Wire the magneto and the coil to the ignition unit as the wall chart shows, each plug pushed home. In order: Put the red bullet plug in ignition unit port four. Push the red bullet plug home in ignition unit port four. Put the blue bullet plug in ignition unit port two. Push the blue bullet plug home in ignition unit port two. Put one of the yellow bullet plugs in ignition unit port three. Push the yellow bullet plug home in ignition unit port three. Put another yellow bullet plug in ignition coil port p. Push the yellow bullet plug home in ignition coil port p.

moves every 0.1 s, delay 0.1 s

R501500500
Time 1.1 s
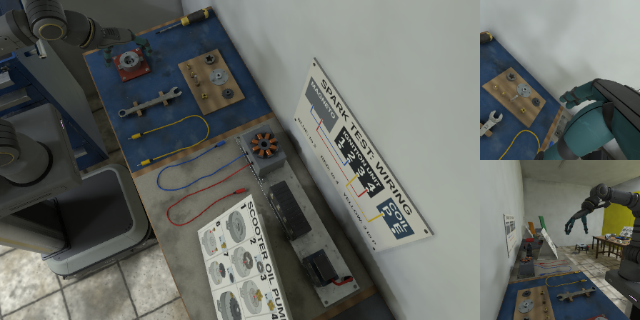C569 R436680388500600500590500543081t513490603i518589604m503590605e343651344

R501498500
R501492500e500492500
R501483499e500483500
R501474499e500475500
R501468499e501473500
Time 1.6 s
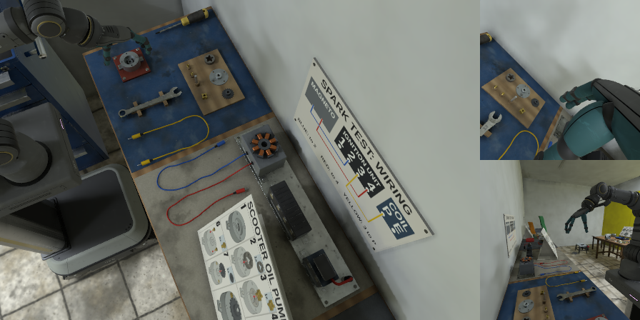C569 R436677388500600500590500543081t513490603i518589604m503590605e343646344

R501468500e501473501
R501471500e501474500
R500475500e500475500
R500476500e500475500
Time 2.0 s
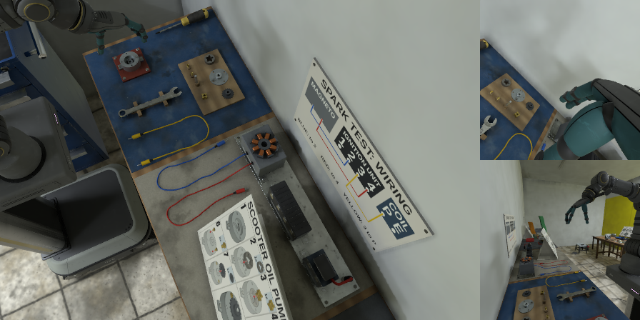C569 R436666388500600500590500543081t513490603i518589604m503590605e344637344

R500476500e499475500
R501480500e499475500
R501488499e499481499
hold
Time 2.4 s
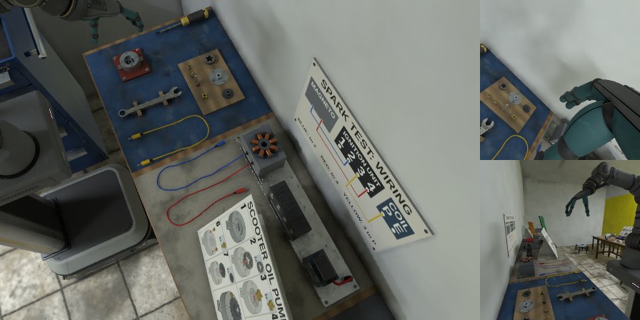C569 R436658388500600500590500543081t513490603i518589604m503590605e343628344

hold
hold
R501499500
hold
hold
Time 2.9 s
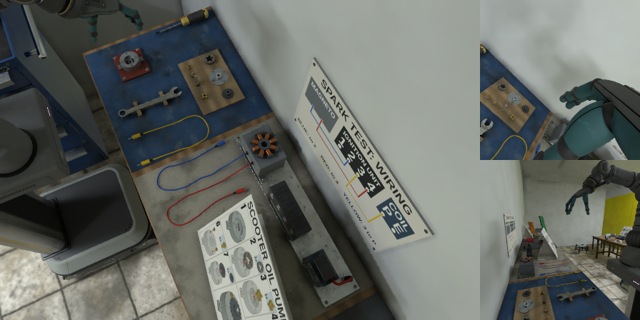C569 R436657387500600500590500543081t513490603i518589604m503590605e343628344

B501496500
B504487501
B507475501
B510464502
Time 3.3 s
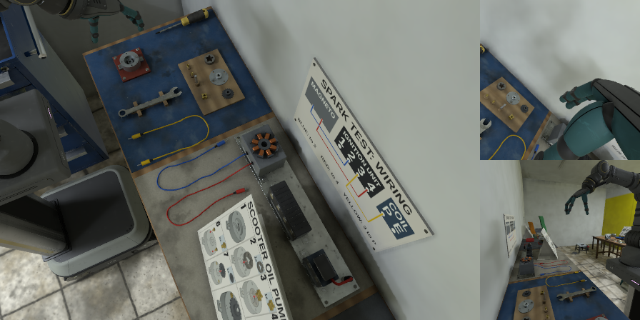C569 R439657384500600500590500543081t513490603i518589604m503590605e346628340

B512454502
B514446503
B516440503
B518436503
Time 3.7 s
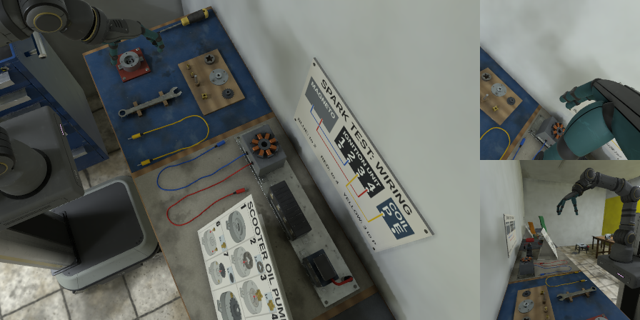C569 R453657368500600500590500543081t513490603i518589604m503590605e361628323

B519433503
B518433504
B518434504
B517438503
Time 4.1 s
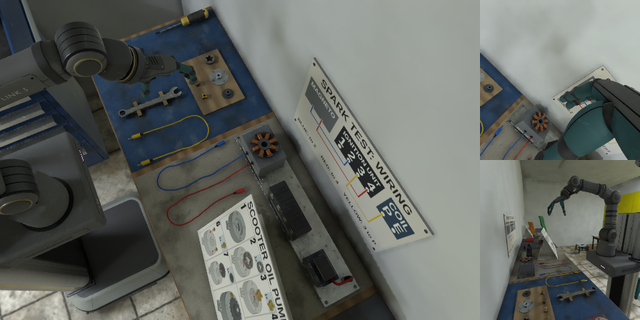C569 R471657347500600500590500544081t513490603i518589604m503590605e379628302

B515444503
B512453503
B510462502
B508472501
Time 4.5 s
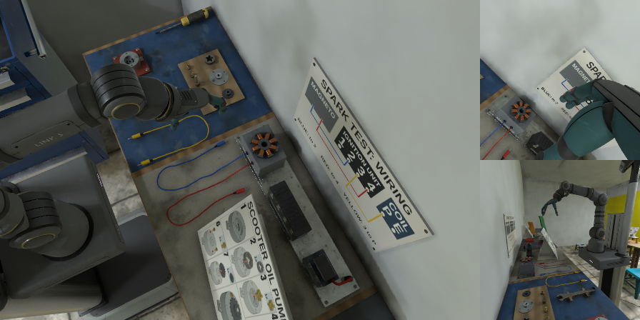C569 R485657332500600500589500545081t513490603i518589604m503590605e393628287

B505483501
hold
hold
hold
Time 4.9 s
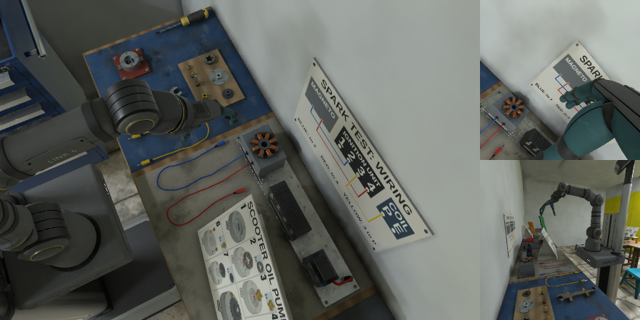C569 R488657329500600500589500545081t513490603i518589604m503590605e396628283

hold
hold
R508505492499501503500t500504501i500496501m500496500
R515511484498502506500t500510501i500490501m500490500
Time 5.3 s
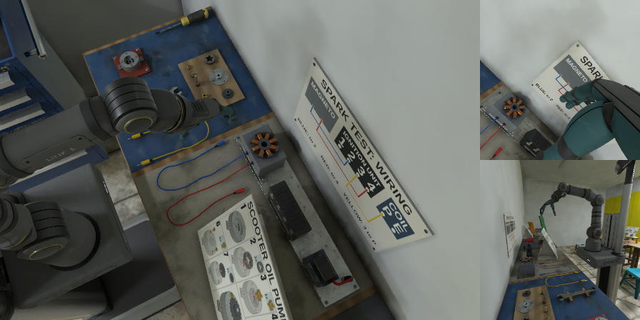C569 R488658329499600500589501545081t513490604i518588605m503589605e397628284

R526519474497504509500t500511501i500488501m500488500
R532524467496505511500t500513500i500488500m500488500
R536528462495505513500t500511500i500489500m500488500
R537529460494505514500t500511500i500489500m500488500
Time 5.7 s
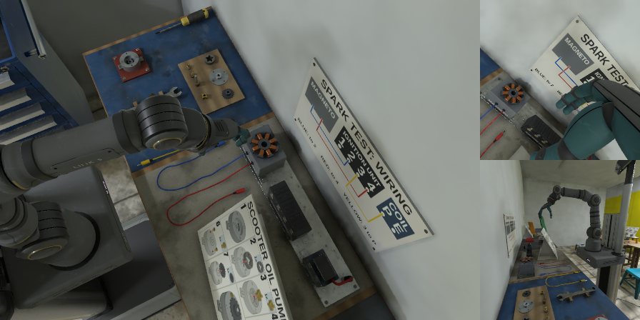C569 R497665319486599495590514540055t513505605i518572606m503574605e407628287

R537529460494505514500t500512500i500489500m500488500
R537529460495505513500t500505500i500498500m500499500
R537529461495505513500t501516498i500492499m500496499
R537530461495505513500t500501500i500497500m500497500
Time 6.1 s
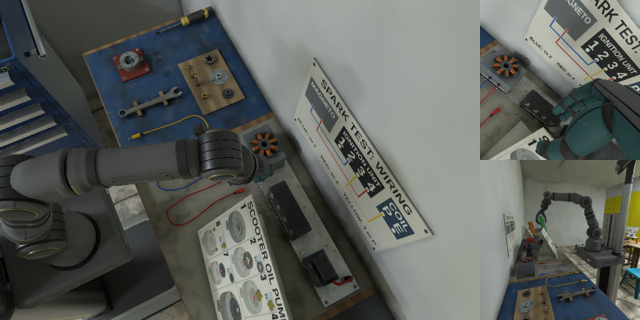C569 R510675304469595490589532533036t513517604i518564606m503566605e425634291

R534532462495505513500t500505499i500494499m500496499
R527535464495505512500t500496500i500501500m500498500
R511537473t500498500
R495537483498502503500
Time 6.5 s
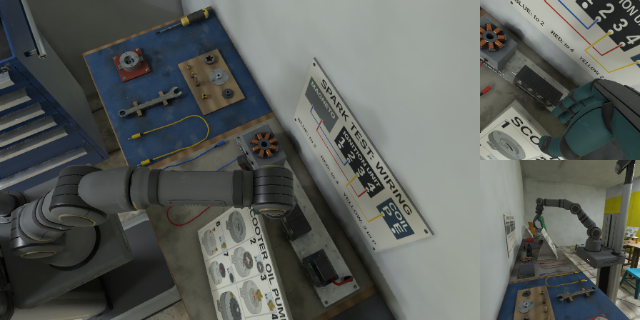C569 R519687292455588487585547526030t513518604i518561605m504562605e442645290

R486530492
R486523496
R492513499
hold
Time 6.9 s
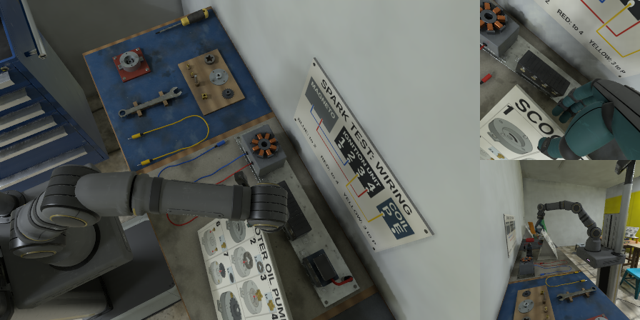C569 R515697290455588487585547525031t513518604i518561605m504562605e437641290

hold
Rt500502500i500498500m500498500
Rt500504500i500495500m500496500
Rm500496500
Rt500504500i500495500m500496500
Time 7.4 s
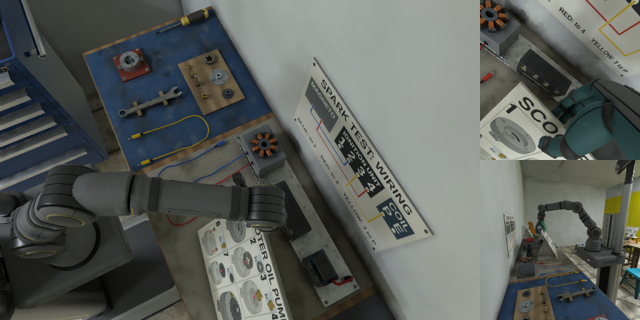C569 R515697290455588487585547525025t513520604i518558605m504558605e436641290

Rt500503500i500495500m500496500
R500500499t500503500i500495500m500496500
Rt500503500i500495500m500496500
Rt500503500i500495500m500496500
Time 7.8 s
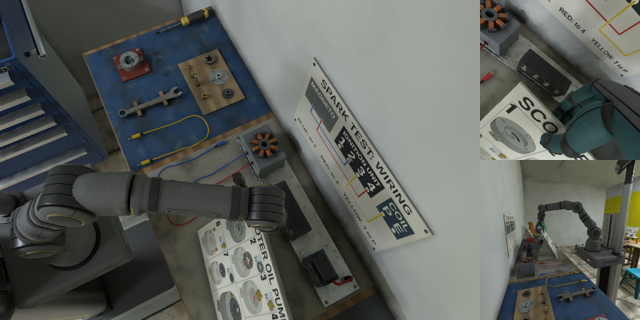C569 R515697290455588487585547525016t513524604i518552605m504554605e436641290

Rt500503500i500495500m500496500
Rt499504500i500495500m500496500
Ri500495500m500496500
Rt500504500i500494500m500495500
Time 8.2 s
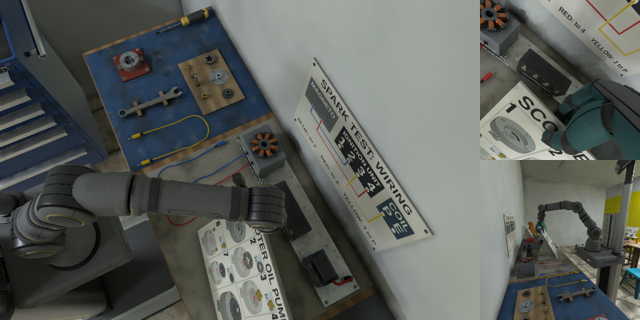C569 R515697290455588487585547525007t513528604i518546606m504549605e436641290

Rt500504500m500495500
Rt500502500m500495500
Rt500503499i500497499m500500499
Rt502514495i499489496m500497498
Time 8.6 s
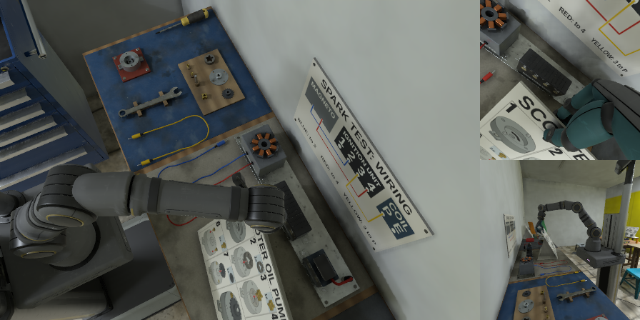C569 R515697290455588487585547525000t513531604i518541605m504543604e436641290

Rt503526488i498482491m500494496
Rt504531483i497479488m500492495
Rt504530484m501493496
Rt504530484i497478487m501492496
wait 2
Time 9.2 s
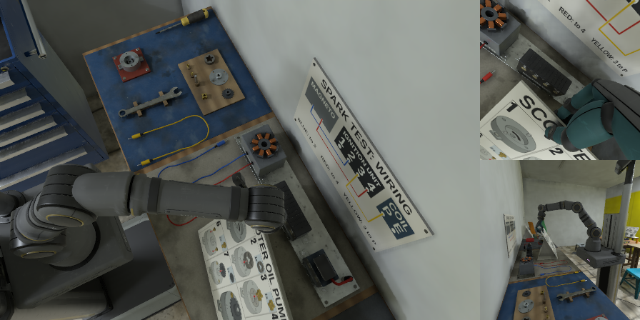C569 R515697290455588487585547525000t513532604i518541605m503542603e436641290

R496500499500498500500
R490500498500495500500
R484500497500493500500
R481500496500492501500
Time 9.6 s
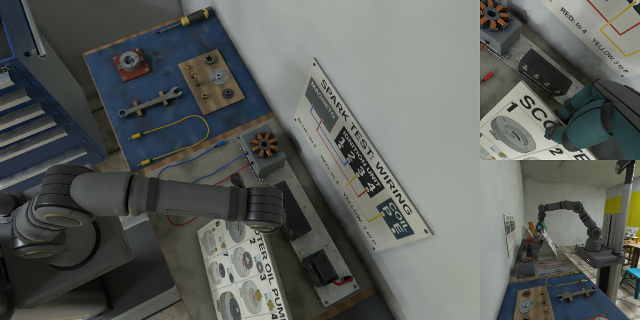C569 R513697289456588485584547528000t512532604i518541605m502542603e434639290

R481500495500492501500
R480500495500492501500
R480500494500492500500
R481499494500492500500
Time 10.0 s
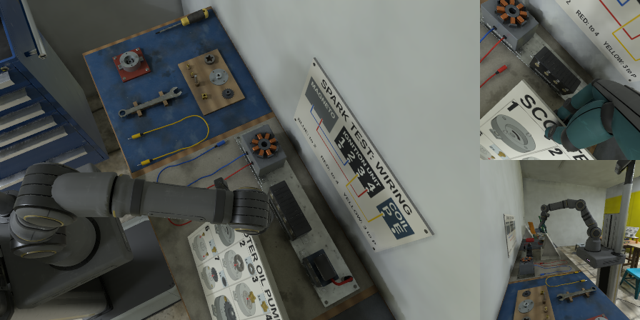C569 R506697288457588481581547536000t512532604i518541605m502541603e428635288

R483500494500492500500
R485500495500493500500
R488500497500495500500
R491500498500496501500
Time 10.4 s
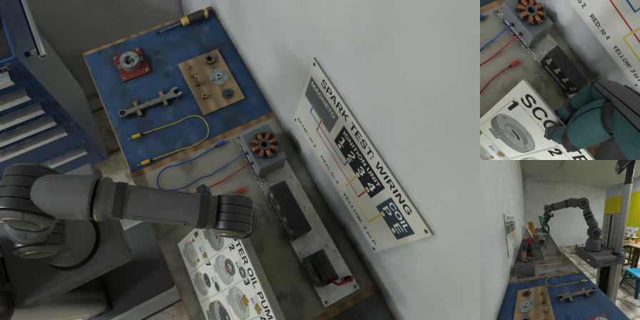C569 R500697286459589477577547543000t513532604i518541605m502541603e422633287

R495500498
hold
hold
hold
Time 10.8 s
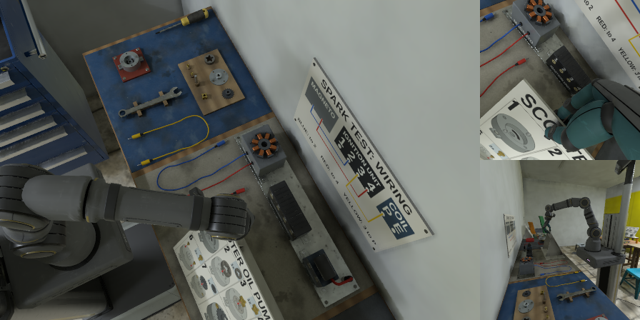C569 R498697285459588476576547545000t513532604i518541605m502541603e422632287

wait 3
R501499499
Rt503530484i497477487m502492495
hold
hold
Rt502523490i498482491m502493496
Rt500508498i499494498m501498499
Rt500499500i500501500m500501500
Ri500501500
Rt500499499i500502500m499502499
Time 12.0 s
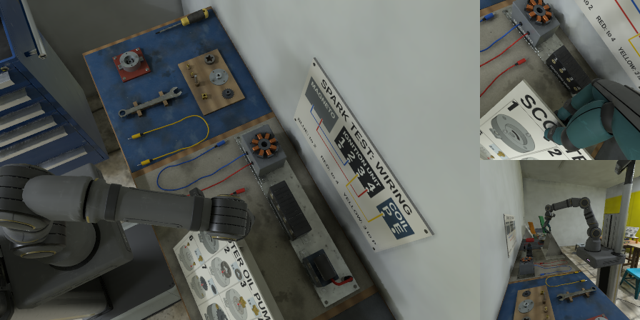C569 R498697285459588476576547545000t512530604i518543606m502543604e422633287

Rt500498500i500502500m499502500
Rt500495500i500507500m499507501
Rt500490500i500513499m499512501
Rt500493500i500512500m501511501
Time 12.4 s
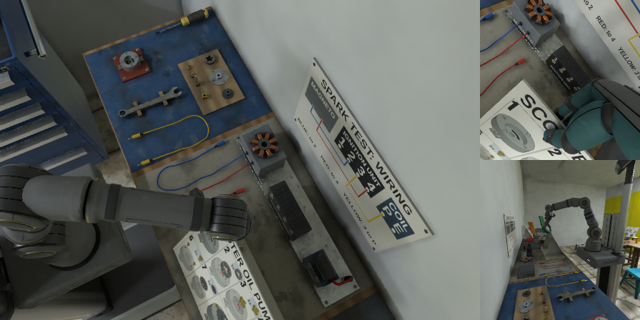C569 R498697285459588476576547545008t512526604i518547606m501547604e422633287

Rt500497500
Ri500503500m502503501
Rm502501501
hold
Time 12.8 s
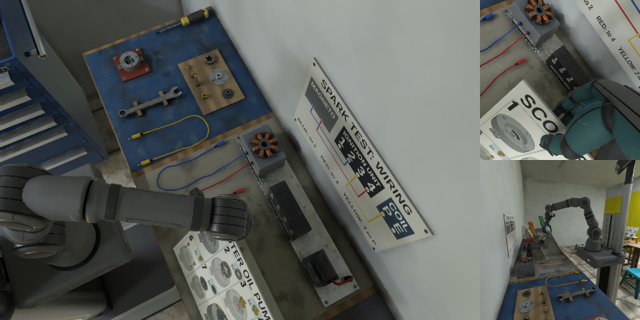C569 R498697285459588476576547545023t512522604i518557605m502556605e422633287

hold
R506489504t500498500i500502500m500503500
R511478509500501499500
R514473516499504498500
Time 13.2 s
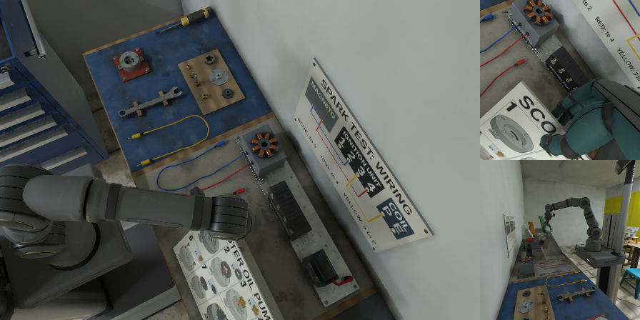C569 R500693286459588476576547545026t512521604i518559605m503559605e423633287

R513476520499509497500
R509485519499514496500
R505492515498519495500
R503498512498521494500
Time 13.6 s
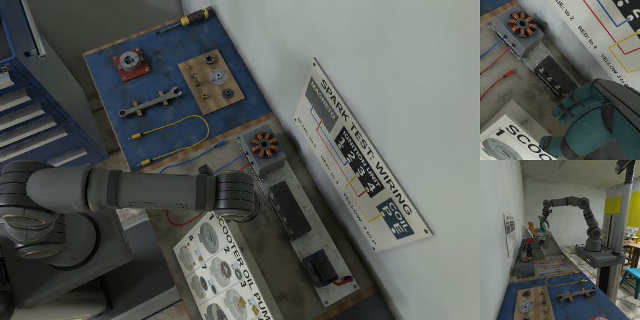C569 R503687293460590481584544532027t512520604i518559605m503560606e423633289

R501500512498522493500
R501502513498522493500
R500503514497522493500
R500504515497521493500
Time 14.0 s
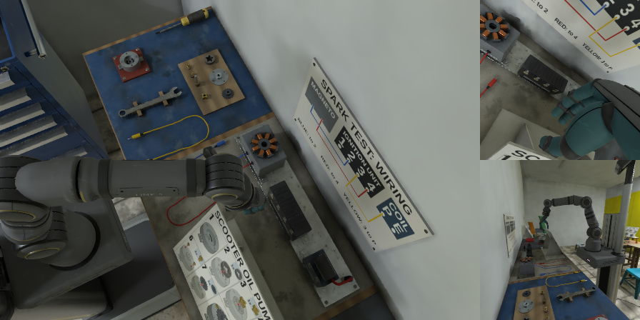C569 R504688298463592489592537507027t512520604i518559605m503560606e419632291

R500505515498521493500
R499504515498522493500
R499504515498522493500
R499505515497522493500
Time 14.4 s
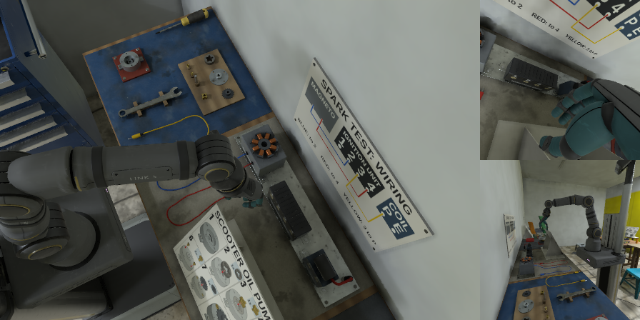C569 R503690304470595495593528478027t512520604i518559605m503560606e416631292

R500505515498522493500
R500505515498522494500
R500505515498522494500
R500505515497522493500
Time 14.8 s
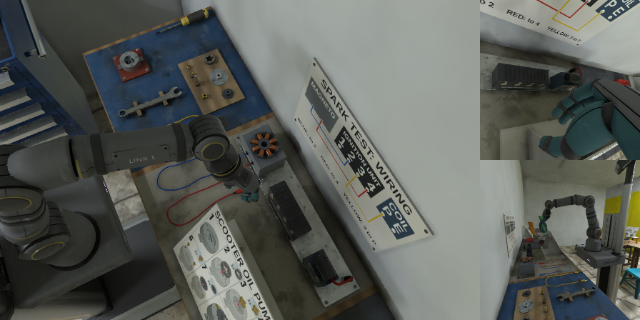C569 R503691309476597500587521456027t512520604i518559605m503560606e416631295

R499505515497522493500
R499505515498521493500
R499505515498521494500
R499505515498522493500
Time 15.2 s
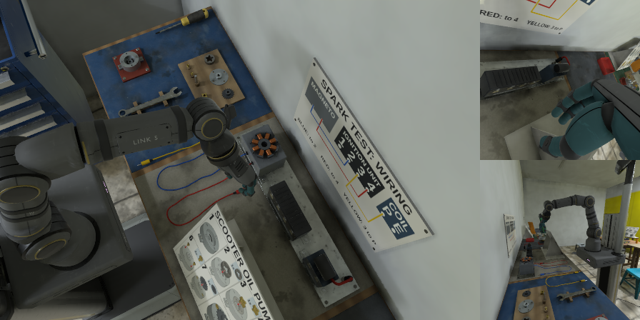C569 R503693314485599502574513434027t512520604i518559605m503560606e417632299

R499505515497522493500
R499505516497522493500
R499505515497521494500
R500505515498521494500
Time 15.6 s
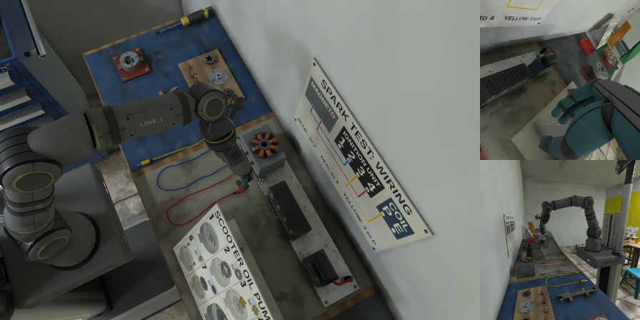C569 R503695320494600501555505416027t512520604i518559605m503560606e420635304

R500505513498519494500
R500504511499515495500
R500502508499511497500
R500501504
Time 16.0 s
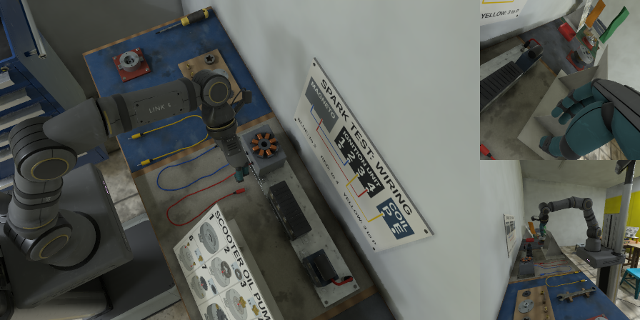C569 R503696324500600500537500407027t512520604i518559605m503560606e423638309

hold
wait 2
R500501499
R500505499e499505500
R500512499e499512501
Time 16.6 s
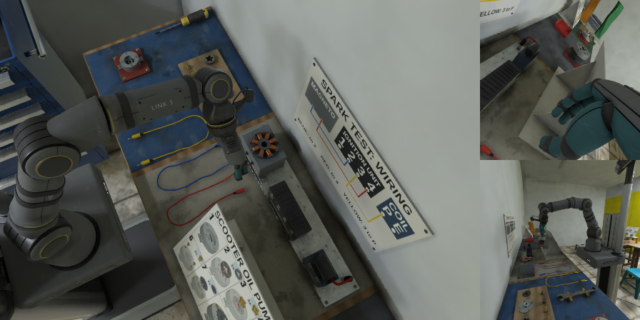C569 R503697324500600500535500406027t512520604i518559605m503560606e423639310

R500519500e499520501
R501525500e500524500
R501530500e501526500
R501531499e500526500
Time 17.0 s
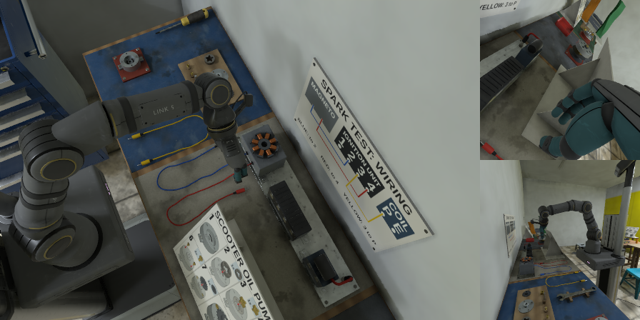C569 R503704325500600500535500406027t512520604i518559605m503560606e423647310

R500528499e500526500
R500526499e499526500
R500525499e499526500
R501525499e500526500
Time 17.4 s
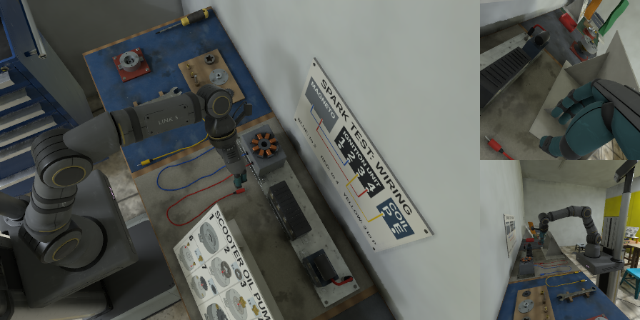C569 R503714324500600500535500406027t512520604i518559605m503560606e423656310

R501525500e500525500
R501524500e500524500
R500523500e500523500
R500523499e499523499
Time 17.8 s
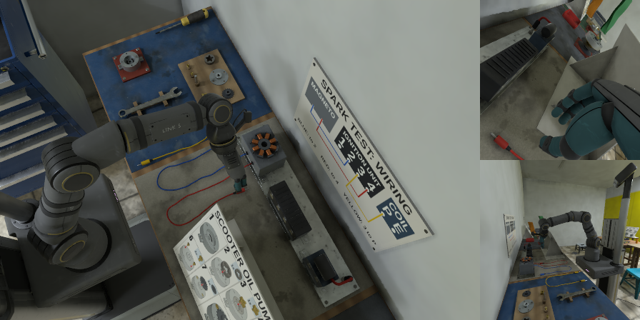C569 R503723324500600500535500406027t512520604i518559605m503560606e423665310

R500523499e499524499
R500524499e500525500
R500524500e500525500
R501524500e500525500
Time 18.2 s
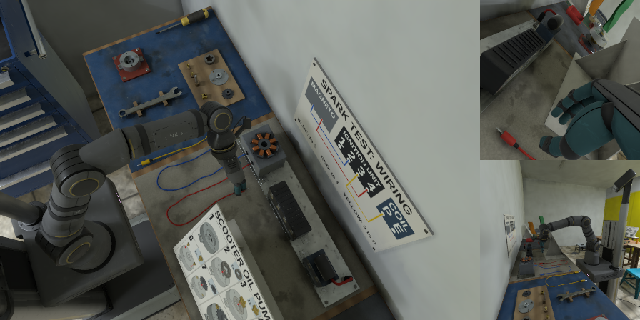C569 R503732324500600500535500406027t512520604i518559605m503560606e423673310

R501523500e500525500
R501521499e499525499
R500515499e499521499
R500508499
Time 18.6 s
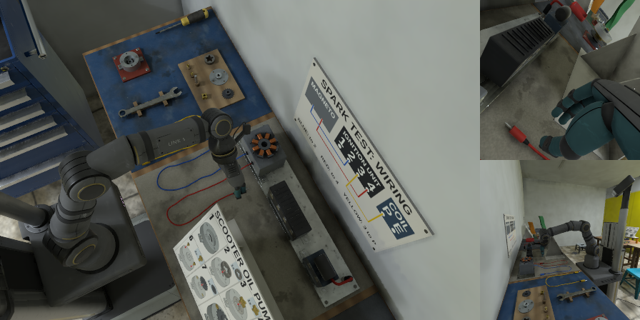C569 R503740324500600500535500406027t512520604i518559605m503560606e423682310

hold
hold
R504511501
R507521502
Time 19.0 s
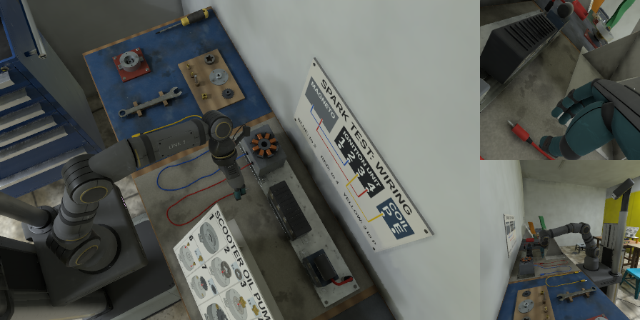C569 R503741324500600500535500406027t512520604i518559605m503560606e423683310

R508531503
R507534502
R505530501
R503523500
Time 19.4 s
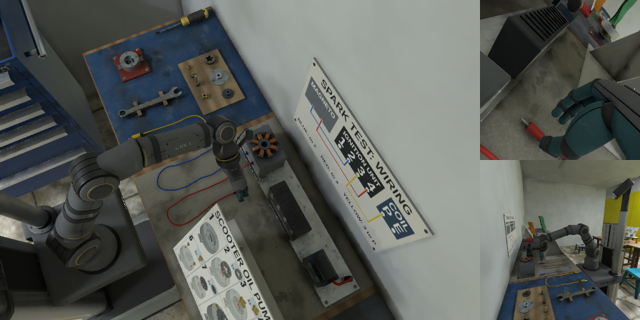C569 R505751325500600500535500406027t512520604i518559605m503560606e427686313

R501513500
R500506500
hold
hold
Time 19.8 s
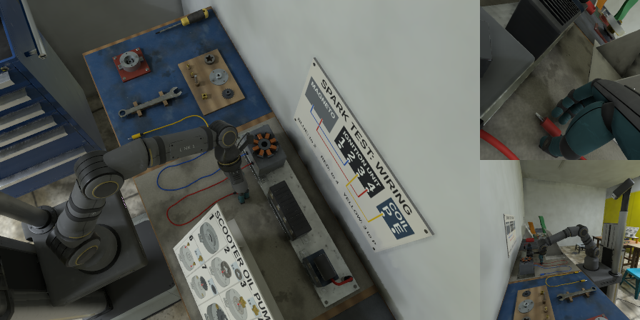C569 R506756325500600500535500406027t512520604i518559605m503560606e427687314

hold
R501501499
R501502499
R500504499
R500505500
R500500500
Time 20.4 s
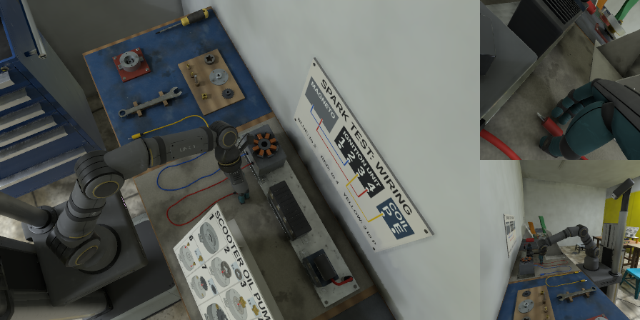C569 R506756325500600500535500406027t512520604i518559605m503559605e427687314

hold
Rm501500500
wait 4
Rt500504500i500496500m499495500
hold
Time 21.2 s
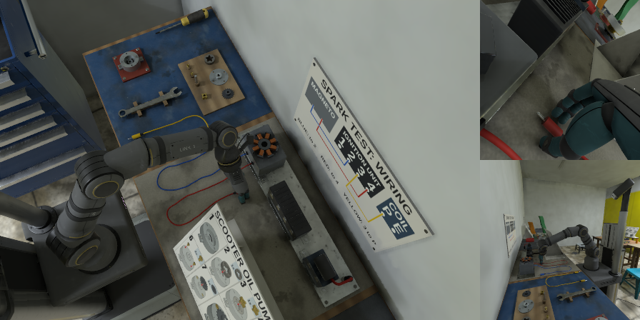C569 R506756325500600500535500406027t512520604i518559605m504559605e427687314

Ri500496500m500495500
Rt500504500i500496500m500495500
Ri500496500m500495500
Rt500503500i500495500m500495500
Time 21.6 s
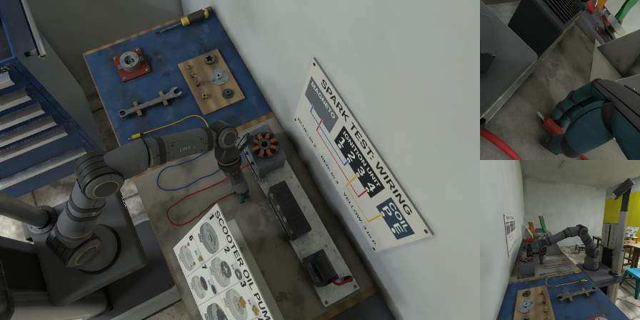C569 R506756325500600500535500406017t512524604i518555605m503553605e427687314

Rt500503500i500495500m500495500
Rt500504500i500495500m500495500
Rt500502500i500494500m500499500
Rt500499500i500494500
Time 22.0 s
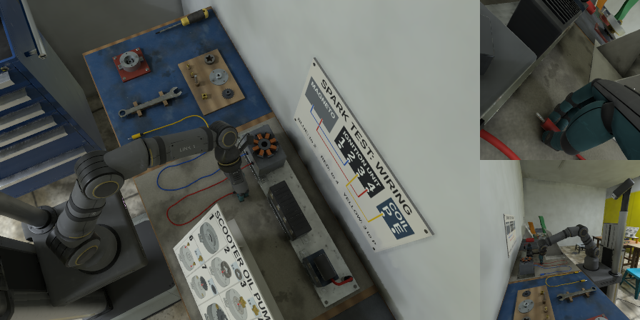C569 R506756325500600500535500406010t513527605i518550606m503549606e427687314

Rt500503499i500498499m500498499
Rt501508498i500496498m500496499
Rt501512497i499494497m500495498
hold
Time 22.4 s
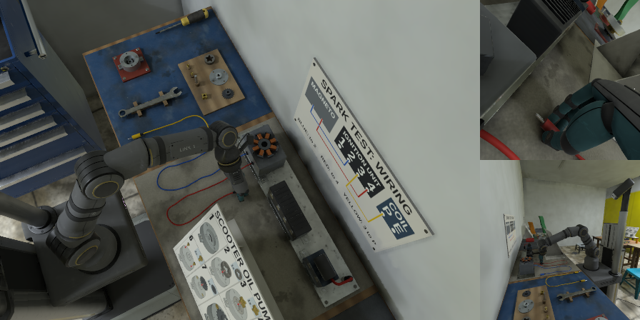C569 R506756325500600500535500406008t513527604i518548606m503548606e427687314

Rt501512497i500493498m501495498
Ri500493497
hold
Rm500495498
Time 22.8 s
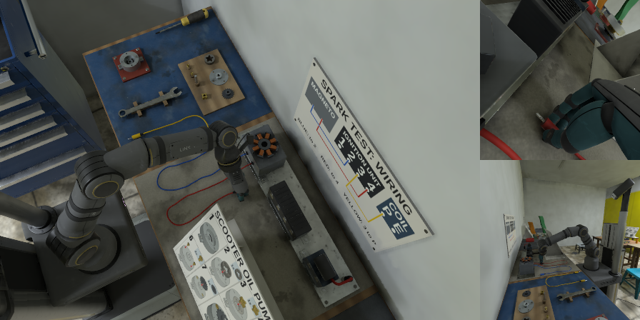C569 R506756325500600500535500406007t513528605i518548605m504548606e427687314

hold
hold
R501493499
R501482498
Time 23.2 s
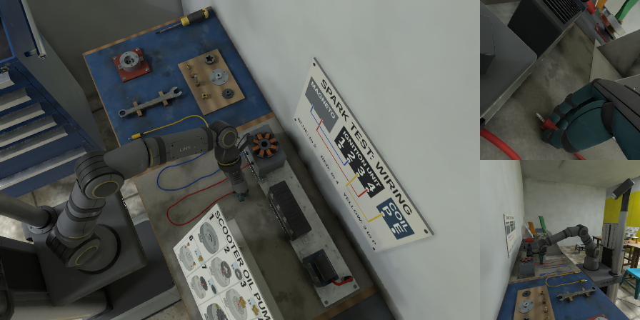C569 R506756325500600500535500406007t513528605i518548605m504548606e427687314

R507469491499499499500
R514460481497498499500
R522460469494496498500
R527466461492495498500
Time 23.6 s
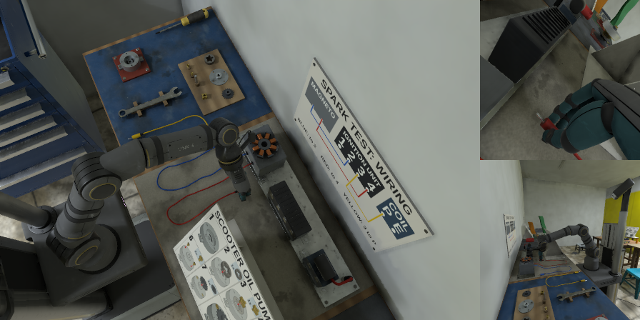C569 R510744320501600497537497407007t513528605i518548605m504547606e427686311

R530476455492495497500
R531484451492495497500
R531492449492494496500
R532497449491494496500
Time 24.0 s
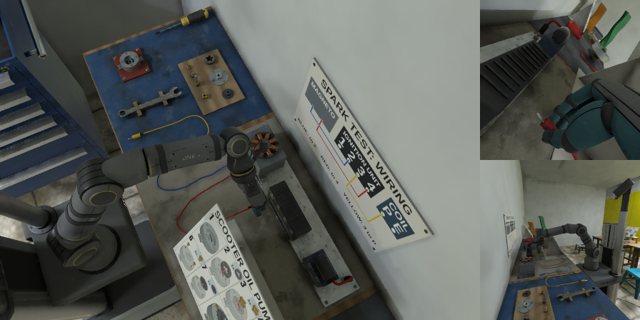C569 R519737306504599488542488410007t513528605i518548605m504547606e430686308

R528508456492494496500
R523521465493495497500
R518526478495496497500
R516523489496497498500
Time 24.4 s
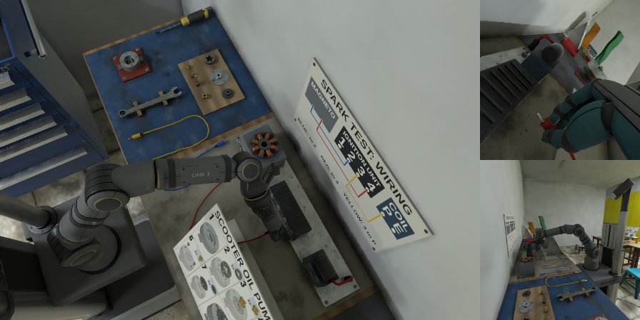C569 R529741291509597480547478415007t513528605i518548605m504547606e434688307

R512513497
R507506500
hold
hold
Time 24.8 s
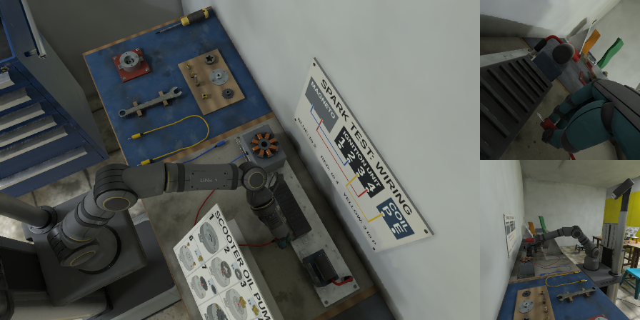C569 R533746289511597477548475416007t513527605i518548605m504547605e437691308

hold
Rt501512496i500494498
hold
R501499500499500500500
R502499501499500501500
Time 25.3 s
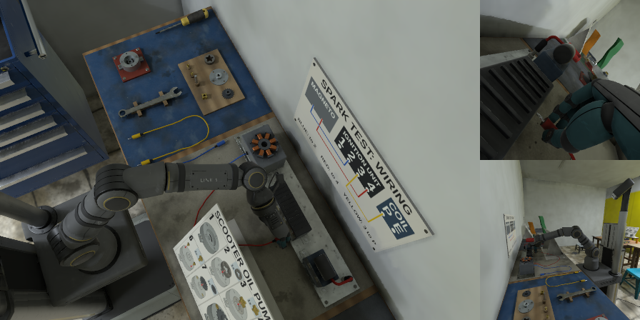C569 R533746289511597477548475416007t513528605i518548605m504547606e437691308

R504498502498500501500
R504499502499500501500
R504499502
R504500501
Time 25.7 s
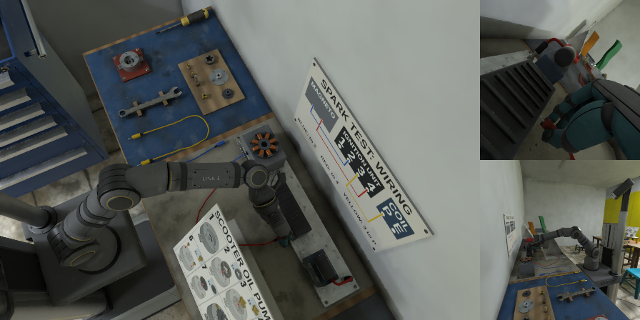C569 R534745290510596476549474417007t513528605i518548605m504547606e438692308

R504499501
R504500501
R503500501
hold
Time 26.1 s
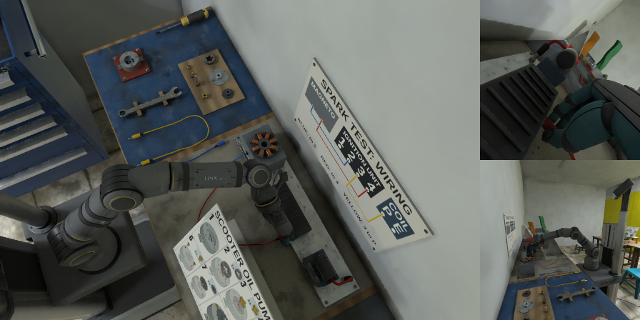C569 R535745290510597476549474417007t513528605i518548605m504547606e439693308

hold
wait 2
R502500501t500514495i499493498m500495498
R503500502
R505500503i499492497
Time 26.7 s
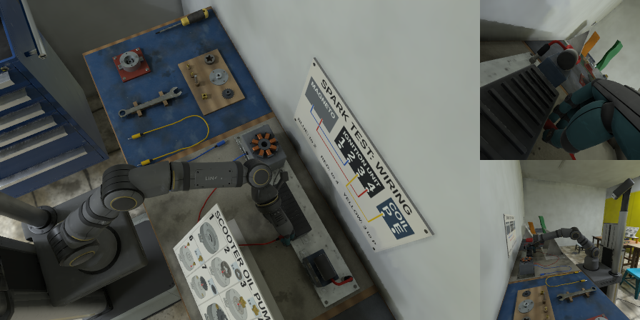C569 R536745291510596476549474417007t512528604i518548606m503548606e440694309

R505500503t501514495
R506500504m501494497
R506500504t502514495
R505500503
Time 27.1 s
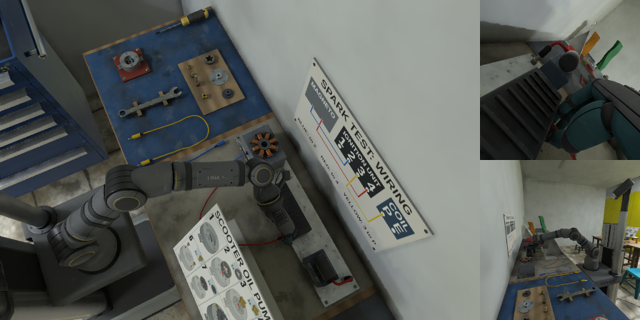C569 R537745291510596476549474417007t512528604i518548605m504548606e441695309

hold
hold
hold
R501500502t502507498i500496499m500497499
R500500501t501500500i500499500m500499500
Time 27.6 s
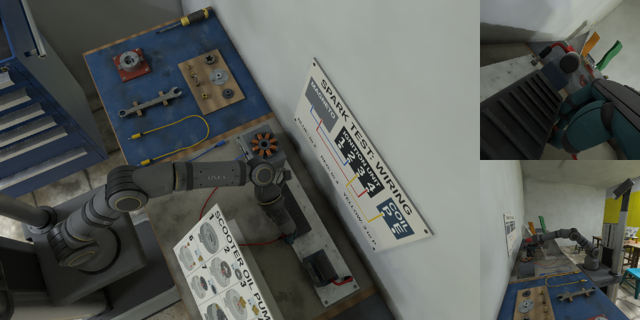C569 R537745291510596476549474417007t511528604i518548605m504548606e441695309

Rt500499500i500501500m500501500
R500500500500501500500t500499500i500501500m500502500
R496501498501505499500t500498500i500502500m500503500
R491502496502510497500t500497500i500503500m500503500
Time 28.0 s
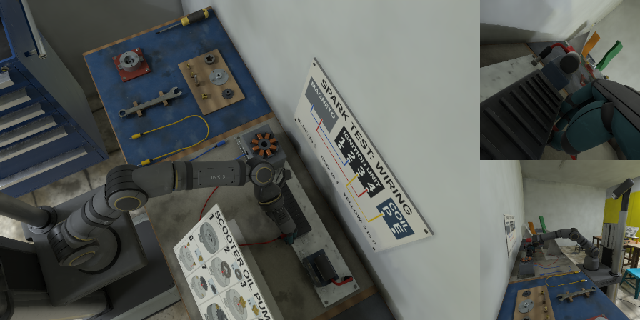C569 R537745291510596476547474416012t511526604i518551606m504550606e441695309

R488502494502514495500m500503500
R488501495502516495500t500503500i500500499m500501500
R489501495502516495500t501504500
R491501495502515496500i500499500m500499499
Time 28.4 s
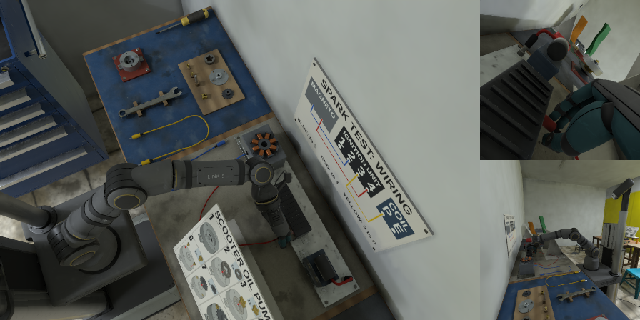C569 R533746290512596476530474408013t511526605i518551605m504552606e441695310

R494501496502511497500
R497500498t501500500
Rt501500500
Rt501503500i500497500m500497500
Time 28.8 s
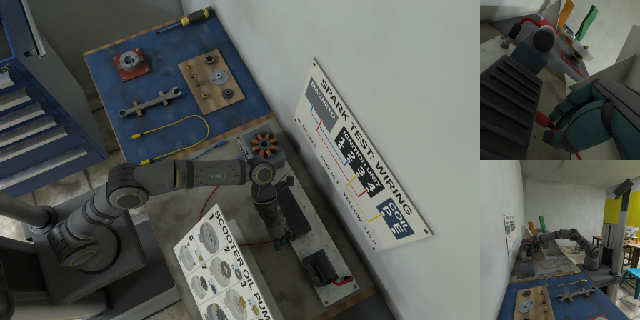C569 R531746289512597477520475405011t512528604i518551606m504551605e441696310

Rt500505500i500494500m500495500
Rt500505500i500494500
Rt500505500i500494500m500495500
Rt500500499i500494500m500495500
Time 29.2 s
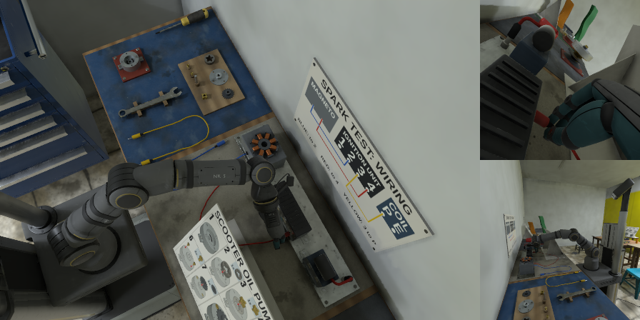C569 R531746289512597477520475405003t512531605i518546606m504547606e441696310

R501499500t500500499i500499499m500494499
R501498501i500499499m500493499
R503498502i500501499m500494499
R504499504i500498499m500497499
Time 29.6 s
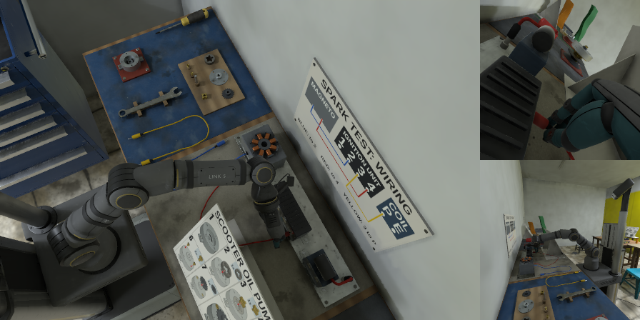C569 R531746289512597477520475405002t512528605i518544606m504543606e441696310

R505500505t502512497i499489496m500496497
R506500505t503521492i498484493m500493495
R507500506t504526489i498480491m501491495
R509500507m501491495
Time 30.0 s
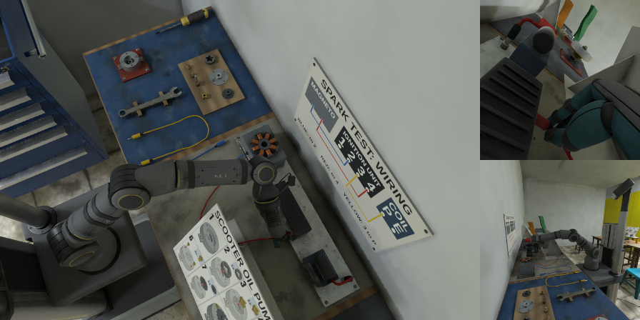C569 R532745289511597477520475405000t511531604i518543606m503543606e443698310

hold
hold
Rt505524489i498480490
hold
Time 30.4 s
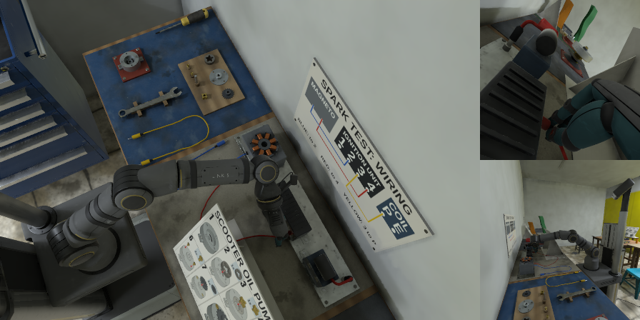C569 R533746290511597477520475405000t510531604i518544606m502542605e443699310

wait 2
R501500502t505521491i498482492m502493496
R498500499t504509496i500496498m501501498
R497499499t503496500i500507500m501510500
R498499499t502491501i500511500m500512500
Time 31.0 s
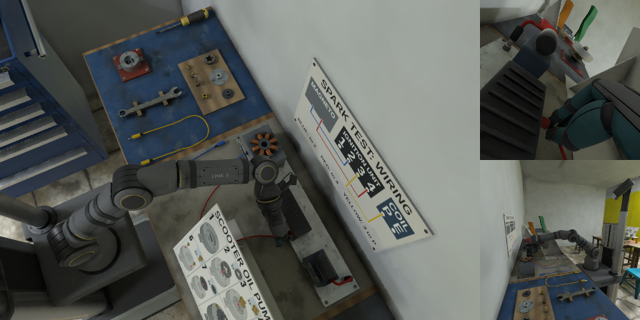C569 R533746290512597477520475405001t511532604i518545606m503545605e442698310

Rt501489501i500514500m500512500
Rt500493501i500509499m500506500
Ri500503499m500502500
hold
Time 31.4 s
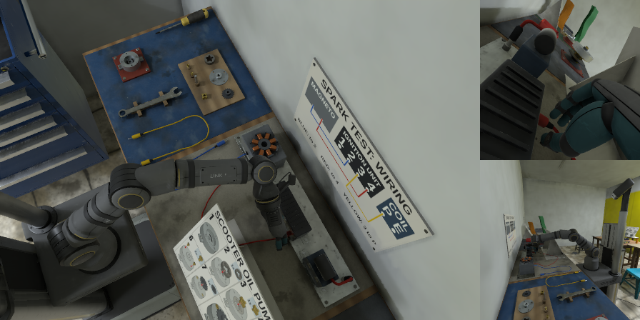C569 R532746289512597477520475405022t513522605i518557605m503557605e442697310

Rt500501500i500499500
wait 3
R497488502t500497500i500503500m500503500
R494477507
R486468517501498501500
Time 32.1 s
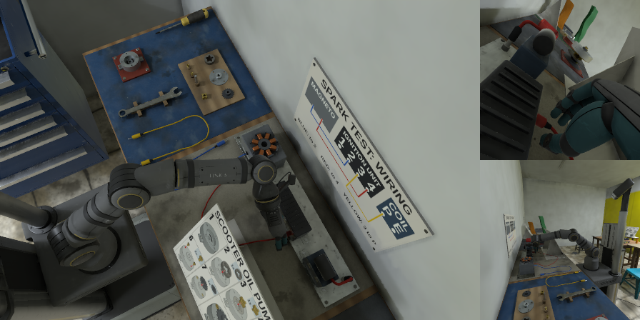C569 R531742290512597477520475405025t513521605i518559605m503559605e441696310

R477469528503495502500
R470476539504493503500
R468484546504493503500
R469492550504494503500
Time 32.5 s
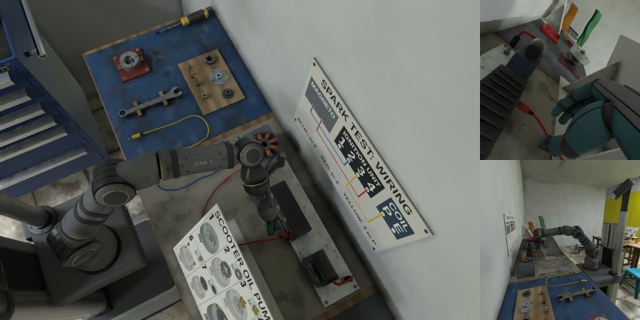C569 R522733302511598482527479406027t513520605i518560605m503560605e432689311

R470497552504494503500
R470499552505493504500
R470500552505493504500
R470500552505493504500
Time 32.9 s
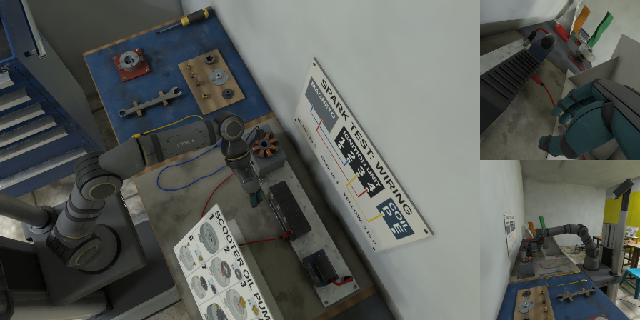C569 R510732323508599488537486408027t513520605i518560605m503560605e426686314

R470501552504493504500
R471501552504493503500
R471501552504494503500
R471504552505494504500
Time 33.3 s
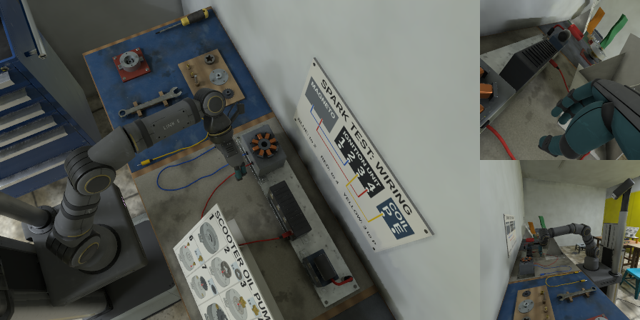C569 R500733340506600493544491411027t513520605i518560605m503560605e422686317

R471509550504494504500
R474514546504493504500
R477516539504494503500
R482516530503495503500
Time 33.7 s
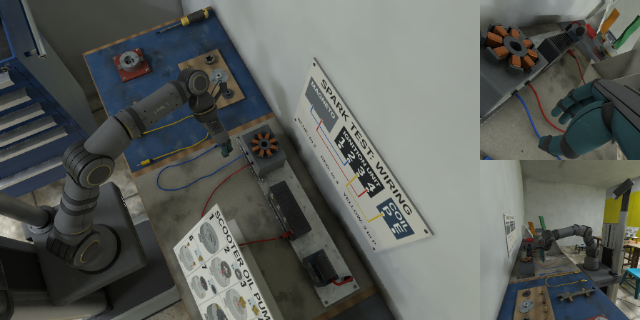C569 R490737357502600498551497414027t513520605i518560605m503560605e420688322

R487512521502497502500
R493508512
hold
hold
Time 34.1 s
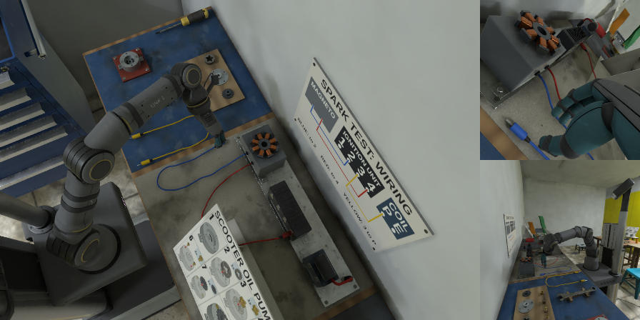C569 R487740362500600499553499415027t513520605i518560605m503560605e419690324

hold
hold
hold
R501499499
R502499499
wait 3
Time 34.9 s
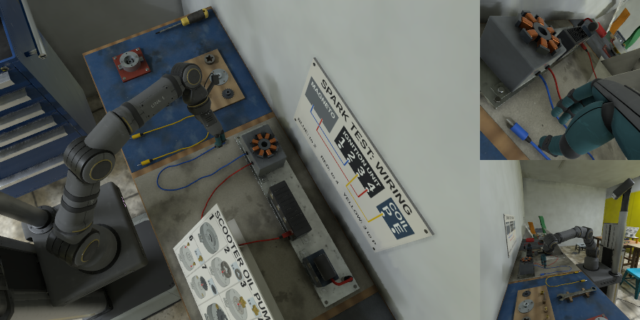C569 R487740362500600499553499415027t513520605i518560605m503560605e419690324

R503510501501500500500
R507522503
R509533504
R508535504
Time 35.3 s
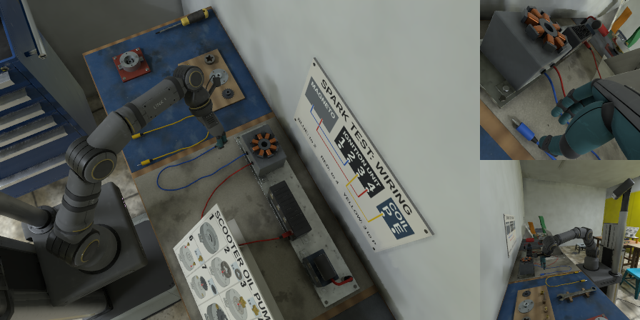C569 R489747363500600500553500415027t513520605i518560605m503560605e421692325

R505531503
R502524501
R501514500
R500506499
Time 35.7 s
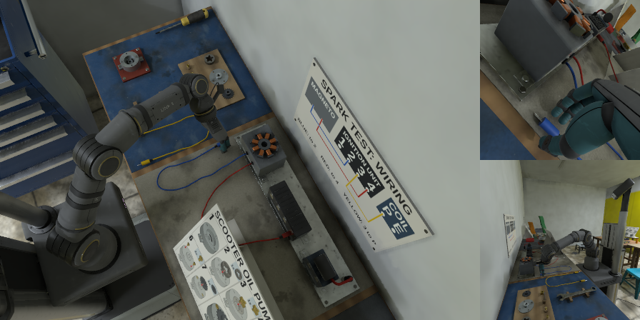C569 R490756364500600500553500415027t513520605i518560605m503560605e422694327

hold
hold
Rt500505500i500498500m500497500
Rt500507500i500495500m500495500
hold
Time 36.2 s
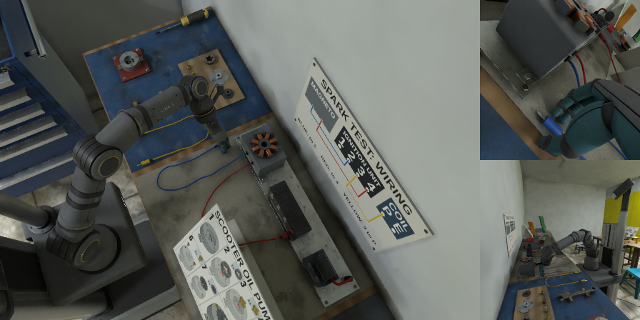C569 R490756364500600500553500415024t513522605i518559605m503558605e422694327

Rt500506500i500495500m500495500
Rt500505500i500495500m500495500
Rt500505500i500495500m500495500
Rt500505500i499494500m500495500
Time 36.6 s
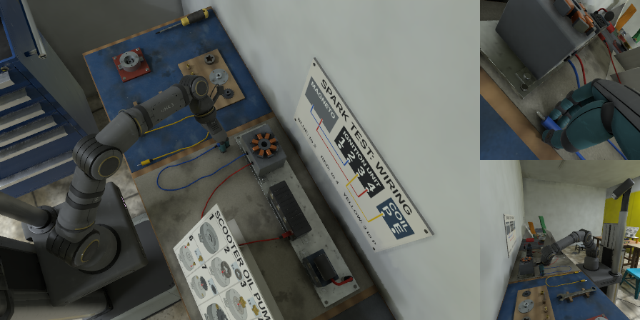C569 R490756364500600500553500415012t513529605i518554606m503552605e422694327

Rt500501500i499494500m500500499
Rt500504499i500497499m500499499
Rt500508497i500496498m500498499
Rt501513496i500494497m500496499
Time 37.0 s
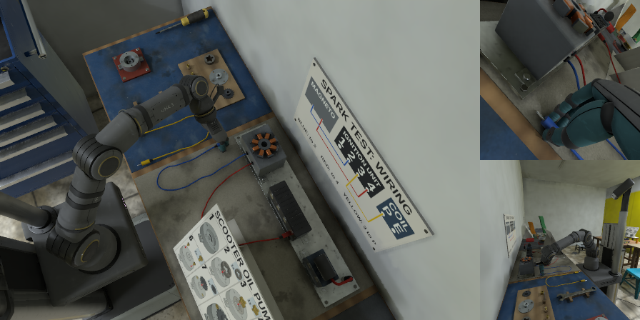C569 R490756364500600500553500415009t513529605i518551606m503551605e422694327

Rt501513495i499492497
Rt501512496m501495499
hold
Rm500495498
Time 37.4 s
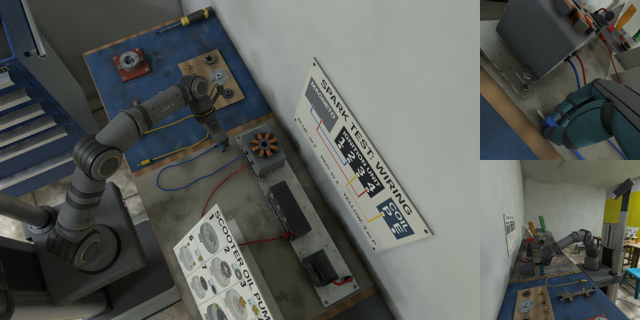C569 R490756364500600500553500415008t513531605i518551605m503551606e422694327

hold
hold
R501489498
R503476496
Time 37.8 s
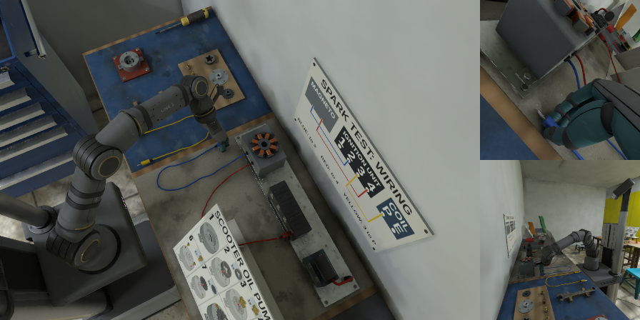C569 R490756364500600500553500415007t513531605i517551605m503550605e422694327

R509463486
R515459474500501501500
R522463461
R525471454500501500500
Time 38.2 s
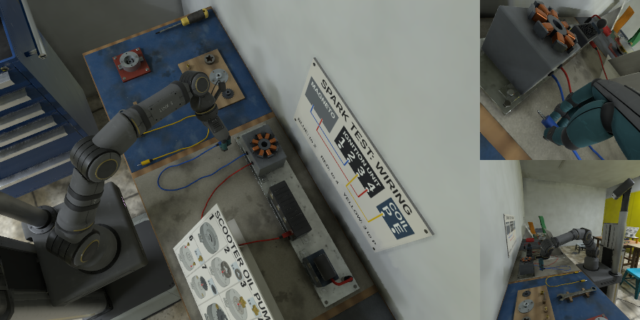C569 R493744358500600500553500415007t513531605i517551605m503550605e422690323

R528482448
R528490446500501500500
R529494445
R529495445500501500500
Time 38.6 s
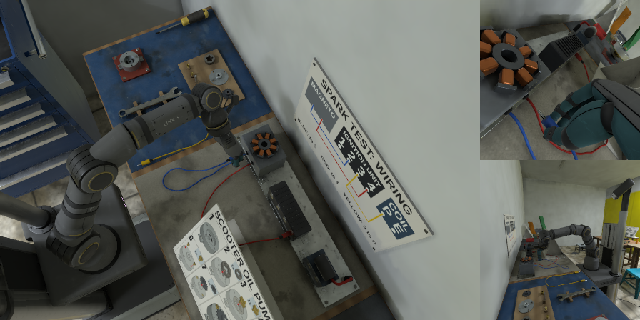C569 R503738341500600501552501415007t513531605i517551605m503550605e424686315

R529495444
R529496444
R529499444
R528504447500501499500
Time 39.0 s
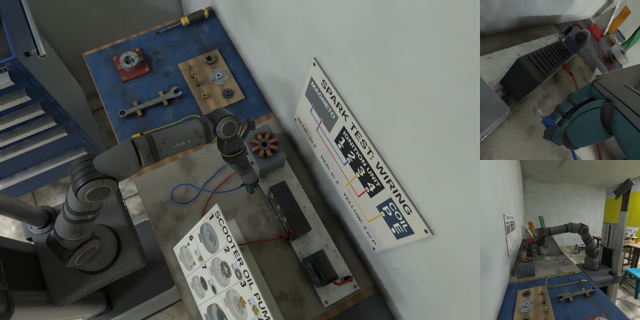C569 R513737321500600501551501414007t513531605i517551605m503550605e427684309

R523515456
R518525467
R515525482
R514518492500500500500
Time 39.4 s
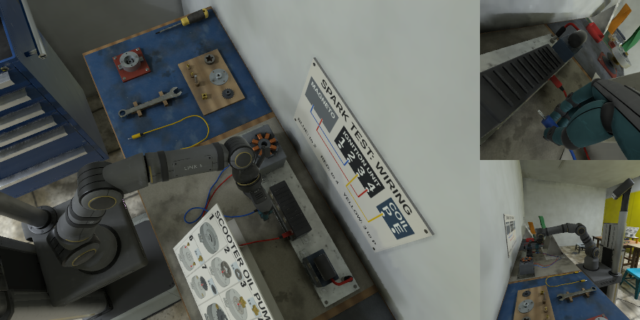C569 R521742307500600501551501414007t513531605i517551605m503550605e431686307

R511509498
hold
hold
hold
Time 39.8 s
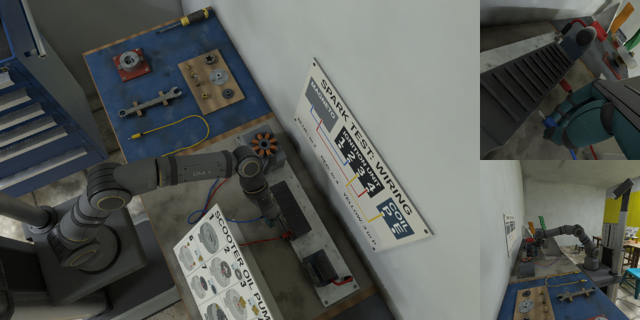C569 R525746306500600501551501414007t513531605i517551605m503550605e434688307

hold
hold
R500500501
hold
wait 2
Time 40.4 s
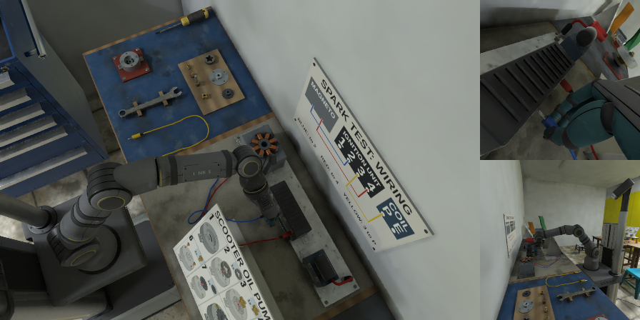C569 R525746306500600501551500414007t513531605i517551605m503550605e434688308

Rt500512496
hold
hold
R500498501499500501500
R501498502498499503500
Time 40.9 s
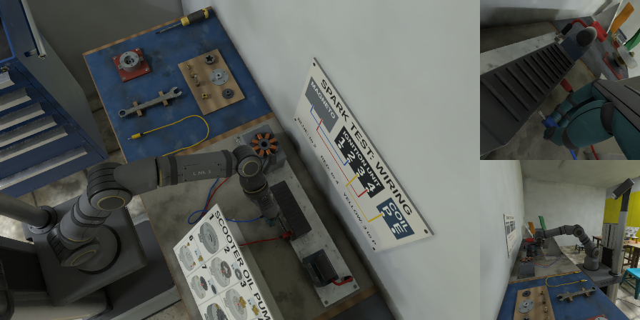C569 R525746306500600500551500414007t512531605i517551605m503550605e434688308

R502498502
R504499502
R504499501
R504499501
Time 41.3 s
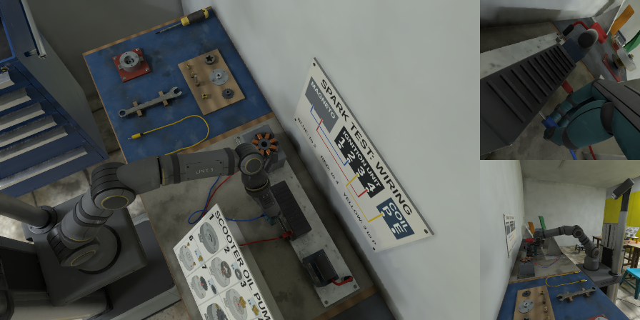C569 R525745307497600499551500414007t512531605i517551605m503550605e435690308

R503500501
R503500501
R503500501
hold
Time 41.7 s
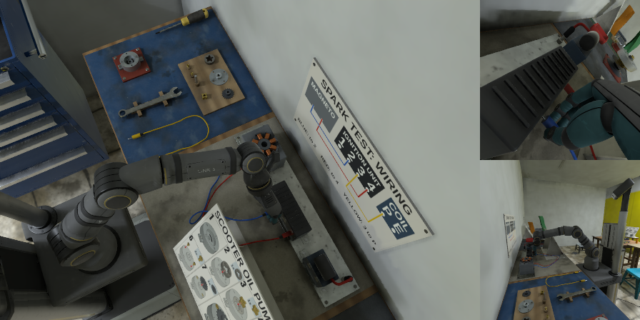C569 R526745307497600499551500414007t512531605i517551605m503550605e436691309

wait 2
R501500501t500513496m501495498
R503500502t500514495i500491497
R504500503
R505500503
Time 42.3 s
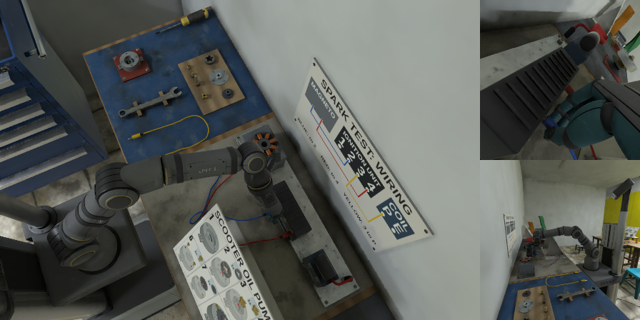C569 R527745308497600499551500414007t512531605i518551605m503550605e437692309

R506500504t501514495
R506500504m500494497
hold
hold
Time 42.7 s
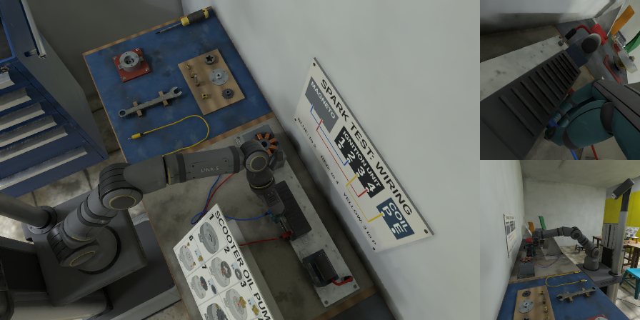C569 R528745308497600499551500414007t511531605i518551605m503551605e438693309

hold
Rt501507498i500495499m500497499
R501500501t501500500i500499500m501500500
R500500501t500499500i500501500m500501500
R499500500500501500500t500499500i500501500m500502500
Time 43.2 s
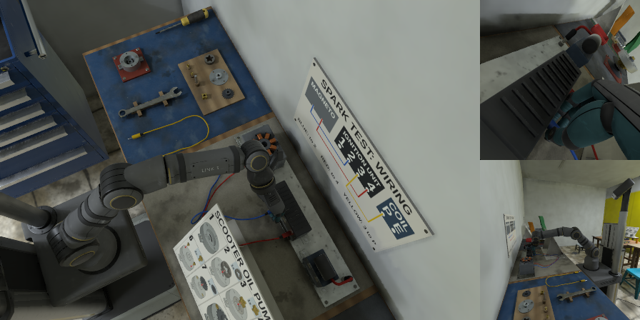C569 R528745309497600499551500414009t511530605i518552606m503551605e438693309

R496501498500506499500t500498500i500502500m500502500
R492501495500512499500t500497500i500502500m500503500
R489501493500516499500i500503500
R489501493501517499500t501499500i500498500m500497500
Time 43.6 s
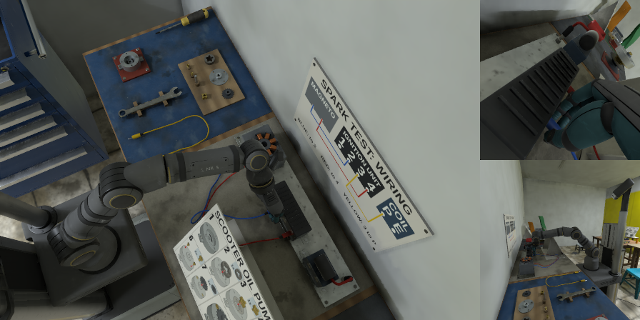C569 R527745308498600499543500410014t511527605i518555606m503554605e438693310

R490502493501517499500i500496500
R491502494501516499500
R494501495500511499500t501501500
hold
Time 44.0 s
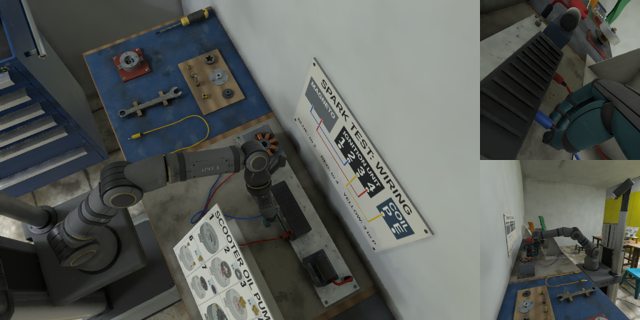C569 R523746306500600500525500403012t512527605i518552606m503551605e438693310

hold
R500499500t501504500i500495500m500497500
Rt501506500i500493500m500494500
Rt500506500i500492500
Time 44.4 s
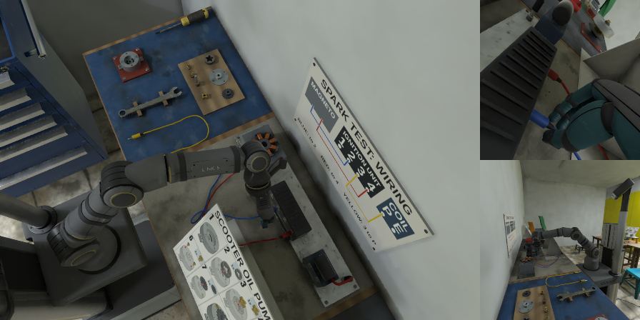C569 R523746305500600500522500402007t512529605i518549606m503549606e438693310

Rt500505500i500492499m500494500
Rt500501499i500497499m500493499
R501499500m501493499
R501498501t501509497i499494498m501497498
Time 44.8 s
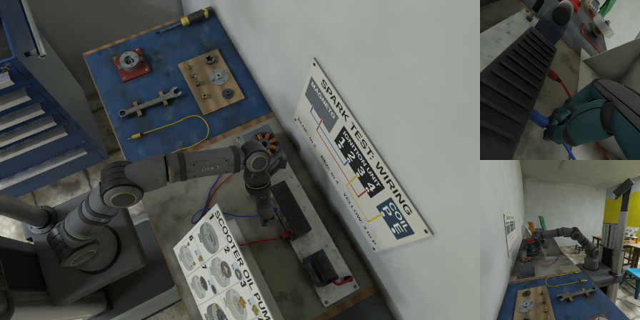C569 R523746305500600500522500402002t512530606i518545606m503544606e438693310

R503498502t502519494i499489496m501495497
R504499503t503527489i498483493m501493495
R506499504t504529487i498481491m501491495
R507500505m500491495
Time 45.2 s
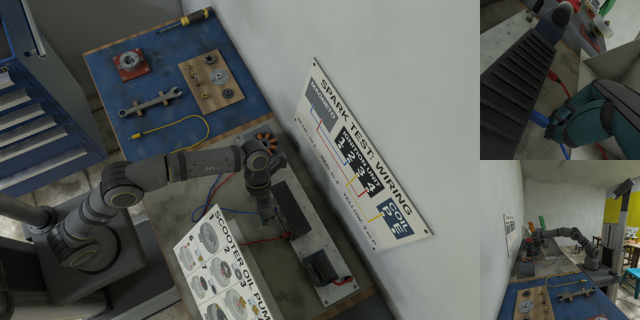C569 R523745306500600500522500402000t512533605i519544606m504543606e439694311

R508500505500500500500
R509500505
R508500505
hold
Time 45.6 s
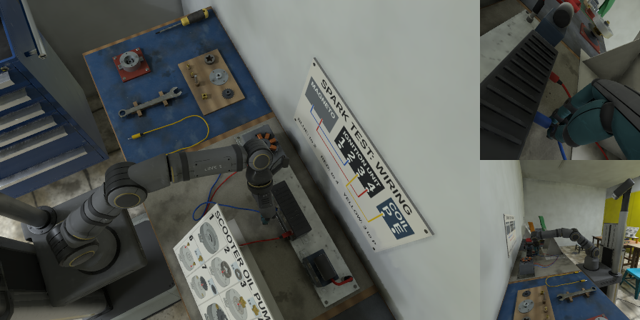C569 R524745306499600500521500402000t509534604i517545606m502543605e441697311

hold
R507500505t507529485i498477489m502491495
R508500505t507531483i498475487m502490494
R508500505t508532483m503489494
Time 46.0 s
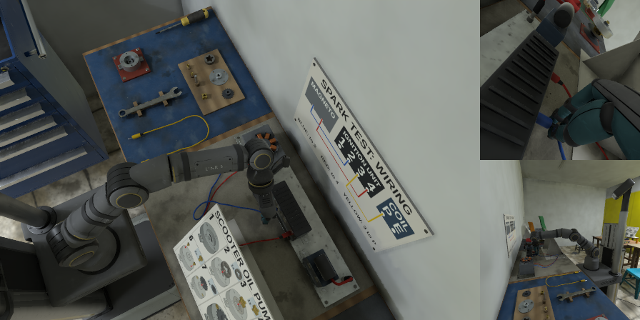C569 R524745306499600500521500402000t509535604i518546606m501543605e441697311

hold
R505499504
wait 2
R501499500t508531483
R497499497t507522489i499484493m503494496
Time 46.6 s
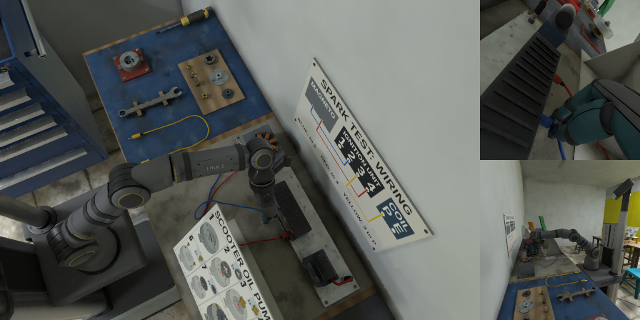C569 R525746307499600500521500402000t509535604i518545606m501543605e442697311

R496499497t505503498i500498498m502504499
Rt503489500i501510499m502512500
Rt502487500i501510499m501513500
Rt501487500i501512499
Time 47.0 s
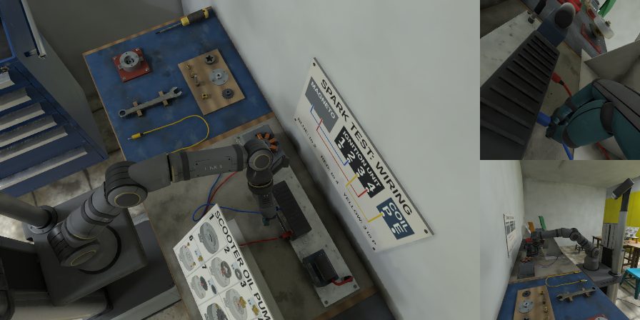C569 R524746306500600500522500402007t512530604i517549605m503550605e440695311

Rt501494500i501506500m500504500
R500498500t500498500i500502500
R498488501t500498500i500502500m500502500
R496477503500498500500i500502500
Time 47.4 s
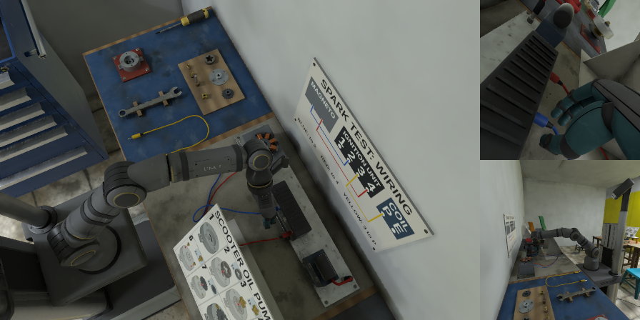C569 R524745306500600500522500402023t513521604i518557605m503557605e439695311

R493475506500492500500
R490481509500484500500e480478492
R487489511500479500500
R485492513500477500500
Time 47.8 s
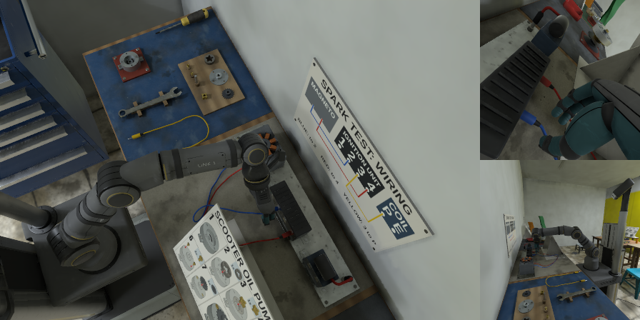C569 R521738308500600500533500406027t513520604i518559605m503559605e433688308

R484494514500477500500
R483494515500477500500
R483494515500477500500
R483494514500477500500
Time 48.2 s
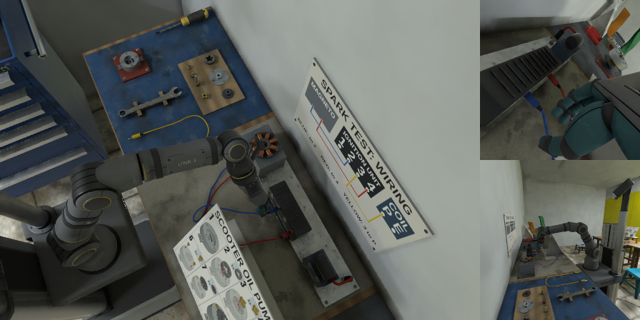C569 R515735313501600500558499419027t513520604i518559605m503559605e423681304

R484494514500477501500
R483494514501477501500
R484494514500477500500
R483494514500477500500
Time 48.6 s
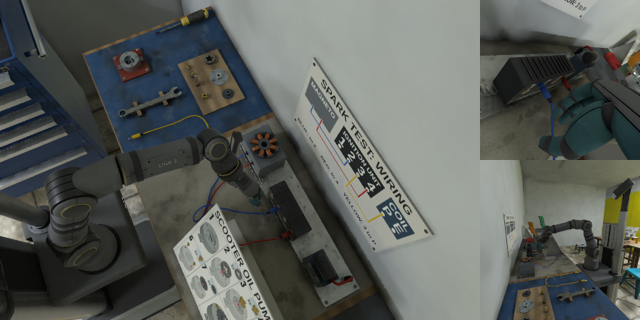C569 R509733318500600500579500438027t513520604i518559605m503559605e415676299

R484494515500477500500
R484494515501477501500
R484494515501477500500
R484495514500477500500
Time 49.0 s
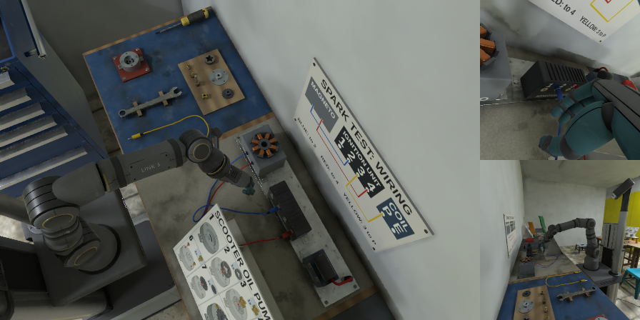C569 R503732324500600500593500463027t513520604i518559605m503559605e409673293

R483494514500477500500
R484494515500477501500
R484494515500477501500
R484495514500477500500
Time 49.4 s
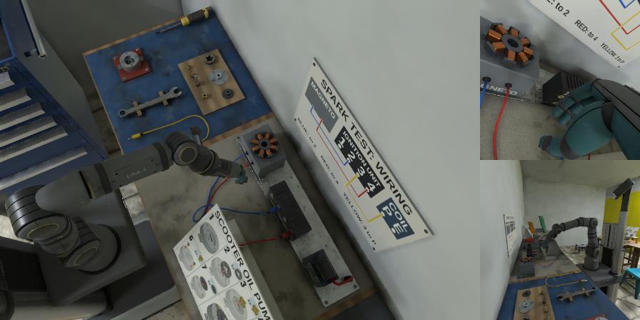C569 R497730329500600500600500491027t513520604i518559605m503559605e404672288

R483495514500477500500
R483495514501477500500
R483497514501477500500
R484497513501477500500
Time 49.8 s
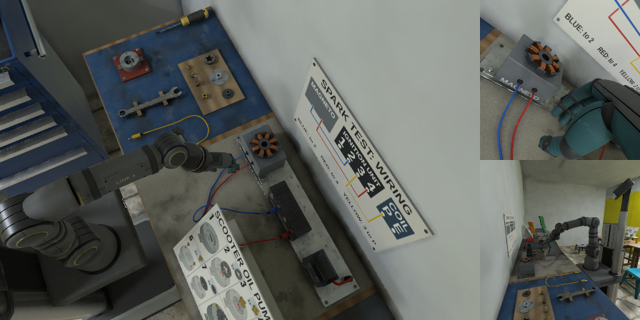C569 R491728334500600500598500519027t513520604i518559605m503559605e399672284

R484498512500477501500
R485498511500477501500
R485500510500477500500
R486500510500477500500
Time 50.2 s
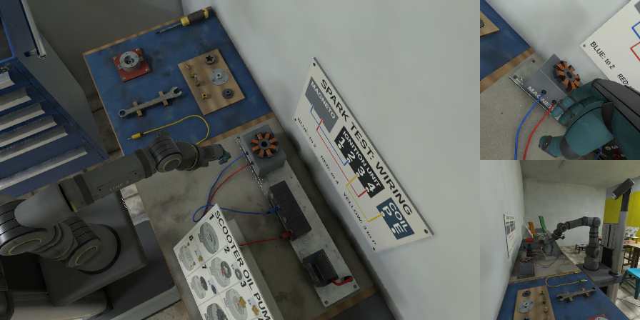C569 R485727338500600500589500545027t513520604i518559605m503559605e398672281

R486500510500477500500
R486501510500476501500
R485501509500476500500
R485502509500477500500
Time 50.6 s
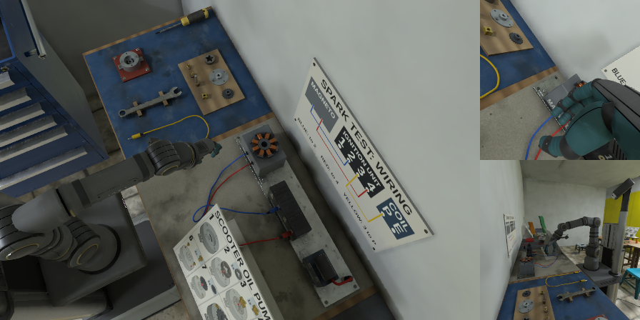C569 R480728342500600500573500569027t513520604i518559605m503559605e397672280

R485502509500477500500
R485502509500477500500
R485502509500477501500
R485502509500477501500
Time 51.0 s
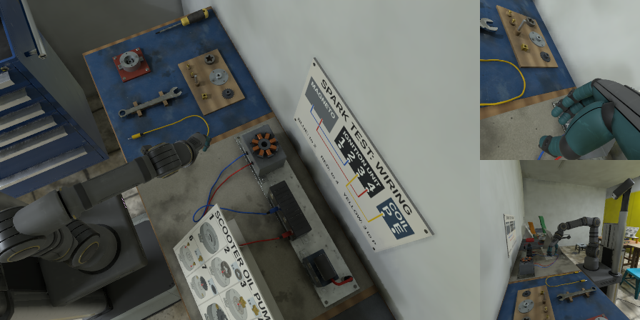C569 R474728345501600500550500586027t513520604i518559605m503559605e398672279

R485502508500477500500
R485502508500476500500
R485502508501477500500
R485502508500477501500
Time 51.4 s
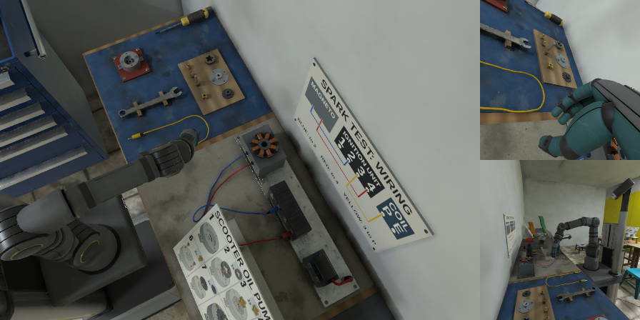C569 R469729348500600500524500597027t513520604i518559605m503559605e400672281

R485503507500477500500
R484503506500477500500
R483504505500477500500
R480505504500478501500
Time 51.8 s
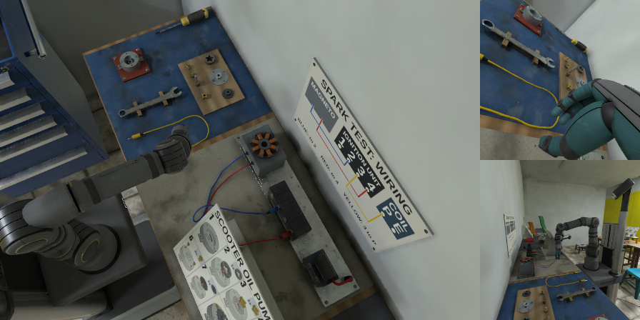C569 R463730351500600500496500600027t513520604i518559605m503559605e402672284

R467511502500480501500
R453517499500482501500
R446520495500485500500
R448519493500487500500e488503467
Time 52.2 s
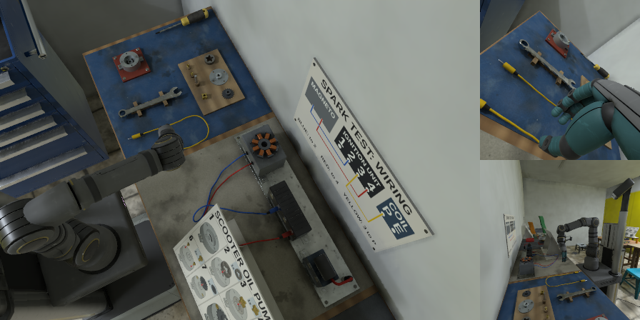C569 R450734351500600500472500596027t513520604i518559605m503559605e399672279

R458516493500490500500
R470512495500493501500
R484507497500496501500
R493503498
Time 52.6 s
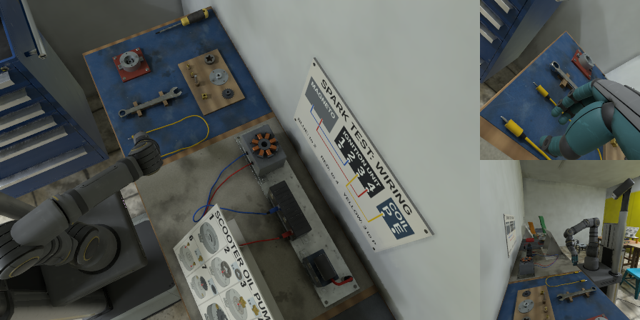C569 R436740349500600500461500592027t513520604i518559605m503559605e397673271

hold
hold
R501500500
hold
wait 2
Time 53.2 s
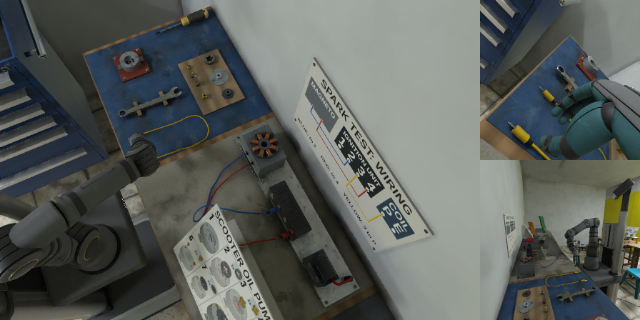C569 R435740348500600500460499592027t513520604i518559605m503559605e396673271

R502500500
hold
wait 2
R497510499
R494522498
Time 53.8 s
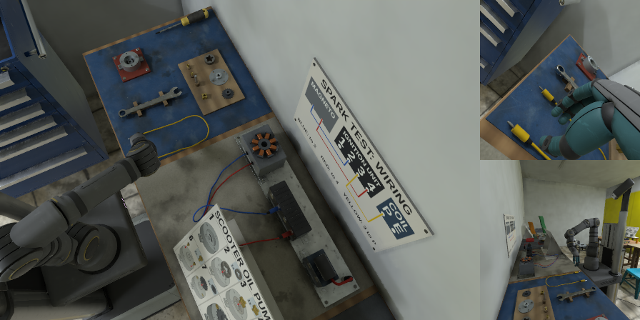C569 R435741349500600500460499592027t513520604i518559605m503559605e397673271

R493532497499500500500
R494535497
R496531498
R498525499
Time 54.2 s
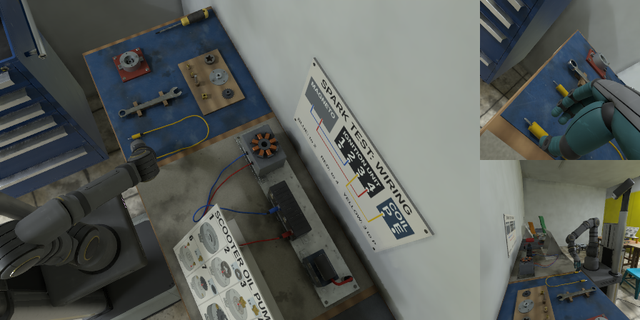C569 R433753348500600500460500592027t513520604i518559605m503559605e398673273

R500514500
hold
R501501500
hold
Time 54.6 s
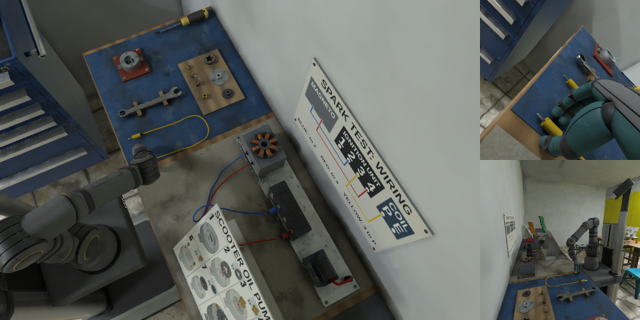C569 R432756348500600500460500592027t513520604i518559605m503559605e399672275

hold
Rt500505500i500496500m500496500
hold
Ri500496500m500496500
Rt500504500i500496500m500496500
Ri500496500m500496500
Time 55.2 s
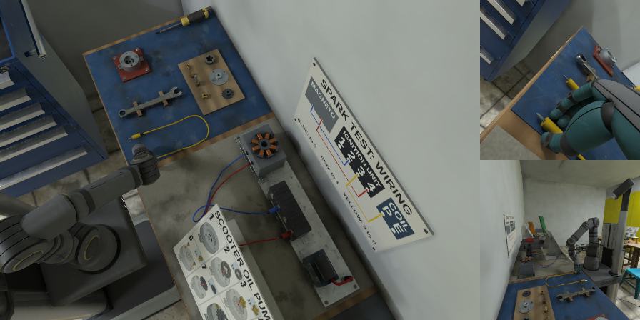C569 R432756348500600500460500592017t513525604i518555605m504554605e399672275

Rt500503500i500496500m500496500
Rt500503500i500496500m500496500
Rt500504500i500496500m500496500
Rt499500500i500496500m500495500
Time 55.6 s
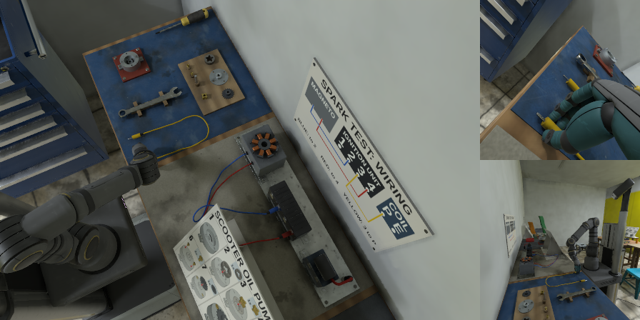C569 R432756348500600500460500592010t513528605i518550605m504550605e399672275

Rt500501500i500499500m500500499
Rt500506498i500497499m500499499
Rt501511497i499496498m500499499
Rt501512496i499495498m500497499
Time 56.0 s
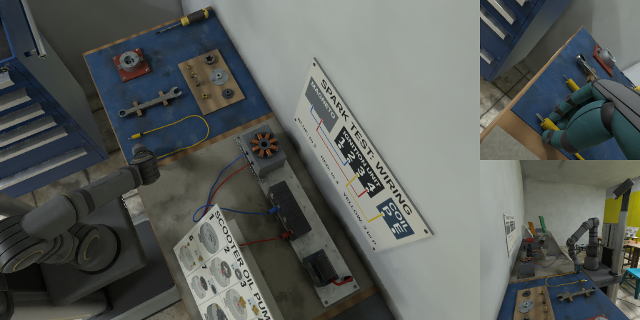C569 R432756348500600500460500592009t513528604i518549605m503550605e399672275

Ri499494498m500496499
Rt501510497
hold
Ri500493497
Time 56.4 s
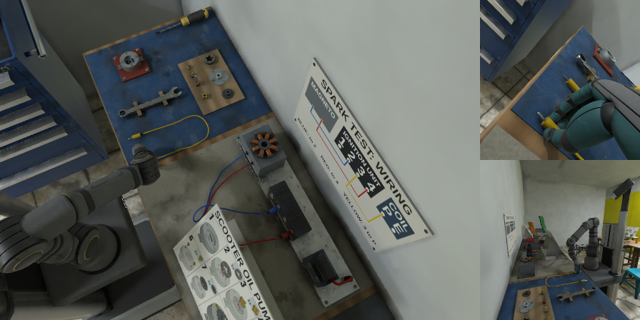C569 R432756348500600500460500592008t513529604i517550605m503549605e399672275

hold
R502493500
R503481500
R512467503500503500500
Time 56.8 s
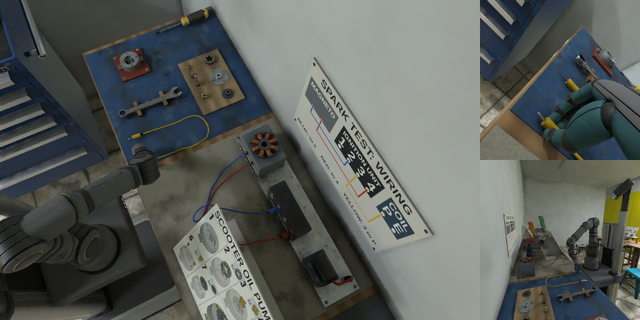C569 R433754348500600500460500592008t513529604i518549605m503549605e398673274

R525459507500507500500
R539459511500511500500
R549464514500513500500
R556472516500514500500
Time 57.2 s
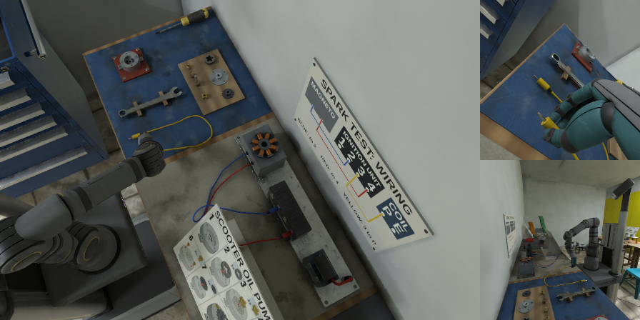C569 R444740351500600500471500596008t513529604i518549605m503549605e399672277

R560478517500514500500
R557484513500515499500
R548489507500517499500
R536493501501520499500
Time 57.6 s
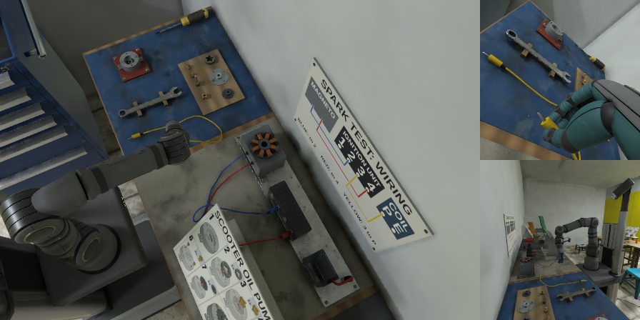C569 R463734356500600499488501599008t513529604i518549605m503549605e405672290

R525496497501522499500
R519498495501522499500
R515499494500522500500
R515499494500523500500
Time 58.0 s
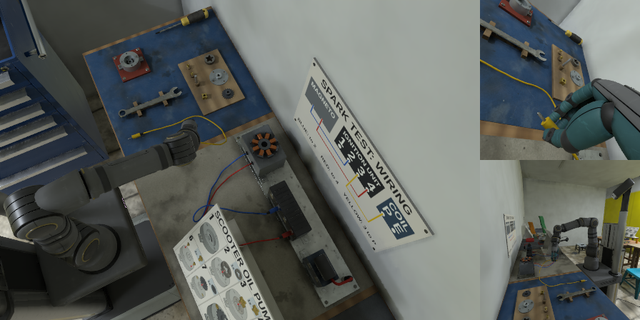C569 R471733355500600500515500599008t513529604i518549605m503549605e404672289

R515499493500523500500
R515499492500523499500
R515500492500522499500t500510497i500494499m500496498
R514499492500522499500
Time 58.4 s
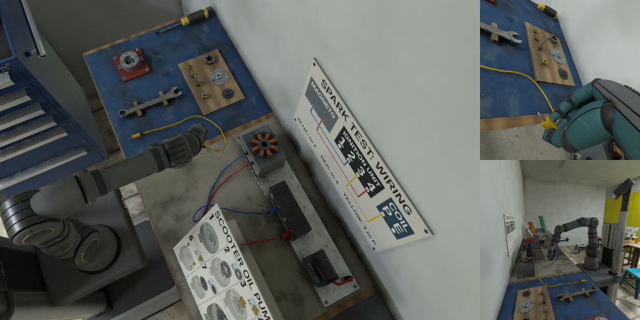C569 R476732353500600500542500591008t513529604i518549605m503549605e403672286

R514500492500523500500
R515500492500523500500
R515500492500523500500
R515499492500522500500
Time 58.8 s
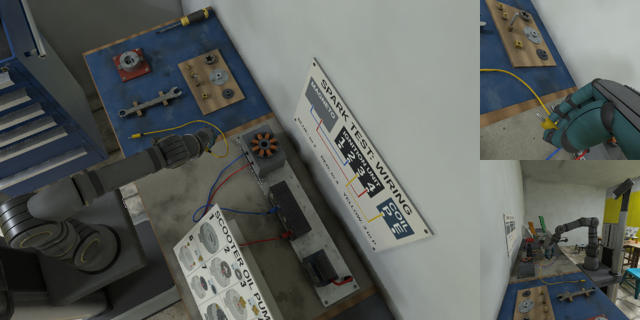C569 R481733350500600500565500576008t513529604i518549606m503549605e402672286

R515499492500523500500
R515499492500523499500
R515500492500523499500
R514500491500523499500
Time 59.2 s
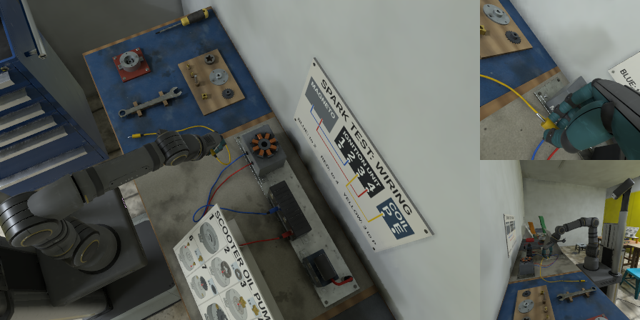C569 R486732347500600500583500555008t513529604i518549606m503549605e402672287

R514500491500523500500
R513500491500523500500
R513500490500523500500
R515500488500523499500
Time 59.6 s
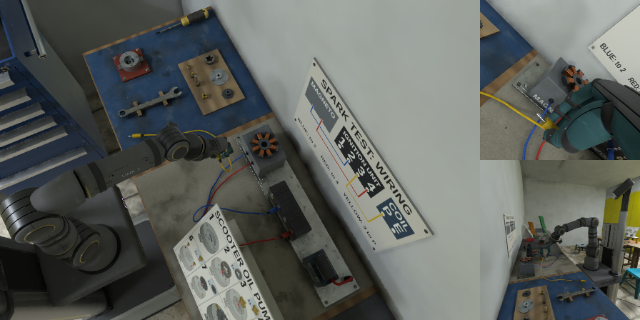C569 R491732344500600500595500530008t513529604i518549606m503549605e404672289

R517501483499522498500
R520501479499522497500
R520501476499522497500
R520501475499523497500
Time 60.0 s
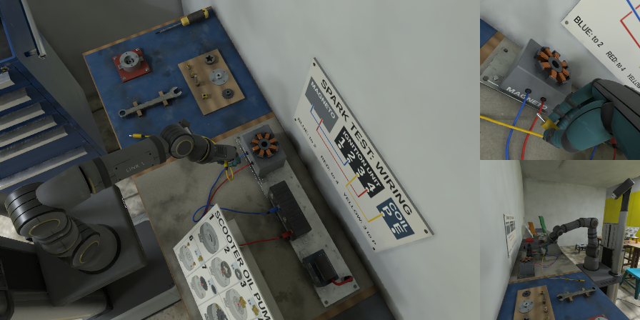C569 R497733337502600498600498503008t513529604i518549606m503549605e406673292

R519501474498523497500
R519501474498523497500
R519502474498522497500
R519501474498522497500
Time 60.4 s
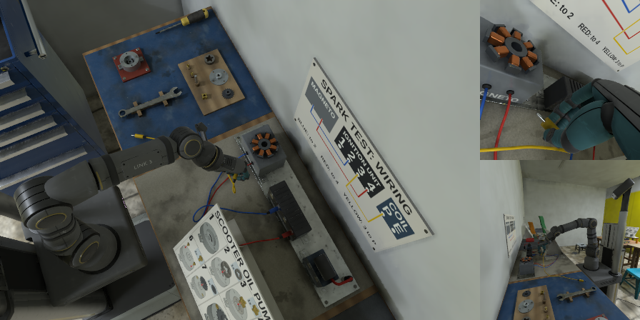C569 R504733328505600496597494475008t513529604i518549606m503549605e409674296

R519502474498522497500
R519502474498522497500
R519502474498522496500e513509520
R519501474498523496500
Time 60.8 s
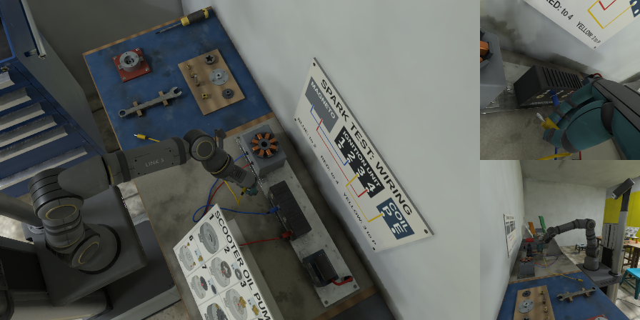C569 R511734319507599492586490450008t513529604i518549606m503549605e413676301

R519501474498523496500
R519501474499522497500
R519502474499522497500
R518503475498522497500
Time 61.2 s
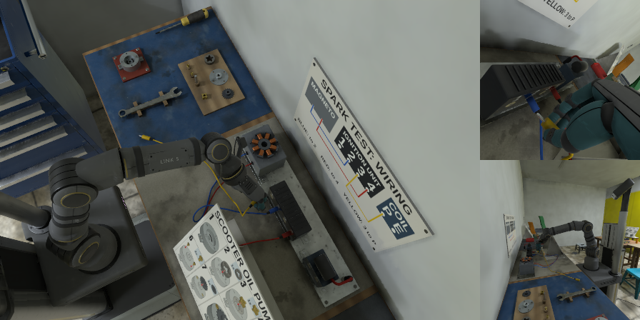C569 R517734310508599488569486429008t513529604i518549606m503549605e419680308

R518505475498522497500
R518512475498519497500
R518523474499512498500
R518528479
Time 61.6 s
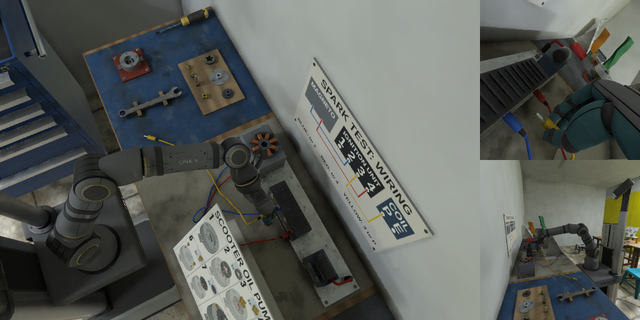C569 R524738301508598484550482415008t513529604i518549606m503549605e428687313

R518524487
R515515496
hold
R503502500t501510497i499493497
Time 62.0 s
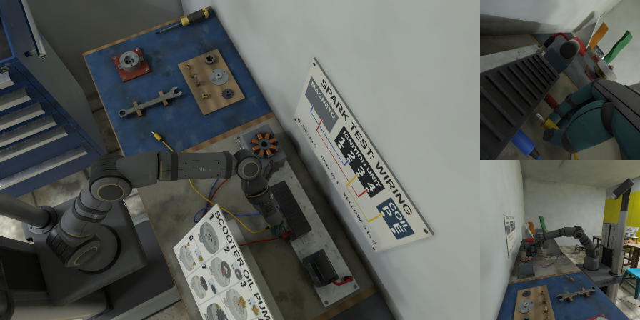C569 R529745298508598484549482415008t513529604i518549606m503549605e433691313

hold
hold
hold
hold
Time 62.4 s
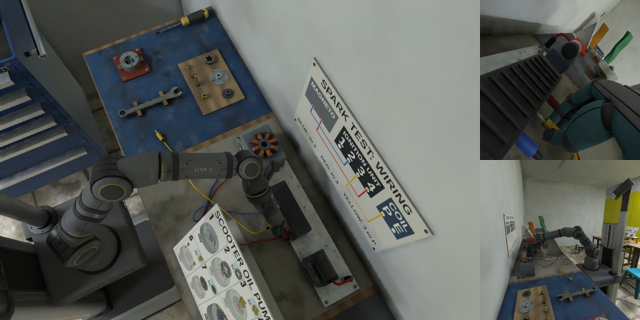C569 R529745298508598484549482415007t513529604i517549605m503549605e433691313

R500499499
hold
hold
hold
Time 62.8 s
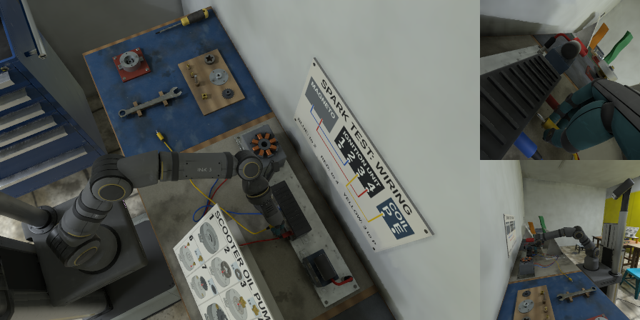C569 R529745298508598484549482415007t513529604i517549605m503549605e433691313

hold
hold
hold
hold
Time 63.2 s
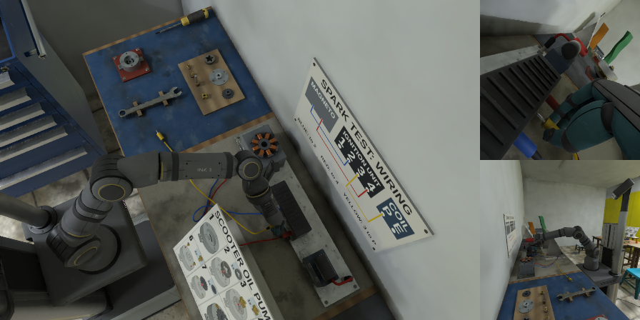C569 R529745298508598484549482415007t513529604i517549605m503549605e433691313

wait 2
R501501500500501500500
R501501500501502500500
R503501501
R503500501
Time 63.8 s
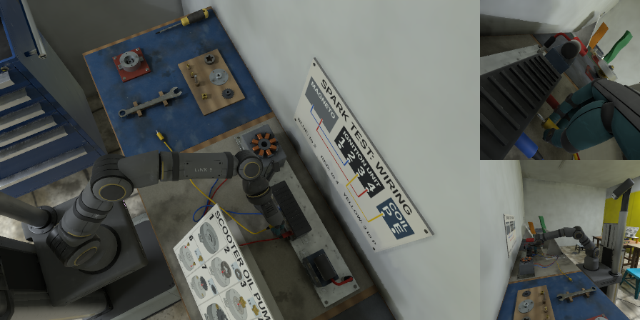C569 R529745298508598485548483414007t513529604i517549605m503549605e434692314

R504500501
R504500501
R504500501
R503500501
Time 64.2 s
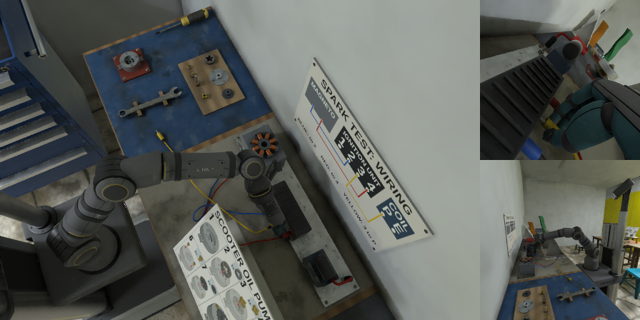C569 R530745299508599485548483414007t513529604i517549605m503549605e435693314

hold
hold
R501500500
hold
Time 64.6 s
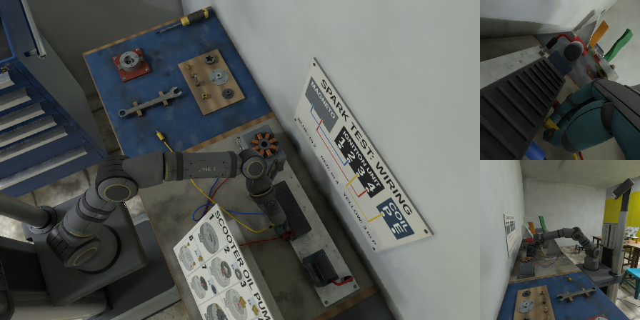C569 R531745299508599485548483414008t513529604i517549605m503549605e436693314

hold
hold
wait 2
R502499501t501511497m501495498
R503500502t501512496i500492497
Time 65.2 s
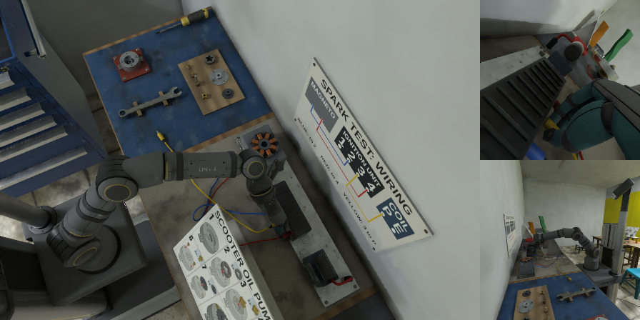C569 R531745299508599485548483414008t513529604i517549605m503549605e436693314

R504500503
R505500503
R506500504
R506501504
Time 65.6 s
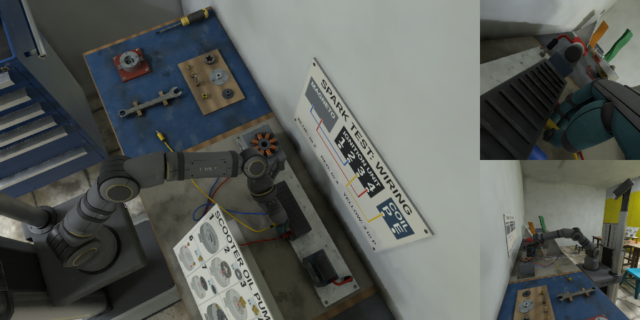C569 R532745299508599485548483414007t512529604i518549605m504549605e437695314

R504501503
hold
hold
R502500502t502509497i500494498m500496498
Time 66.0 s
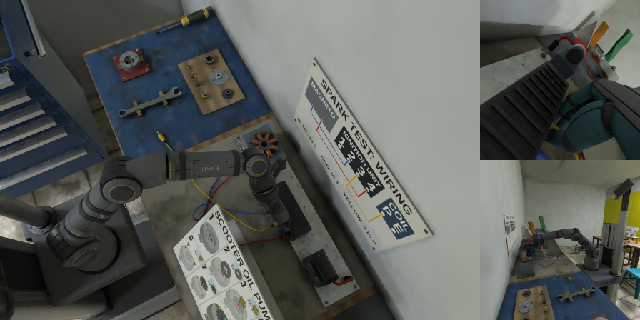C569 R533745300508599485547483414007t512529604i518549605m504549605e438695314

R501500501t501503499i500498499m500499499
Rt500499500i500501500m500501500
R499501500500501500500t500499500i500501500m500501500
R494501497501508499500t500498500i500502500m500502500
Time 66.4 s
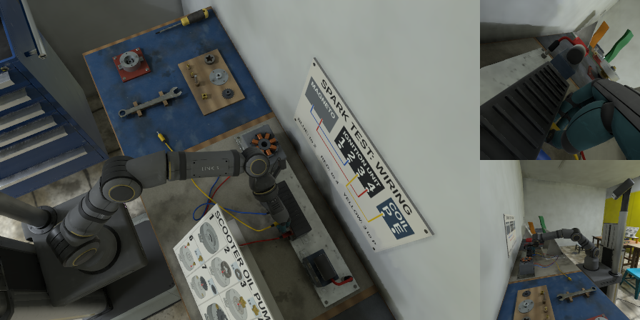C569 R533745300508599485548483414010t511528604i518551605m504550605e437695314

R487502493501515498500t501500500i500499500m501500500
R484502491501521497500t500501500m500499500
R484502492501521497500
R490501495501515498500
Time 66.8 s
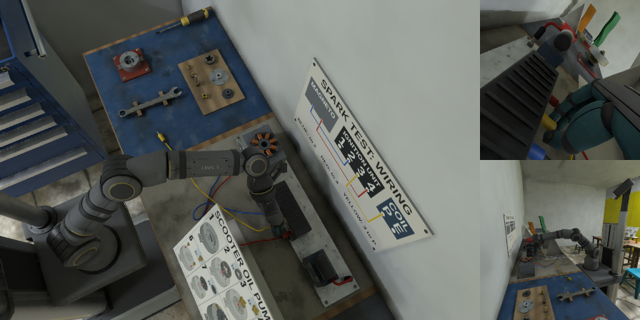C569 R528746298508598485528483406010t512528604i518550605m504550605e438696315

Rm500501500
Rt501500500
Rt501502500i500497500m500497500
Rt501505500i500495500m500495500
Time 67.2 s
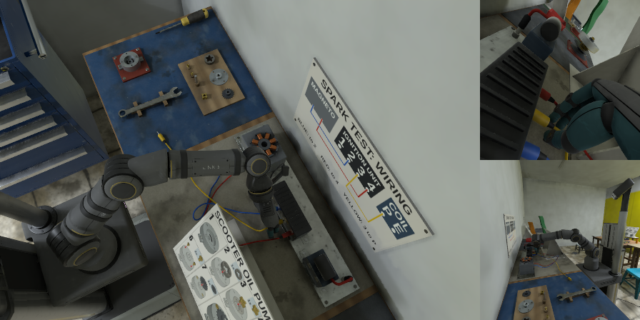C569 R527746297508598485522483404009t512528604i518549605m504550605e438696315

Ri500495500m500495500
Rt500504500i500494500m500495500
Rt500499500i500497500m500494500
R501499500i500499499m500494499
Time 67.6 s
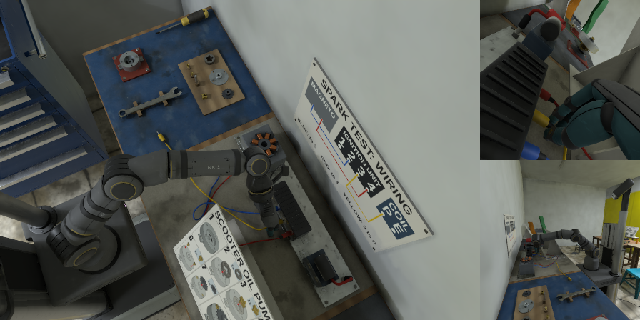C569 R527746297508598485522483404003t512530605i518545606m503545606e438696315

R501498500i500500499m500493499
R502498502t501509498i499492498m500496498
R503499503t503522492i498485494m501493496
R505500505t504532485i498478489m501490493
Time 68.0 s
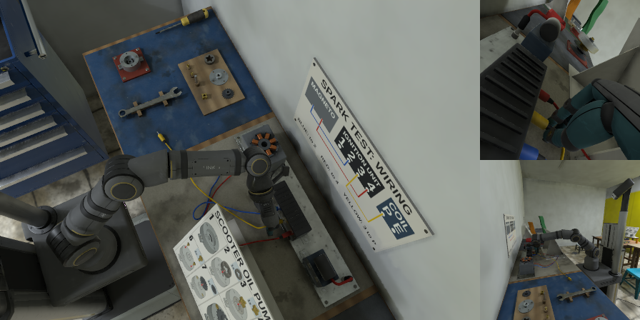C569 R527746297508598484522483404000t512530605i519543606m503543606e438697315

R506500505t505533483i496476488m501489493
R508500506t505533482m500489493
R508500506i496476487
R509500506t506532483
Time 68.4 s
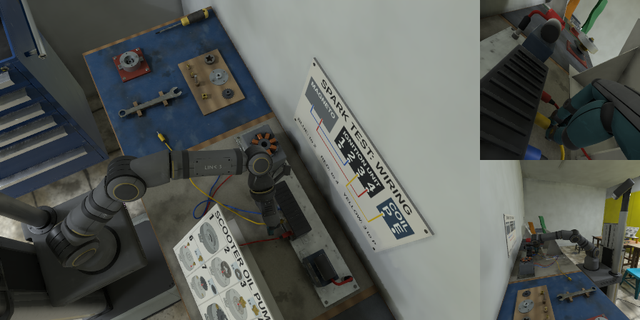C569 R528746297507598484521483404000t511532604i518543606m504542605e440699315

R510500507
hold
hold
hold
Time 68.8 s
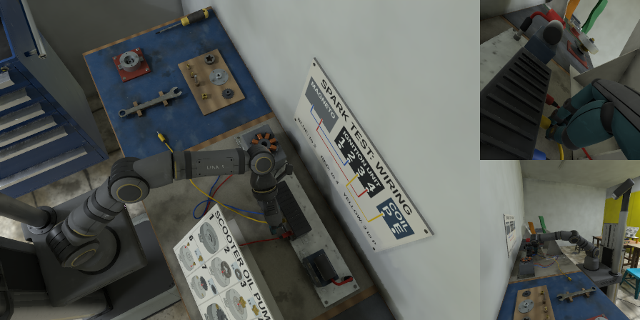C569 R529746298507598484521483404000t511532604i518544606m505542605e441700315

R501500502t506531484
R497499499t504522490i498486493m499495496
R497499499t503504497i499499498m499506499
R498499499500500500500t501491500i499507499m499512500
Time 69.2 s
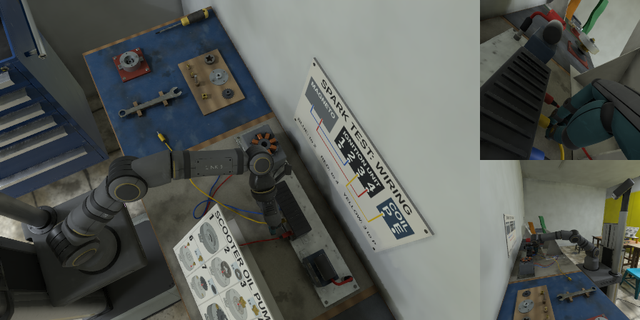C569 R528746298508598485522483404000t512533604i518545606m503544605e439698315

Rt501489500i500513500m500513500
Rt501488501i500513499m500510501
Rt500495501i500507500m500504501
Ri500501500
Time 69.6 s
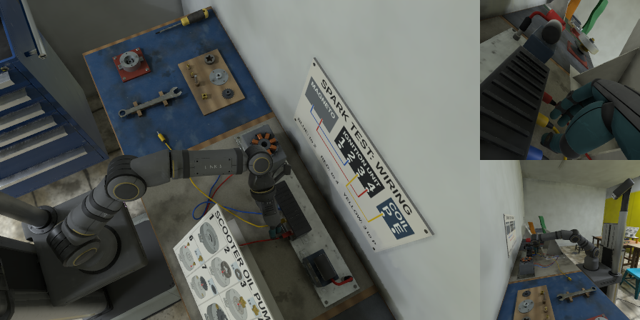C569 R528745298507598484521483404023t513521604i518558605m503557605e439698315

Rt500501500
R498493501t500498500i500502500m500503500
R495481504
R484474512501496500500
R468476522502490502500
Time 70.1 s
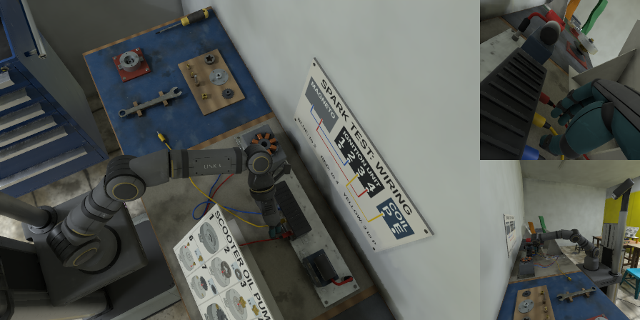C569 R527742298508598484522483404026t512520605i518559605m503559606e437695315

R454483530503484503500
R446489534503482504500
R444493535503481504500
R444494536503481504500
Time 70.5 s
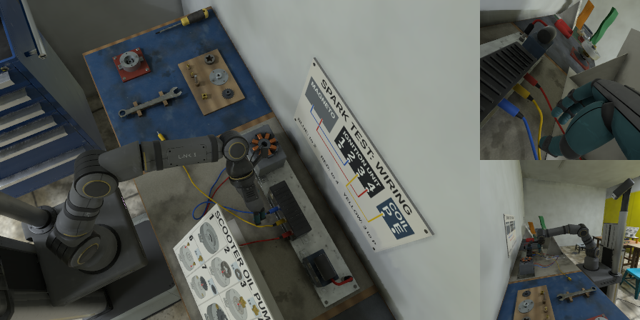C569 R511736309507599489539487409027t512520605i518559605m503560606e419682311

R444494536503481504500
R444493536503482504500
R444493535503482504500
R444493536503482504500
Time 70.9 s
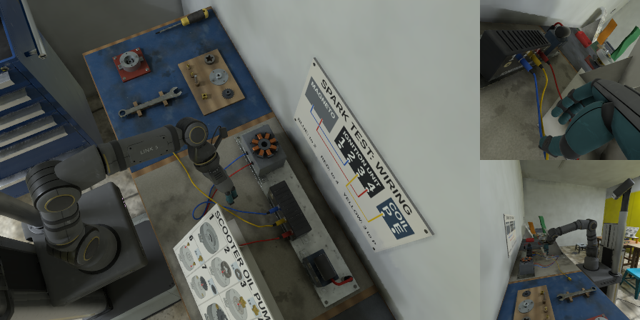C569 R491734322506600494560492420027t512520605i518559605m503560606e406674298

R444493536503482504500
R444493536503482504500
R448495536502481503500
R456498534502480503500
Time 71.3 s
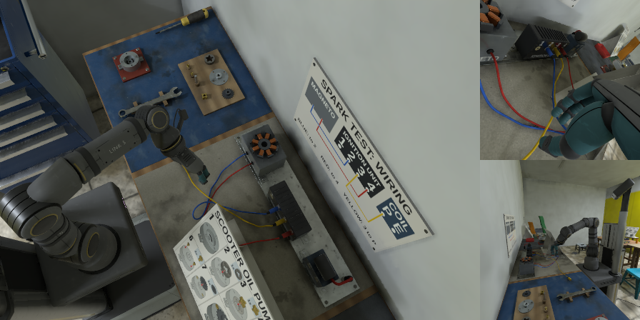C569 R471732334503600499576497435027t512519605i518559605m503560606e401672287

R466501529501479503500
R477502523501478502500
R484503518500477501500
R488504516501477501500
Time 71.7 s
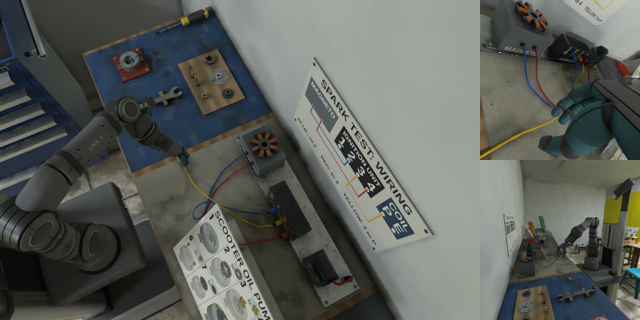C569 R459732344501600500590499457027t512519605i518559605m503560606e400672283

R489505515500477501500
R490505515500477500500
R490506516500477500500
R491506516501477500500
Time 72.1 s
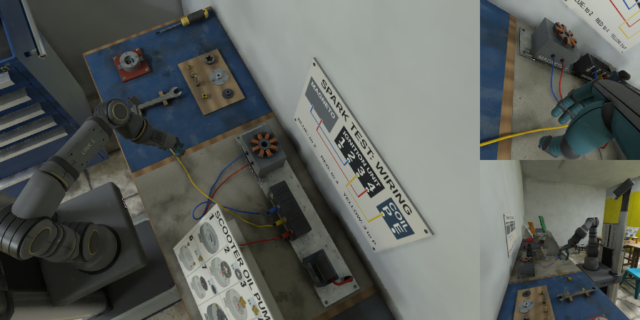C569 R455734350500600500599499484027t512520605i518559605m503560606e400672279

R491506516501477500500
R491506516500476500500
R490506516500476500500
R490506516500477500500e505501494
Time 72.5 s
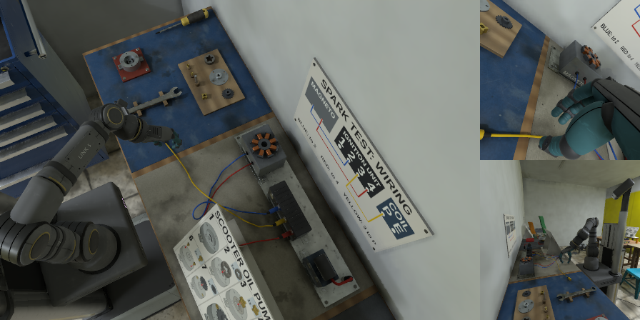C569 R451736356501600500599499513027t512520605i518559605m503560606e400672277

R491506516501477500500
R491506516501477501500
R491506515500477501500
R491506515500479500500
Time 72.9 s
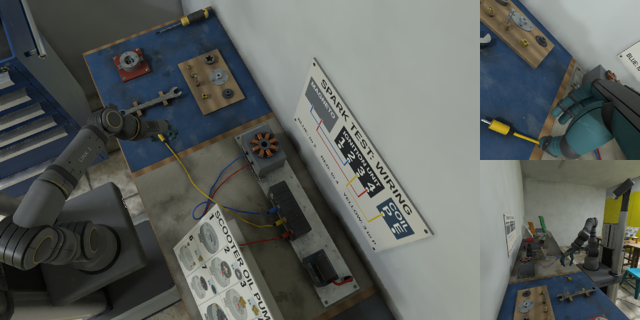C569 R448738361500600500592500540027t512519605i518559605m503560606e402673275

R493505513500482500500
R495504510500486500500
R497502506500491500500
R499501503501495500500
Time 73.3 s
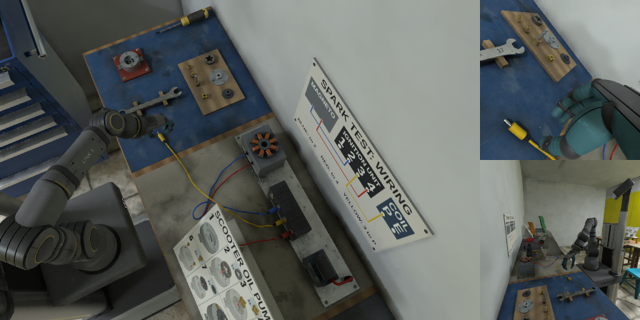C569 R445740366500600500581500559027t512520605i518559605m503560606e402673276

hold
hold
hold
hold
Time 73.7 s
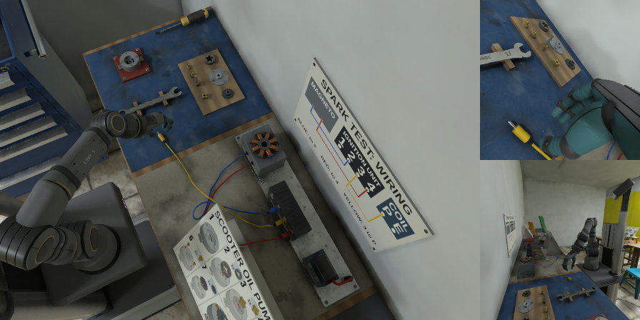C569 R445740366501600501579499561027t512520605i518559605m503560606e402673276

R499510502499501501500
R497522505
R496533506
R497536505500501500500
R498532503
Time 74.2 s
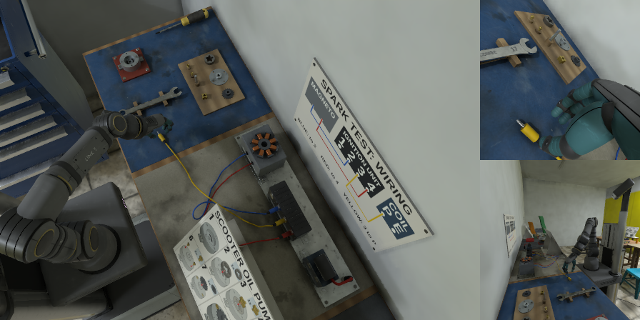C569 R444748368500600499580501560027t512519605i518559605m503560606e401672282

R499524501
R500514500
hold
hold
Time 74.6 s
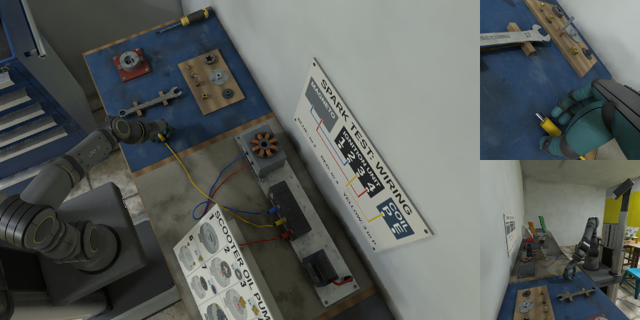C569 R443756368500600500580500560027t512519605i518559605m503560606e401672286

hold
Rt500504500i500497500m500497500
Rt500506500i500495500m500494500
hold
Rt500505500i500495500m500494500
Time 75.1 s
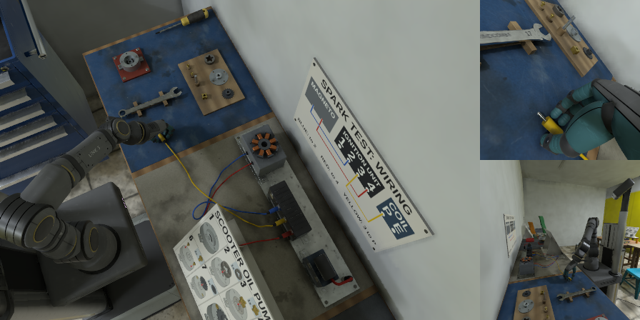C569 R443756368500600500580500560019t512524605i518555605m503555606e401672285

Rt500505500i500495500m500494500
Rt500505500i500495500m500494500
Rt500506500i500495500m500494500
Rt500502500i500495500m500499500
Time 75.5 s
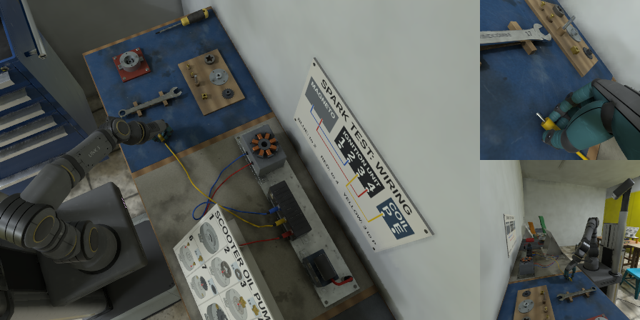C569 R443756368500600500580500560010t513528605i518550606m503550606e401672285

Rt500503499i500498500m500498499
Rt501508497i499497498m500497498
Rt501512496i499494497m500495498
Rt501513496i499493497
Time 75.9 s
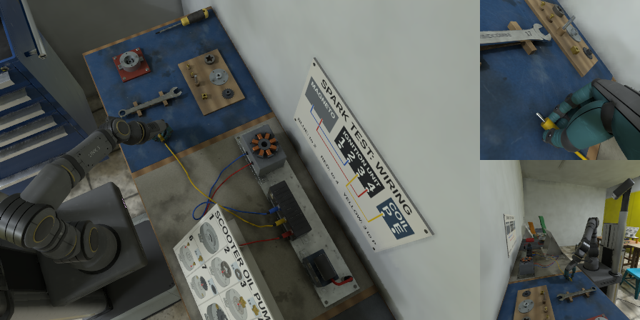C569 R443756368500600500580500560008t513529605i517549605m503549606e401672285

Rt501511496
hold
hold
hold
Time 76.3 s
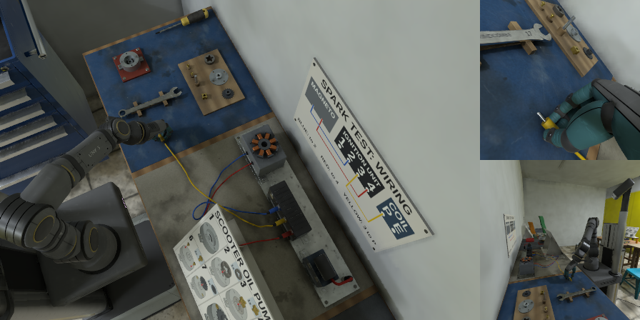C569 R443756368500600500580500560008t513529604i517549605m503549606e401672285

hold
hold
R501501499
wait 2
R503487499
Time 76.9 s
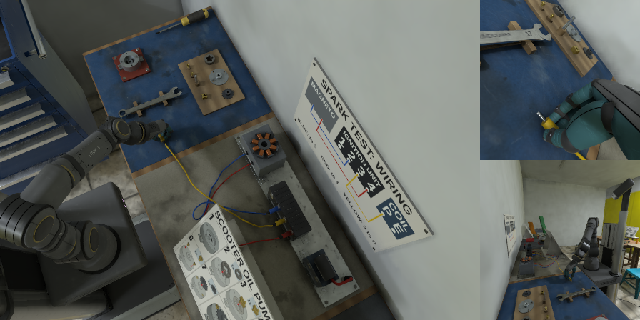C569 R443756368500600500580500560008t513529604i517549605m503549606e401672285

R507474497499501501500
R518460491498505504500
R531457484496509507500
R544462478495512510500
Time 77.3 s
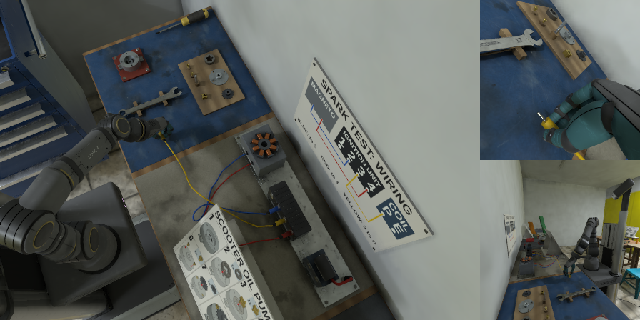C569 R446747367498600498582503557007t513529604i517549605m503549606e401672281

R552470474494513511500
R557479471494513511500
R559484470495513511500
R560487469495513511500t500511497
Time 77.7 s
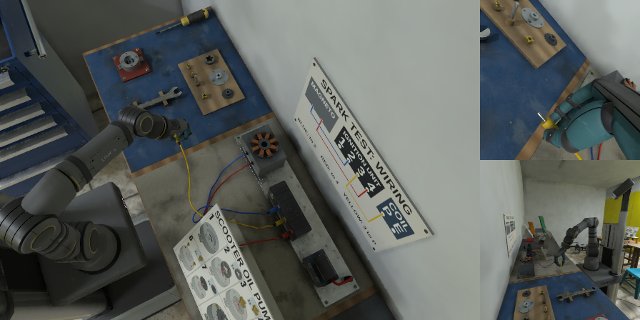C569 R464737358484598493589518543007t513529604i517549605m503549606e403672288

R560488469495514510500e511509551
R555490470495514508500e515512549
R547493472496515504500e516513539
R534496477496516498500
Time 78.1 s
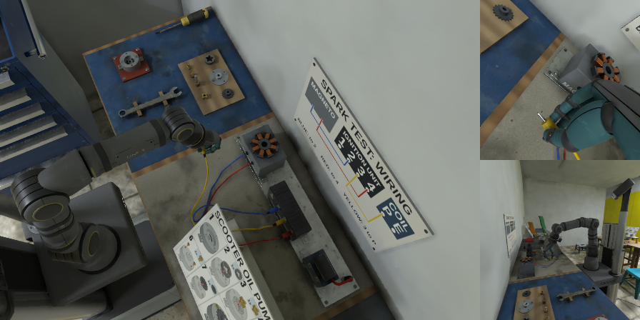C569 R484733347470595491591531526008t512529605i517549605m503549606e407676304

R523498481496518493500
R515499485496519489500
R513500486496519488500
R512501487496519488500
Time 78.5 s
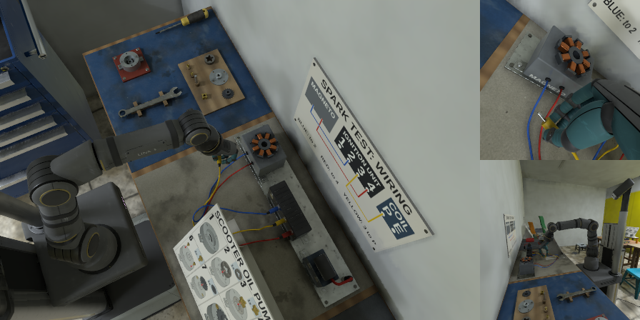C569 R492732341476597493597524504008t512529605i517549605m503549606e407677307

R512501486495519488500
R512502486495519488500
R512501486495519488500
R512502486495519488500
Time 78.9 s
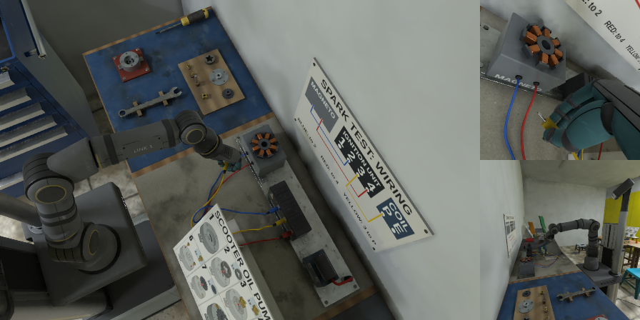C569 R497733336489599492598510480008t512529605i517549605m503549606e405678310

R512501486496519488500
R512502486496519488500
R512502486496519488500t499511497i500493498m501495498e497515528
R512502486495519488500e498518530
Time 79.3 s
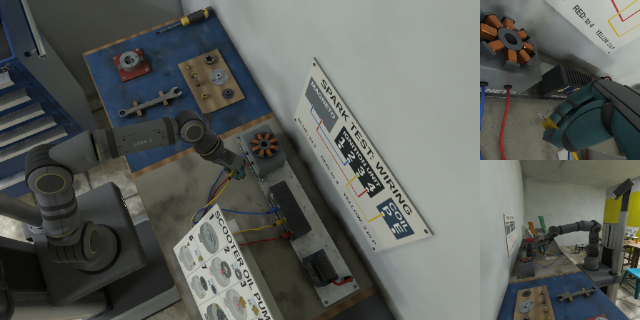C569 R501733331501599488590494458008t512529605i517549605m503549606e403681317

R512502487495519488500e501520529
R512502487495519488500e504520527
R512502486495520488500
R512502486495519488500
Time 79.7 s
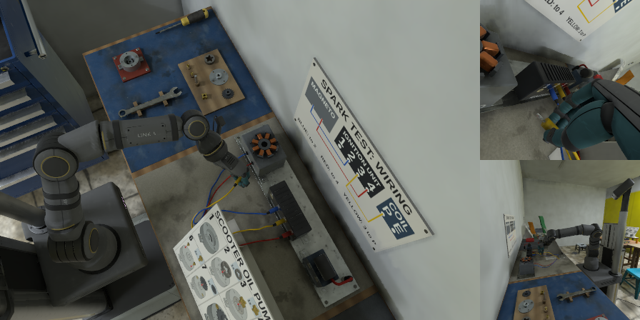C569 R506734326511598481576479439008t512529605i517549605m504549606e404688327

R513502484495519488500
R519502475495516490500
R526502465493514492500
R533502455492511495500
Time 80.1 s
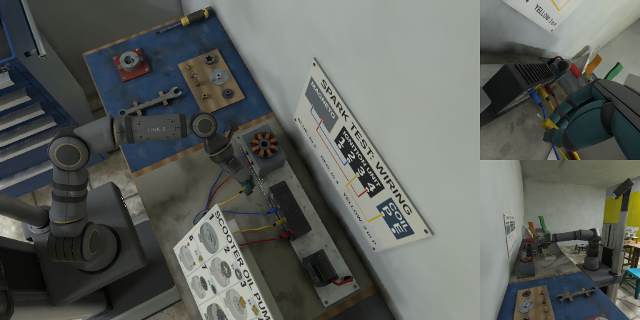C569 R511734319519594472557466426008t512529605i517549605m504549606e410696334

R535502449491510496500
R535501445493507497500
R534501442495505498500
R532501441t501512496i500494498
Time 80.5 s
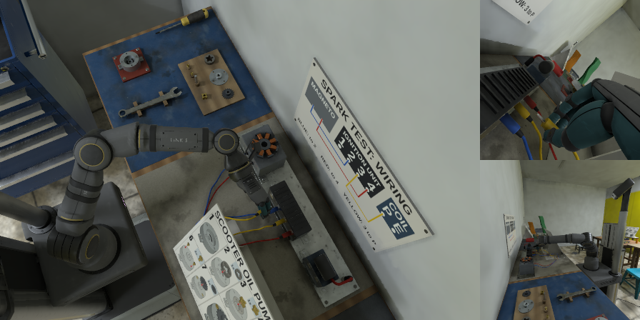C569 R524735301520590461547456423008t512529605i517549605m504549606e423701333

R530501440
R529502440
R528505441
R525516450
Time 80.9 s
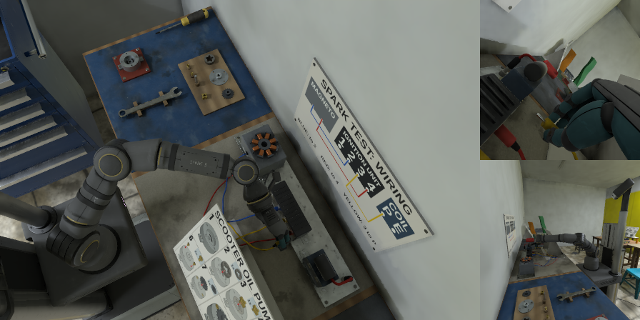C569 R536736278519589459545455423007t512529605i518549605m504549606e435702325

R521526461
R519527477
R516521490
R511511498
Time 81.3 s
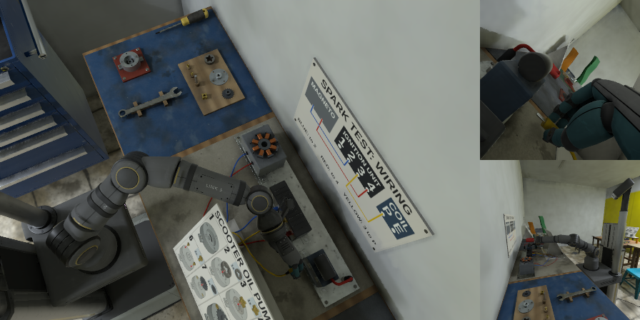C569 R542744267519589459545455423007t512529605i518549605m504549606e443707321

hold
hold
hold
hold
hold
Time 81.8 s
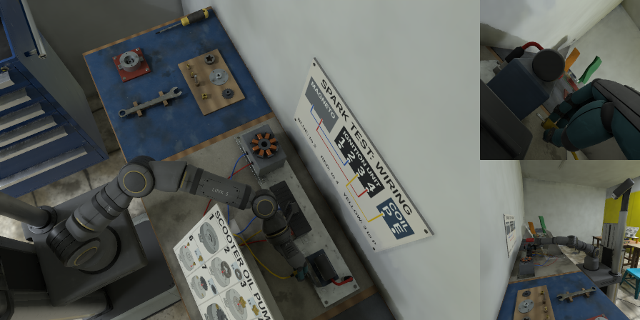C569 R544746268520589459545455423007t512529605i518549605m504549606e444708320

hold
R500499500
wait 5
R501499500500502498500
R502498501501504497500
R503498501501504497500
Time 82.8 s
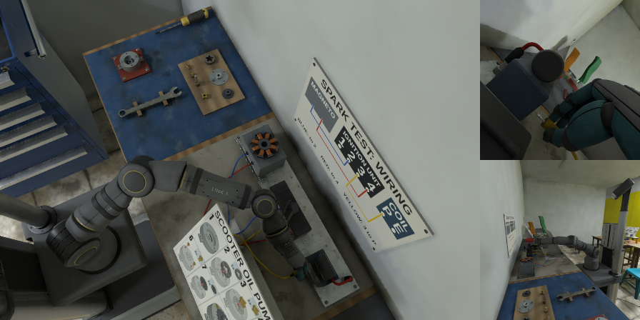C569 R544745268520589459544454423007t512529605i518549605m504549606e444709320

R503499501
R503500501
R503500502
R504500502
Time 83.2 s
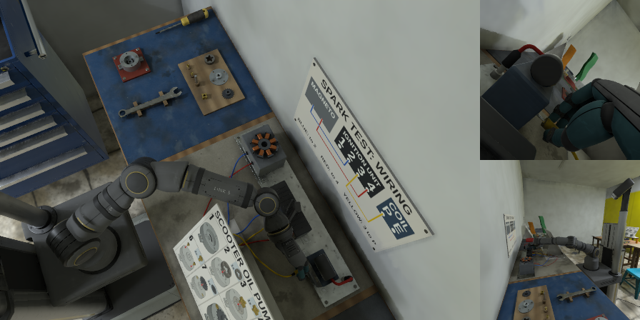C569 R545745268521589459541454421007t512529605i518549605m504549606e445710320

R504500501
hold
Rt502511496m500496498
hold
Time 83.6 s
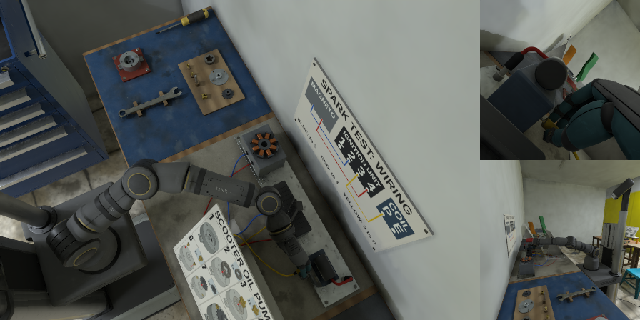C569 R546745269521589459541454421008t512529605i518549605m504549606e446711319

hold
R502499501t502514495i499493497m500495498
R503500502
R504500503
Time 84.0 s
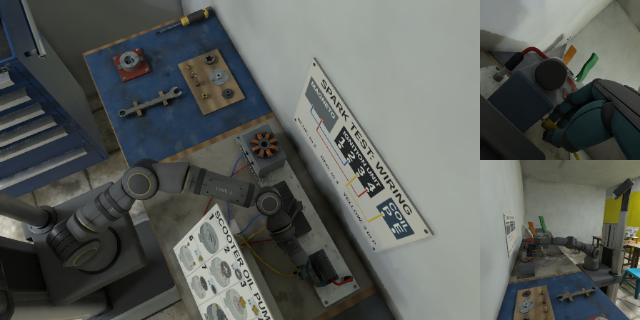C569 R546745269521589459541454421007t512529605i517549605m503549605e446711319

R505500503
R506500503t502514495
R507500503i500492497
hold
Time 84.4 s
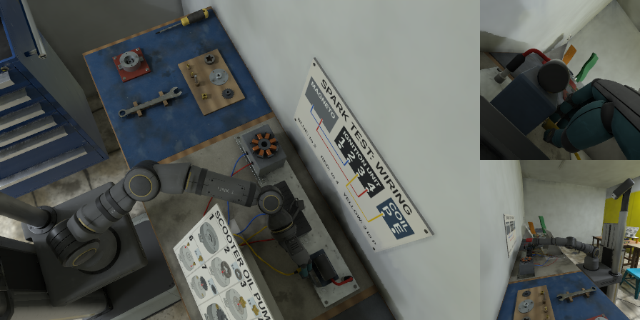C569 R548745270521589459541454421007t512529604i517549605m503549606e447712318

hold
hold
R502500502t503511497i500495498m500496498
R501500501t501504499i500498499m500499499
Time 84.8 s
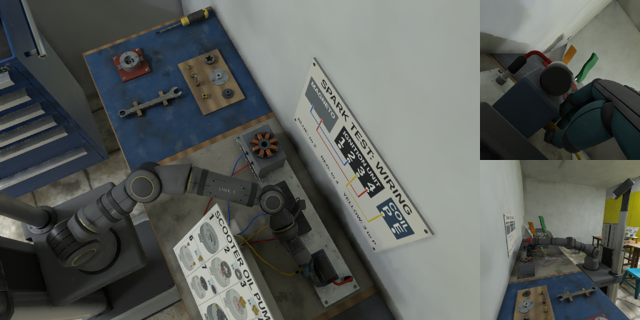C569 R548745270520589459541454421007t511529604i517549605m503549606e448712318

Rt500499500i500501500m500501500
R499501501500501499500t500499500i500501500m500501500
R494501498501507497500t500498500i500502500m500502500
R487502494503513494500t501501500i500499500m501500500
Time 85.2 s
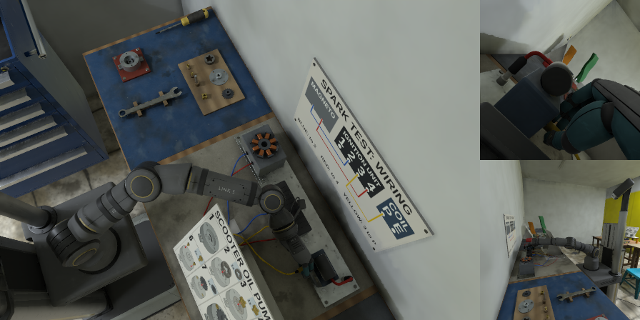C569 R547745270521589459538454420011t510527605i517551605m503551606e447712318

R484502491504517493500t501500500i500499500m501500500
R484502491504517492500t500501500m500499500
R490501494503512495500m499500500
R495500497
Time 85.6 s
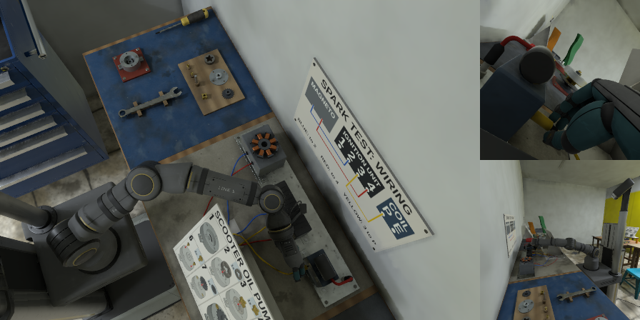C569 R542746267521589459519455412010t511527605i517550605m503550606e447713319

Rt501500500m500501500
R500500499500501500500t502504500i500498500m501496500
Rt502506500i500496500m501494500
R500500500t501506500i500496500
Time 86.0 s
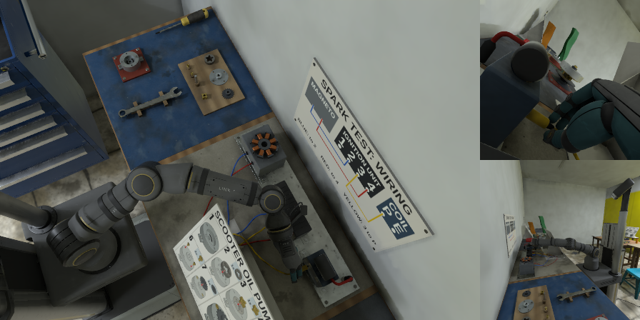C569 R542746267520589459517456412005t512530605i517548605m504548606e448714319

Rt501502500i500495500m500494499
Rt501500499i500495500m500493499
R500499500i501500500m500493499
R501498500i500501499m500493499
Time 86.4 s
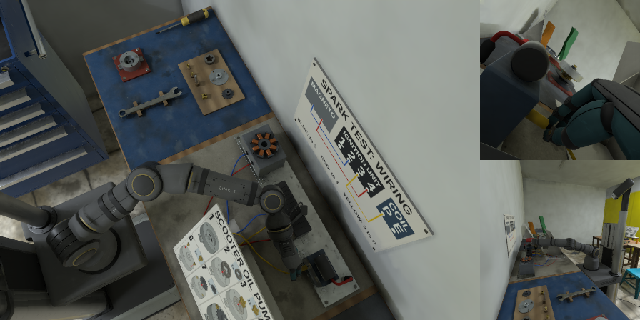C569 R542746267520589459517456412003t512529605i518545606m503543606e448714319

R503498502t502515496i499491497m500496497
R504499503t503527489i498484493m501492494
R505500504t505534483i498479489m501489492
R506501505t505533483
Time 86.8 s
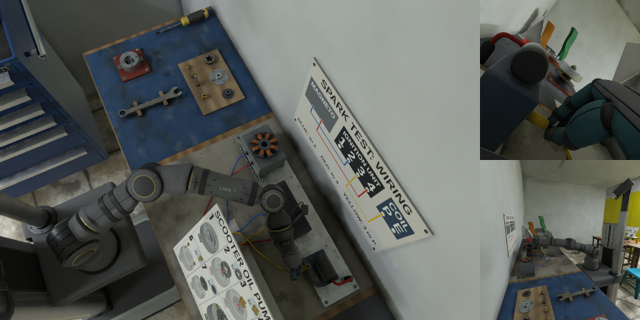C569 R542745267520589459516456412000t512532604i520544605m504543606e448714318

R508501506
R508501505
R509501505
R509501506i497478488
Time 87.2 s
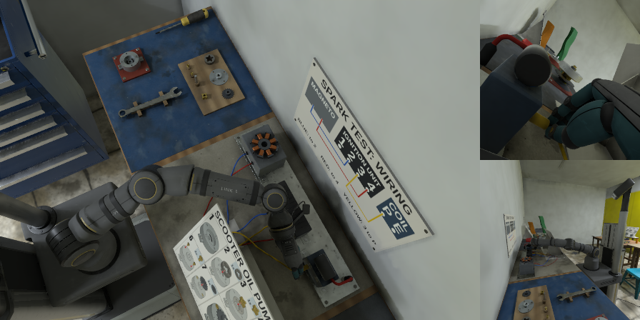C569 R544745268520589459516456412000t512533604i518544606m506543606e450715317

R507501505
hold
hold
hold
R502500502t505527486i498481490m499490494
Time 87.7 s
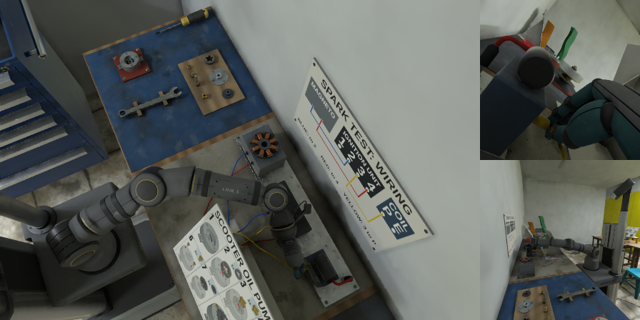C569 R544745268520589459516455412000t512533604i518544606m506543605e450716316

R498500499t503513494i499493496m498499498
R497500498t502496499i500509500m499510499
Rt502490501i500511500m501512500
Rt501488501i500511500m501512500
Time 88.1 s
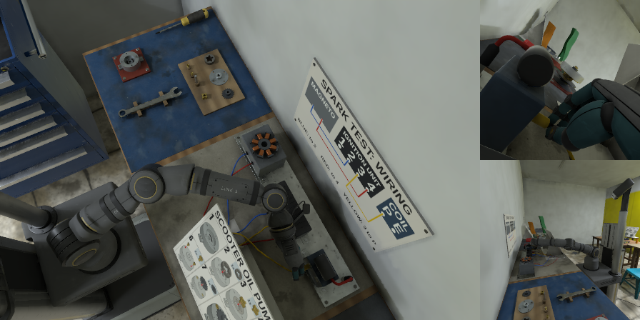C569 R543746268520589459517456412008t513530604i518551605m503550605e449714318

Rt500491501i500506500m501507501
Rt500497500i500502500m500502500
hold
hold
hold
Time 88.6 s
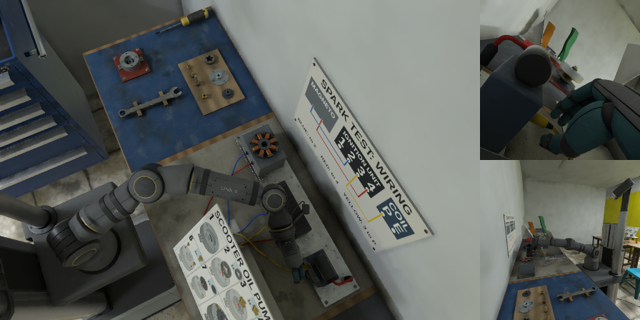C569 R543745267520589459517456412022t513522605i518556605m503557605e449714318

R499500499
hold
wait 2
R498489505t500498500i500502500m500502500
R495479512t500492500i500508500m500508500
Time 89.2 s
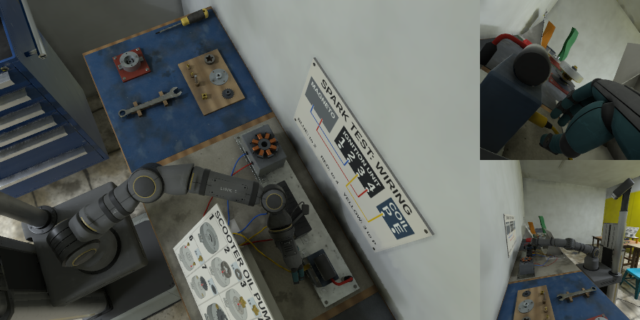C569 R543745267520589459517456412022t513522605i518556605m503557605e448714318

R487474526t500489500i500511500m500511500
R479476537
R472480546
R470483550
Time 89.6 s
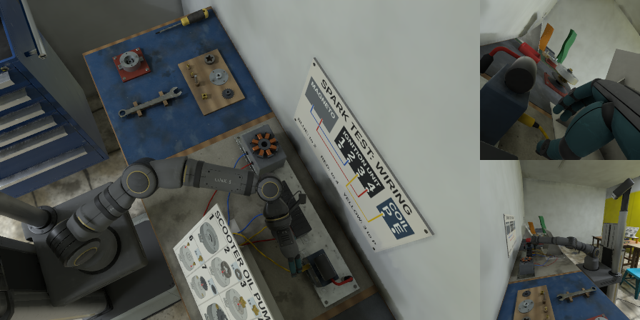C569 R538737277521589459517456412042t513512605i518567605m503567605e441709324

R469487552
R469489552
R469491552
R468492552
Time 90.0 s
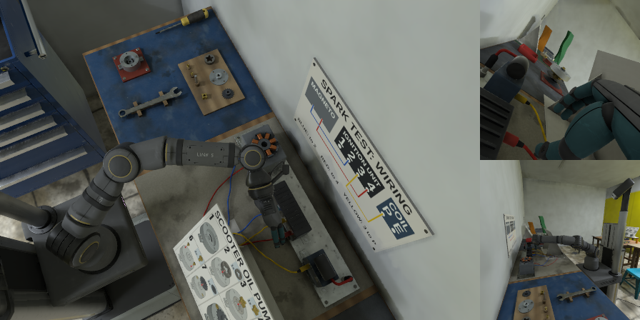C569 R527732295521589459517456412044t513511605i518568605m503568605e431706331

R466492551
R464491549e471499515
R460489544e468497514
R457488540
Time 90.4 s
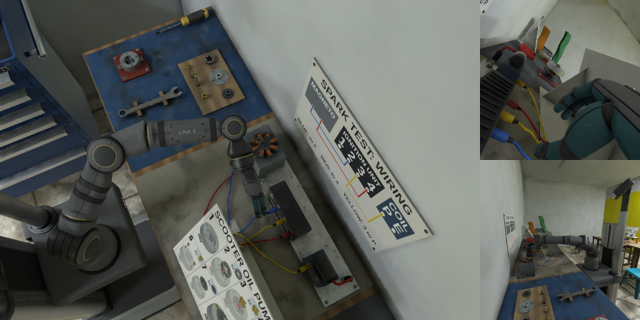C569 R515729313521589459517456412044t513511605i518568605m503568605e420705337

R457488534
R461488529
R469491522
R477493516
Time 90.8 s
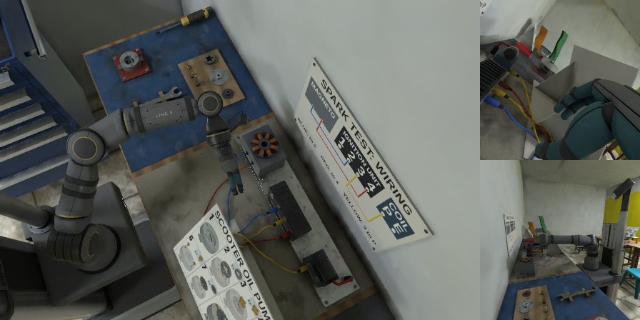C569 R500725325521589459517456412044t513511605i518568605m503568605e409702339

R487496509
hold
hold
hold
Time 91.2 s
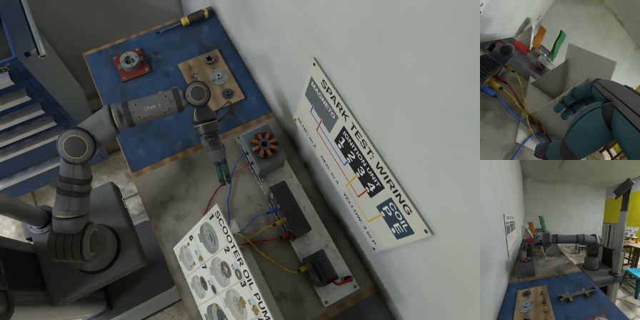C569 R495724328521589459517456412044t513511605i518568605m503568605e407702339

hold
hold
R501500499
hold
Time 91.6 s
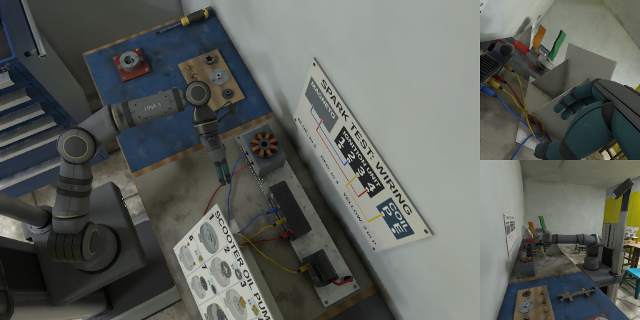C569 R495724328521589459517456412044t513511605i518568605m503568605e407702339

hold
hold
hold
hold
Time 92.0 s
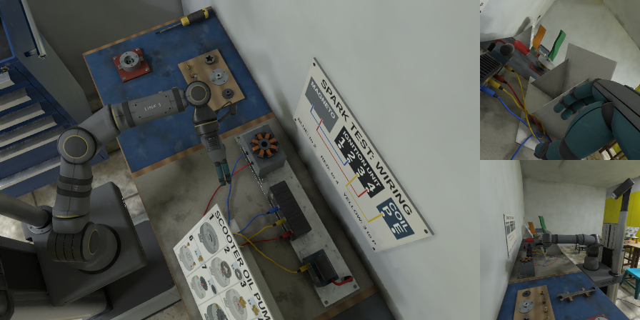C569 R495724328521589459517456412044t513511605i518568605m503568605e407702339

done
